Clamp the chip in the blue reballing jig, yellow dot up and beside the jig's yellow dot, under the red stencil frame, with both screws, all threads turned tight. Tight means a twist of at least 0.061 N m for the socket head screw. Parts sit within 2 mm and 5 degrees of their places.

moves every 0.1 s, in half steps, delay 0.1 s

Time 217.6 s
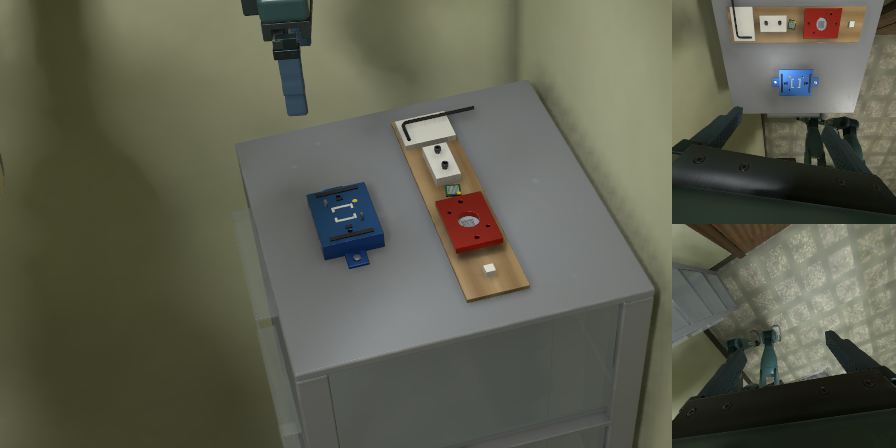C544 R474667301500600500498500400110e413625259 L477676485501600501498501400110e405624509

hold
B503497500
B510490500
B518482500
B523478500
B522479500
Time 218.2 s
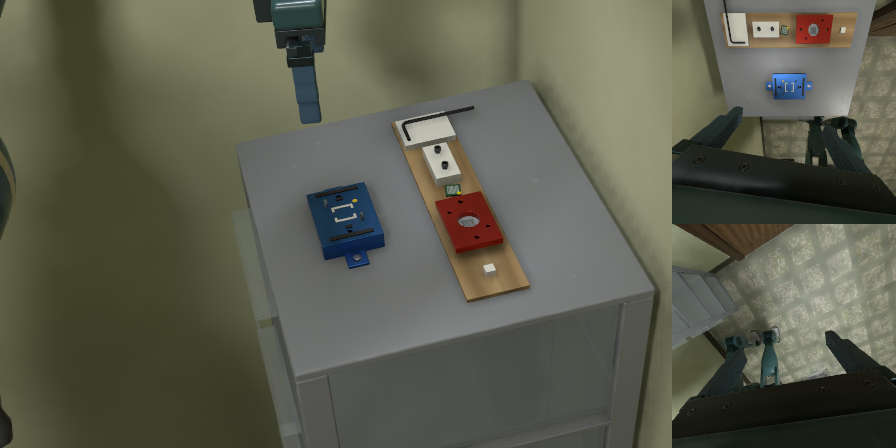C544 R479667296500600499498499400110e417625255 L482676480501600500498500400110e409624505

B515486500
hold
hold
hold
hold
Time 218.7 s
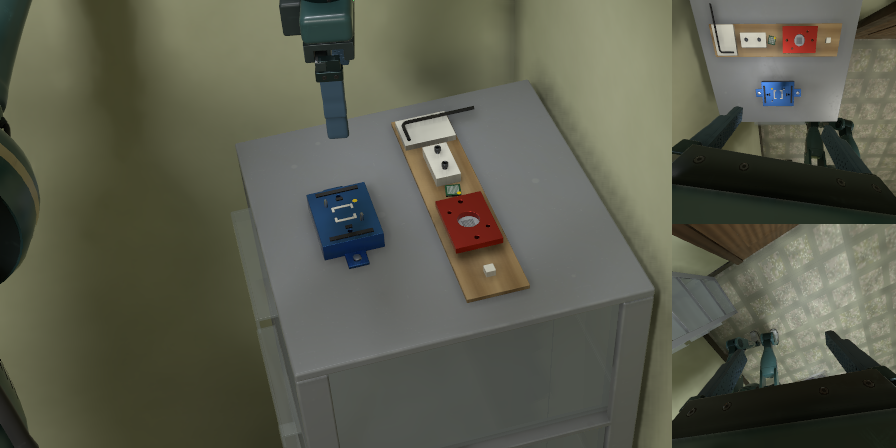C544 R484667291500600500498500400110e423625248 L487676475501600501498501400110e416624499

hold
hold
hold
L515512506500522500460
L532524513500546500460
L550538520498570500460
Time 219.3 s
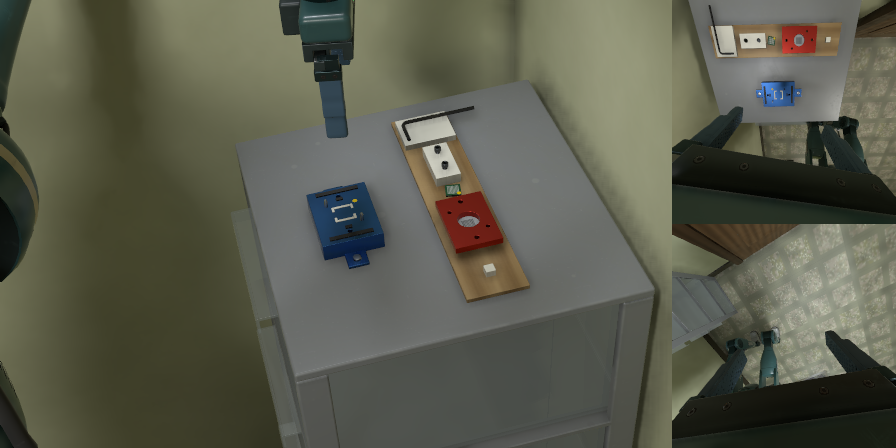C544 R484667291500600500498500400110e423625249 L488677475501600501492501400105e416624499

L561548525498588500460
L567554526500598498460
L569556527500600498460
L567560528500600498463
L565568528500596498500
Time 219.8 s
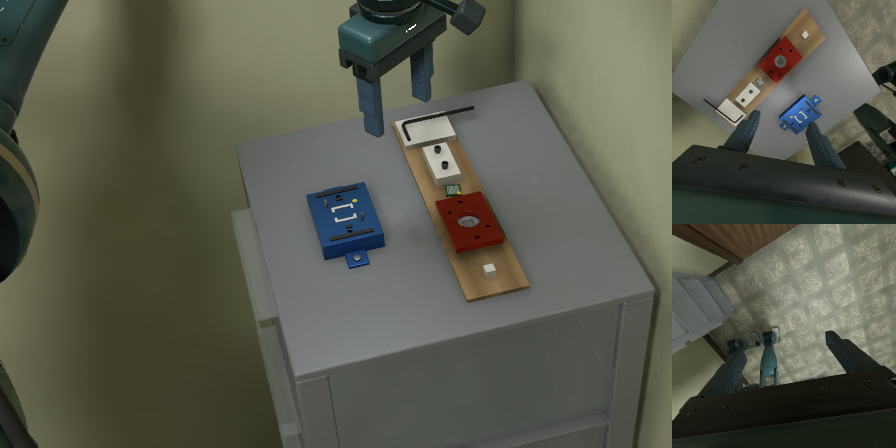C544 R484667291500600500498500400110e423625248 L503689482500600500424500436060e430626495

L554576522500580498500
L541580516500558498500
L522566509500530498500
L509546503e517508491
L502522500e507494493
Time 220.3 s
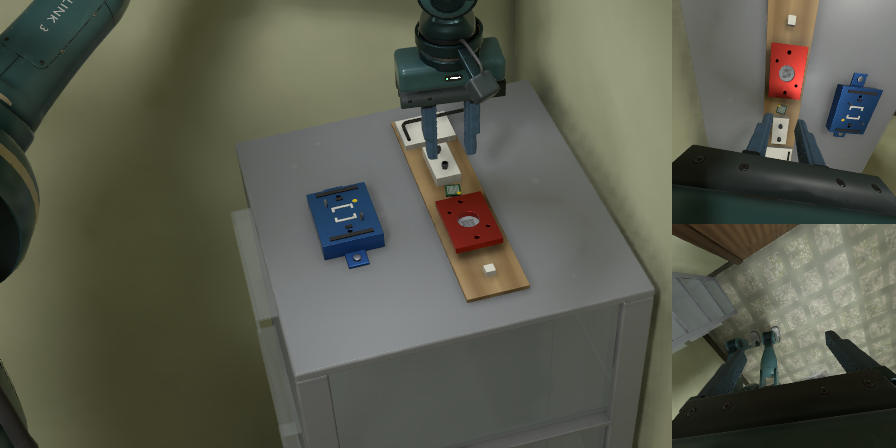C544 R484667291500600500498500400110e423625248 L515708487499600500400499493032e443634490

hold
hold
L500500500500500500500
hold
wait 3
L499522504502506500491
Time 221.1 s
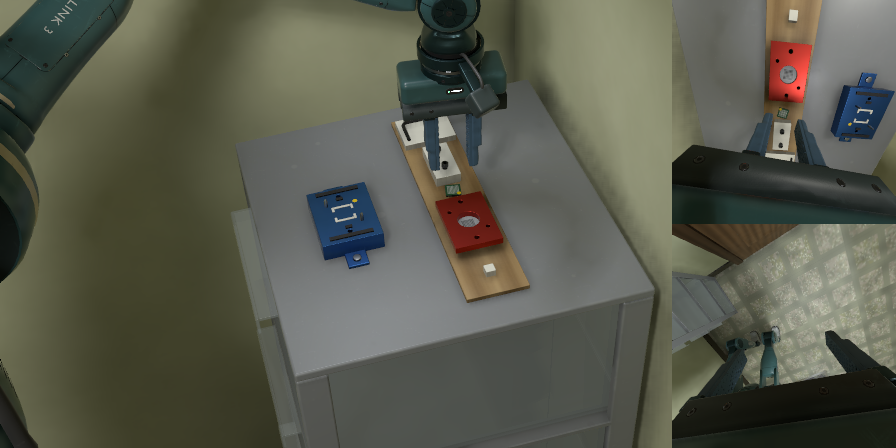C544 R484667291500600500498500400110e423625248 L516711487500600500400500493032e444633489

L499544506502512500500e510512496
L501554504500510500500e515510492
L502546502e515510492
L500534502500502500500
L498522502
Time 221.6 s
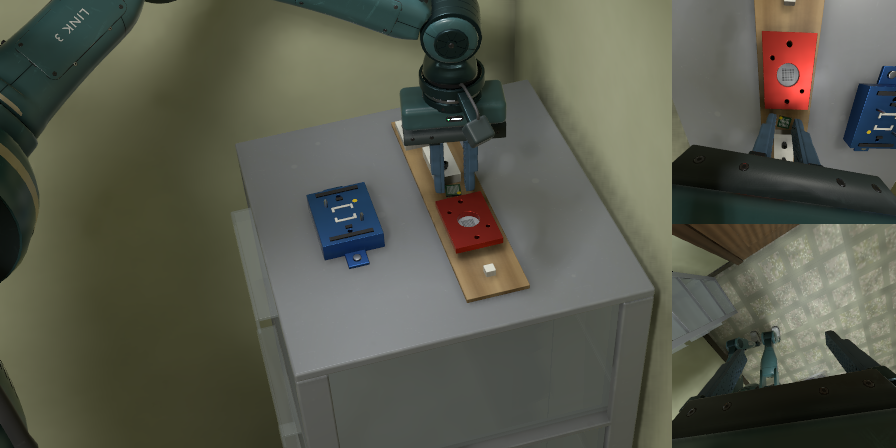C544 R484667291500600500498500400110e423625248 L516722488500600500400500499023e447635488

L500510500
hold
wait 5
L500500500500500500491
hold
hold
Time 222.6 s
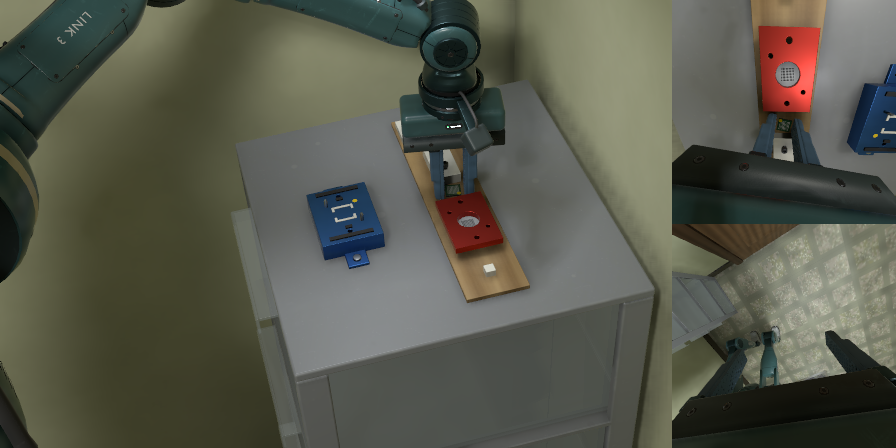C544 R484667291500600500498500400110e423625248 L516724488500600500400500500019e447637488

hold
hold
L500500500500500500496
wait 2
L500476500
L498450498500496500500
L483440495500472500500
L464448492500444502500
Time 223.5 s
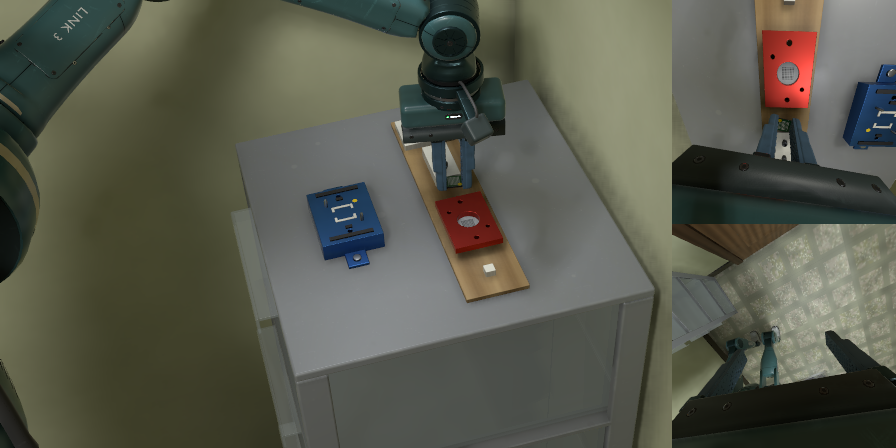C544 R484667291500600500498500400110e423625248 L516718488500600500400500499017e446634488

L451468488500418502500
L443488485500404502500
L438500482500398502500e454474516
L439502484500398502500e455472511
L439500484500396500500
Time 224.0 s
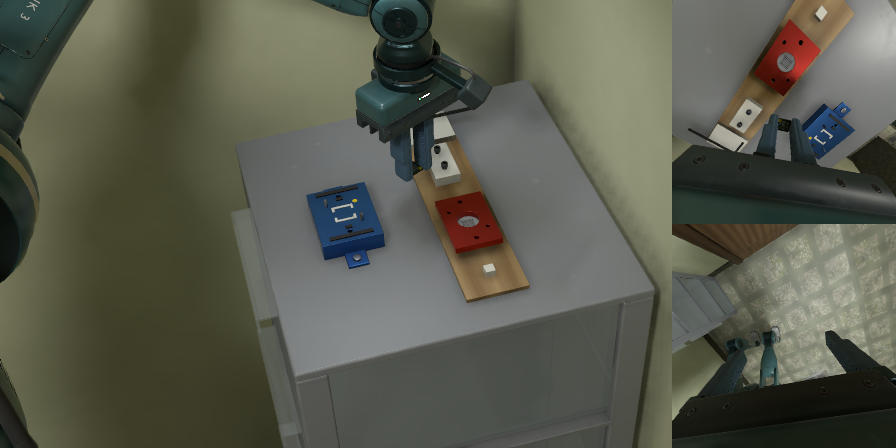C544 R484667291500600500498500400110e423625248 L503711484500600500426500432017e434626493

L441500483500398500500
L443502483500400502500
L449506484500410502500e471472497
L466518489500438500500e487480494
L483526495500470500500
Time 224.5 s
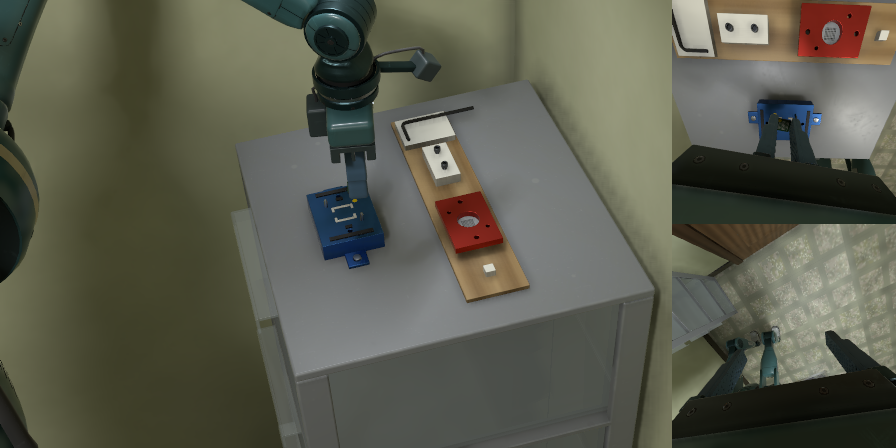C544 R484667291500600500498500400110e423625248 L487712479500600500508500400017e423620494

L494522499
L498508500500498502500
L500500500
hold
hold
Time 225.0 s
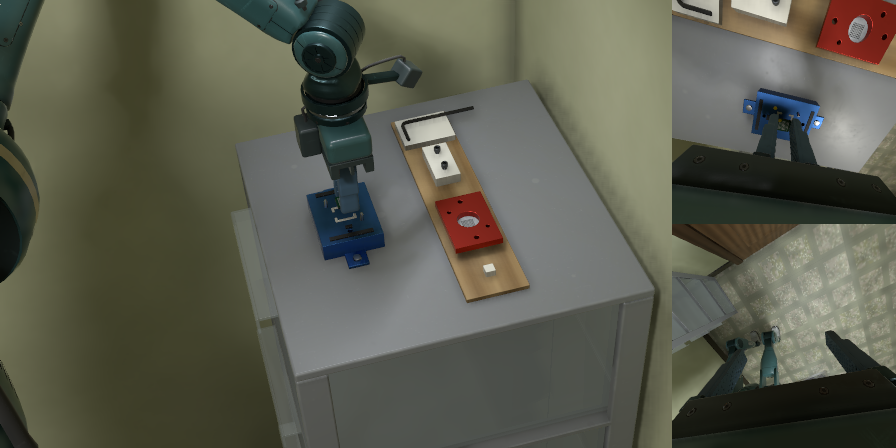C544 R484667291500600500498500400110e423625248 L485715479500600500522500402017e424619494

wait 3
L498506500
L498512498500502498500
L498516498
L498516500500502500500
L500512500
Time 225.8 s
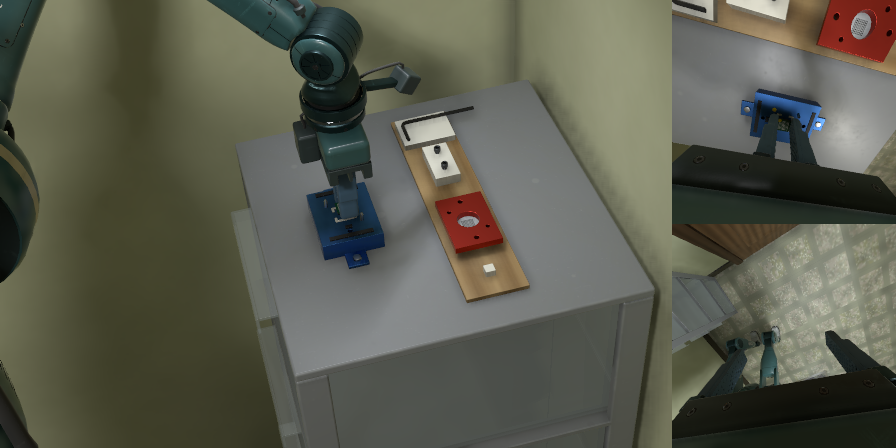C544 R484667291500600500498500400110e423625248 L484718478500600500521500402017e424620494

L502508500
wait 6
L500500500
hold
L498500498
hold
hold
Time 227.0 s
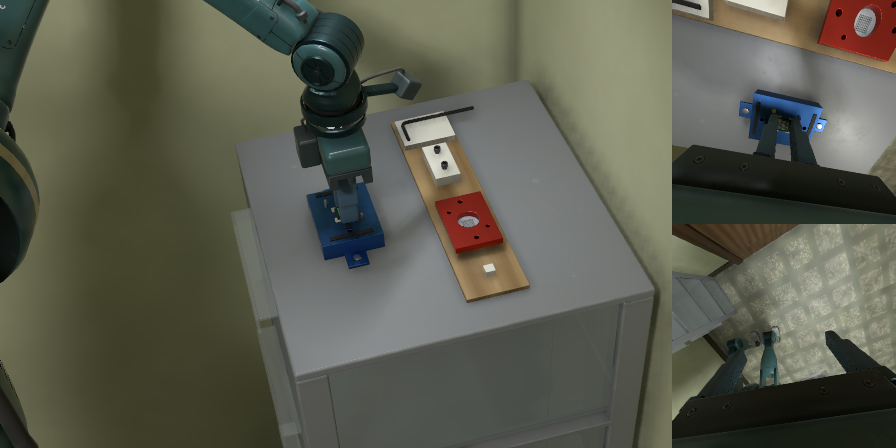C544 R484667291500600500498500400110e423625248 L484719478500600500520500402017e425621494

hold
hold
hold
hold
hold
L500500502
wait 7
L500500498
hold
hold
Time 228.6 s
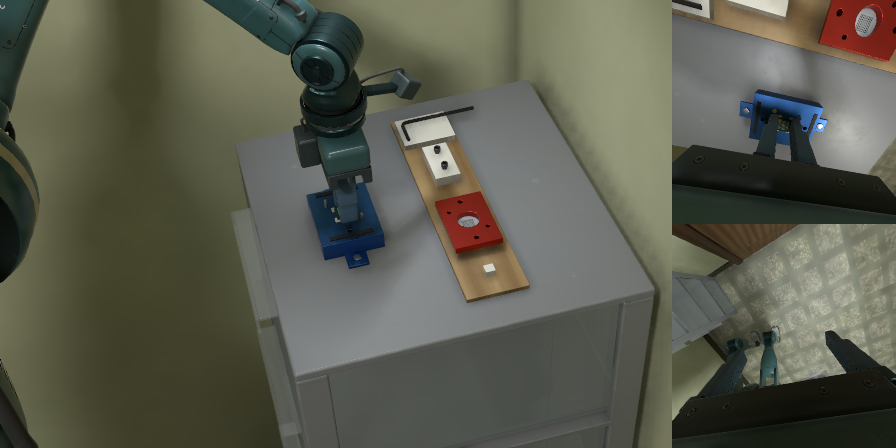C544 R484667291500600500498500400110e423625248 L484719478500600500520500402017e425621494

hold
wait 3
L500500500500500500510
L500500500500500500503
hold
L500500502
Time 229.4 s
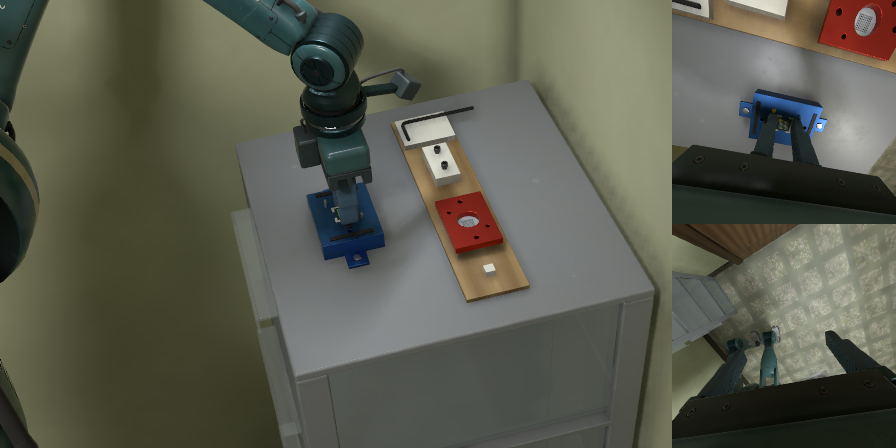C544 R484667291500600500498500400110e423625248 L484719478500600500520500402020e425621494

L499500504
hold
L500500500
L500500498
L502498498
L502494498
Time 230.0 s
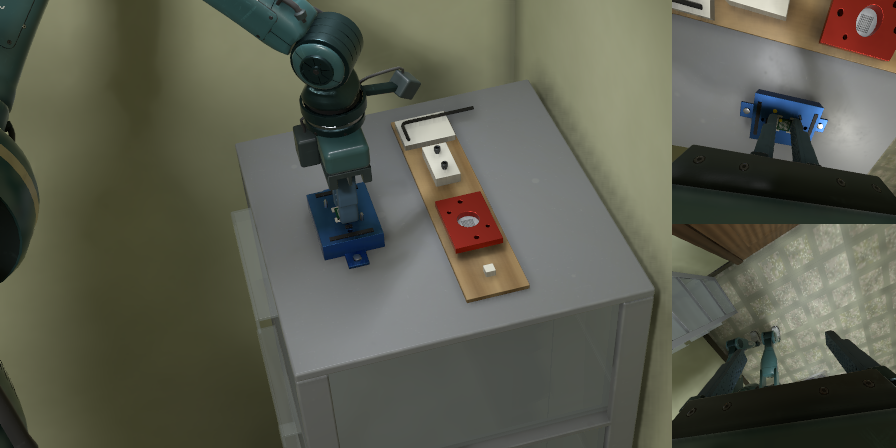C544 R484667291500600500498500400110e423625248 L484719479500600500520500402020e425621494

L500486500
L498478500
L498476500
L500480500
L500488500
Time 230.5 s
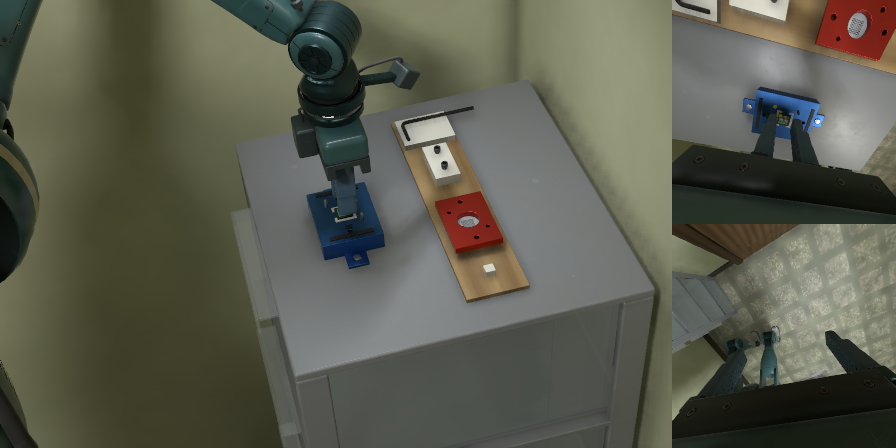C544 R484667291500600500498500400110e423625248 L484715478500600500520500402020e423619494

hold
hold
hold
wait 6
L520500497500500500540
L543498491500500500540
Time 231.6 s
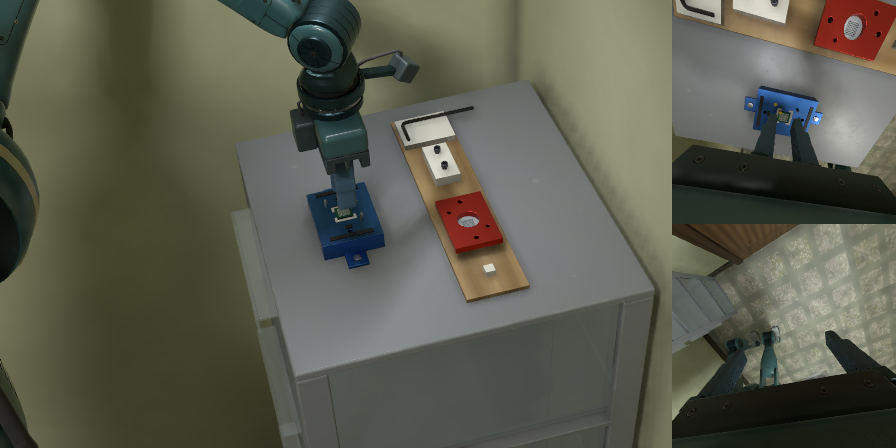C544 R484667291500600500498500400110e423625248 L485713478500600500520500402020e422619494

L565498488498500500540
L581498485498498500540
L591500483500498500540
L592500481500500500540
L588500482500500498533
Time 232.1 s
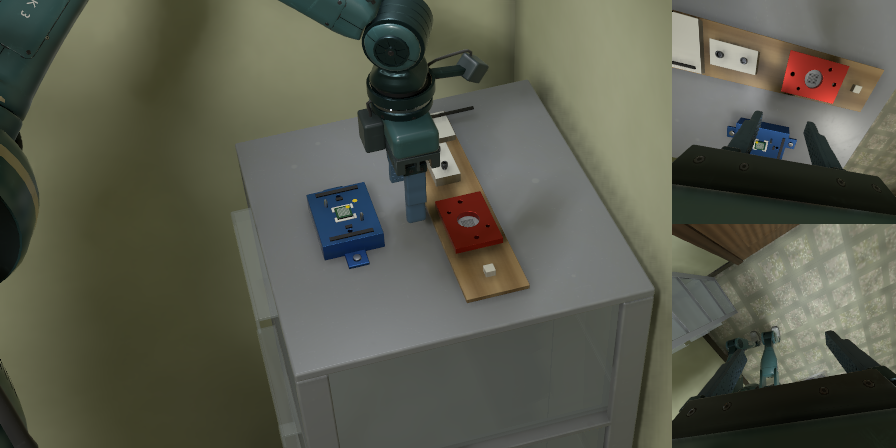C544 R484667291500600500498500400110e423625248 L504713475499600500521500402063e438621488

L578502483
L553510489
L528518496
L508514501
L502504500
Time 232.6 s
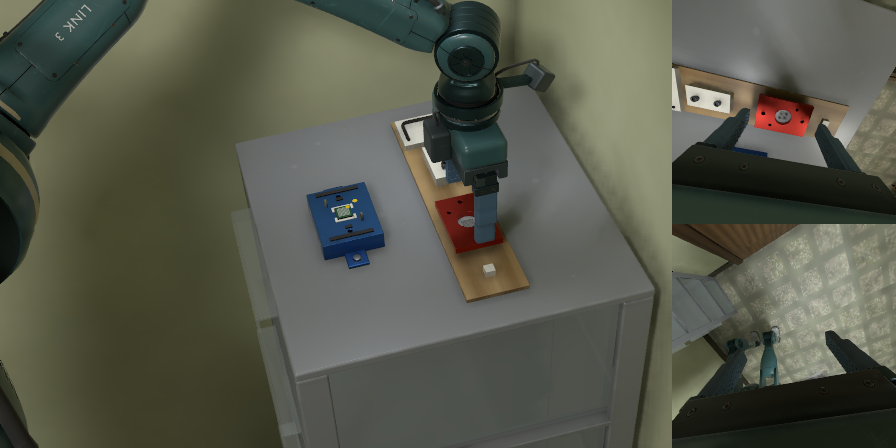C544 R484667291500600500498500400110e423625248 L519716472500600500522500402092e452627479

hold
hold
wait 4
L498512502498502500500
L496522503e506506499
L496526503
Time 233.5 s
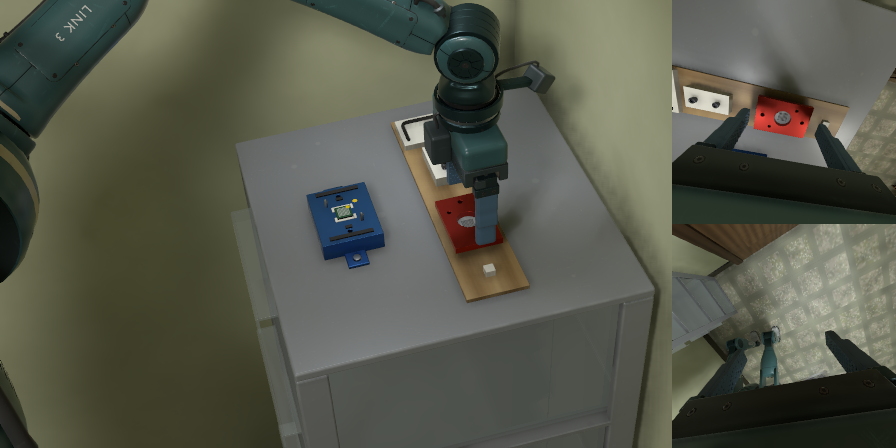C544 R484667291500600500498500400110e423625248 L519717472500600500521500402092e452627479

L498520498
L500512500
hold
hold
L500500500500500500482
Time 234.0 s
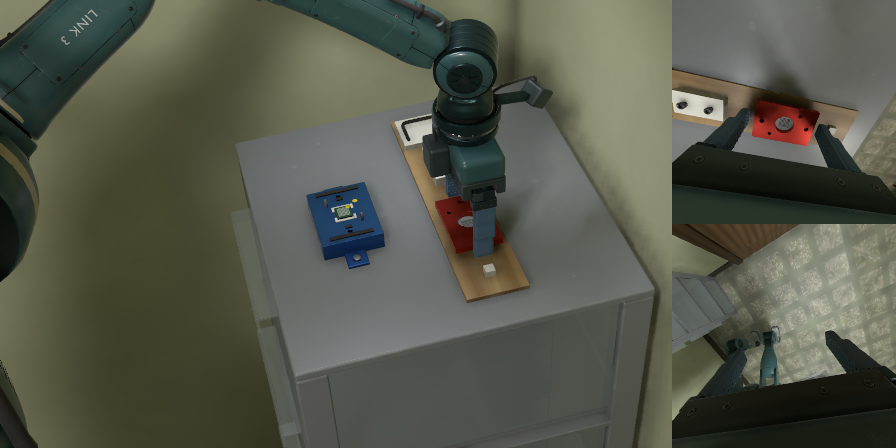C544 R484667291500600500498500400110e423625248 L518721473500600499521499402092e453629479

hold
hold
hold
hold
hold
L498476500
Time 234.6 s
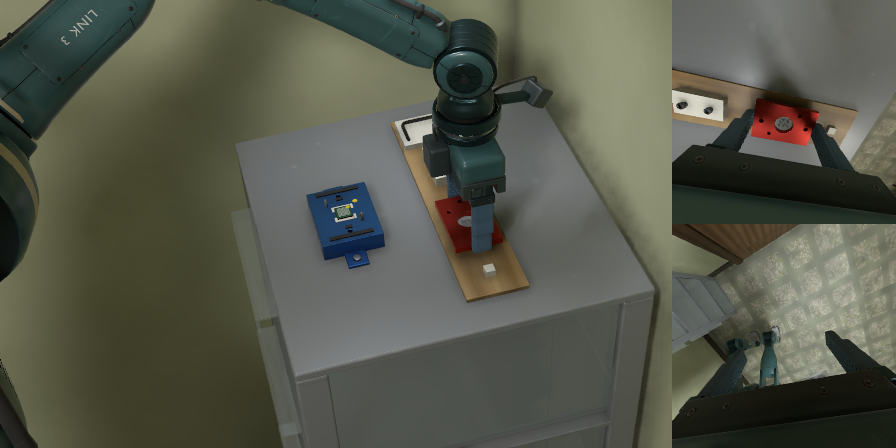C544 R484667291500600500498500400110e423625248 L518721473500600499521499402079e453629479

L490454502
L461452506
L423466514502500502500
L402482520
L394494519e412478547
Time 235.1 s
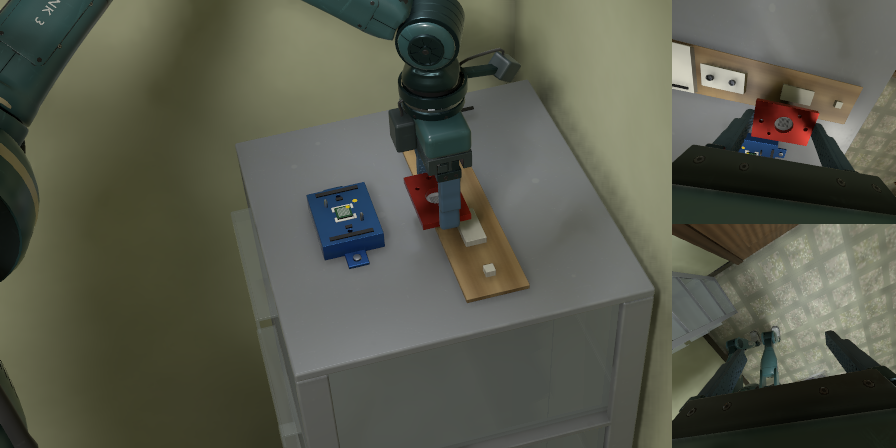C544 R484667291500600500498500400110e423625248 L507712474500600500521500402079e444622484

L396502519e411484541
L406504517
L433512511
L464520506502500502500
L486516504
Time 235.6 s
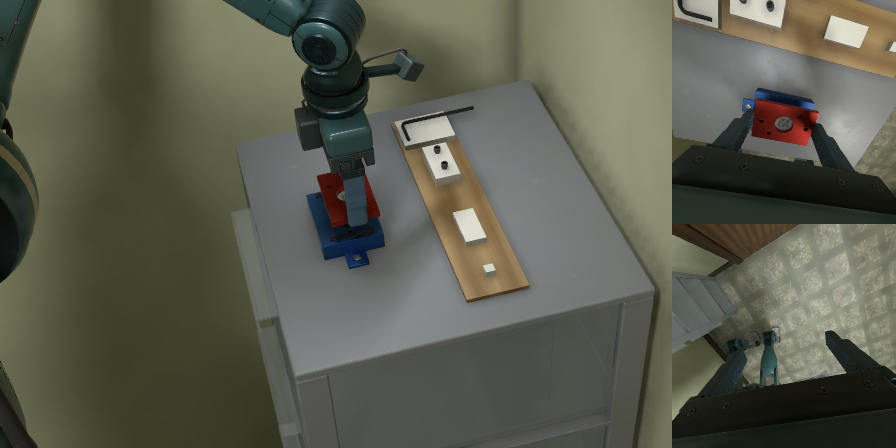C544 R484667291500600500498500400110e423625248 L485713478500600500520500402079e423619494

L496508501
hold
hold
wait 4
L500504500
L502506500
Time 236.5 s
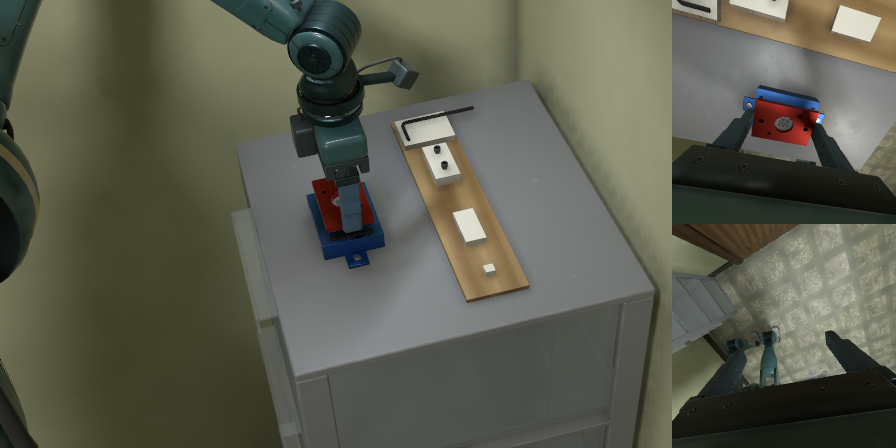C544 R484667291500600500498500400110e423625248 L484715478500600500520500402079e423620494

L502506500
L500506500
L500506500
L500506500
L500506500
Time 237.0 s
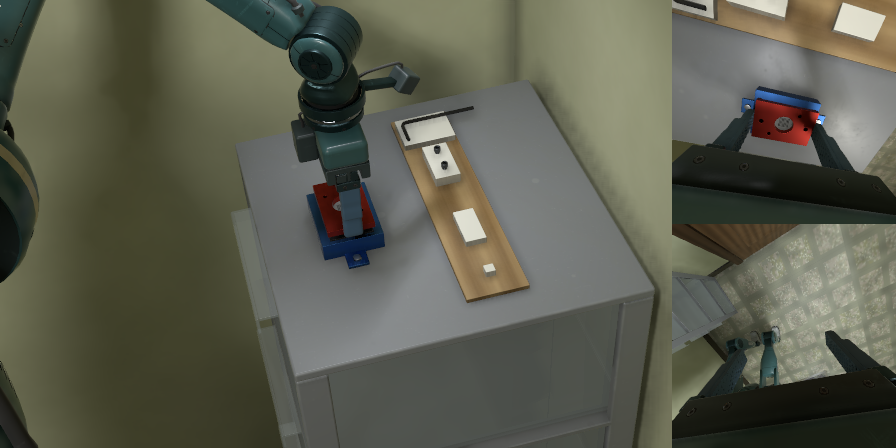C544 R484667291500600500498500400110e423625248 L484717478500600500520500402079e424620494

L500506500
L500506500
hold
L500502500
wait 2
L500502500500500500510
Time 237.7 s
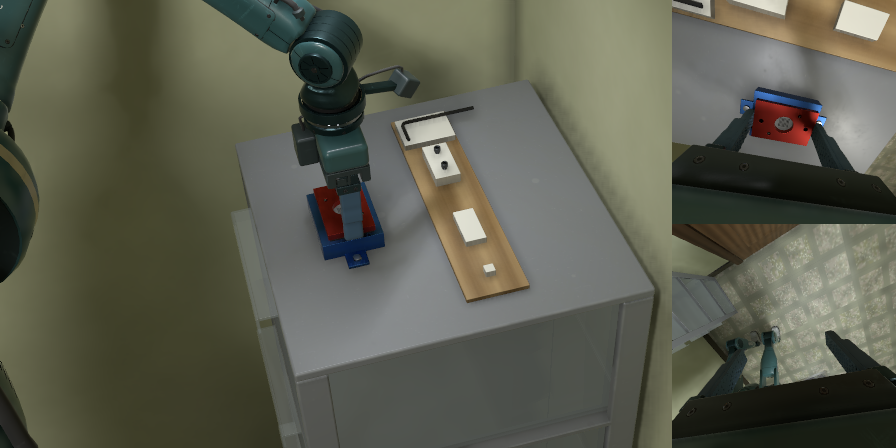C544 R484667291500600500498500400110e423625248 L484718478500600500520500402079e424621495

L500502500500500500508
hold
hold
hold
hold
L504480501500496500500
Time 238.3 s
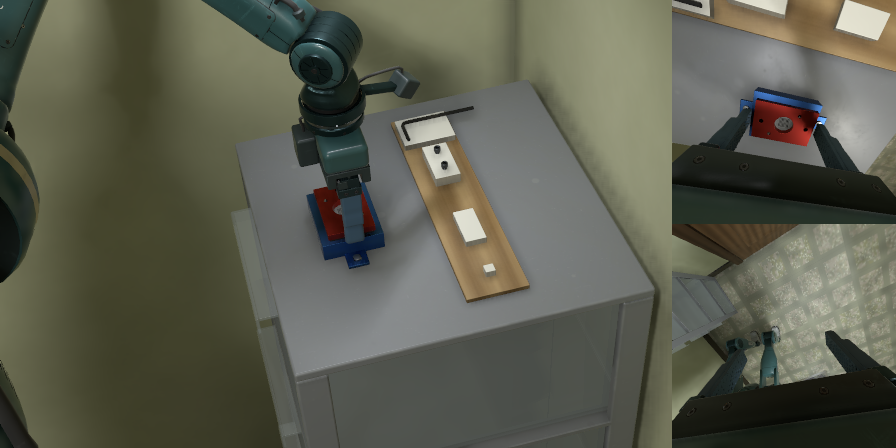C544 R484667291500600500498500400110e423625248 L484718478500600500520500402087e424621495

L513460506500488500500
L540466522500460500500
L569484539500430500500
L585498549500416500500e572504468
L589500548500412500460e577510463
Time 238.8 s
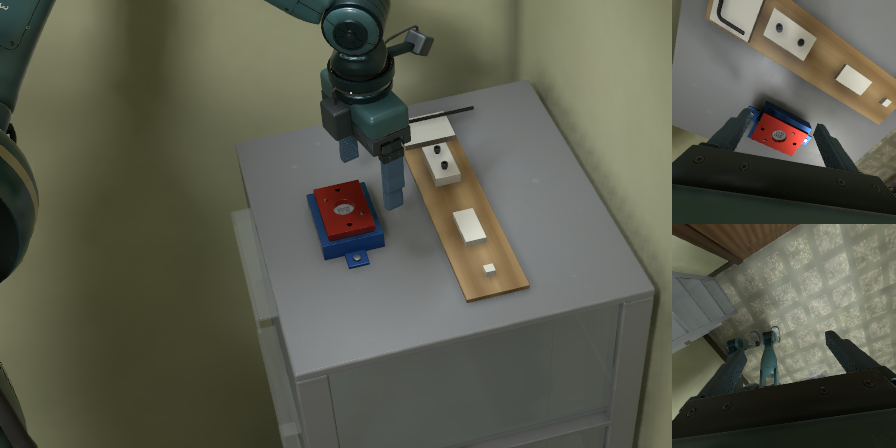C544 R484667291500600500498500400110e423625248 L494712484499600500554500416087e428620492

L586500545500416500460e575520464
L577502540500424498460e565532473
L555510530500446498460e541536487
L529514518500470500460e524530496
L511510508500486500460
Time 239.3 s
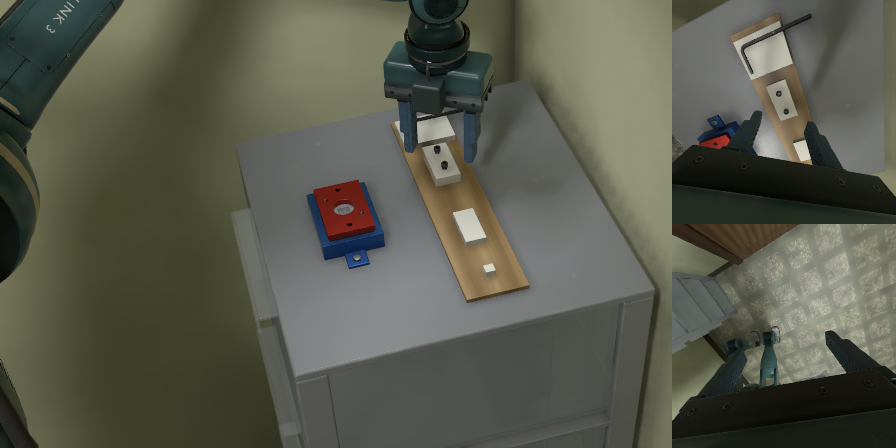C544 R484667291500600500498500400110e423625248 L513714495499600500594501465055e445626485

L505504503
hold
L500500500
hold
hold
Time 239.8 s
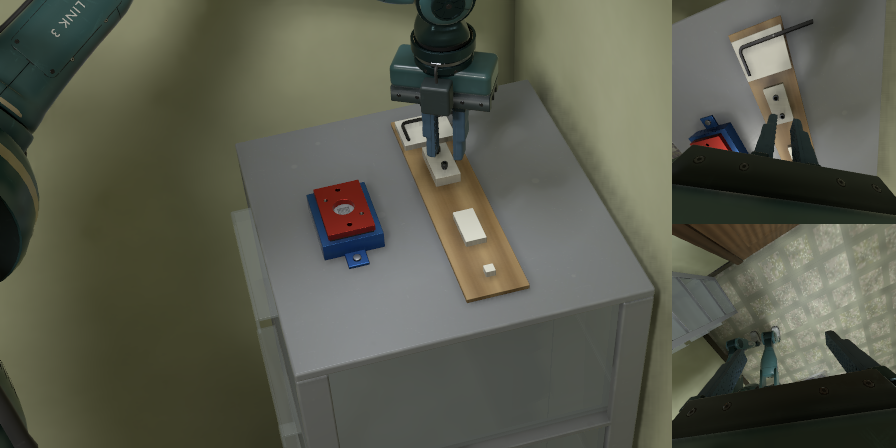C544 R484667291500600500498500400110e423625248 L514715495499600500595501469020e447628484

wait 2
L498516502
L496530503
L496532503
L498522500
L500512500
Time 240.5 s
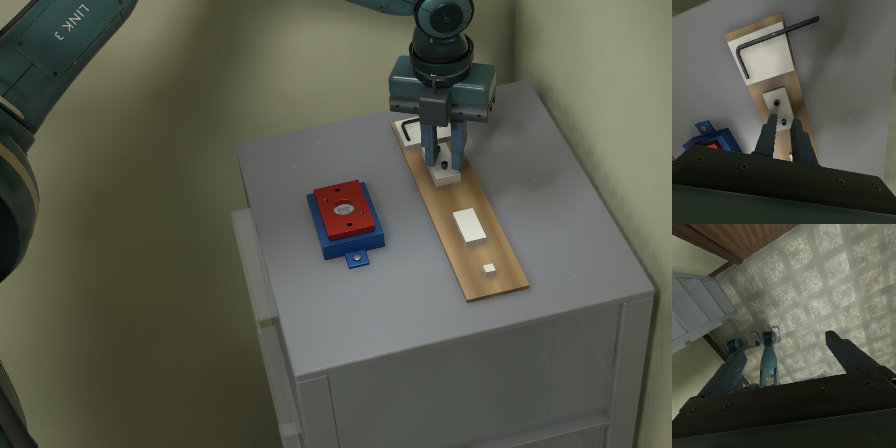C544 R484667291500600500498500400110e423625248 L513719496499600500595501469020e448630485

hold
hold
hold
L500498500
L500494500
L500494500
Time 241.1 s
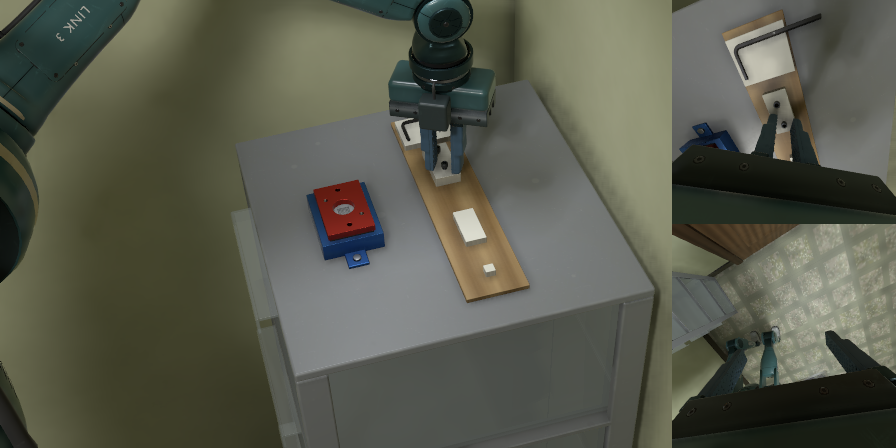C544 R484667291500600500498500400110e423625248 L513720496499600500595500469020e448631485

L500496500
hold
L500500500500500500480
L500500500
hold
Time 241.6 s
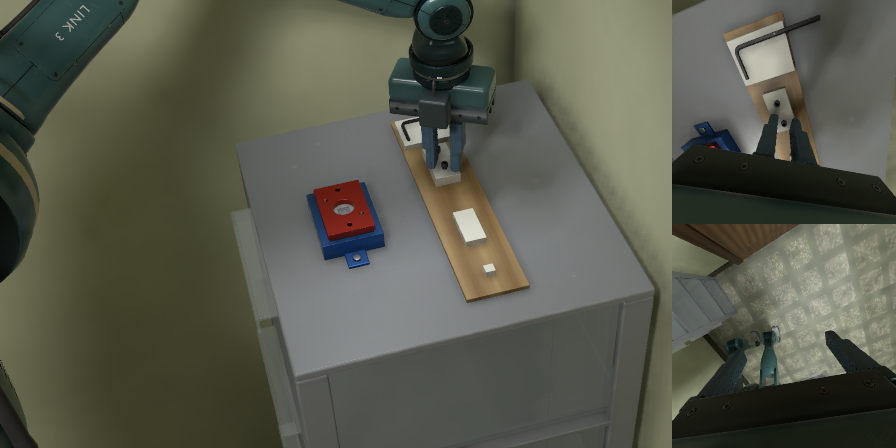C544 R484667291500600500498500400110e423625248 L513719496499600500595501469013e448630485

hold
hold
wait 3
L500484500
L498466498500498500500
L489448492500488500500
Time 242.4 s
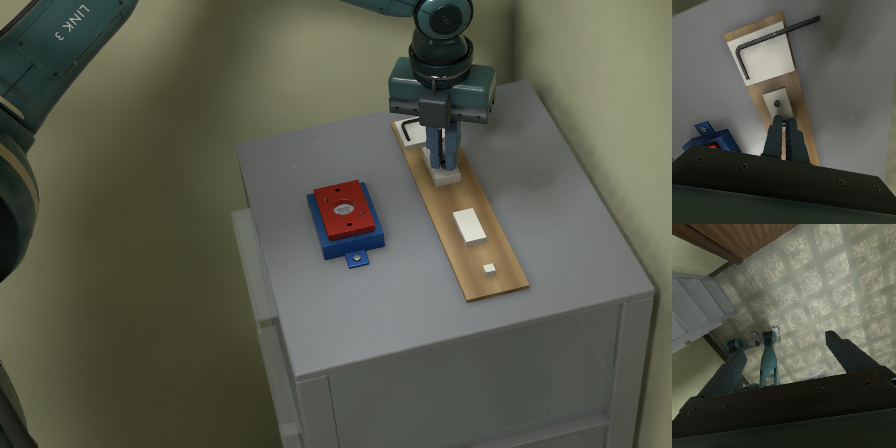C544 R484667291500600500498500400110e423625248 L513718496499600500595501469007e447630485

L477446481500474500500
L453462461502446500500e459440496
L430488444502420502500e451442498
L421498436500408502500e446454505
L421500436500408502500e448462506
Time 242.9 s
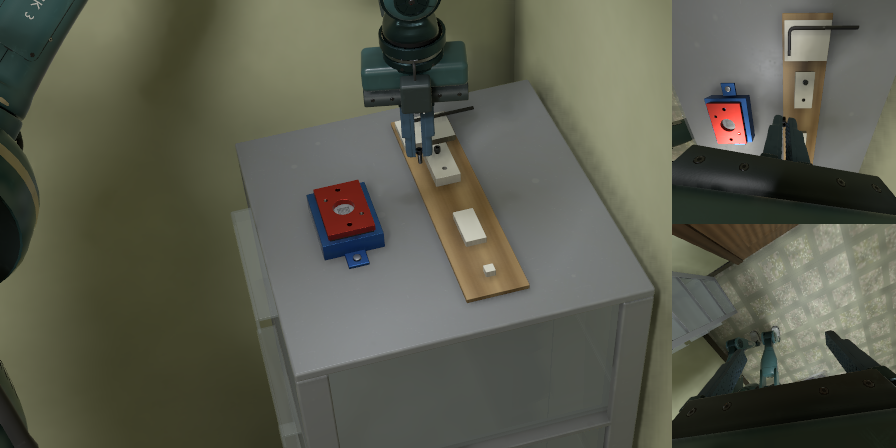C544 R484667291500600500498500400110e423625248 L504708488500600501600500506007e438617485

L425500439500412502500e452466504
L432502444500418500500e463468496
L451508459500440500500e482474489
L472514476500466502500e498486488
L488512490500484502500
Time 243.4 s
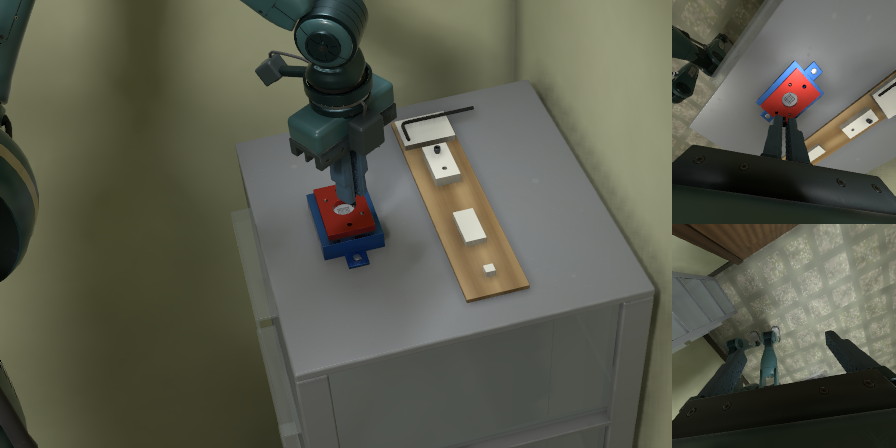C544 R484667291500600500498500400110e423625248 L486709473501600500570499571007e427608485

hold
hold
hold
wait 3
L502502500
L504506497
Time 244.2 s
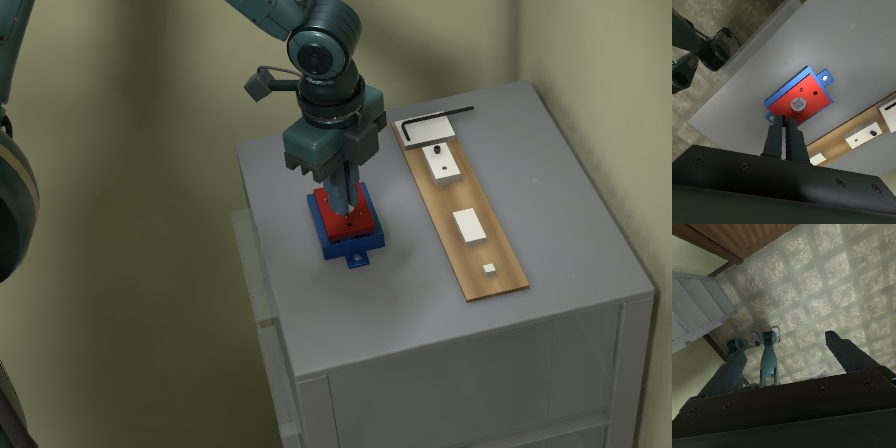C544 R484667291500600500498500400110e423625248 L484710471500600501565500576007e427608484

L504510497
L504510497
L502508500
L502506500
L500506500
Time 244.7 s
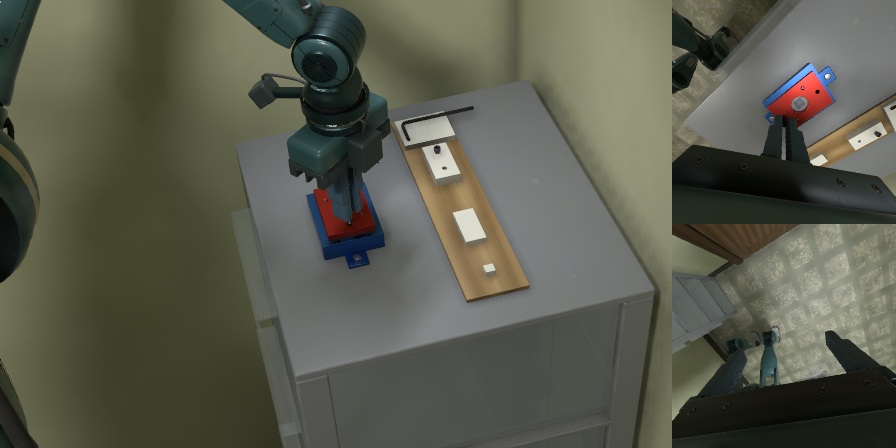C544 R484667291500600500498500400110e423625248 L485712471500600501565500576007e429608483

L500506500
L500506500
L500508500
L500510500
L500510500
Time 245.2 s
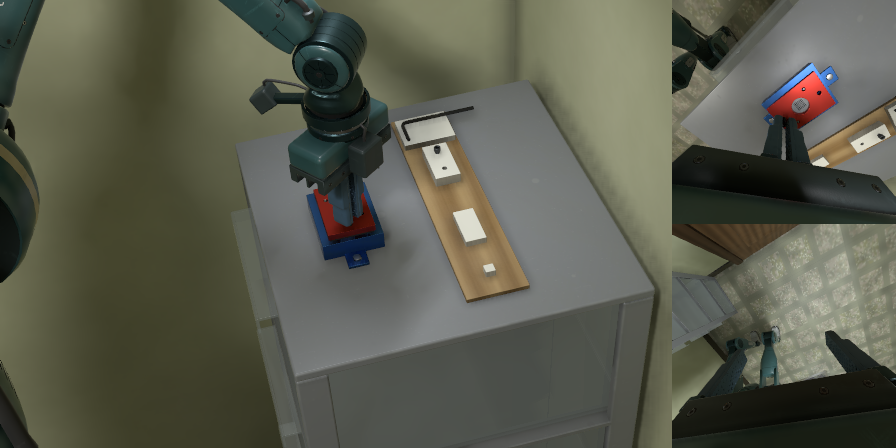C544 R484667291500600500498500400110e423625248 L485714471500600500565500576007e430609484

L500510500
L500508500
hold
hold
L500502500500548500500
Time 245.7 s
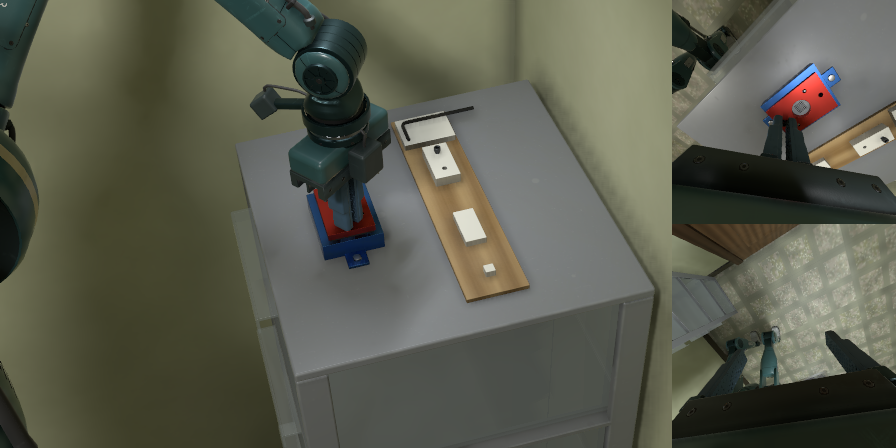C544 R484667291500600500498500400110e423625248 L485716471500600500565500576007e431610484

L500502500500598500500
L500502502498618500500e481532535
L500502502498618500500
L500502502500620500500
L500502502500620500500
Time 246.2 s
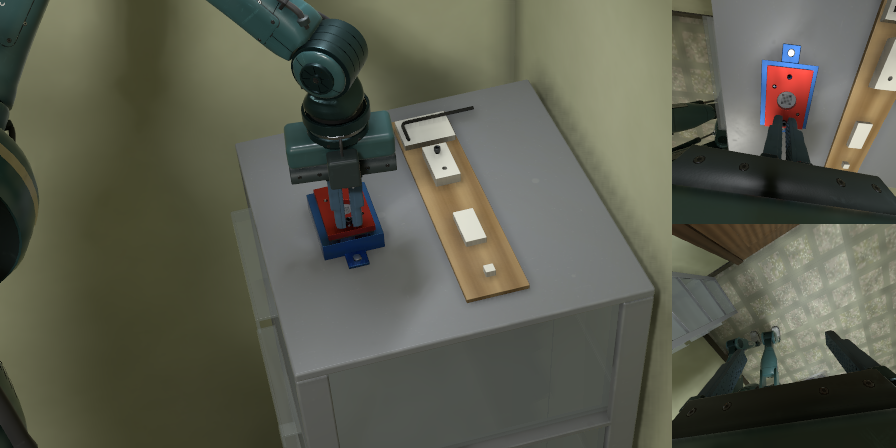C544 R484667291500600500498500400110e423625248 L485716471500600500600500497007e428616490

L500502502498618500500
L500502502498618500500e491526518
L500502502500618500500
L498502502500618500500
L498502502500618500500
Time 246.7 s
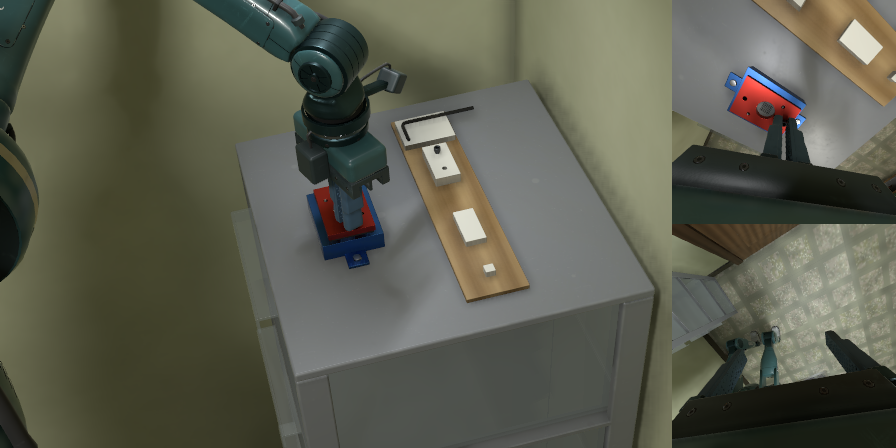C544 R484667291500600500498500400110e423625248 L485716471500600500543499410007e425624496

L498502502500618500500
L498502502500620500500
L498502502500618500500
L498502502500618500500
L498502502500618502500
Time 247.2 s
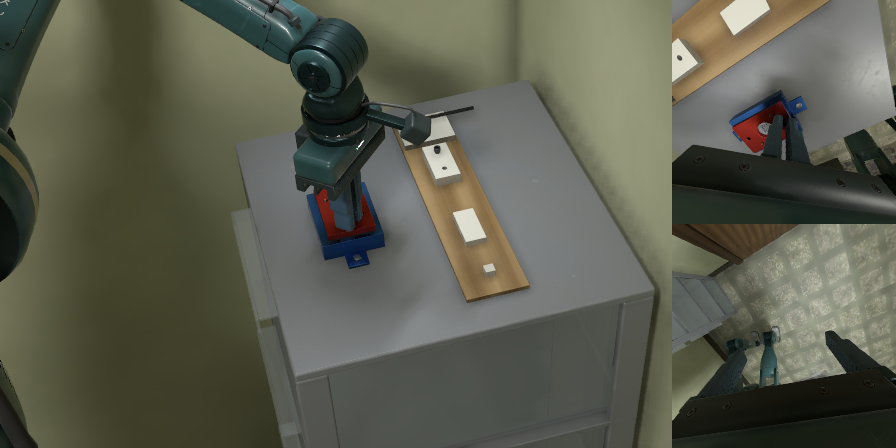C544 R484667291500600500498500400110e423625248 L485716471501600499440500420007e422630499

L499502504500620502500
L499502504500620500500
L499502504500618500500
L499502504500618500500
L499502504500618500500
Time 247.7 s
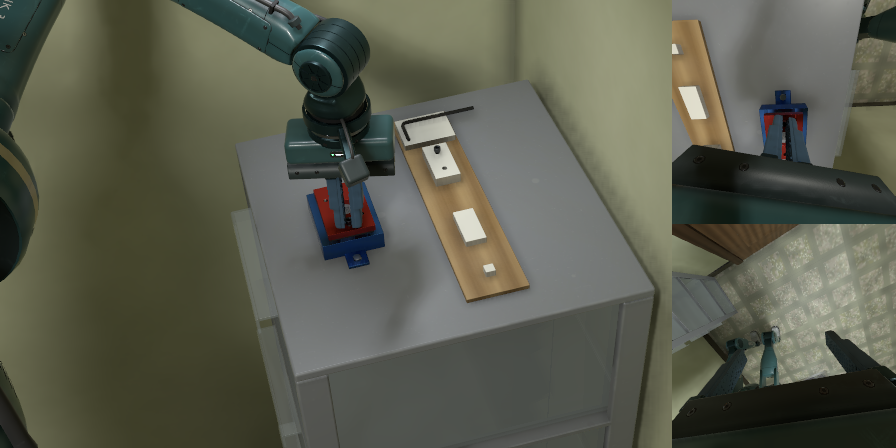C544 R484667291500600500498500400110e423625248 L485716470500600499401500517007e422633500

L499502504502618500500
L499502504502618500500
L499502504500618500500
L499502504500618500500
L499502504500610500500
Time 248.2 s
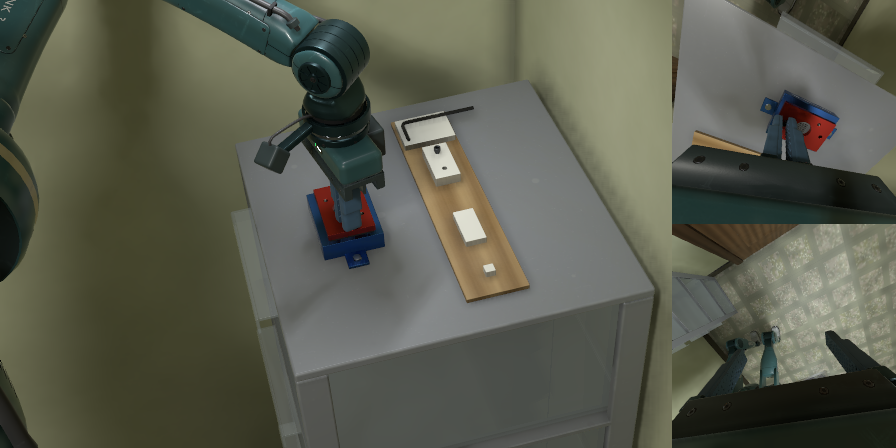C544 R484667291500600500498500400110e423625248 L485716471500600500469500595007e422635501

L499502504500570500500
L499502504500526502500
hold
hold
L498498502502450500510
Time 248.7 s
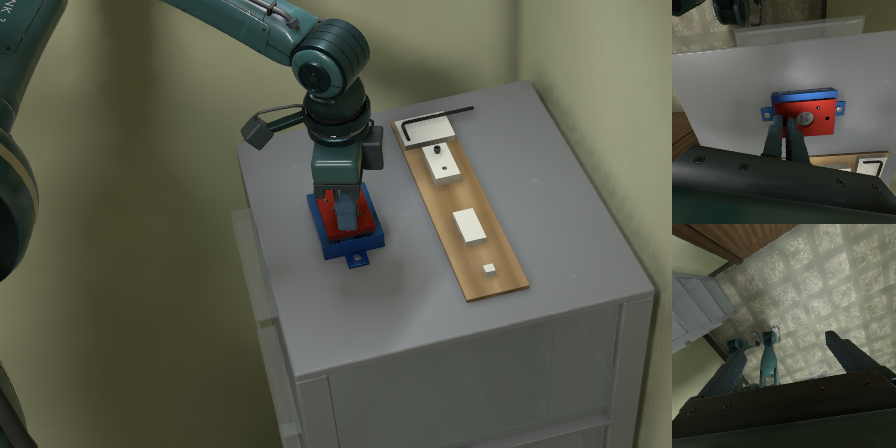C544 R484667291500600500498500400110e423625248 L485716471500600499511501599007e421636502

L500496500502400500507
L500494498502378502500
L500496498502376502500
L502498500502378500500
L500500500502378500500
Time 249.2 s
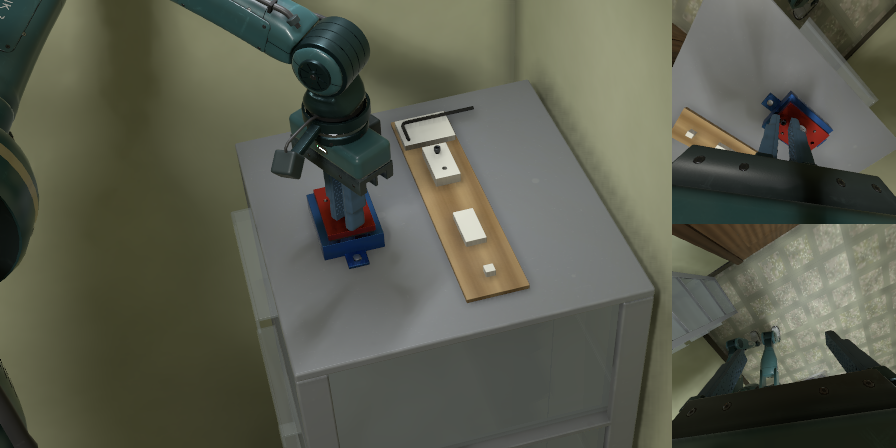C544 R484667291500600500498500400110e423625248 L485715471499600500428500569014e422634501

L500500500500378500500
L500500500500378500500
L500500500502380500500
L500500500502378500500
L500500500500378500500
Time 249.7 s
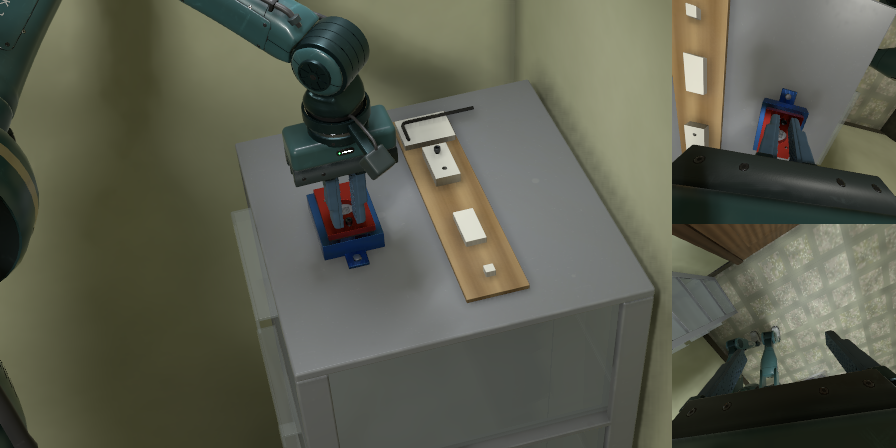C544 R484667291500600500498500400110e423625248 L485715471500600500406500465014e422631500

L500500500500378500500
L500500500500378500500
L500500500500378500500
L500500500500380500500
L500500500502378500500
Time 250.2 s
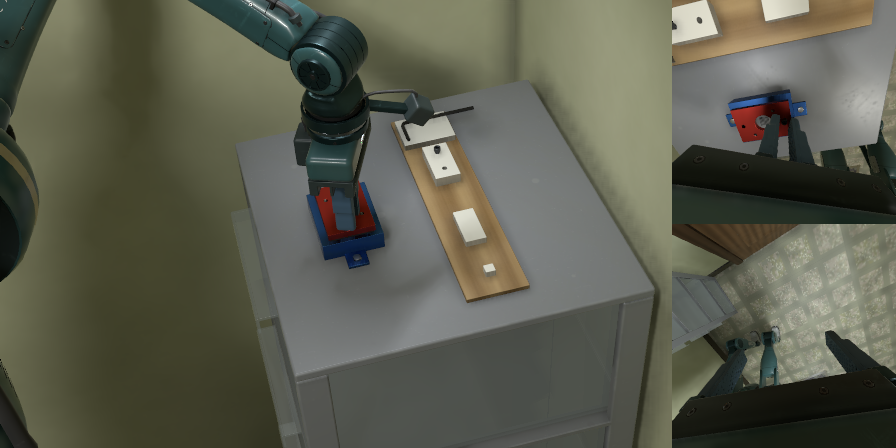C544 R484667291500600500498500400110e423625248 L485715471500600499491499400014e423627498

L500500500502378500500
L502500500500378500500
L500502500500378500500
L500502500500378500500
L500502500500378500500
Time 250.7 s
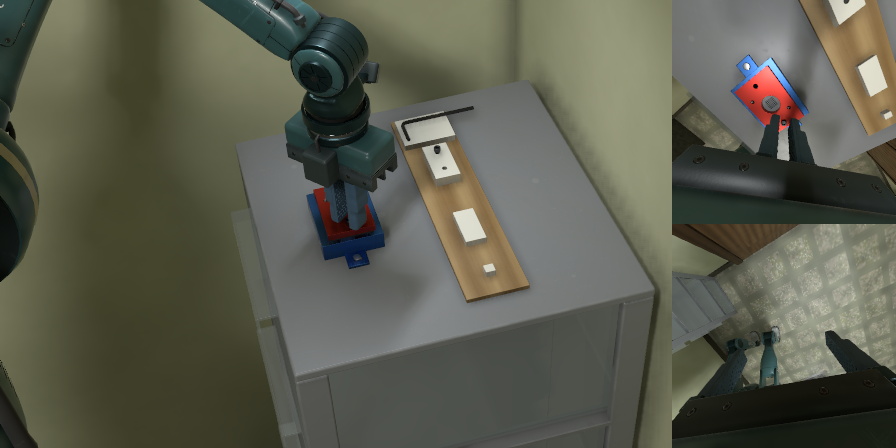C544 R484667291500600500498500400110e423625248 L485716471500600500586500449014e425621494

L500502500500378500500
L500500500502378500500e517466469
L500500500502386500500
L500500500500428500500
L500500500500472500500
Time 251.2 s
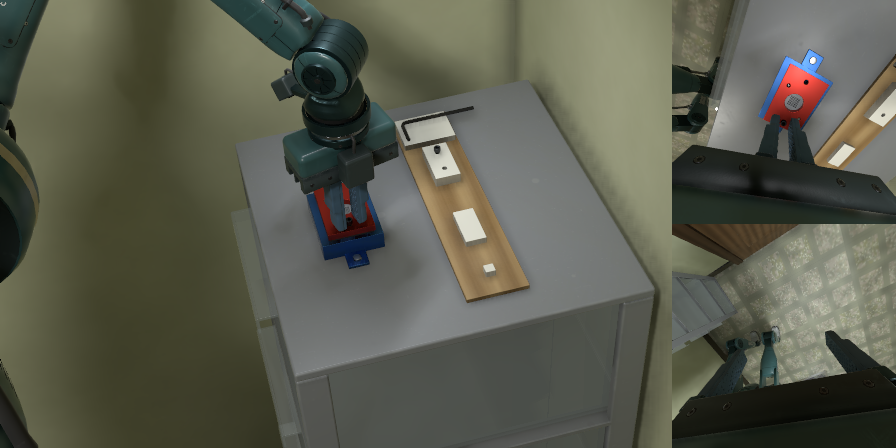C544 R484667291500600500498500400110e423625248 L485716471500600501587500550014e429613487

hold
hold
L500500500500550500486
L500500500498600500500e484526527
L500502502498622500500
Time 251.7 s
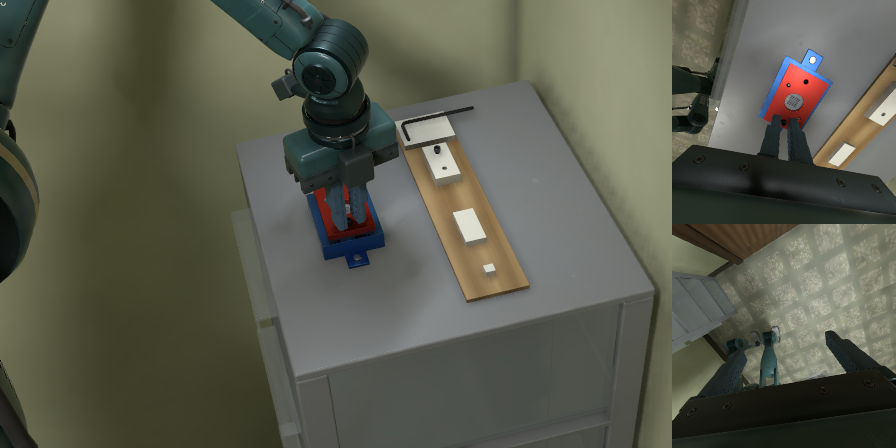C544 R484667291500600500498500400110e423625248 L485716471500600501594500533008e429614488

L500502502500622500500
L500502502500622500500
L500502500498622500500e489524518
L500502500498622500500
L500502500500622500500
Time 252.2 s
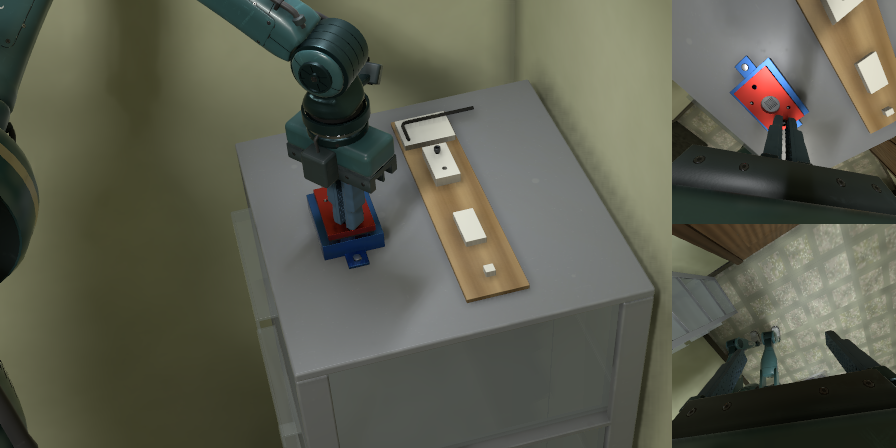C544 R484667291500600500498500400110e423625248 L485716471500600500570500429006e425622495

L500502500500622500500
L500502500500622500500
L498502500498622500500
L498502500498622500500
L498502500500622500500
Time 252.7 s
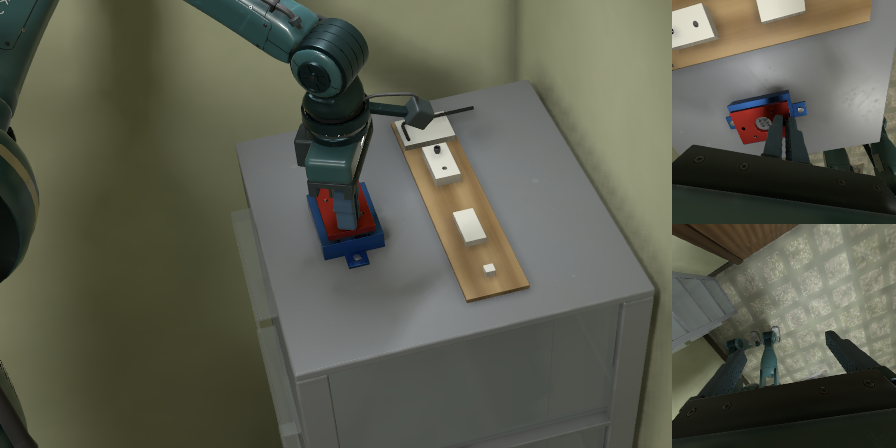C544 R484667291500600500498500400110e423625248 L485716471500600499466500406006e423628498

L498502500500620500500
L498502500500620502500
L498502500500622502500
L498502500500622500500
L498502500498616500500
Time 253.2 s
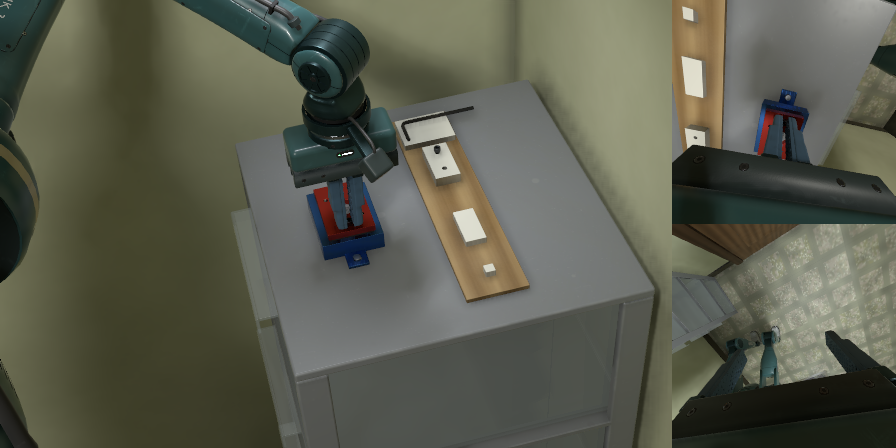C544 R484667291500600500498500400110e423625248 L485716470500600500401500490006e422632500

L500502500498588500500
L500502500500560502500
L500502500500544500500
L498502500500540500500
L500502500500540500500
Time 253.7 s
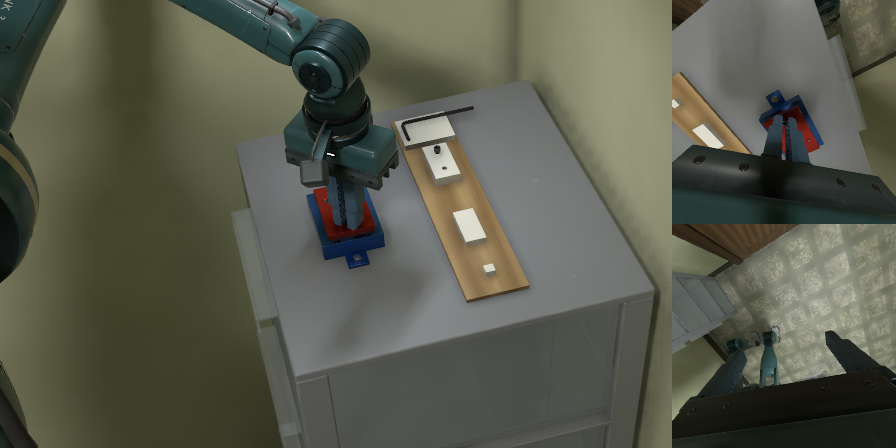C544 R484667291500600500498500400110e423625248 L485716470500600500415500553006e422634501

L500502500500546500500
L500502500500572500500
L500502500498602500500
L500502500498618500500
L500502500498614500500
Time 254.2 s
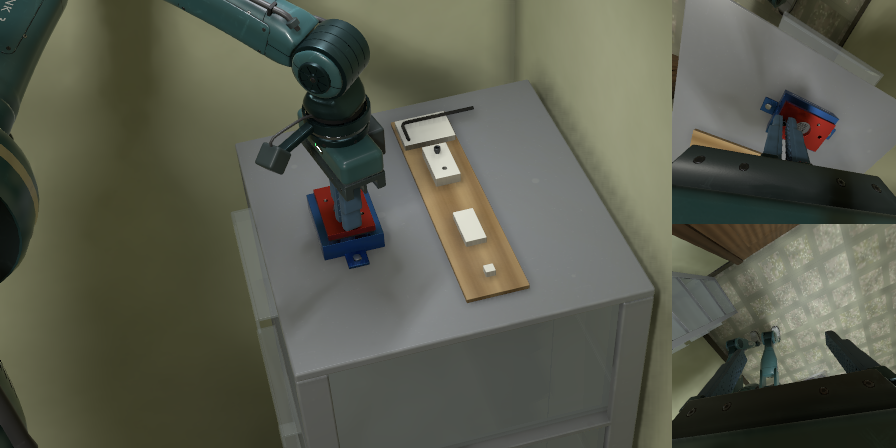C544 R484667291500600500498500400110e423625248 L485716471500600500467500595006e422635501

L500502500500574500500
hold
L500502500500504500500
hold
hold
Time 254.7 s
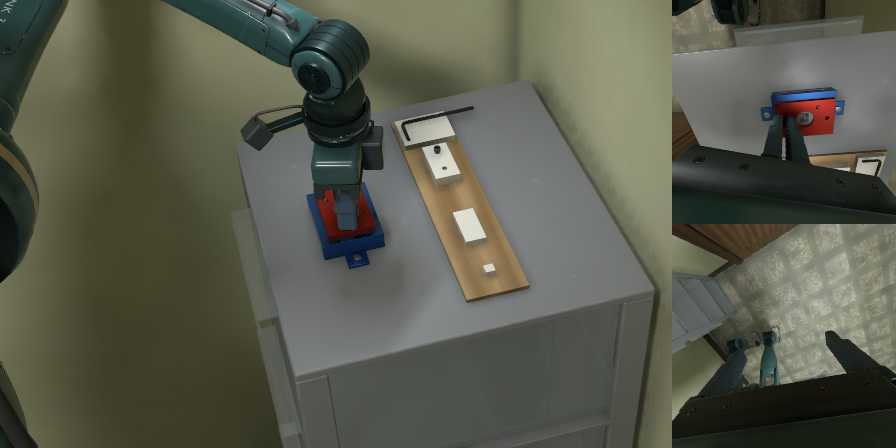C544 R484667291500600500498500400110e423625248 L485716471500600500511500599006e422636501

L500500500500448500510
L500498500500398500507
L500498500500380500500
L500496500502378500500
L500498500502378500500
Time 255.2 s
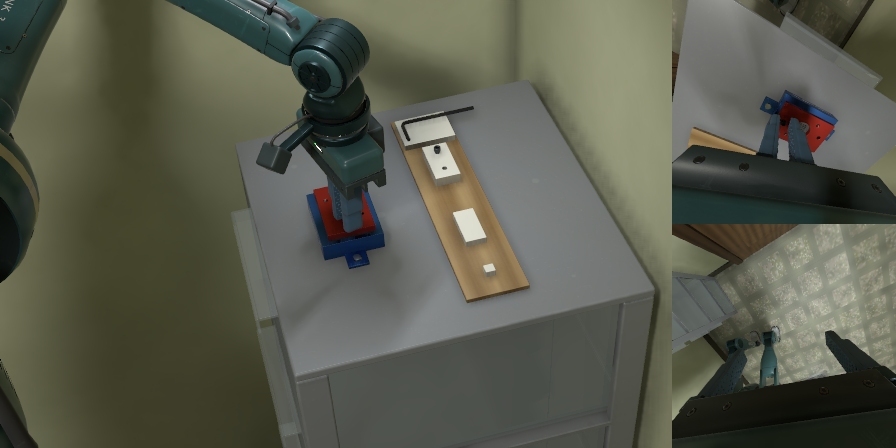C544 R484667291500600500498500400110e423625248 L485716471500600500445500584013e422635501

L500500500500378500500
L502500500500378500500
L500500500502378500500
L500500500502378500500
L500500500500378500500
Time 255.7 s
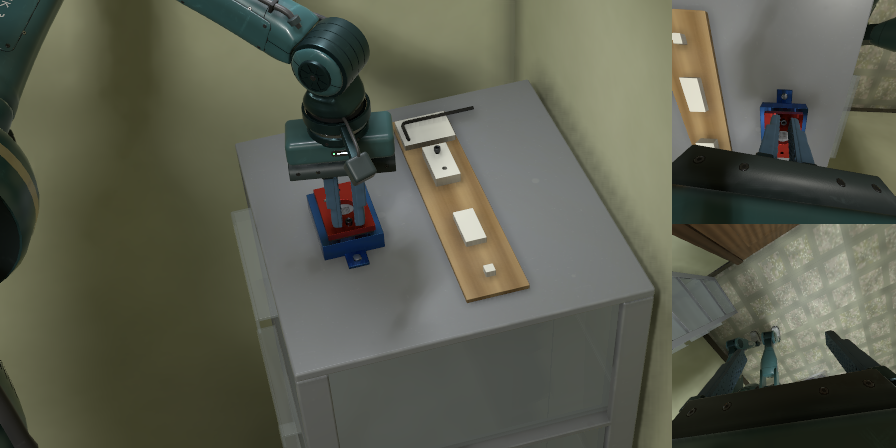C544 R484667291500600500498500400110e423625248 L485716471500600500401500487013e422632500

L500500500500378500500e502494498
L500500500500378500500
L500500500500378500500
L500500500502378500500
L500500500502378500500
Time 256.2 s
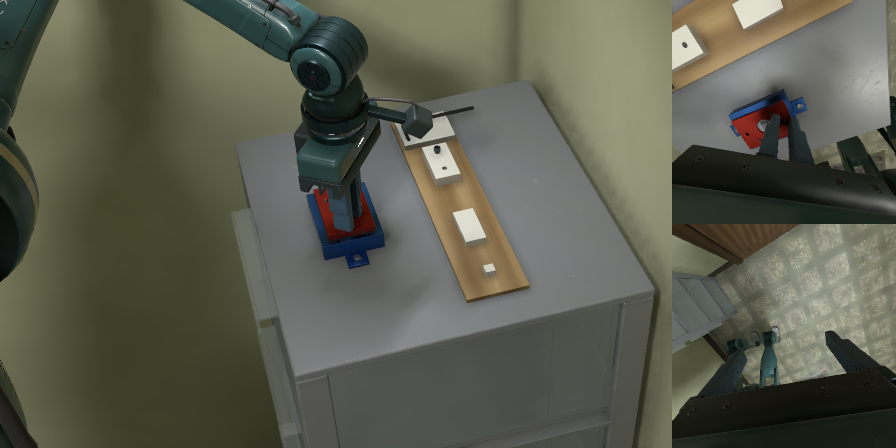C544 R484667291500600500498500400110e423625248 L485716471500600499469500405013e423629499

L500500500500378500500
L500500500500378500500
L500500502500380500500
L500502500500380500500e511474482
L500502500500378500500
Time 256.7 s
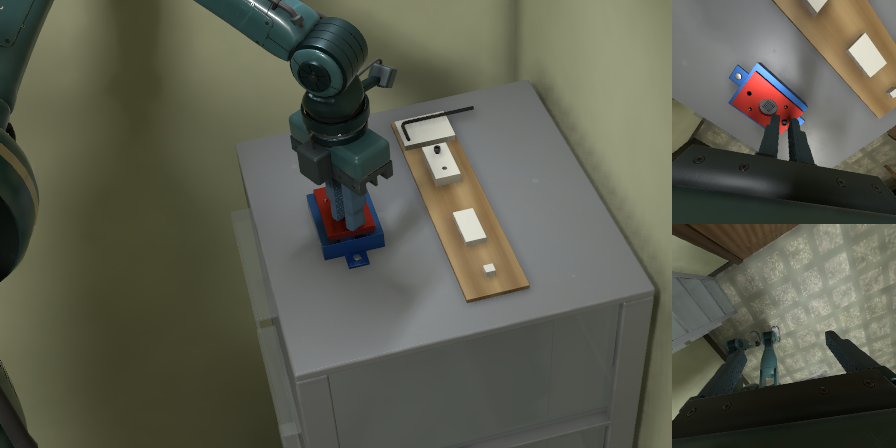C544 R484667291500600500498500400110e423625248 L485716471500600500572500431013e424624496

L502502500502378500500
L502502500502378500500
L500502500500378500500e516466471
L500500500500388498500
L500498500500428498500
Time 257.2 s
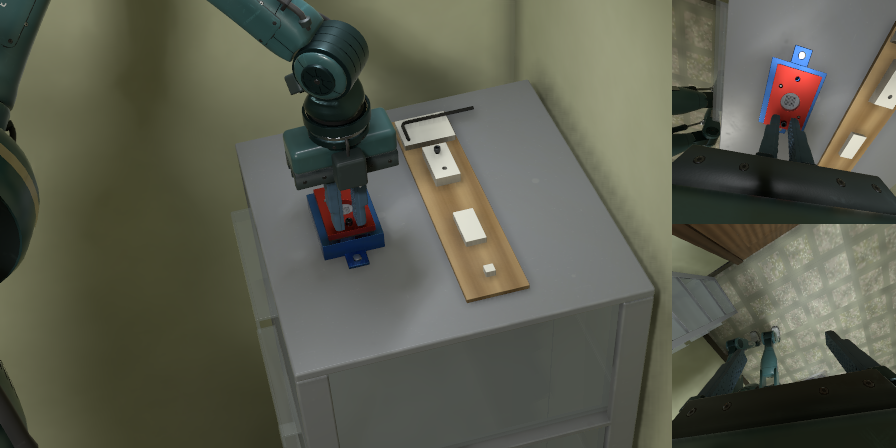C544 R484667291500600500498500400110e423625248 L485716471500600500594500535013e428616490

L500500500500472500500
hold
L500500500
L500500500500510500487
L500500500500550500500
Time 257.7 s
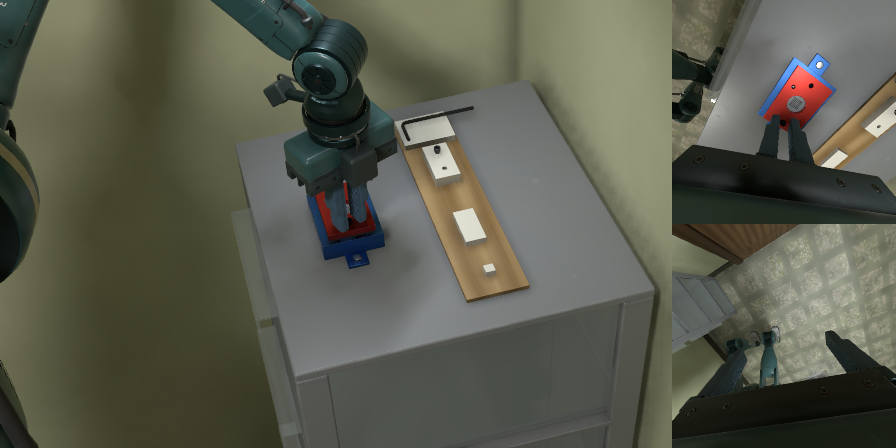C544 R484667291500600500498500400110e423625248 L485716471500600500584500554013e429613487

L498500500500596500500
L500500500500618500500
L500500500500622500500e488530524
L500500500498620500500
L500500500498622500500
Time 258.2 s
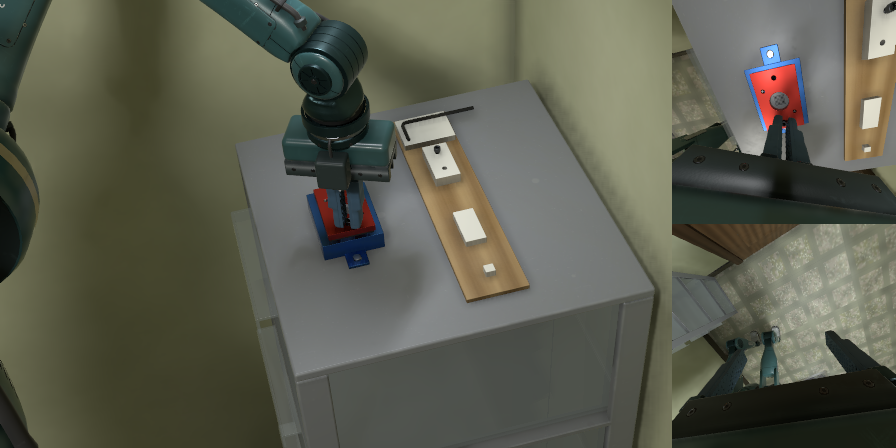C544 R484667291500600500498500400110e423625248 L485716471501600500594500467007e426619493

L500500500500622500500
L500500500500622500500
L498500500500622500500
L498500500498622500500
L498500500498622502500
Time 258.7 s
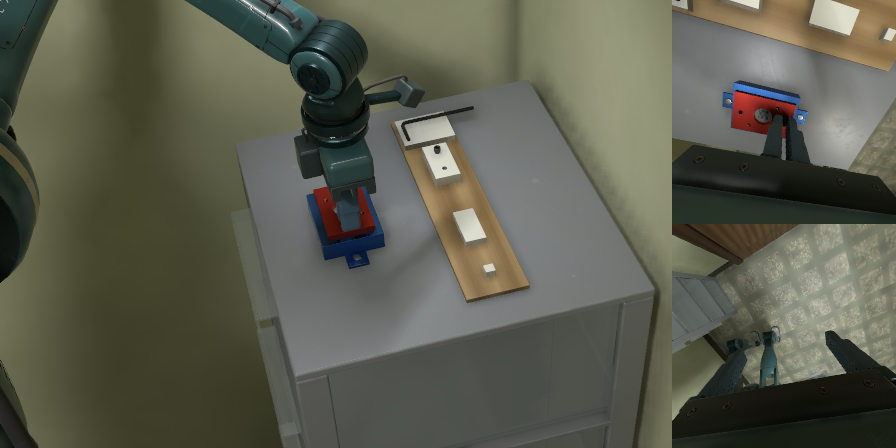C544 R484667291500600500498500400110e423625248 L485716471501600500510500401007e423627498

L498500500500622502500
L498500500500622500500
L498500500500620500500
L498500500500620500500
L498500500500622500500
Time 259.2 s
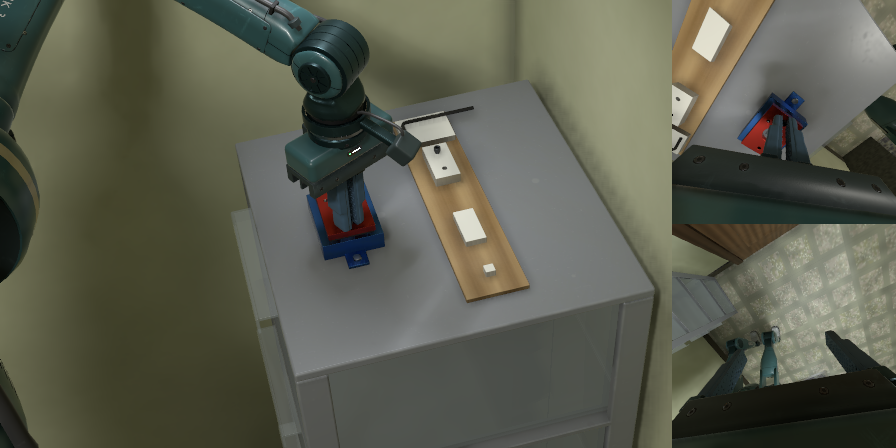C544 R484667291500600500498500400110e423625248 L485716470500600500415500447007e422632500

L498500500500622500500
L500500500500622500500
L500500500500622502500
L500500500498622502500
L500500500498622500500
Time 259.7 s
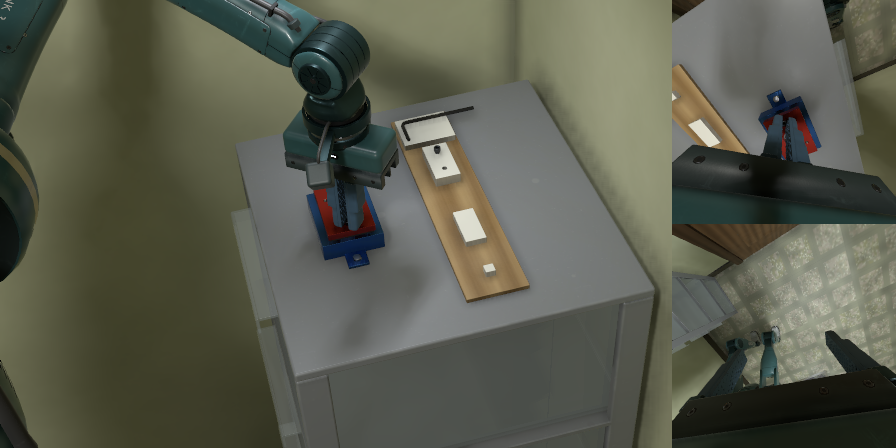C544 R484667291500600500498500400110e423625248 L485716470499600500416499554007e422634501

L500500500498622500500
L500500500500622500500
L500500500498614500500
L500500500498572500500
hold
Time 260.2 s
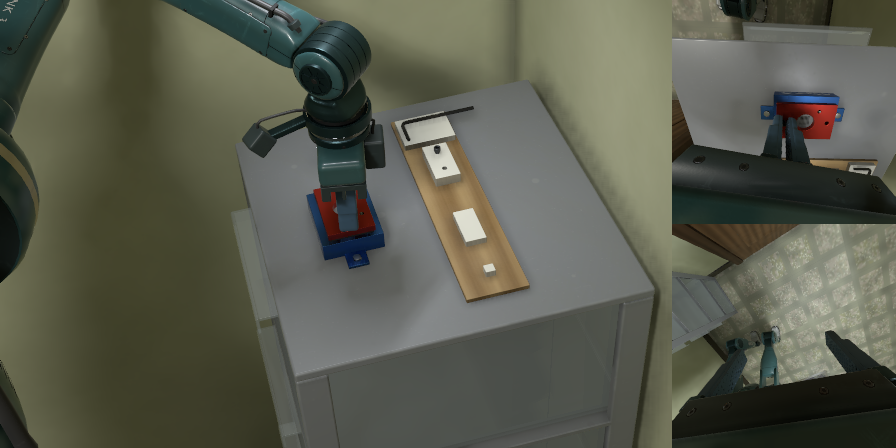C544 R484667291500600500498500400110e423625248 L485716471499600500506500600007e422636501

L500500500500504498500
hold
hold
L500498500500450500510
L500496500500400500507
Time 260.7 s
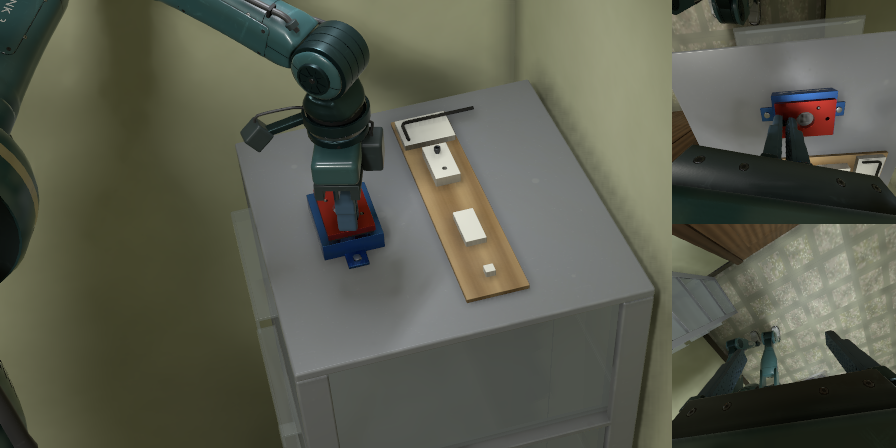C544 R484667291500600500498500400110e423625248 L485716471500600500507500600007e421636502

L500496500500380500500
L500496500502378500500
L500494500502378502500
L500498500500378502500
L500502500500378500500
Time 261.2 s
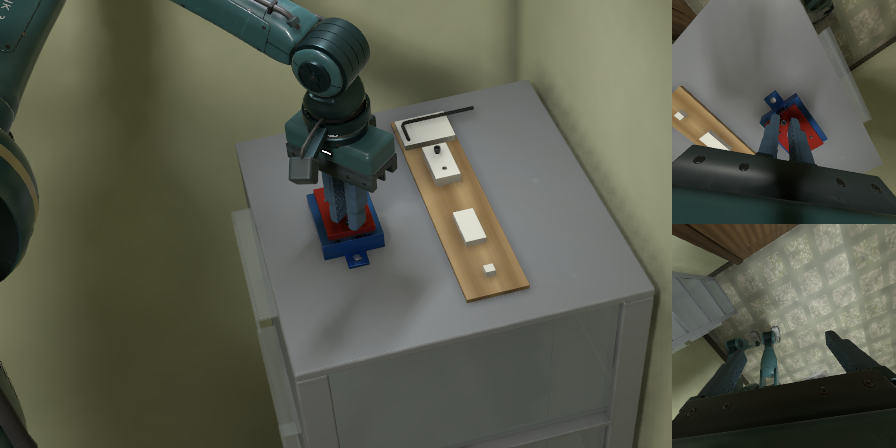C544 R484667291500600500498500400110e423625248 L485715471499600500414500551014e422634501

L498502500502378500500
L498500500502378500500
L500498500500378500500
L500500500500378500500
L502500502500378500500
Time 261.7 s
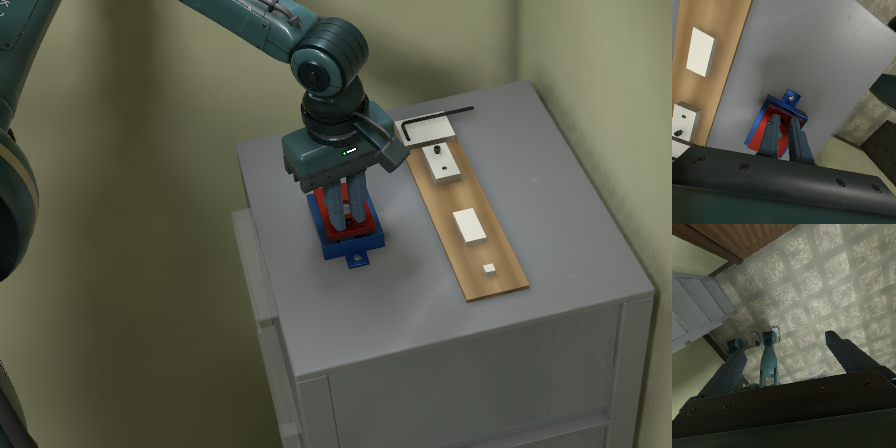C544 R484667291500600500498500400110e423625248 L485716471500600499417500445014e422631500

L500500500500378500500
L500500500502378500500
L500500500502380500500
L500500500500378500500
L500500500500378500500
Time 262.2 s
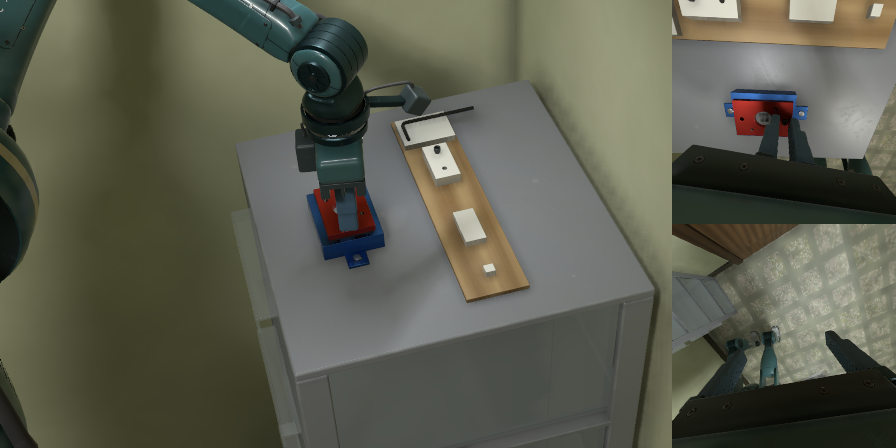C544 R484667291500600500498500400110e423625248 L485716471501600500513500401014e423626497

L500502500500378500500
L500502500500378500500
L500502500500378500500
L500502500500378500500
L500502500502378500500
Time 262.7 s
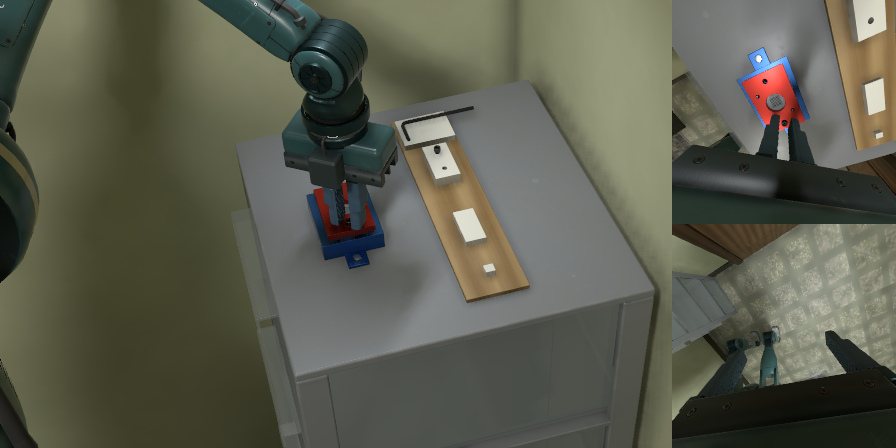C544 R484667291500600500498500400110e423625248 L485716471500600500595500469014e426621494

L500500500502378500500
L500500500500386500500
L500500500500428500500
L500500500500472500500
L500500500
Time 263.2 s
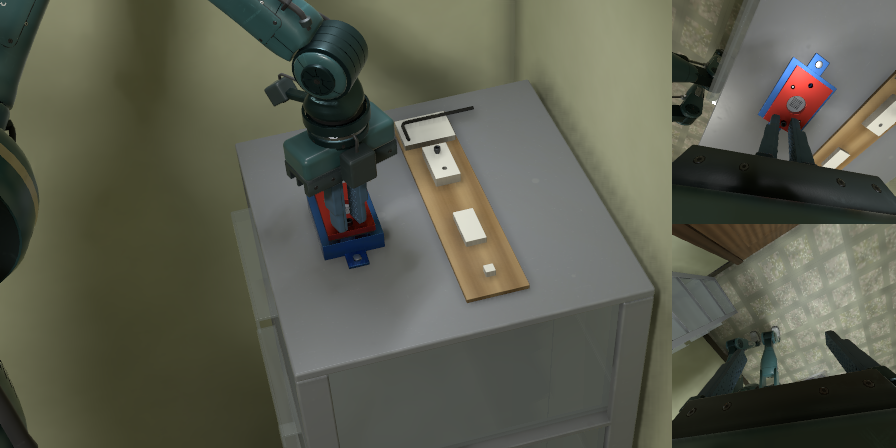C544 R484667291500600500498500400110e423625248 L485716471500600500584500554014e429615489

hold
L500500500500510500486
L500500500500550500500e493510509
L500500500500594500500
L500500500500618500500
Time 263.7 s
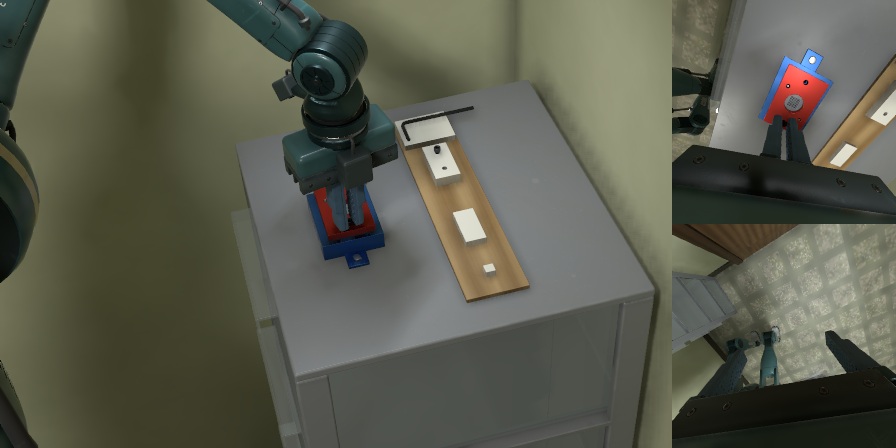C544 R484667291500600500498500400110e423625248 L485716471500600500595500532008e428615489

L500500500498622500500
L500500500498622500500e489526520
L500500500500622500500
L498500500500622500500
L498500500498622500500
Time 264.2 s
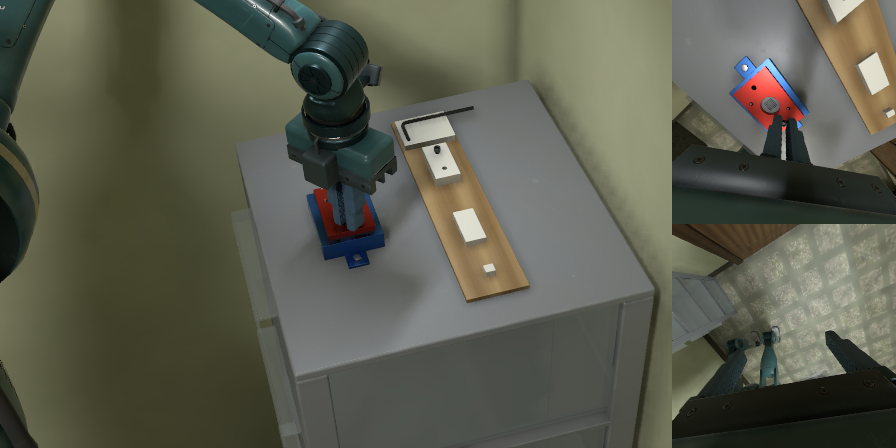C544 R484667291500600500498500400110e423625248 L485716471501600500570500429007e425623495

L498500500498622500500
L498500500500622500500
L498500500500622502500
L498500500500622502500
L498498500500622500500
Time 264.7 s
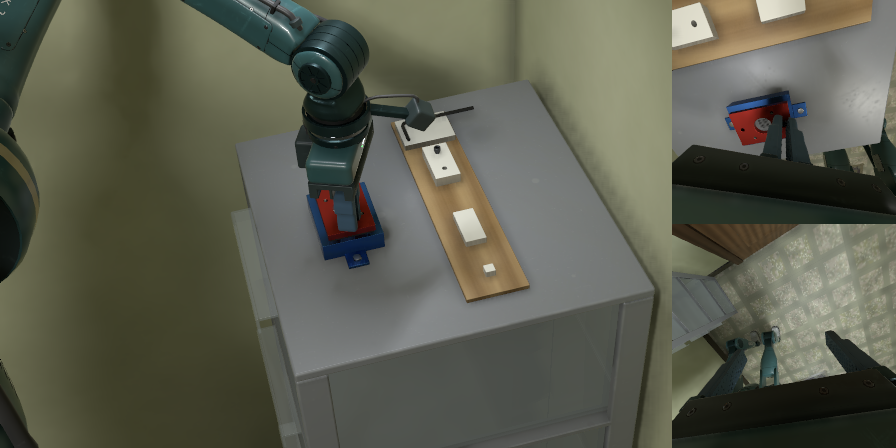C544 R484667291500600500498500400110e423625248 L485716471500600499466500406007e423629499

L498498500500622500500
L498498502500622500500
L498498502500622500500
L498498502500622500500
L498498502500622500500
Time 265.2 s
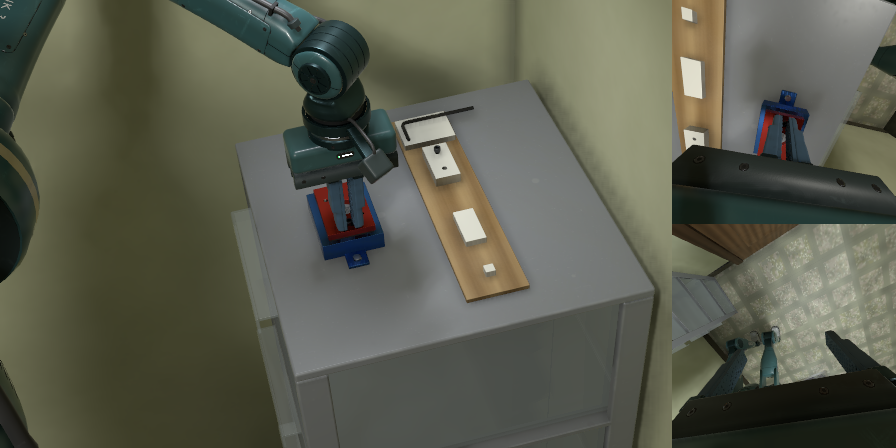C544 R484667291500600500498500400110e423625248 L485716470500600499401500490007e422633500

L500498502500622500500
L500498502500622500500
L500498502500622500500
L500498500500622500500
L500498500500622500500
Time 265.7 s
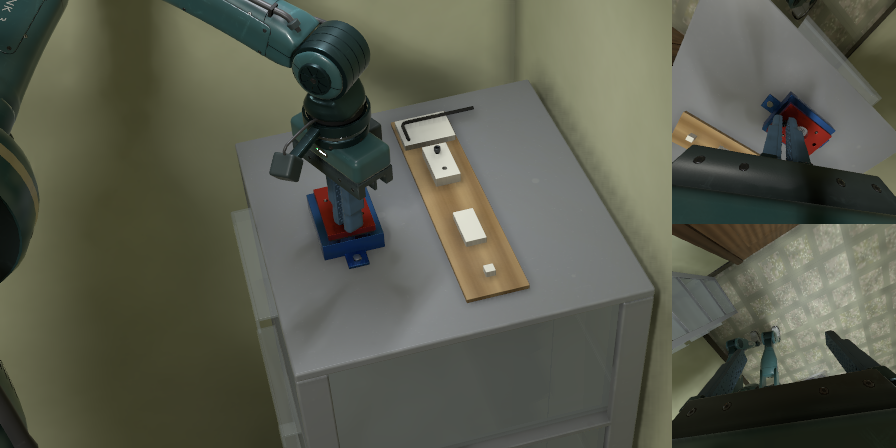C544 R484667291500600500498500400110e423625248 L485716470500600500447500585007e422635501

L500498500500614500500
L500498500500572500500
L500498500500526500500
hold
hold
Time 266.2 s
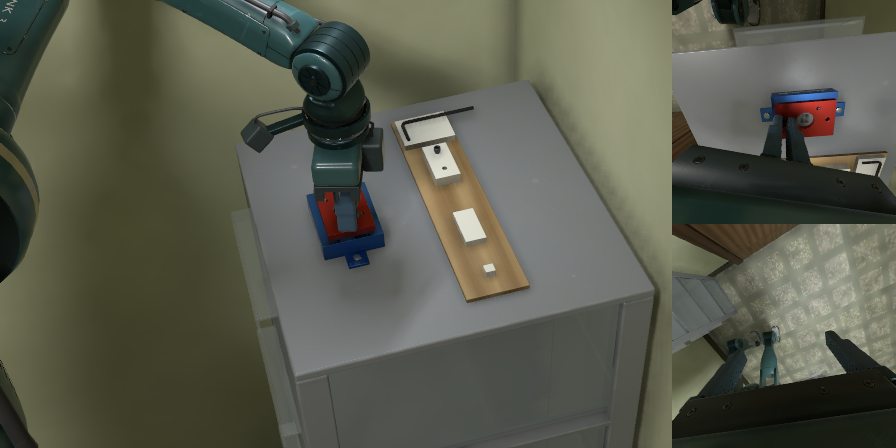C544 R484667291500600500498500400110e423625248 L485716471500600501510499599007e422636501

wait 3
L500496500
hold
hold
L500494500500452500510
L500494500500404500506
L500496500500384500500
L500500500500382500500
L500500500502382500500
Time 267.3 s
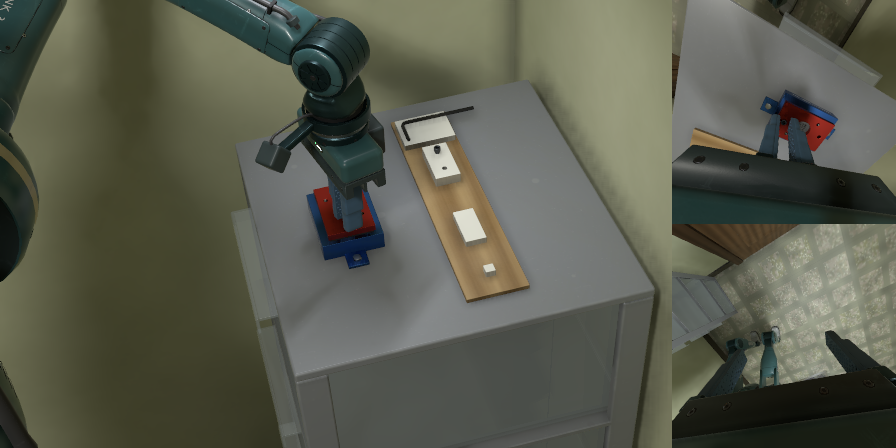C544 R484667291500600500498500400110e423625248 L485715471500600500447500585013e422635501

L500500500502382500500
L500500500500382500500
L498500500500382500500e502498498
L498500500500382500500
L500500500500382500500
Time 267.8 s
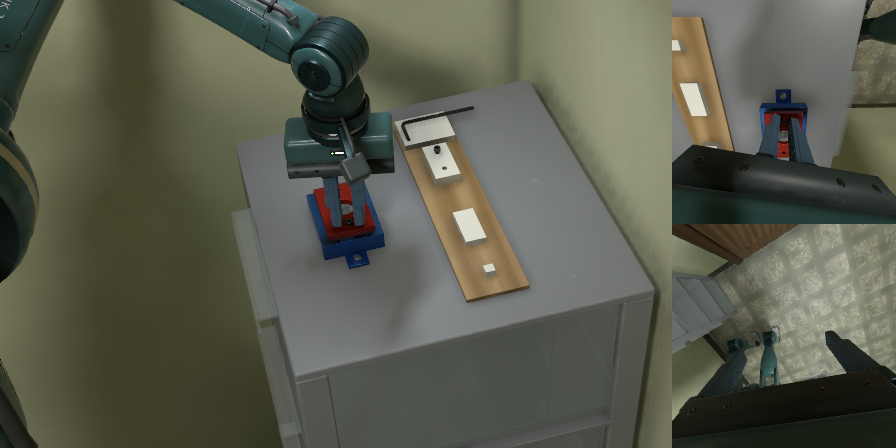C544 R484667291500600500498500400110e423625248 L485715471500600500400500492013e422633500

L500500500500382500500
L500500500502382502500
L500500500502382502500
L500500500500384500500
L500500500500382500500
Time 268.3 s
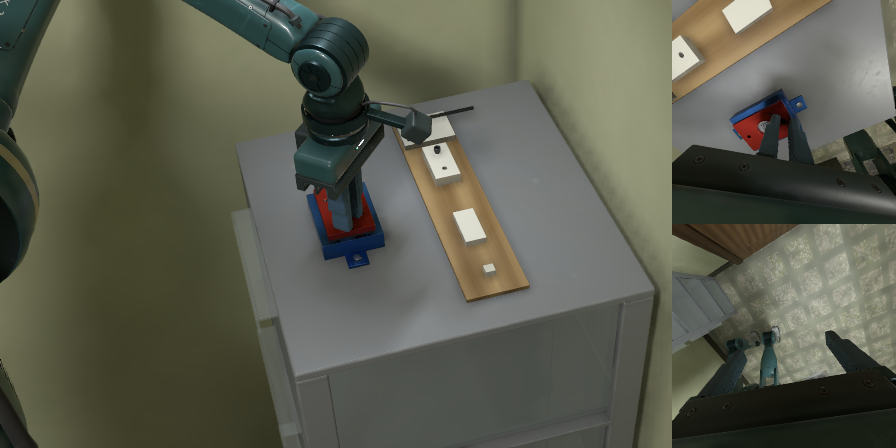C544 R484667291500600500498500400110e423625248 L485715471500600500460500408013e423629499

L500500500500382500500
L502500502502382500500
L500500500502382500500
L500500500500382500500
L500500500500382498500
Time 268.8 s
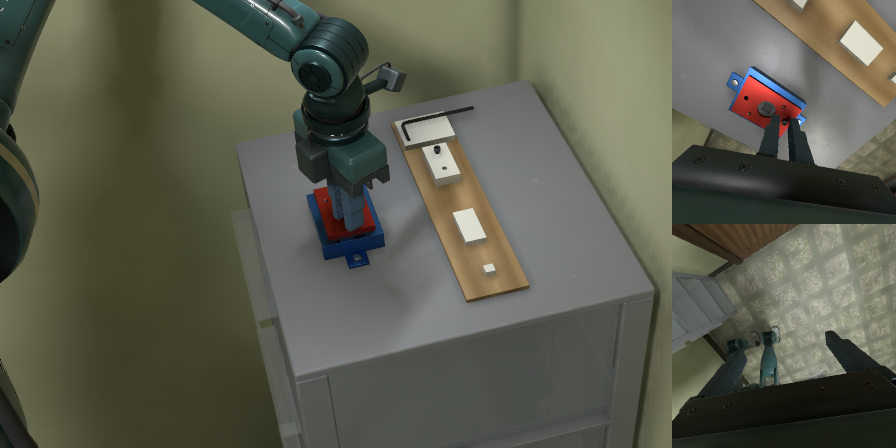C544 R484667291500600500498500400110e423625248 L485716471500600500562500422013e424625496

L500502502502382500500
L500502500500382500500
L500502500500382500500
L500502500500382500500e514466473
L500500500502382500500
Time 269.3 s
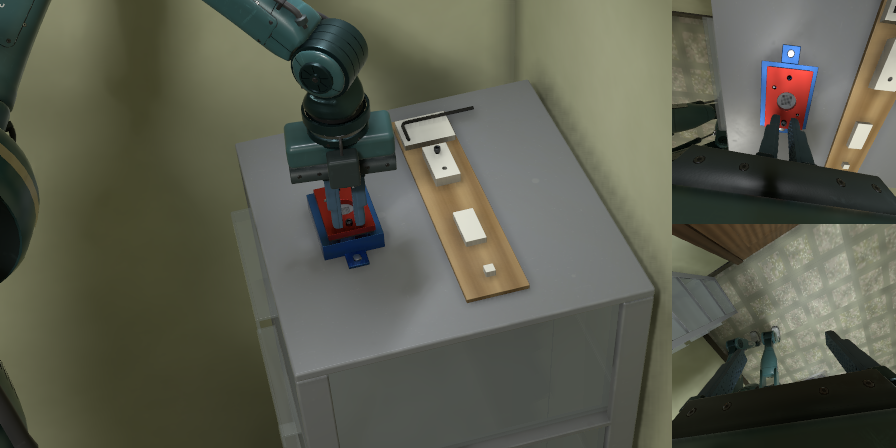C544 R484667291500600500498500400110e423625248 L485716471500600500598500519013e426619492

L500500500502390500500
L500500498500432500500
L500500500500474500500
L500500500
hold
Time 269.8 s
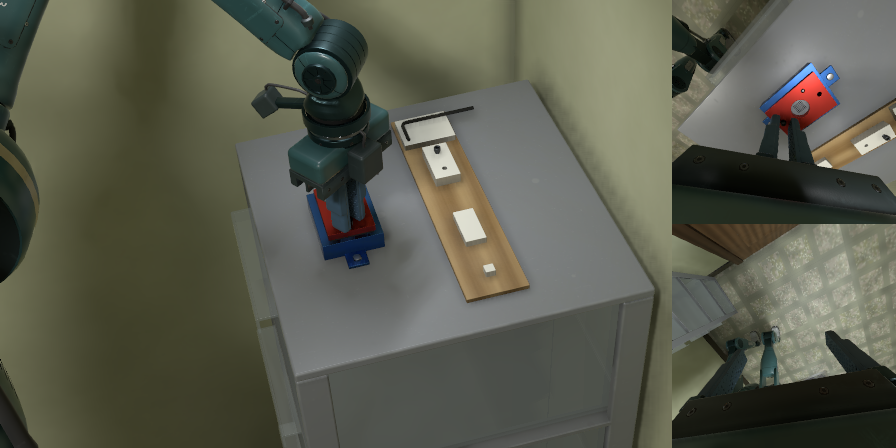C544 R484667291500600500498500400110e423625248 L485716471500600501567500574013e430613487

L500500500500510500487
L500500500500550500500
L500500500498592500500
L500500500498614500500
L500500500500618500500e486528525
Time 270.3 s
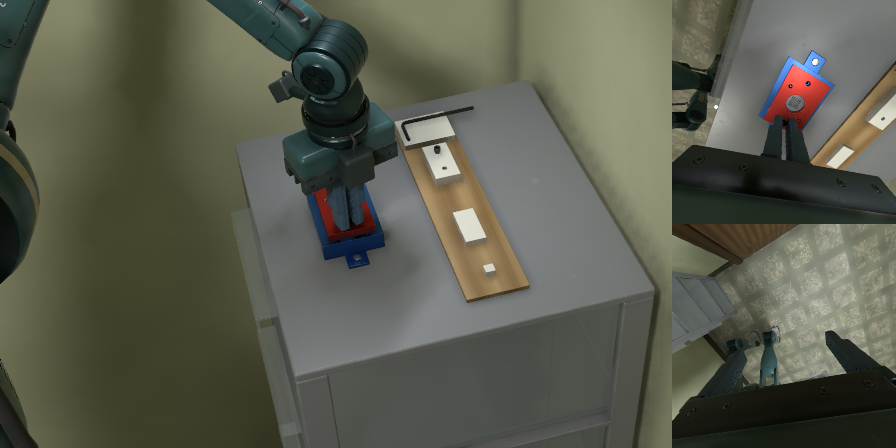C544 R484667291500600500498500400110e423625248 L485716471500600500593500537007e428616490

L500500500500620500500
L500500500498618500500
L500500500498618500500
L498500500500618500500
L498500500500620500500e492518511
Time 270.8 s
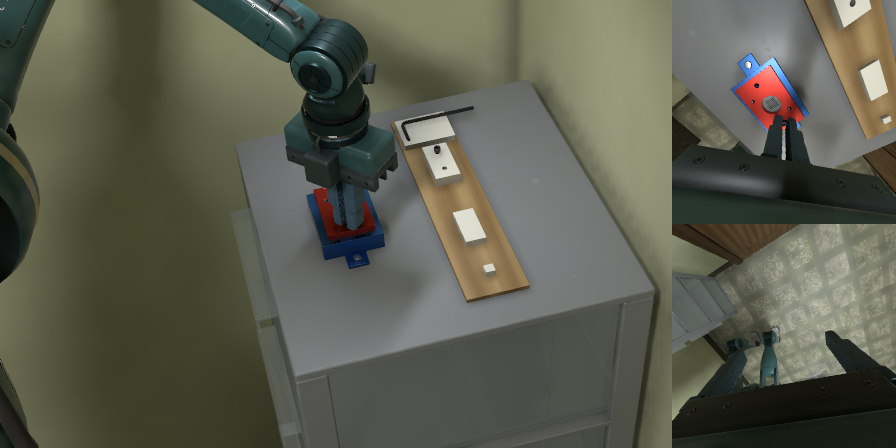C544 R484667291500600500498500400110e423625248 L485716471501600500575499434006e424624496

L498500500500620502500
L498500500500620502500
L498500500500618502500
L498500500498618500500
L498500500498620500500
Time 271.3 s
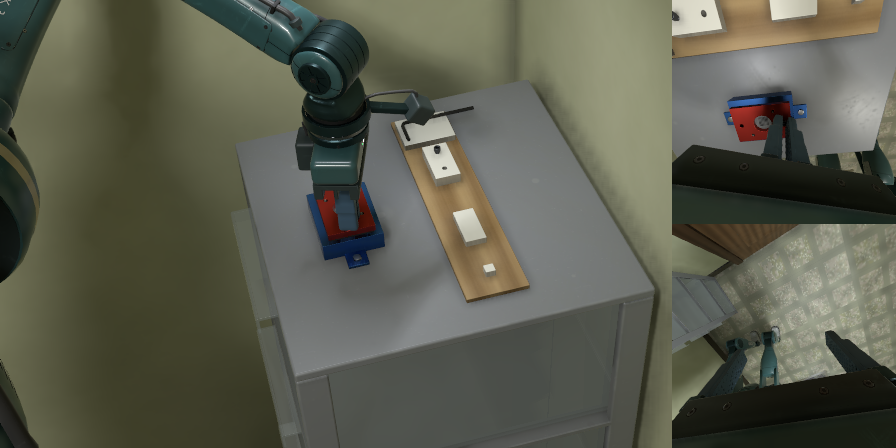C544 R484667291500600500498500400110e423625248 L485716471500600500476500403006e423629499

L498500500500620500500
L498500502500618502500
L498500502500618502500
L498500502500618500500
L498500502500620500500
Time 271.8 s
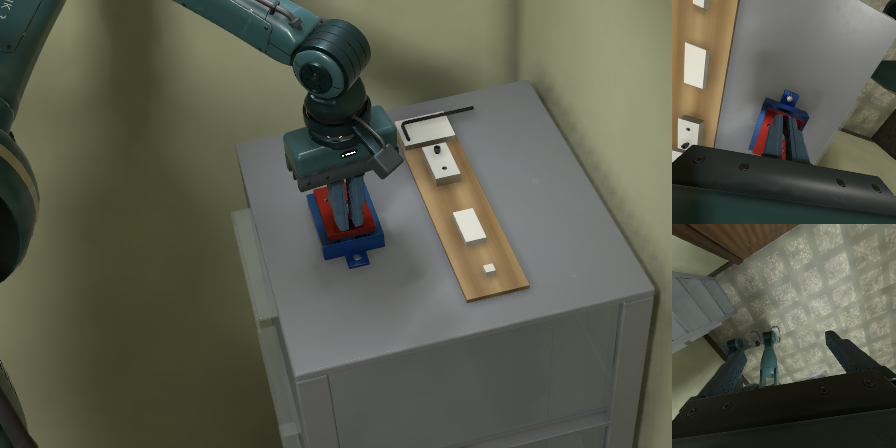C544 R484667291500600500498500400110e423625248 L485716470500600499403499477006e422633500

L498500502500620500500
L498500502500618500500
L500500502500614500500
L500500500500476500500
hold
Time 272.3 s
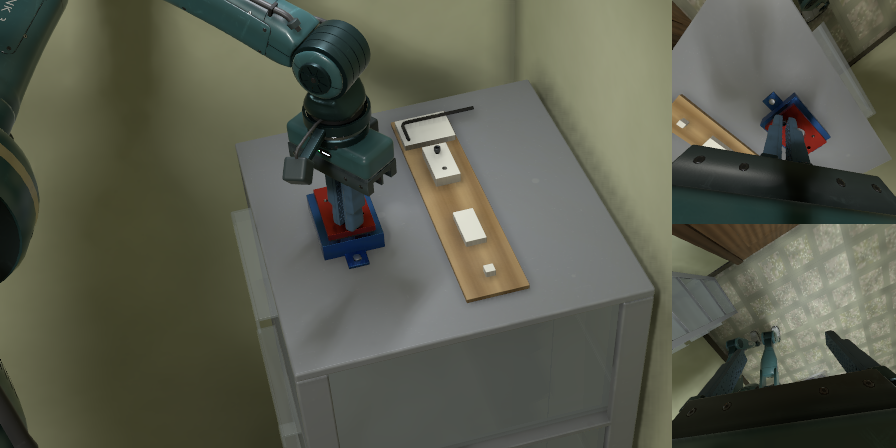C544 R484667291500600500498500400110e423625248 L485716471500600500427500568007e422635501

hold
hold
hold
L500500500500542500500
L500500500500584500500
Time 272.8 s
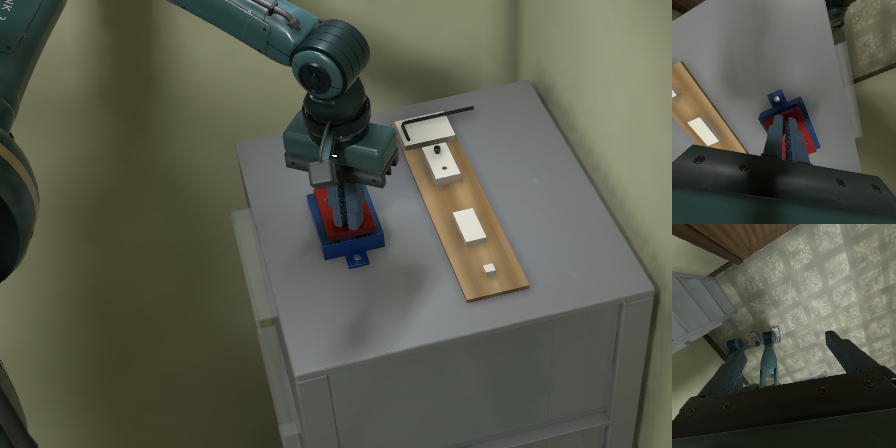C544 R484667291500600500498500400110e423625248 L485716470500600500410500544006e422634501

L500500500500604500500
L500500500500462500500
hold
hold
hold
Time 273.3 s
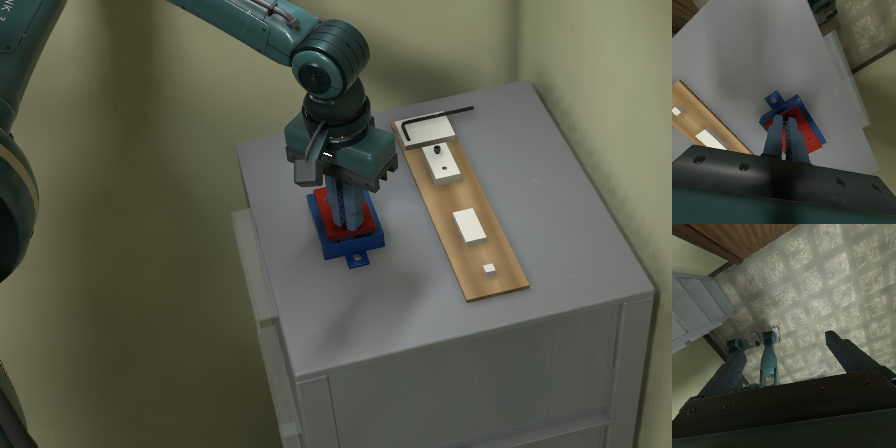C544 R484667291500600500498500400110e423625248 L485716470500600500415500553006e422635501

hold
L500500500500534500500
L500500500500566500500
L500500500500580500500
L500500500498582500500
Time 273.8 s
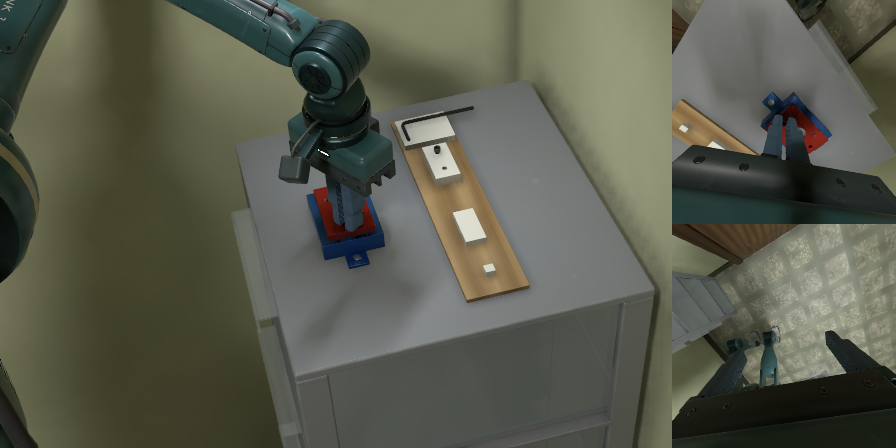C544 R484667291500600500498500400110e423625248 L485716471500600500435500576007e422635501

L500500500498582500500
L500500500500582500500
L500500500500582500500
L500500500500576500500
L500500500500548500500
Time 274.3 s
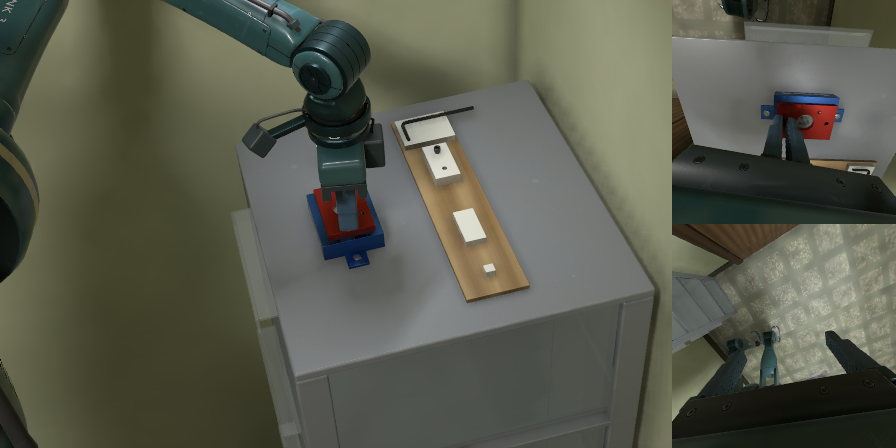C544 R484667291500600500498500400110e423625248 L485716471499600500504500600006e422636501

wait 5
L500502500
hold
hold
L500502500500500500510
L500502500500500500508
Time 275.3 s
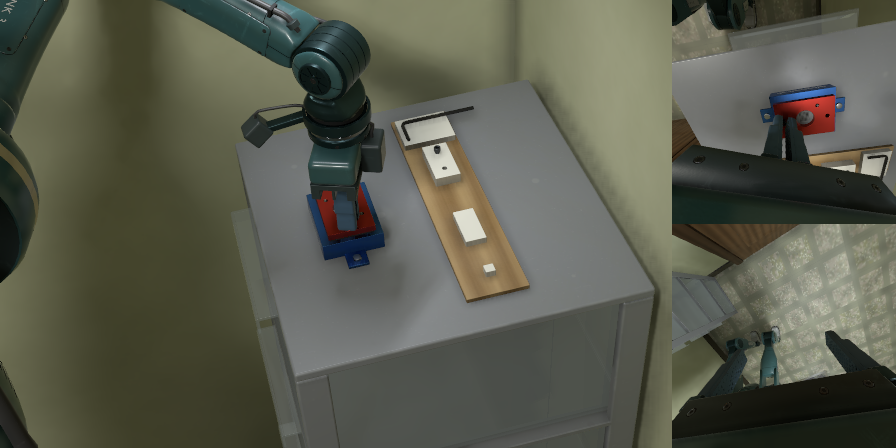C544 R484667291500600500498500400110e423625248 L485716471500600501518500598006e422636501

hold
hold
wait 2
L505484505500488500500
L510470511500470500500
L520476523500442500500
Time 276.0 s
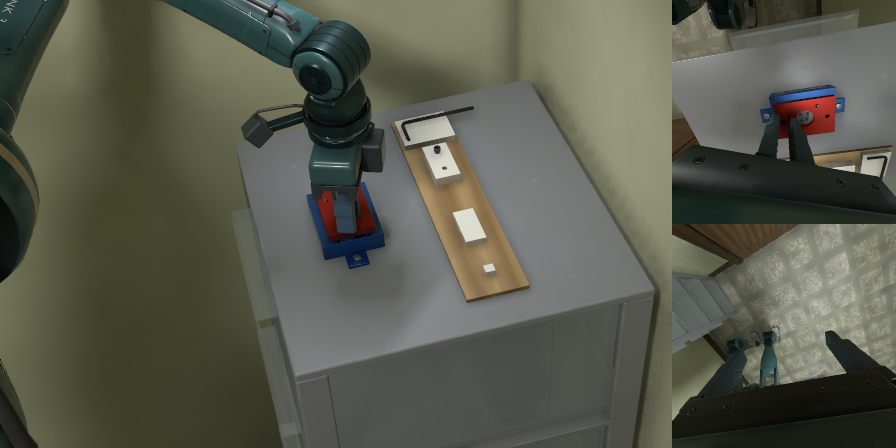C544 R484667291500600500498500400110e423625248 L486715471499600501515500599014e422636501

L527492532500418500500
L533500539500404500500
L533500539500400500506
L533500541500398500500
L533500541500400500500
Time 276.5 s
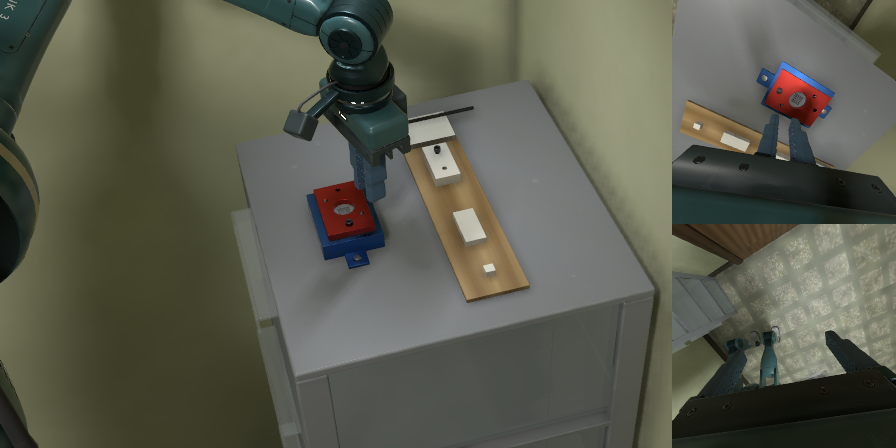C544 R484667291500600500498500400110e423625248 L493712480499600500445500583020e425633499

L533500541502400500500
L535500539502400500500
L535500539502400500500
L535500539500400500500
L535498539500400500500
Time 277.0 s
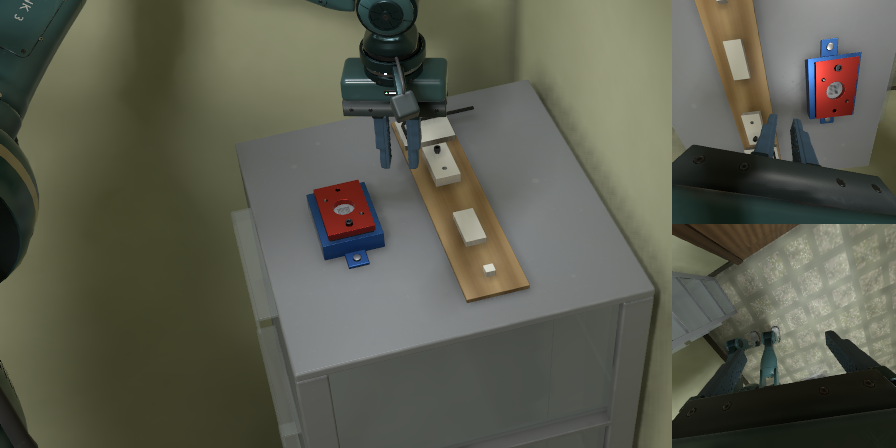C544 R484667291500600500498500400110e423625248 L502712491500600500400500505020e432630496

L533498539500402500500
L532500537502406500500
L530502536502414500500
L522510525500438500500
L512516514500462500500
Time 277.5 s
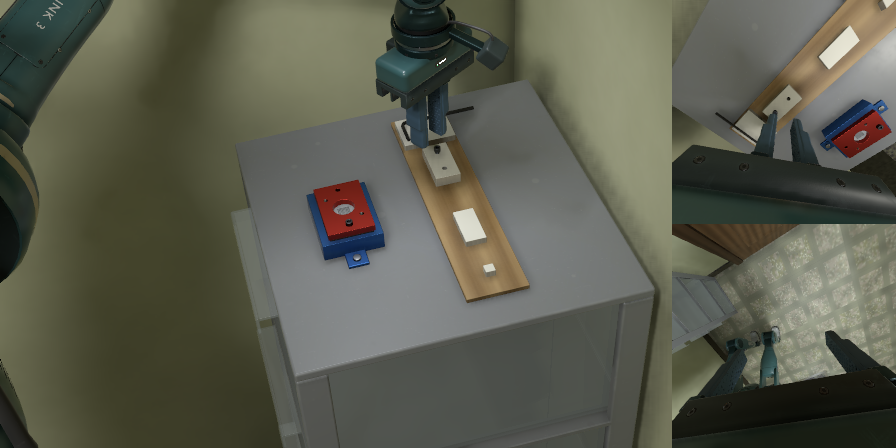C544 R484667291500600500498500400110e423625248 L510712501500600500432500426020e441631491

L505512507500484500500
hold
L500500500500500500500
hold
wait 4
L500516498
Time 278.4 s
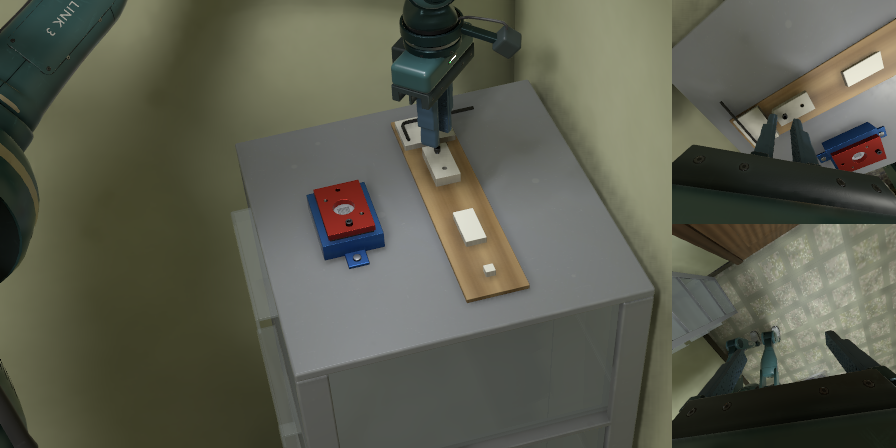C544 R484667291500600500498500400110e423625248 L512715503500600500446500416020e443633489

L500530498
L500532498
L502522500
L500512500
L500504500
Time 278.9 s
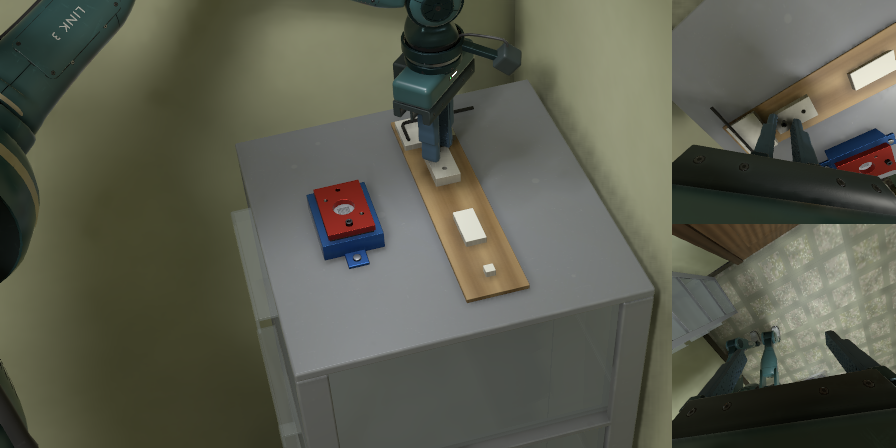C544 R484667291500600500498500400110e423625248 L512720503500600500446500416020e444635489

hold
hold
L500498500
L500492500
hold
L500496500
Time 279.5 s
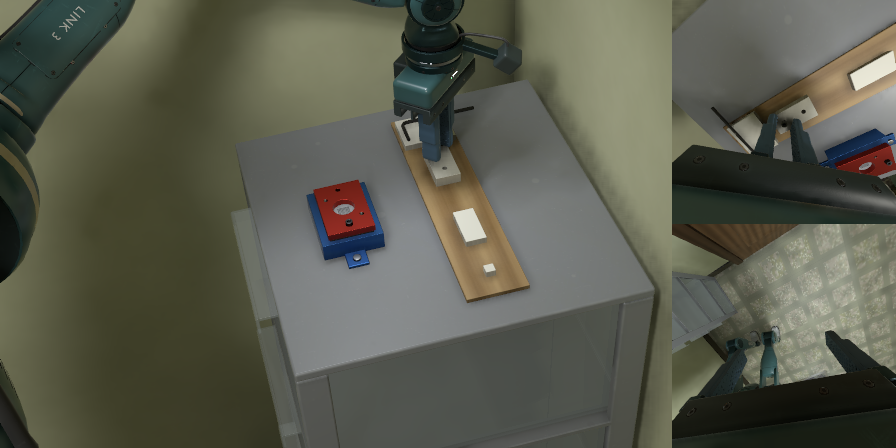C544 R484667291500600500498500400110e423625248 L512719503500600500446500416020e444635489

hold
L500500500500500500480
hold
hold
hold
hold
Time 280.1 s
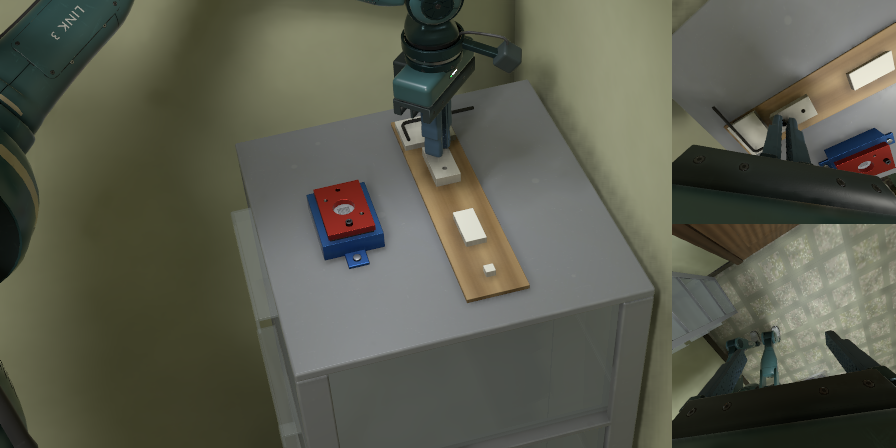C544 R484667291500600500498500400110e423625248 L512719503500600500446500416008e444634489

hold
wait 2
L500484500
L498464500500498500500
L493448497500484500500
L489448494500466502500
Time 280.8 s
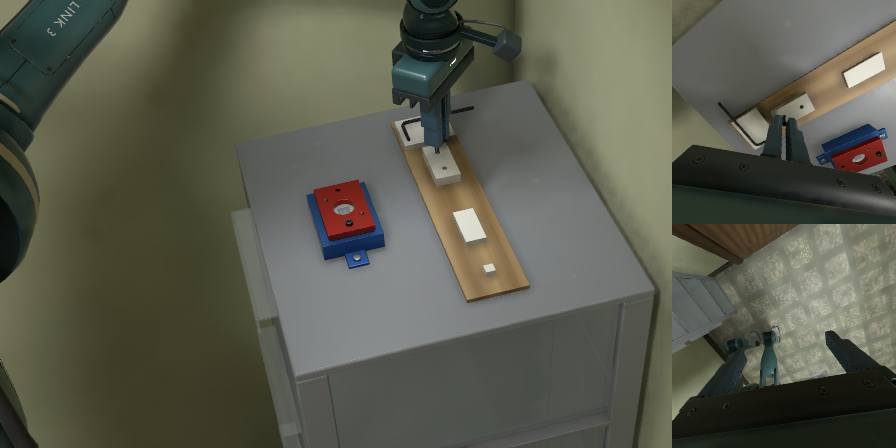C544 R484667291500600500498500400110e423625248 L512714503500600500448500415007e443633490

L480464489500440502500
L471488484500416502500e476466500
L465500481500404502500e477466498
L467500481500400502500e477466496
L467500481500402500500e479468495
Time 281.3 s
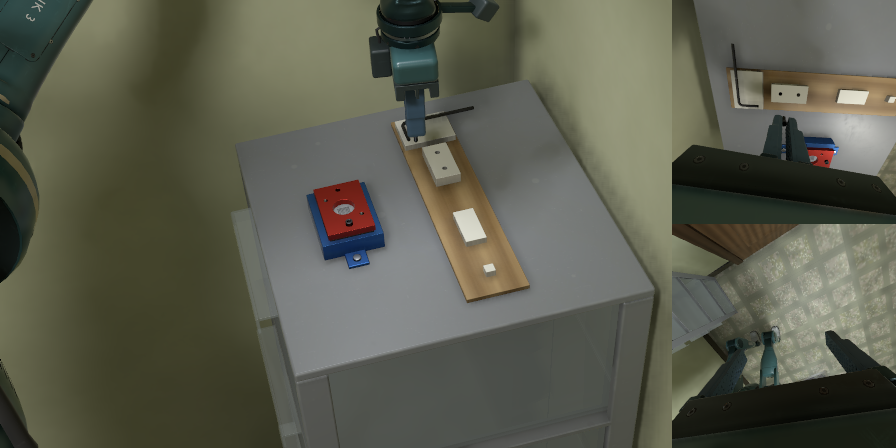C544 R484667291500600500498500400110e423625248 L505708499500600500513500401007e437624490

L467500481500402500500e480464491
L467500481500402502500
L467498483500400502500e483472493
L467500483500400502500e479478497
L467500481500402500500e474484502
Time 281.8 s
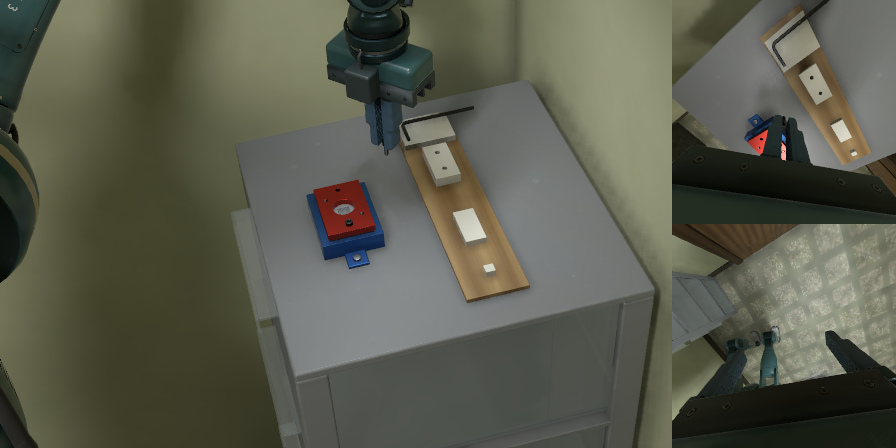C544 R484667291500600500498500400110e423625248 L496708494500600500586500450007e432616488

L467500481500402500500e476482500
L467500483500402502500e477482498
L467500483500402502500e476486502
L467502483500402502500e477484498
L467500483500406500500e479484495
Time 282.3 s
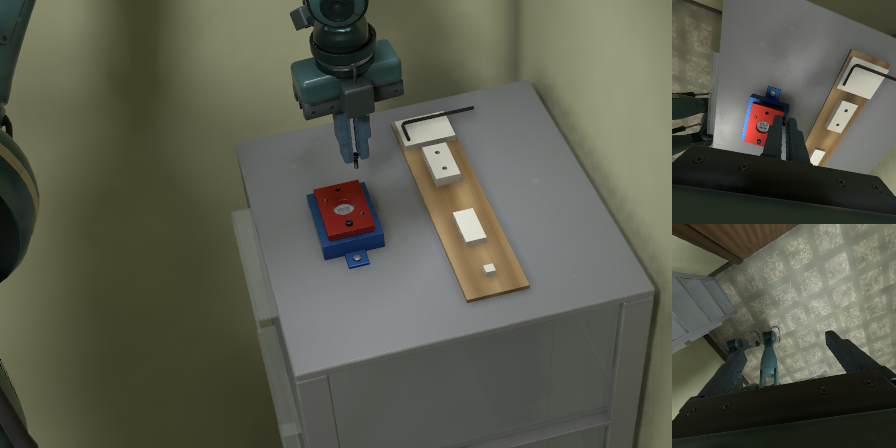C544 R484667291500600500498500400110e423625248 L487708489500600500593500537007e426611488

L471502484500414500500e486478488
L480508489500438500500e498482486
L489512494500462502500e506490489
L493510497500484502500
L498504498500496500500
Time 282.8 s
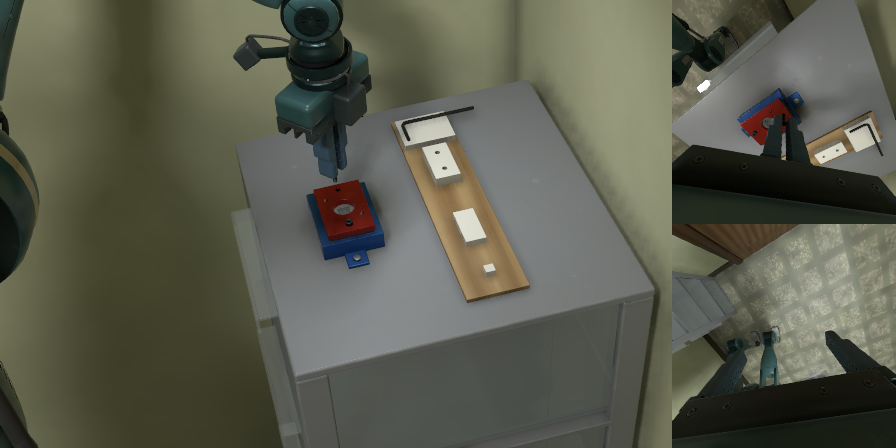C544 R484667291500600500498500400110e423625248 L481710486500600500557501582007e423607485

hold
hold
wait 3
L502502500
L504506499
L504510499
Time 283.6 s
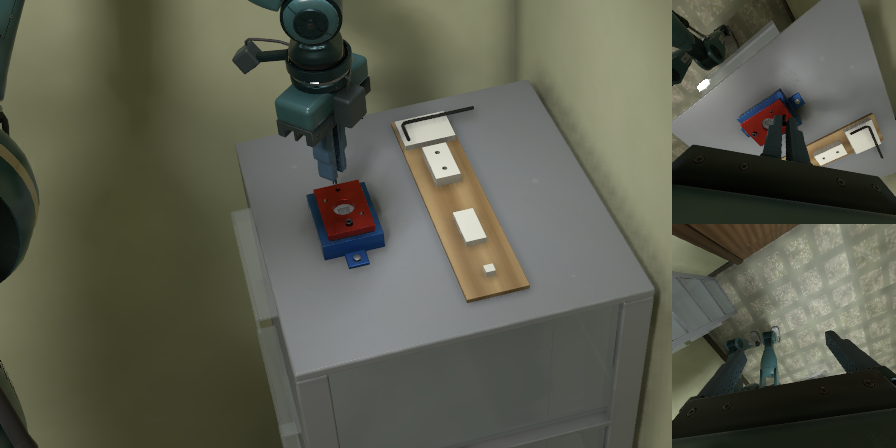C544 R484667291500600500498500400110e423625248 L481710486500600500557500582007e424607485

L502510500
L502508500
L500506500
L500504500
L500506500
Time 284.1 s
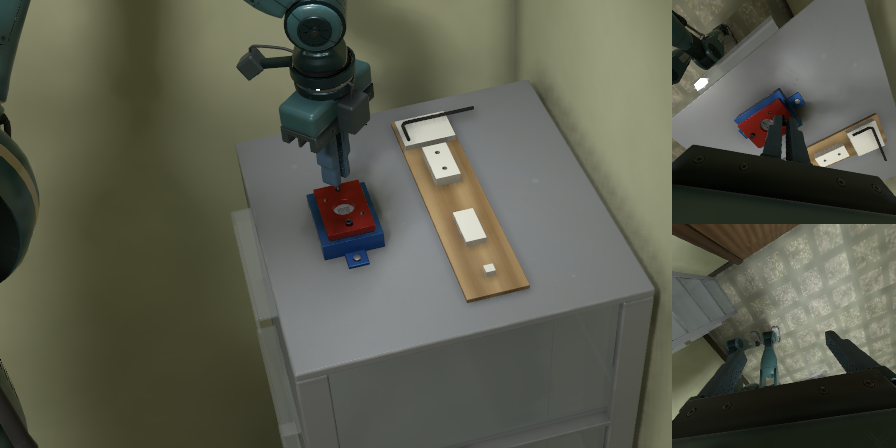C544 R484667291500600500498500400110e423625248 L482713486500600500557500582007e425608485

L500508500
L500510500
L500510500
L500510500
L500508500
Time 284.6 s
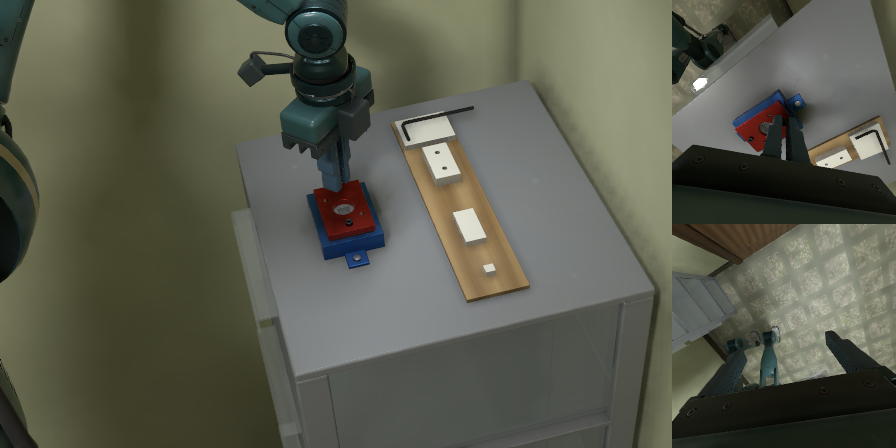C544 R484667291500600500498500400110e423625248 L482715486500600500557500582007e426609486

L500506500
hold
hold
L502502500500546500500
L500502502500592500500
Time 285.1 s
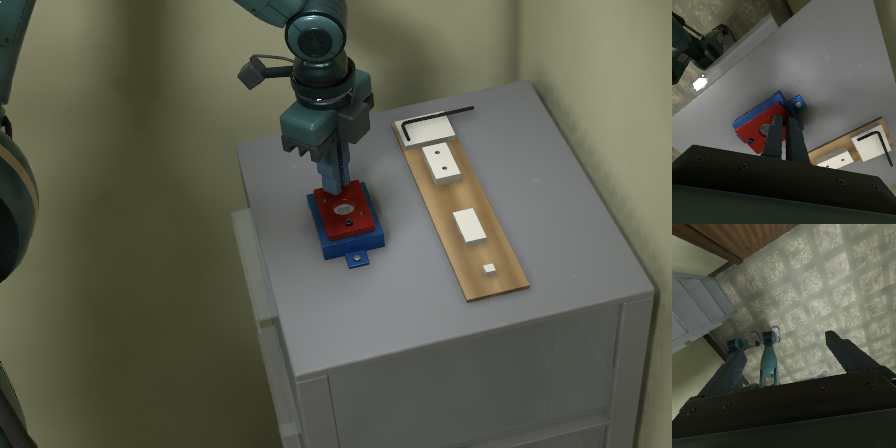C544 R484667291500600500498500400110e423625248 L482716486500600500560501580007e427609486

L500502502500612498500e477530532
L500502502500616498500
L500502502500618500500
L500502502500616500500e482534525
L500502502500616500500
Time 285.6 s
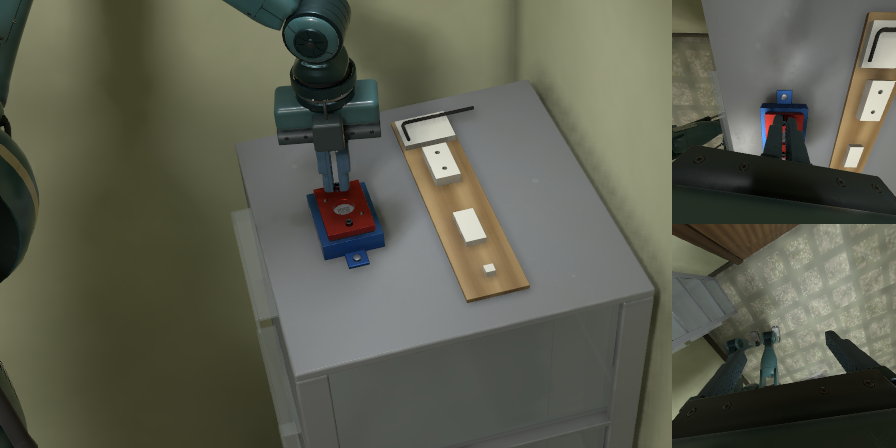C544 R484667291500600500498500400110e423625248 L482716486500600500599500489006e421617494

L500502502500616500500
L500502502500614500500e487530518
L498502502500614500500
L498502502500616500500
L498502502500616500500e492524511
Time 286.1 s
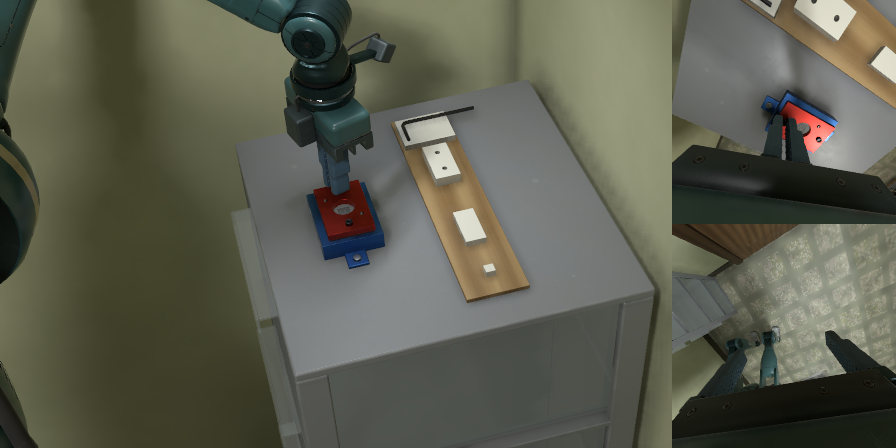C544 R484667291500600500498500400110e423625248 L482716485500600500539500408006e417626499

L498502502500614500500
L498502502500614502500
L498502502500614502500
L498502502500616500500e495516507
L498502502500616500500
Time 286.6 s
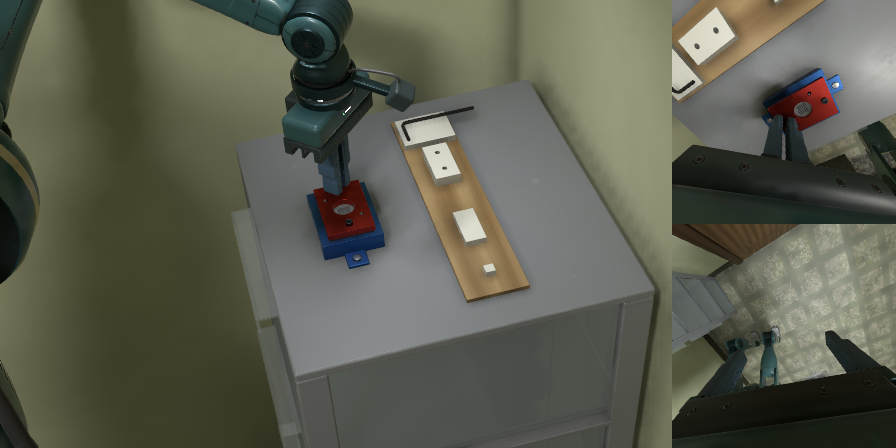C544 R484667291500600500498500400110e423625248 L482716485500600500439500421006e414632502

L498502502500616500500
L498502502500614500500
L498502502500614500500
L498502502500616500500
L498502502500616500500
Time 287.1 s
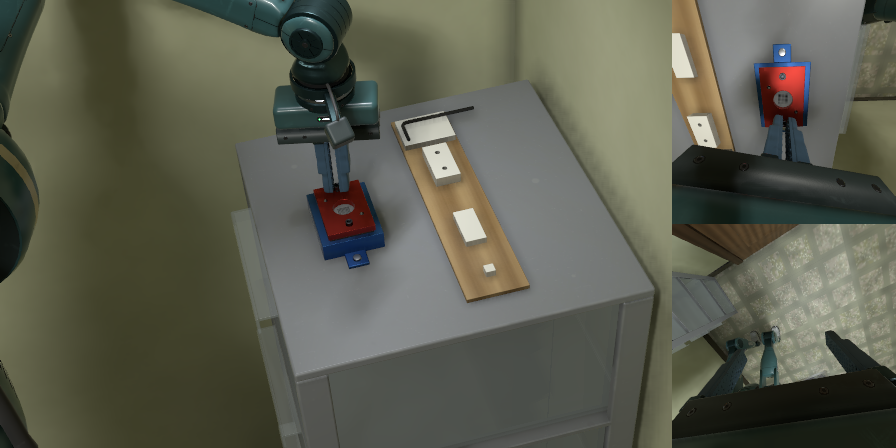C544 R484667291500600500498500400110e423625248 L482716485501600500401501515006e413637504

L498502502500616500500
L498502502500614500500
L500502502500614500500
L500502502500608500500
L500502502500570500500
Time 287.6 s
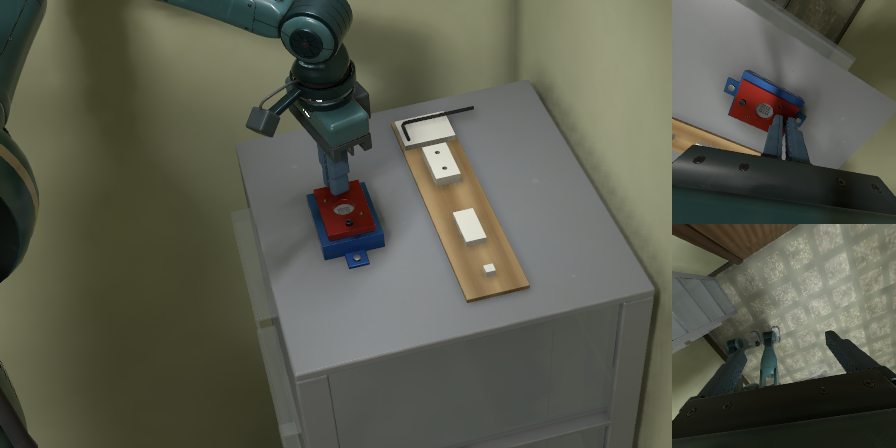C544 R484667291500600500498500400110e423625248 L482716485500600500465500594006e412640505

L500502502500526500500
hold
hold
L500498500500448500510
L500496500500398500507
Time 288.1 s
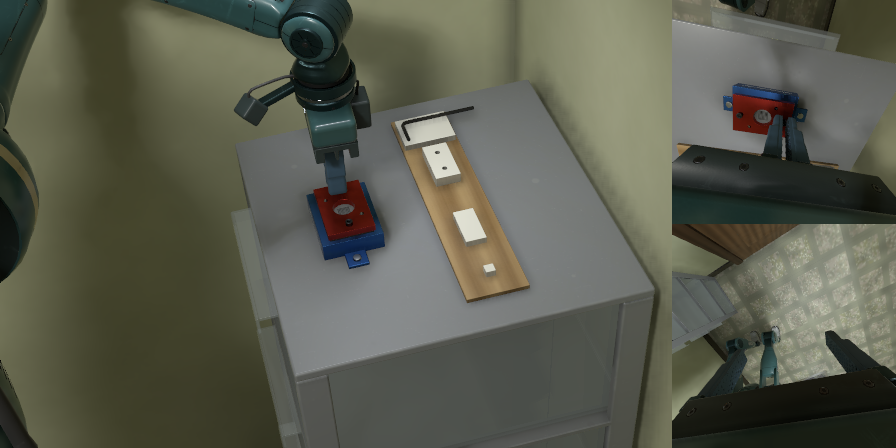C544 R484667291500600500498500400110e423625248 L482716485500600500482500598006e412641505

L500496500502378500500e503480495
L500498500502380502500
L500498500500380502500
L500500500500378500500
L500500500502378500500
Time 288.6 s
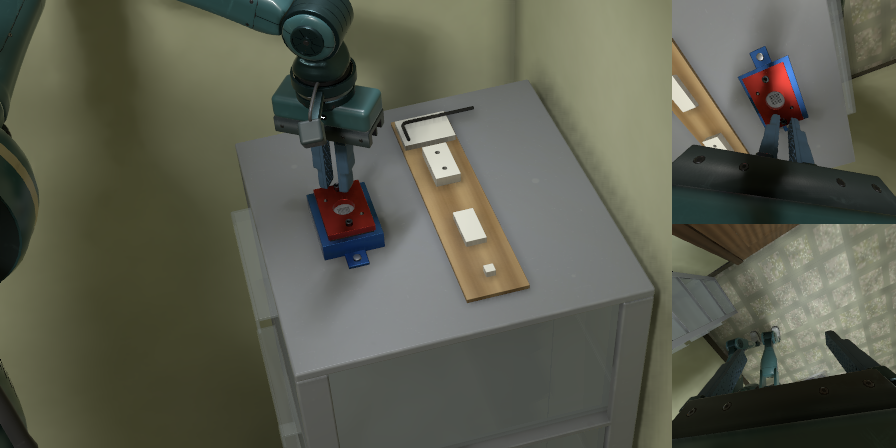C544 R484667291500600500498500400110e423625248 L482715485500600500404500527013e413637504

L500500500502378500500
L500500500500378500500
L500500500500378500500e509476491
L500500500500378500500
L500500500502378500500
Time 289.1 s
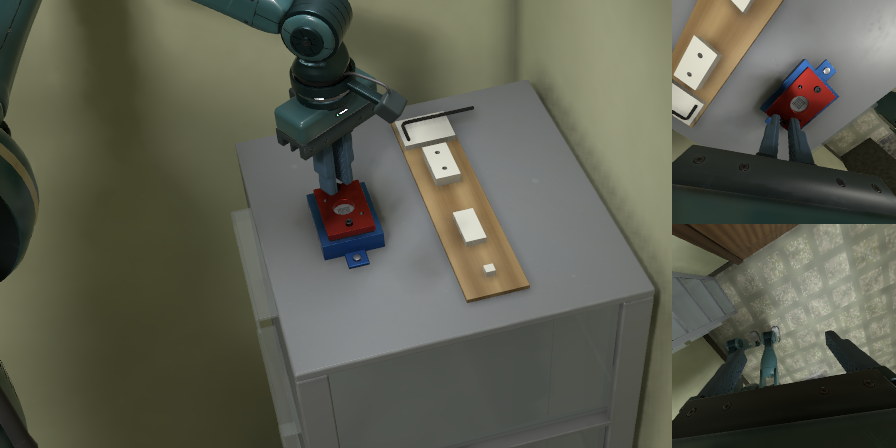C544 R484667291500600500498500400110e423625248 L482715486500600500434500425013e414633502

L500500500500378500500
L500500500500378500500
L500500500500378502500e512472486
L500500500500378502500
L500500500500378500500
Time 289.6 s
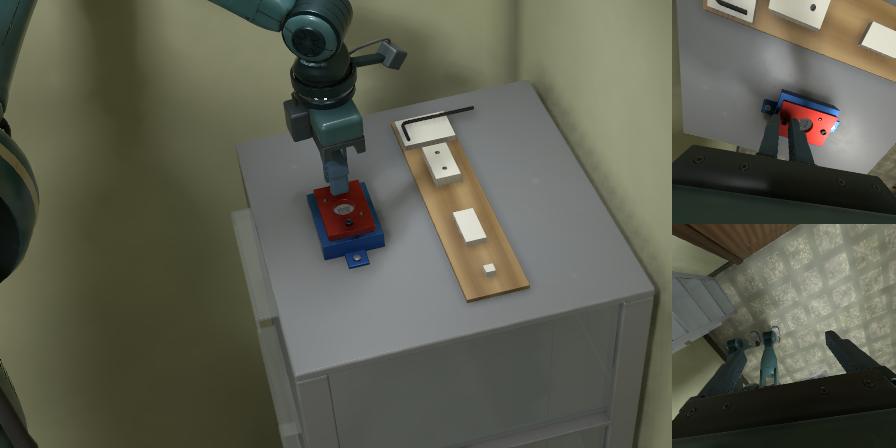C544 R484667291500600500498500400110e423625248 L482715486499600500539500408013e416627500

L500500500500378500500e511468482
L500502500500378500500
L500502500502378500500
L500502500502378500500e520466474
L500502500500380500500
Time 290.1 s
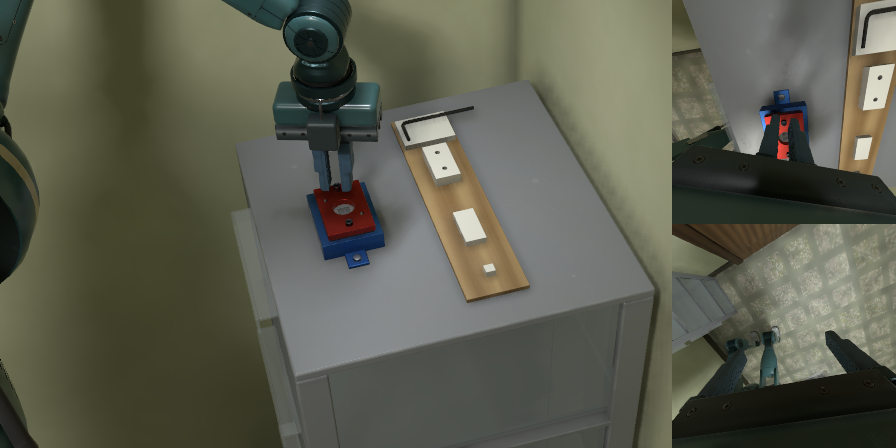C544 R484667291500600500498500400110e423625248 L482715486500600500600500495013e420619495

L502502500500378500500e523466468
L502500500500386500500
L500498500500428500500
L500500500
hold
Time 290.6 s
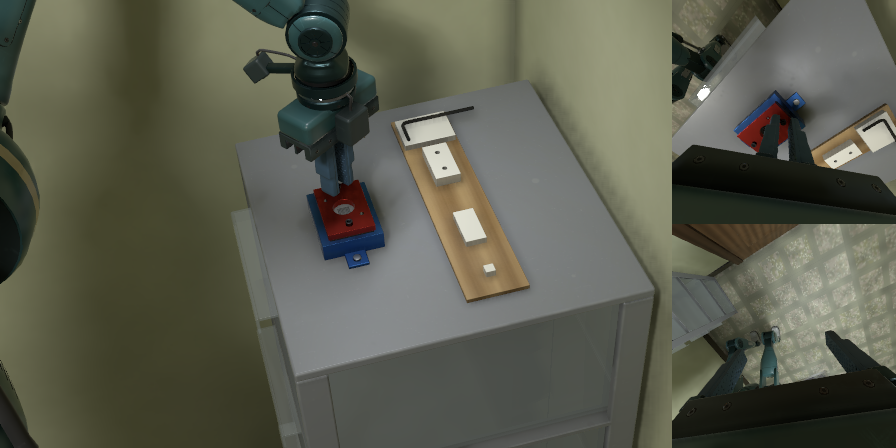C544 R484667291500600500498500400110e423625248 L482716486500600500567500574013e425611488

hold
L500500498500550500487
L498500498500600500500e480524528
L498500500500620498500
L500500500500622500500
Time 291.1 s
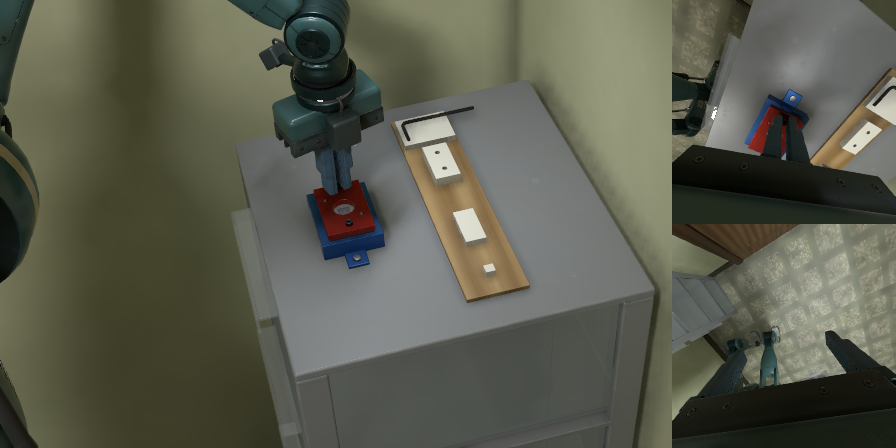C544 R484667291500600500498500400110e423625248 L482716485500600500593500536007e423614490

L500500502500622500500e482534525
L500500502500622500500
L500500502500622500500
L500500502498622500500e487530518
L500500502498622500500
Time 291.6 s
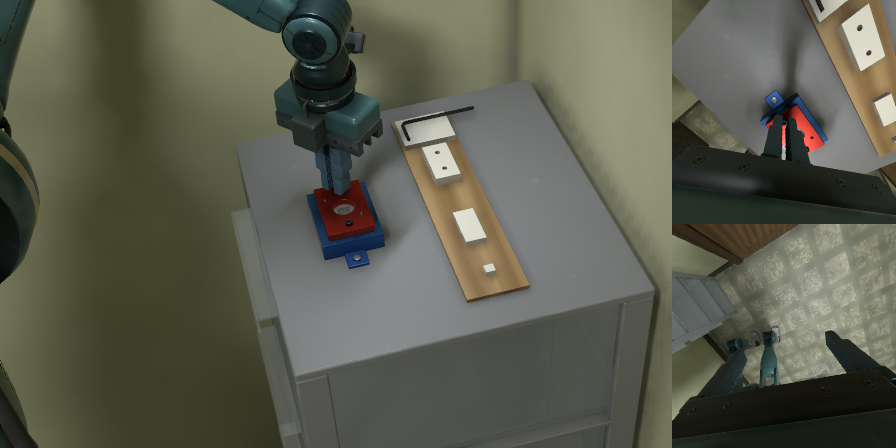C544 R484667291500600500498500400110e423625248 L482716485500600500573500432006e418623497

L500500502500622500500
L500500502500620498500e490524512
L500500502500622498500
L500500500500622500500
L500500500500620500500
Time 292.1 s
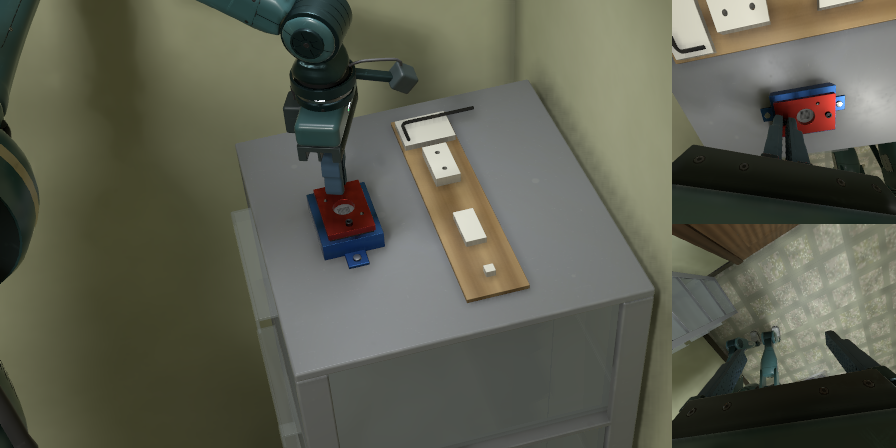C544 R484667291500600500498500400110e423625248 L482716485500600500470500405006e415630501

L500500500500622500500
L500500500500622500500e497514505
L500500500498622500500
L500500500498622500500
L500500500498622500500
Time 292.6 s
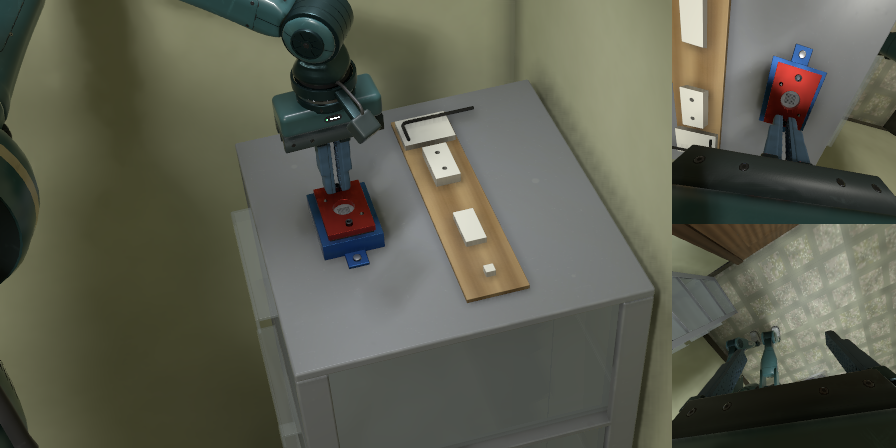C544 R484667291500600500498500400110e423625248 L482716485500600500401500485006e414636503

L500500500500624500500
L500500500500622498500
L500500500498622498500
L500500498498622500500
L500500500500614500500
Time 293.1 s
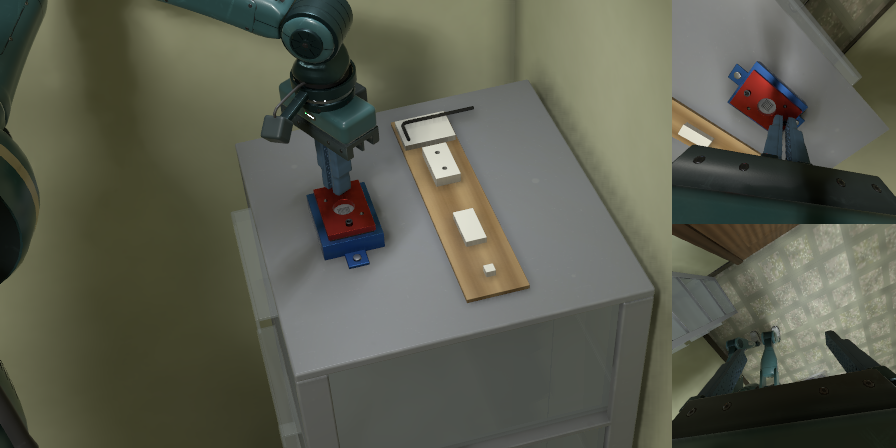C544 R484667291500600500498500400110e423625248 L482716485500600500445500583006e412640504

L500500500500572500500
hold
hold
hold
L500498500500450500510e502490498
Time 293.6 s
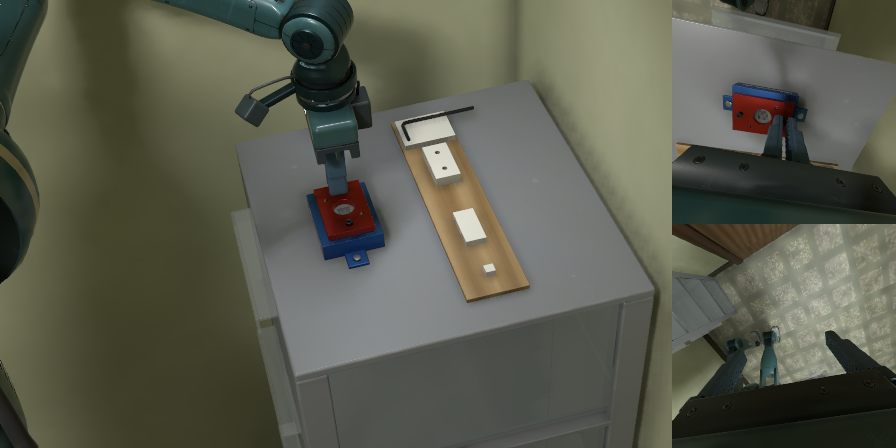C544 R484667291500600500498500400110e423625248 L482716485500600500484500599006e412641505

L498496500500400500507
L500496500500380500500
L500498500500378500500
L500500500502378502500
L500500500502378502500
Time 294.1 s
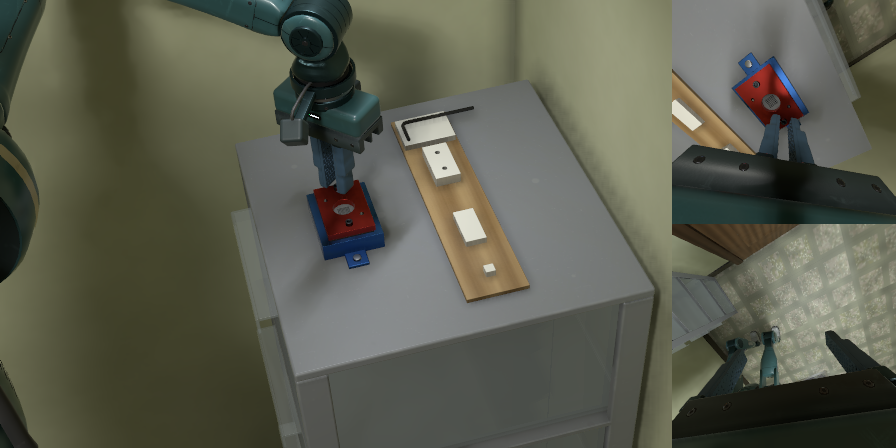C544 R484667291500600500498500400110e423625248 L482715485500600500412500548013e412639504

L500500500500378500500
L500500500500378500500
L500500500500378500500e505480493
L498500500502378500500
L500498500502378500500
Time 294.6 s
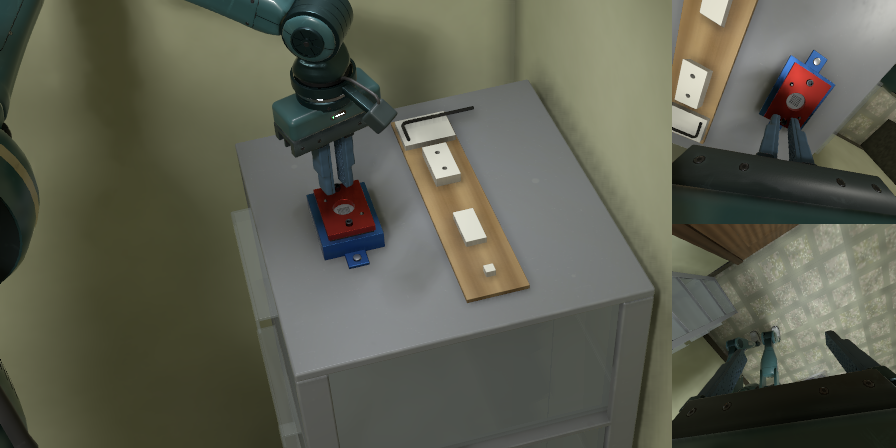C544 R484667291500600500498500400110e423625248 L482715485500600500419500442013e414635503

L500500500500378500500
L500502500500378500500e509476491
L500500500500378500500
L500500500500380500500
L500500500500378500500e512472486
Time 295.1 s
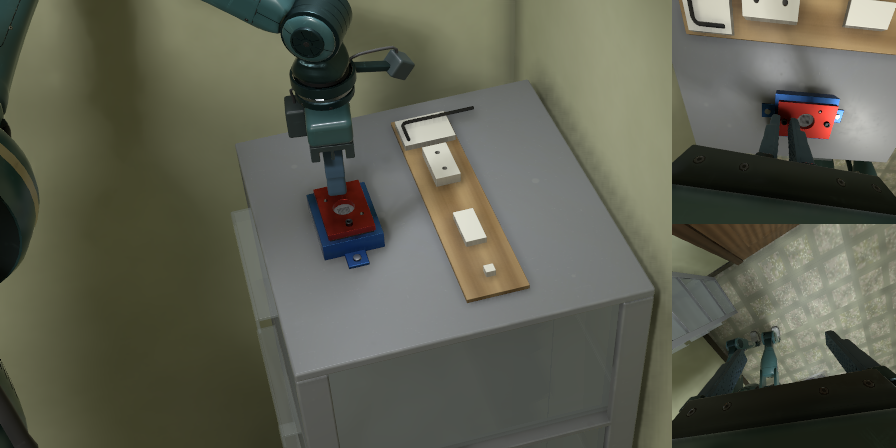C544 R484667291500600500498500400110e423625248 L482715485500600500517500402013e415629501

L500500500500378500500
L500500500500378500500
L500502500500378500500e515470481
L500502500500378502500
L500502500500380500500
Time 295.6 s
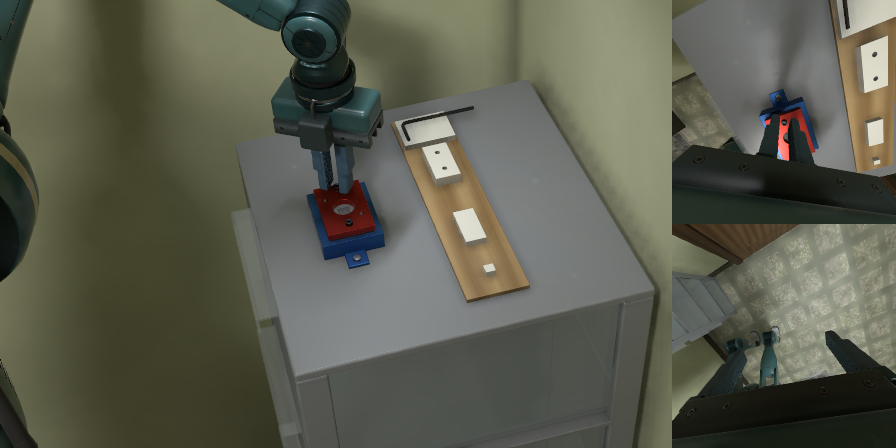C544 R484667291500600500498500400110e423625248 L482716486500600500596500473013e419621497

L500502498500378500500e520466472
L500502498500378500500
L502500500500386500500
L502500500500428500500
L500500500500474500500
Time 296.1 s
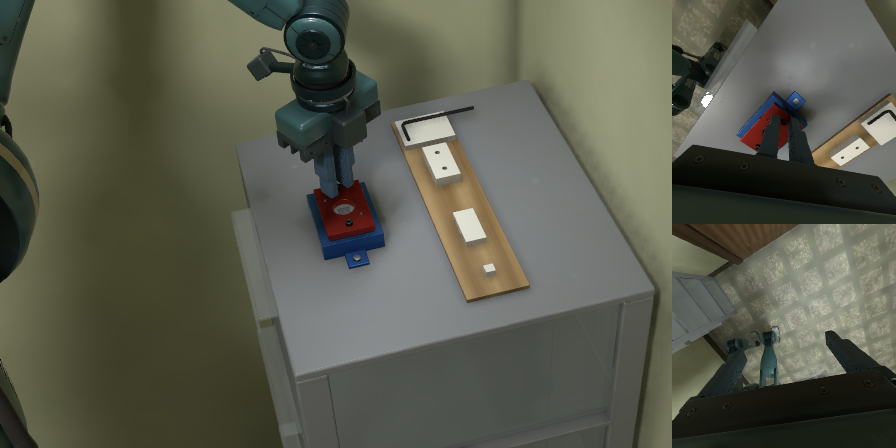C544 R484667291500600500498500400110e423625248 L482716486500600500570500571013e424613490

L500500500500496500500
hold
L500500500500510500487
L500500500500550500500e491510509
L500500500500594500500
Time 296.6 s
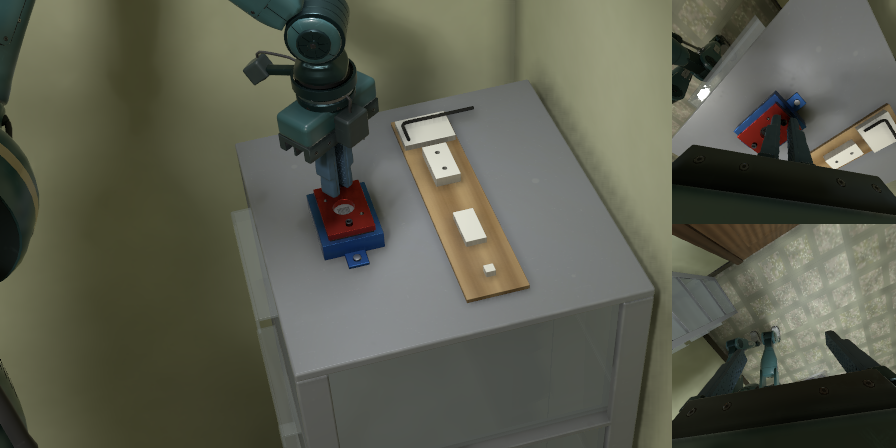C544 R484667291500600500498500400110e423625248 L482716486500600500572500570008e425612489

L500500502500618500500
L500500502500622500500e478534530
L500500502500622500500
L500500502500622500500e483532523
L500500502498622500500
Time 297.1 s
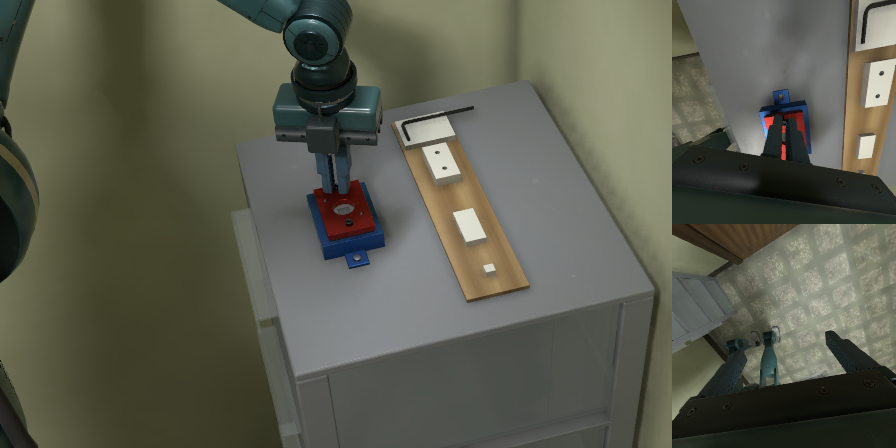C544 R484667291500600500498500400110e423625248 L482716485499600500595501470007e420620496

L500500502498622500500e486528516
L500498502500622498500
L500498502500622498500
L500498502500622500500e492524511
L500498502500622500500
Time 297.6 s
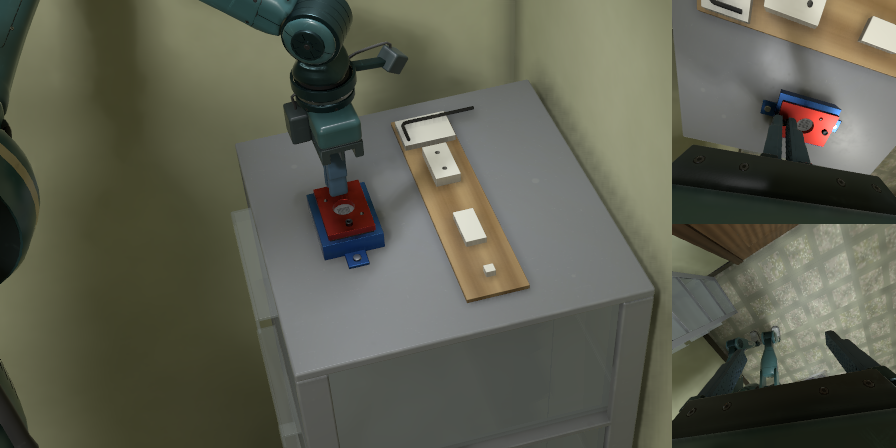C544 R484667291500600500498500400110e423625248 L482716485500600500515500401007e416629500

L500498502500622500500
L500498500500622500500e495518507
L500498500500622500500
L500498500500622500500
L500498500498622500500
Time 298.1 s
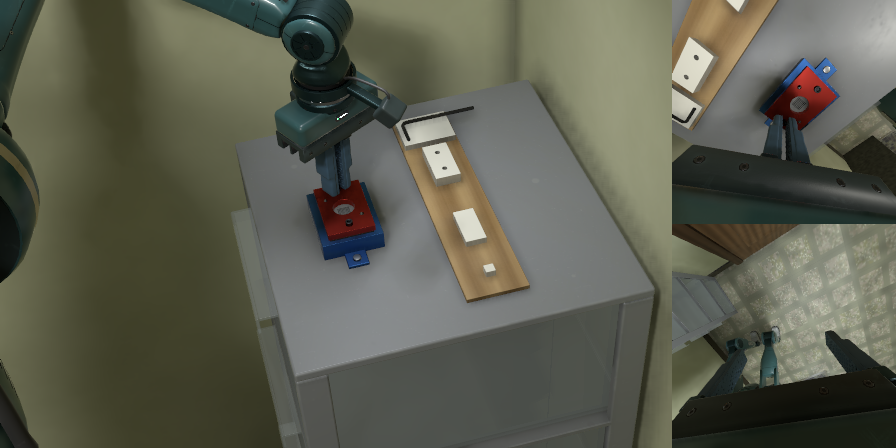C544 R484667291500600500498500400110e423625248 L482716485500600500417500444007e414634503

L500498500498622500500
L500498500498622500500e496508503
L500498500500622498500
L500498500500622498500
L500498500500622500500
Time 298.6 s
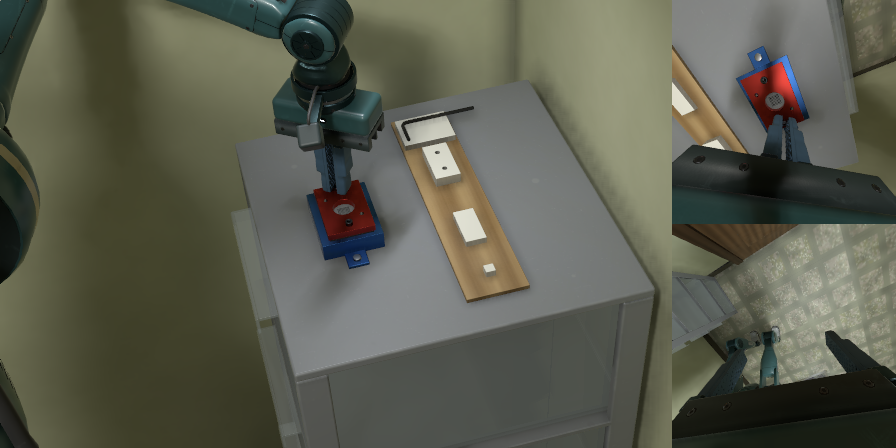C544 R484667291500600500498500400110e423625248 L482716485500600500414500551007e413638504

L500498500498622500500
L500498500498614500500
L500498500500572500500
L500498500500526500500
hold
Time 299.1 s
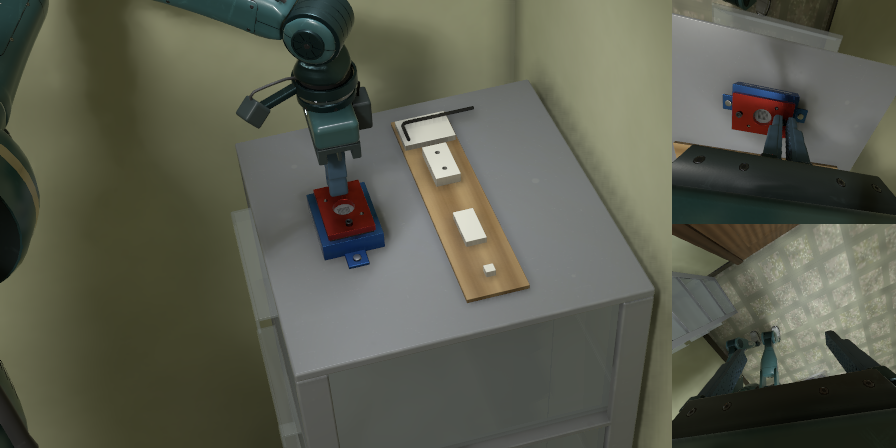C544 R484667291500600500498500400110e423625248 L482716485500600500484500599007e413641505

L500498500500500500500
L500498500500492500510
L500496500500450500507
L498496500502406500500
L498498500502382500500
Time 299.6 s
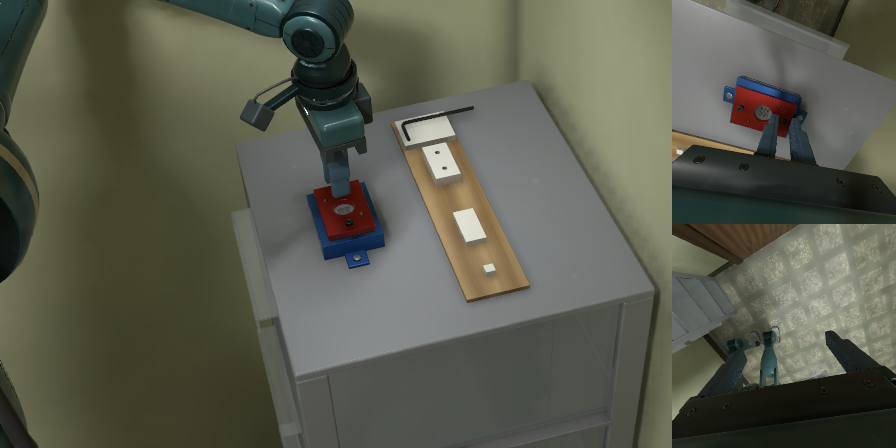C544 R484667291500600500498500400110e423625248 L482716485500600500461500592014e413640505

L500498500500378500500
L500500500500378500500
L500500500500378502500e507482495
L500500500500378502500
L500500500502378500500
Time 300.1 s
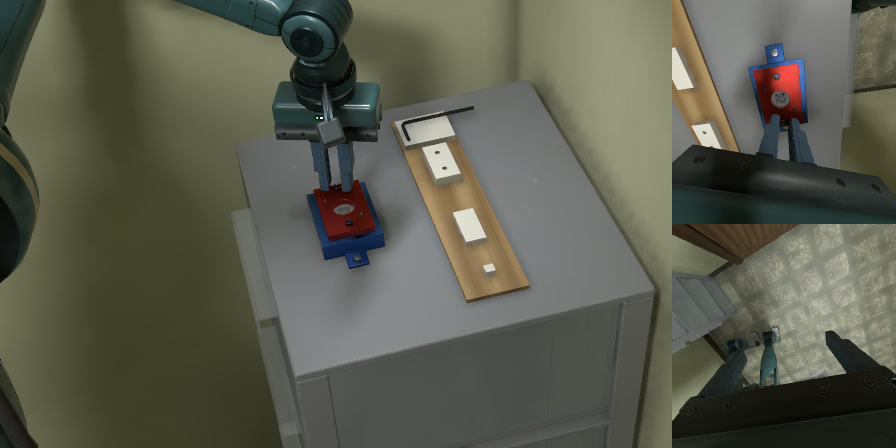C544 R484667291500600500498500400110e423625248 L482715485500600500400500505014e413638504

L500500500502378500500
L498500500500378500500e505480493
L500500500500378500500
L500500500500378500500
L500502500500378502500
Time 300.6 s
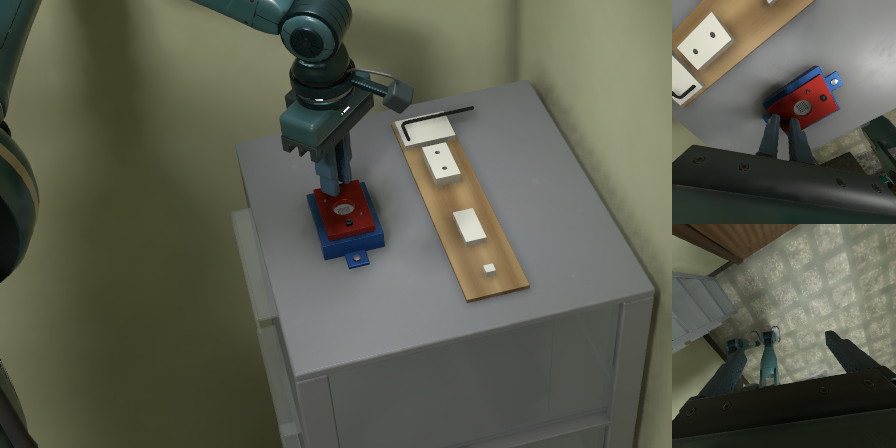C544 R484667291500600500498500400110e423625248 L482715485500600500452500412014e414633502

L500500500500378502500
L500500500502378500500e512470486
L500500500502378500500
L500500500500380500500
L500502500500378500500
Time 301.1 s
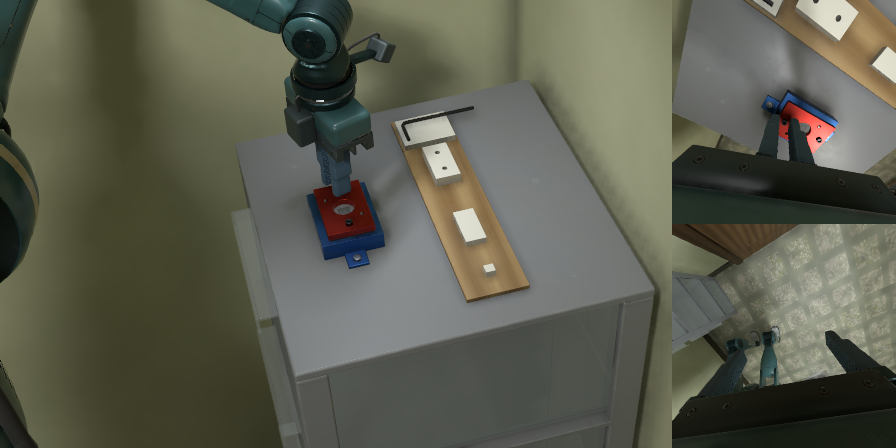C544 R484667291500600500498500400110e423625248 L482716485500600500558500419014e417626499

L500502500500378500500e515468481
L500502500500378500500
L500500500502378500500
L500502500502380500500e520468474
L500502498500378500500
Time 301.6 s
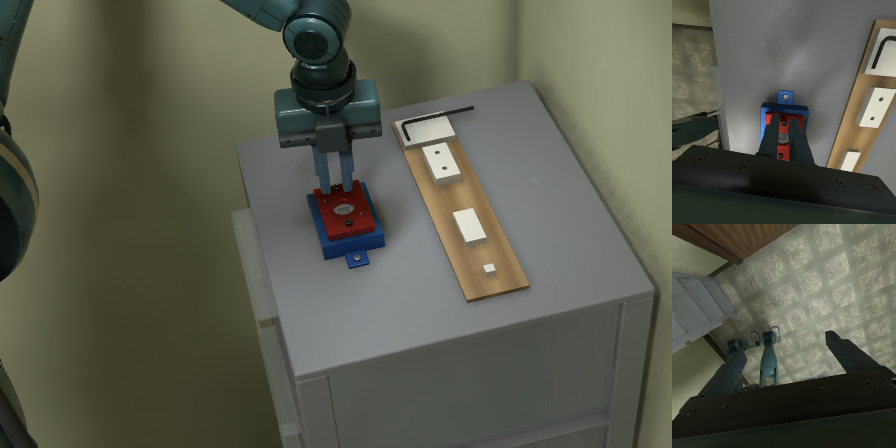C544 R484667291500600500498500400110e423625248 L482716486500600500598500518014e420619495

L502500498500386500500e522468470
L500500500500428500500
hold
hold
hold
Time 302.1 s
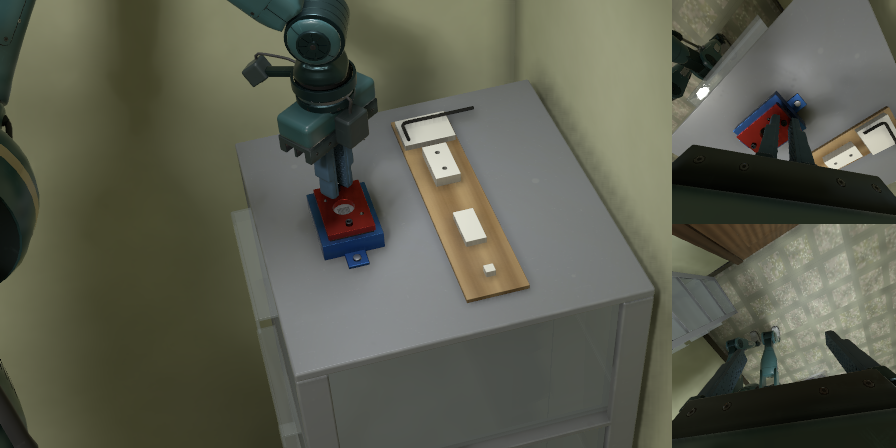C544 R484667291500600500498500400110e423625248 L482716486500600500567500574014e425613489

L500500500500550500486
L500500500500600500500e482528525
L500500502500620500500
L500500500500620500500
L500500500500622500500e482534525
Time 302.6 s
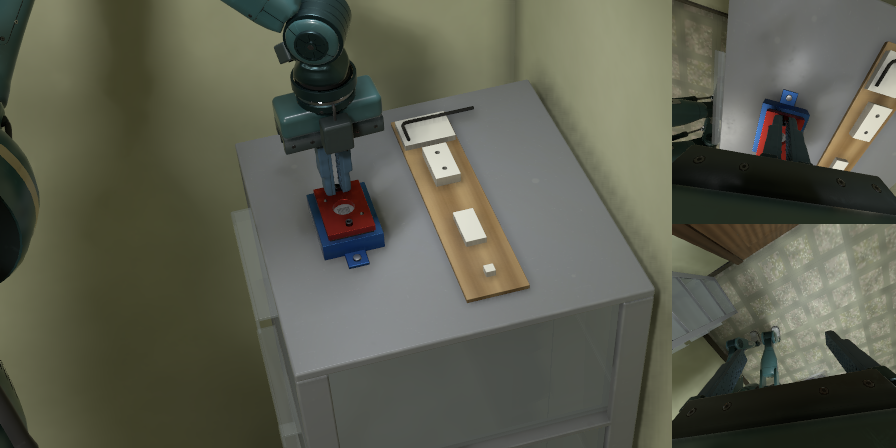C544 R484667291500600500498500400110e423625248 L482716485500600500599500515007e421617494

L500500500498622500500
L500500502498622500500e487528518
L500498502498622500500
L500498502500622500500
L500498500500622500500
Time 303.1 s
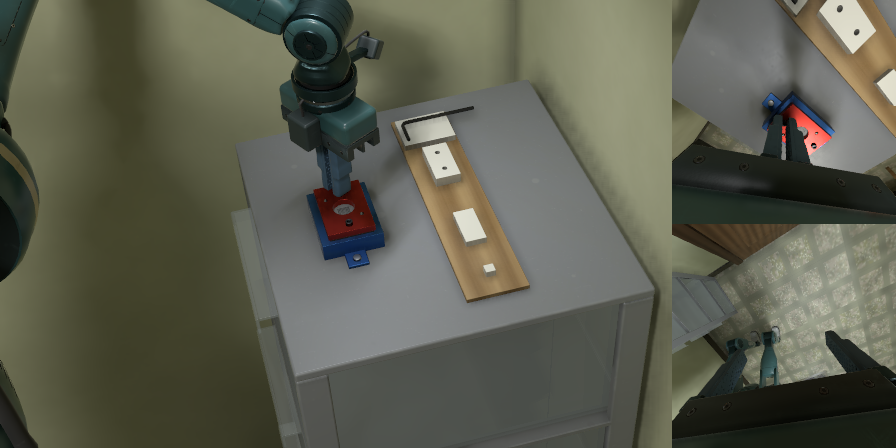C544 R484667291500600500498500400110e423625248 L482716485499600500556500417007e417626499

L500498500500622498500e489522510
L500498500500622498500
L500498500500622500500
L500498502500620500500
L500498502498622500500e495514505
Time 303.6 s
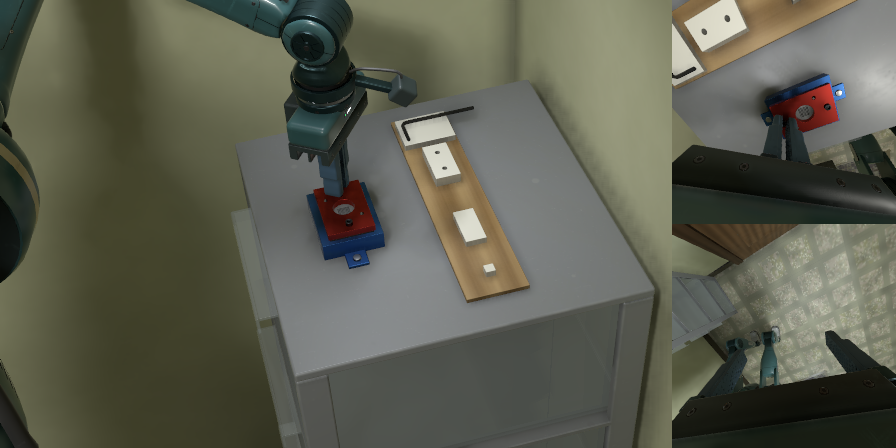C544 R484667291500600500498500400110e423625248 L482716485500600500449500414007e415633502

L500498500500622500500
L500498500500622500500
L500498500500622500500
L500498500500622500500
L500498500500622500500
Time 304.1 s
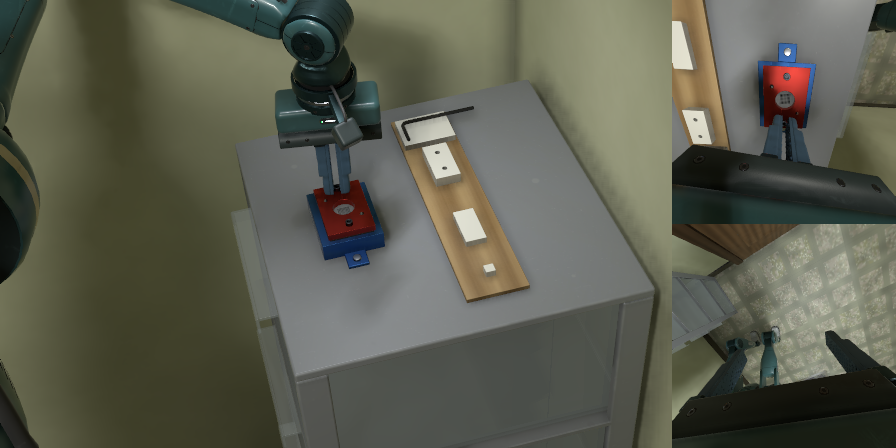C544 R484667291500600500498500400110e423625249 L482716485500600500400500508007e413637504

L500498500498622500500
L500498500498622500500
L500498500498622498500
L500498500498614498500
L500496500500572500500
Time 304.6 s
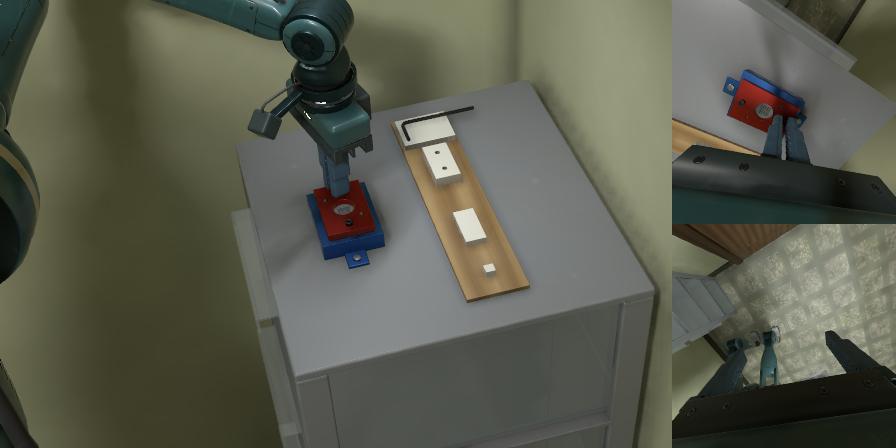C544 R484667291500600500498500400110e423625249 L482716485500600500464500593007e413641505

L500496500500526500500
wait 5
L500494500
hold
hold
L500492500502452500510
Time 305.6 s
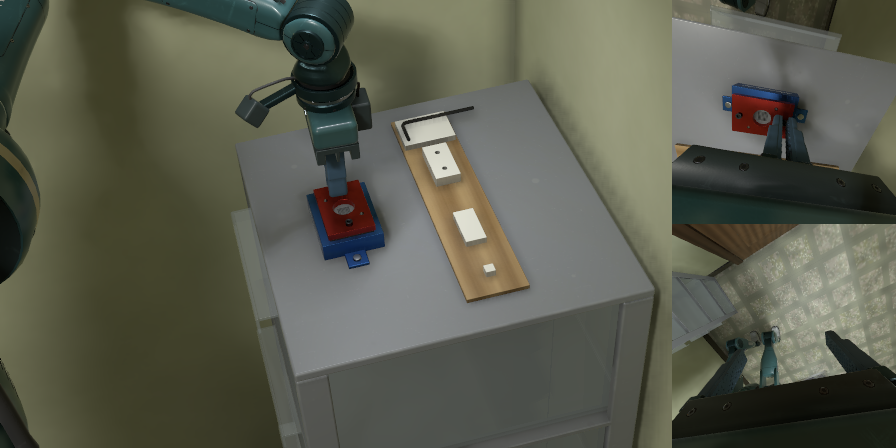C544 R484667291500600500498500400110e423625249 L482716485500600500484500599007e412642505

L500490500502404500507e500486498
L498494500500386500500e503482495
L500500500500384500500
L500502500500382502500
L498500500500384502500
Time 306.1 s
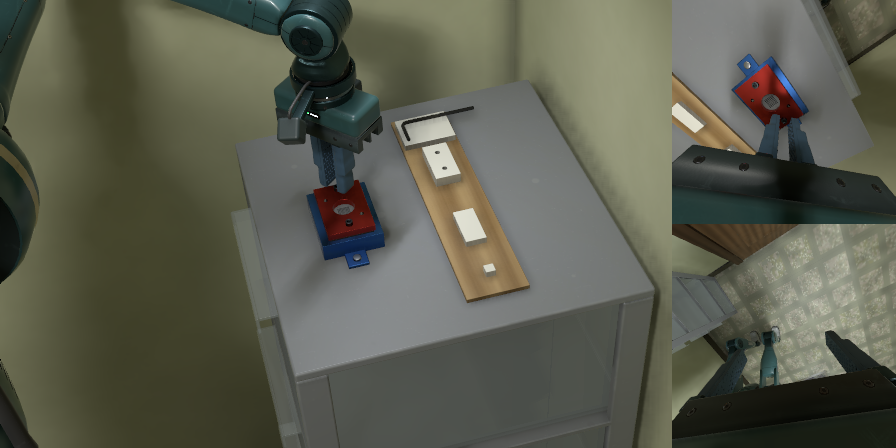C544 R484667291500600500498500400110e423625248 L482715485501600500414501551014e412638504

L498500500500384500500
L500500500502384500500
L500502500502384502500
L500502500500384502500
L500500500500384500500
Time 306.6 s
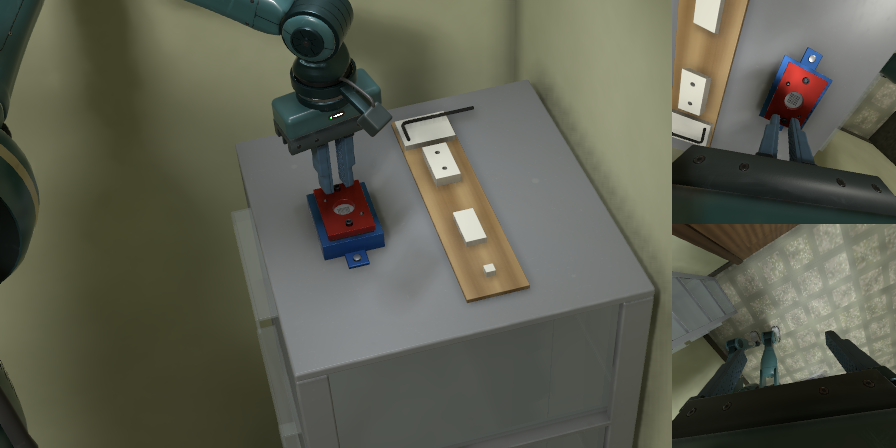C544 R484667291500600500498500400110e423625248 L482715485500600501414500450014e414635503

L500498500502382500500
L500500500502382500500
L500500500500384500500
L500500500500384500500e507478491
L500500500500384500500
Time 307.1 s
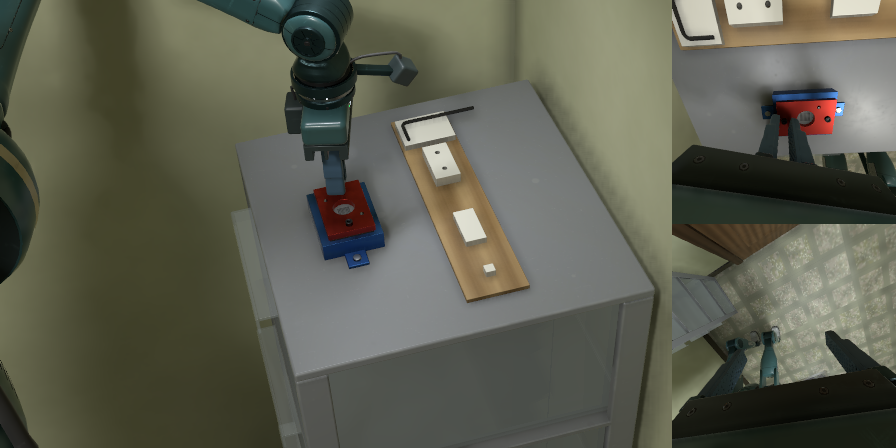C544 R484667291500600500498500400110e423625248 L482715486500600500503500400014e415631502

L500500498500384500500
L500500500500384500500e510472486
L500500500502384500500
L500502500502384500500
L500502500500384500500
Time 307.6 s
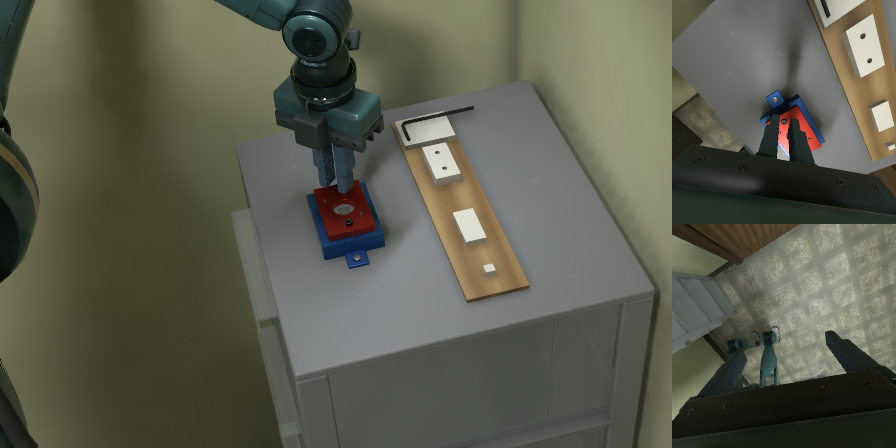C544 R484667291500600500498500400110e423625248 L482715486500600500589500455014e418624498

L500502500500384500500e517470479
L500502500500384500500
L500502498500384500500
L500500500500384500500e522466470
L500500500500392500500
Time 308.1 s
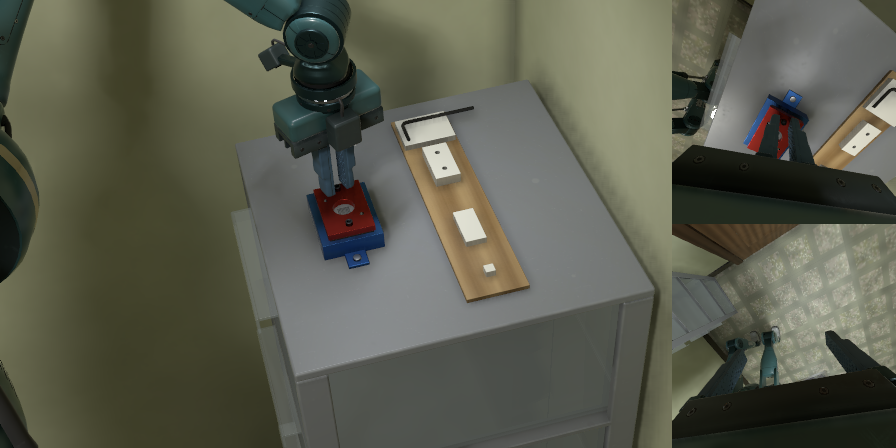C544 R484667291500600500498500400110e423625248 L482716486500600500582500557014e422616493

L500500500500430500500
hold
L500500500
hold
hold
hold
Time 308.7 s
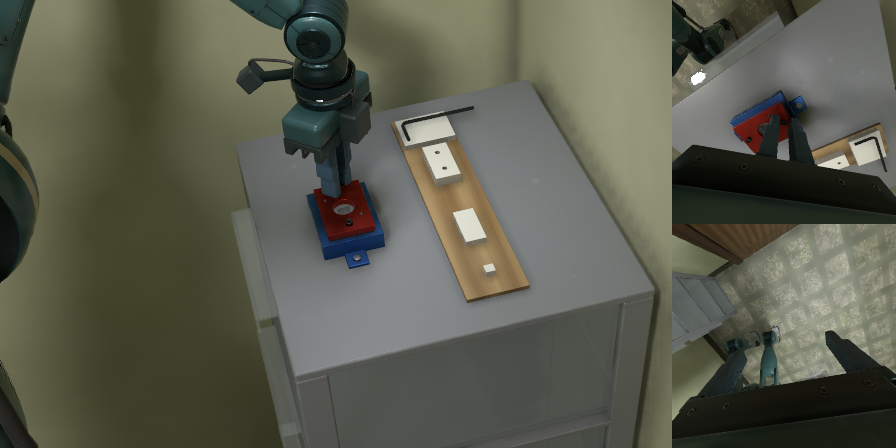C544 R484667291500600500498500400110e423625248 L482716486500600499552500585014e425612488

L500502500
hold
L500502500
hold
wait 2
L500500500500548500486
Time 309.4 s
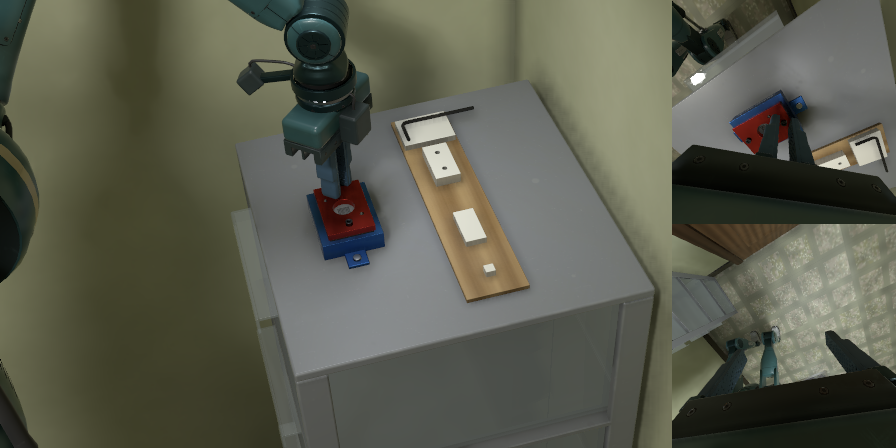C544 R484667291500600500498500400110e423625248 L482716486500600499552500585014e425612489

L500500500500596500500
L500500500500614500500e480530528
L500500500500616500500
L500500500500618500500
L500500500498618500500e485530521
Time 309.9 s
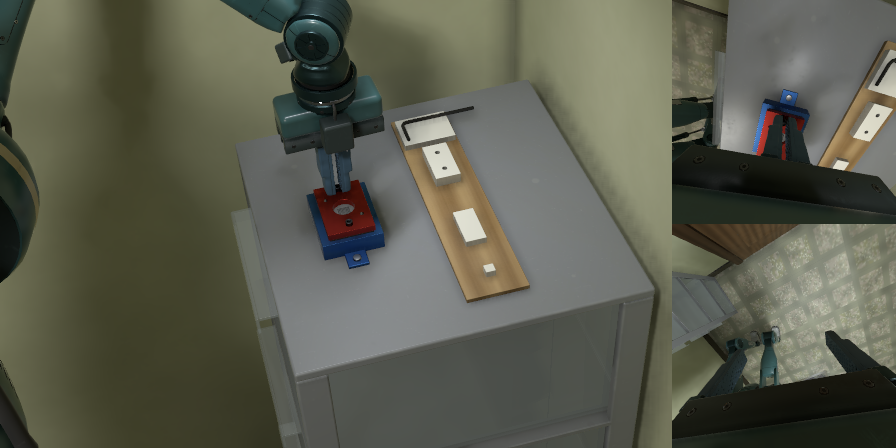C544 R484667291500600500498500400110e423625248 L482716485500600500599500514006e421618494

L500500500498616500500
L500500500498616500500
L500500500498618498500e486528516
L500500500498618498500
L500500500500618500500
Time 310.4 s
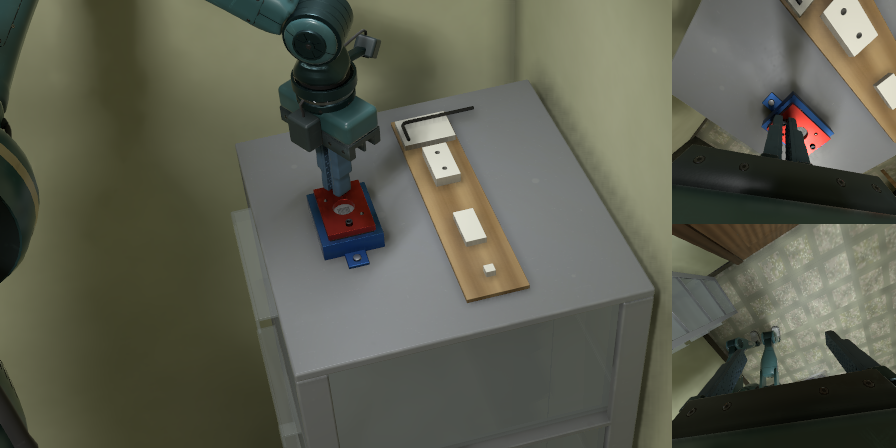C544 R484667291500600500498500400110e423625248 L482716485500600500559500419006e417626499

L500500500500618500500
L500500500500618500500e495518507
L500500500500618500500
L500500500500616500500
L500500500498618500500
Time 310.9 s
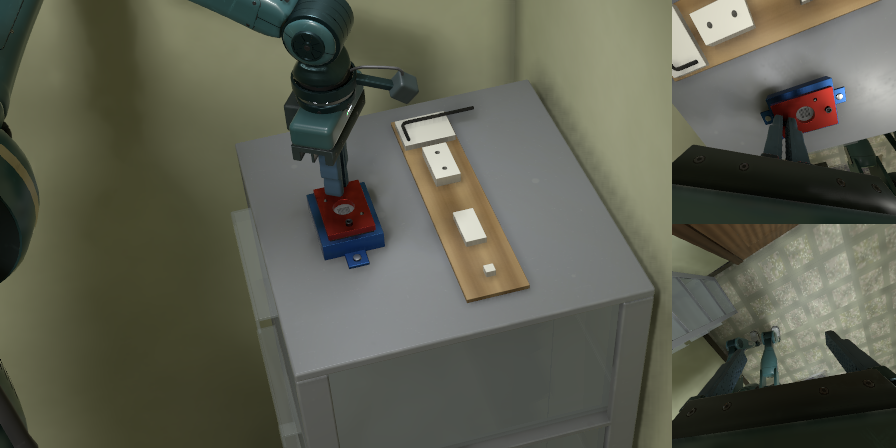C544 R484667291500600500498500400110e423625248 L482716485500600501456500410006e415632502

L500500500498618500500
L500500500498618500500
L500498500500618500500e498508502
L500498500498618498500
L500498500498618498500
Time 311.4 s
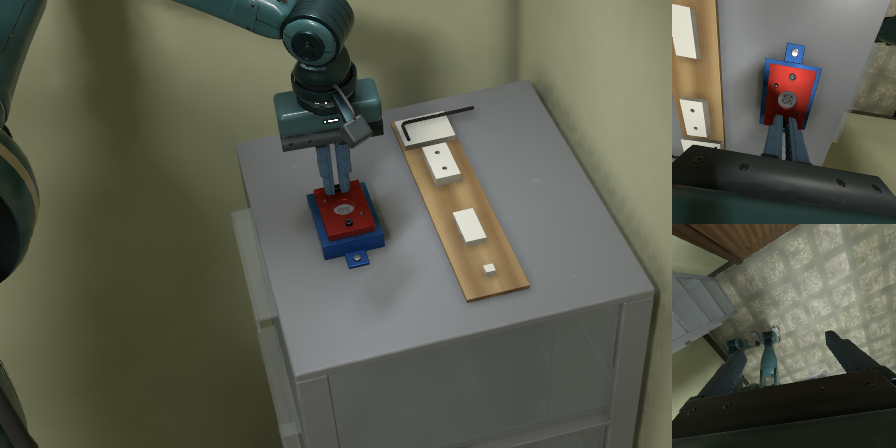C544 R484667291500600500498500400110e423625248 L482716485500600500400500497006e414637504

L500498500500618500500
L500498500500618500500
L500498500500612500500
L500498500498586500500
L500500500500464500500
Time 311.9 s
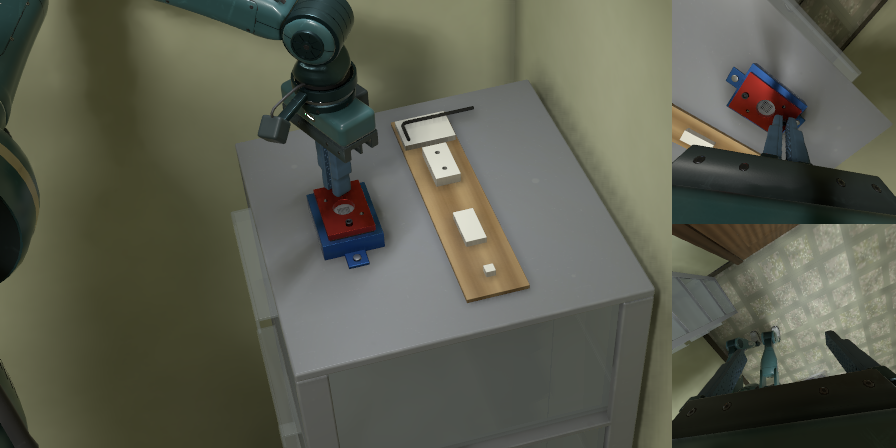C544 R484667291500600500498500400110e423625248 L482716485500600500446500584007e413640504

hold
hold
hold
hold
L498500500500534500500
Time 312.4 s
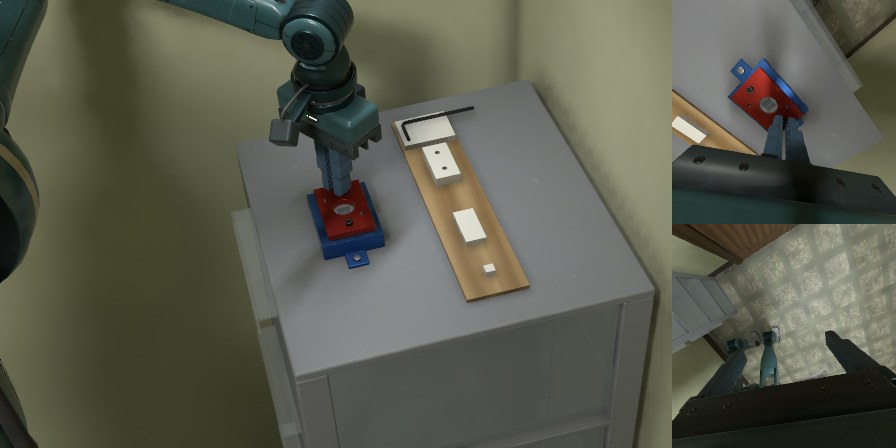C544 R484667291500600500498500400110e423625248 L482716485500600500428500569006e413640504

L498500500500570500500
L500500500500494500500
hold
hold
hold
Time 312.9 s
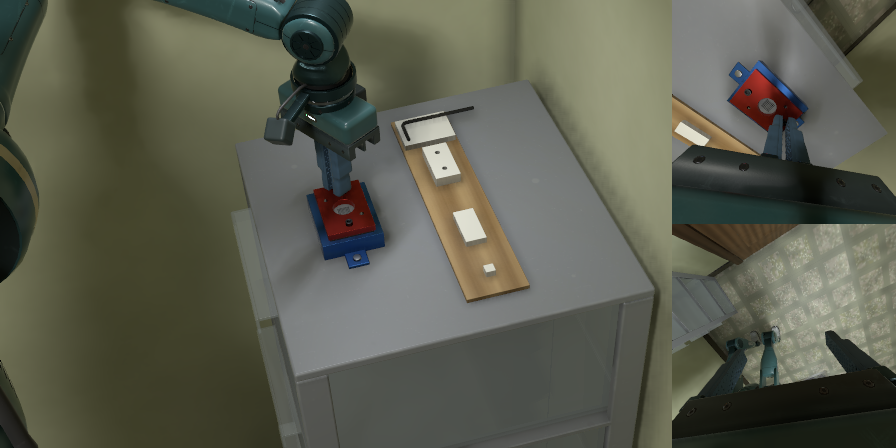C544 R484667291500600500498500400110e423625248 L482716485500600500432500574006e413640505

hold
L500500500500532500500
L500500500500566500500
L500500500500580500500
L500500500500582500500
L500500500498582500500
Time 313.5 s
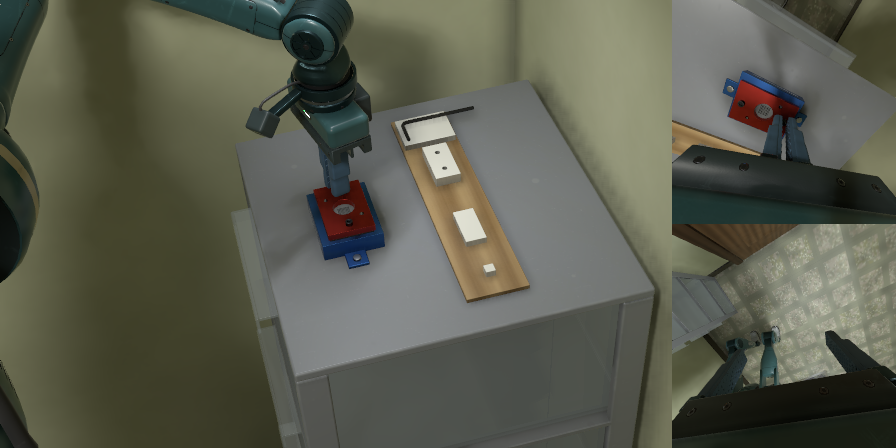C544 R484667291500600500498500400110e423625248 L482716485500600500464500593007e412641505

L500500500498574500500
L500500500500546500500
hold
hold
L500500500500500500500
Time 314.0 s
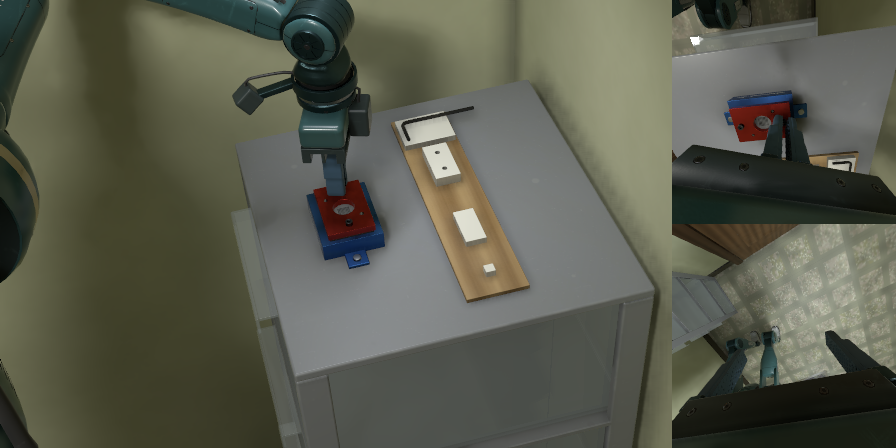C544 R484667291500600500498500400110e423625248 L482716485500600500514500599006e413641505

L500500500500500500510
L500500500500500500508
hold
hold
hold
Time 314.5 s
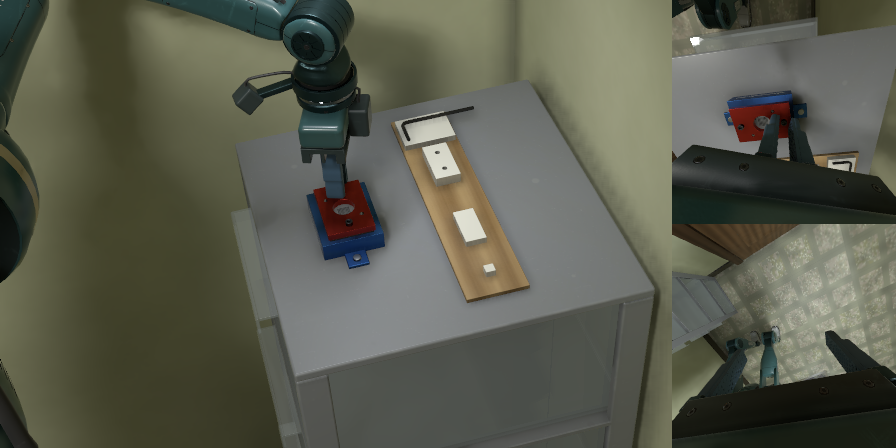C544 R484667291500600500498500400110e423625248 L482716485500600500514500599014e413641505

hold
L500482500
L498462500500496500540
L498442500500480500540
L500432500500460500540
L500428500500446500532
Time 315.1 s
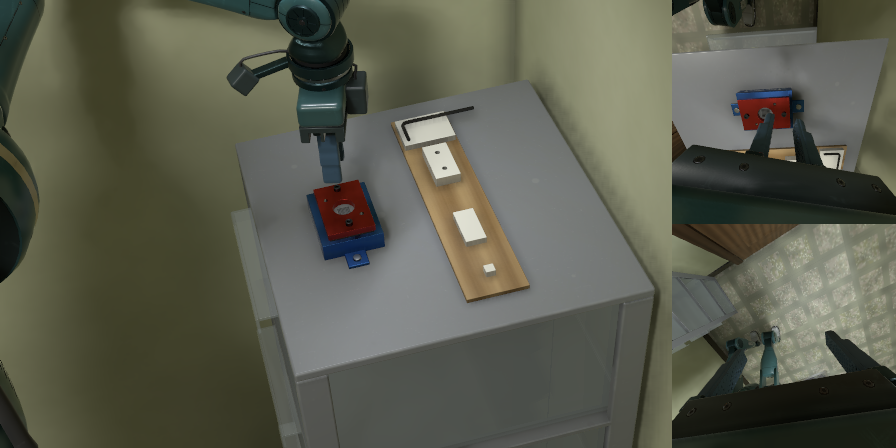C544 R484667291500600500498500400110e423625248 L482707485500600500504500600032e411641505

L500434500500442500500
L500452498500452500500
L500470498500468502500
L500484500500484502500
L500496502500494500500
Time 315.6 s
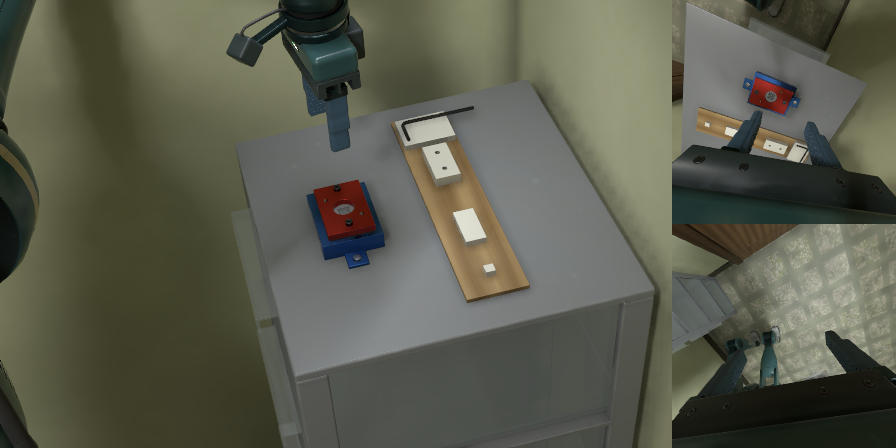C544 R484667291500600500498500400110e423625248 L482694485500600500464500593059e410637504

L500500500
hold
hold
hold
hold
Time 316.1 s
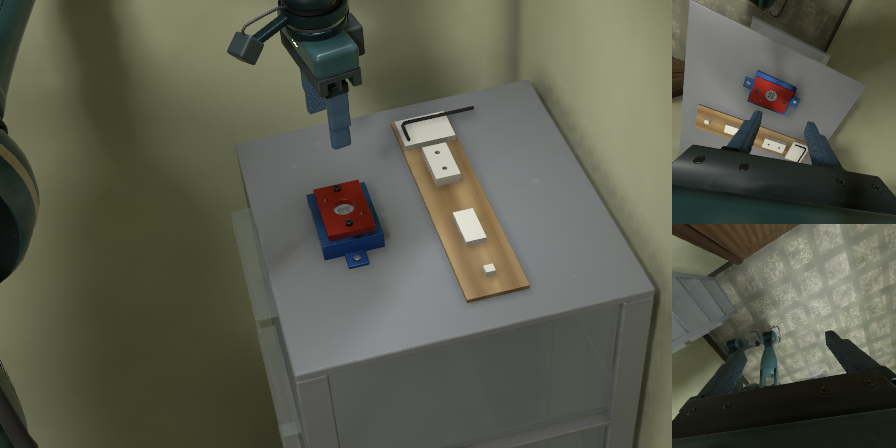C544 R484667291500600500498500400110e423625248 L482694485500600500463500593059e409636504

hold
hold
hold
hold
hold
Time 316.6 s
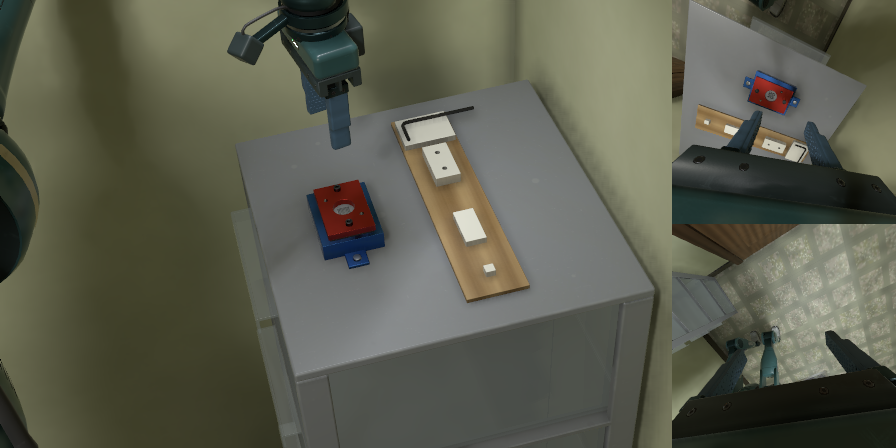C544 R484667291500600500498500400110e423625248 L482694485500600500463500593059e409636504

done
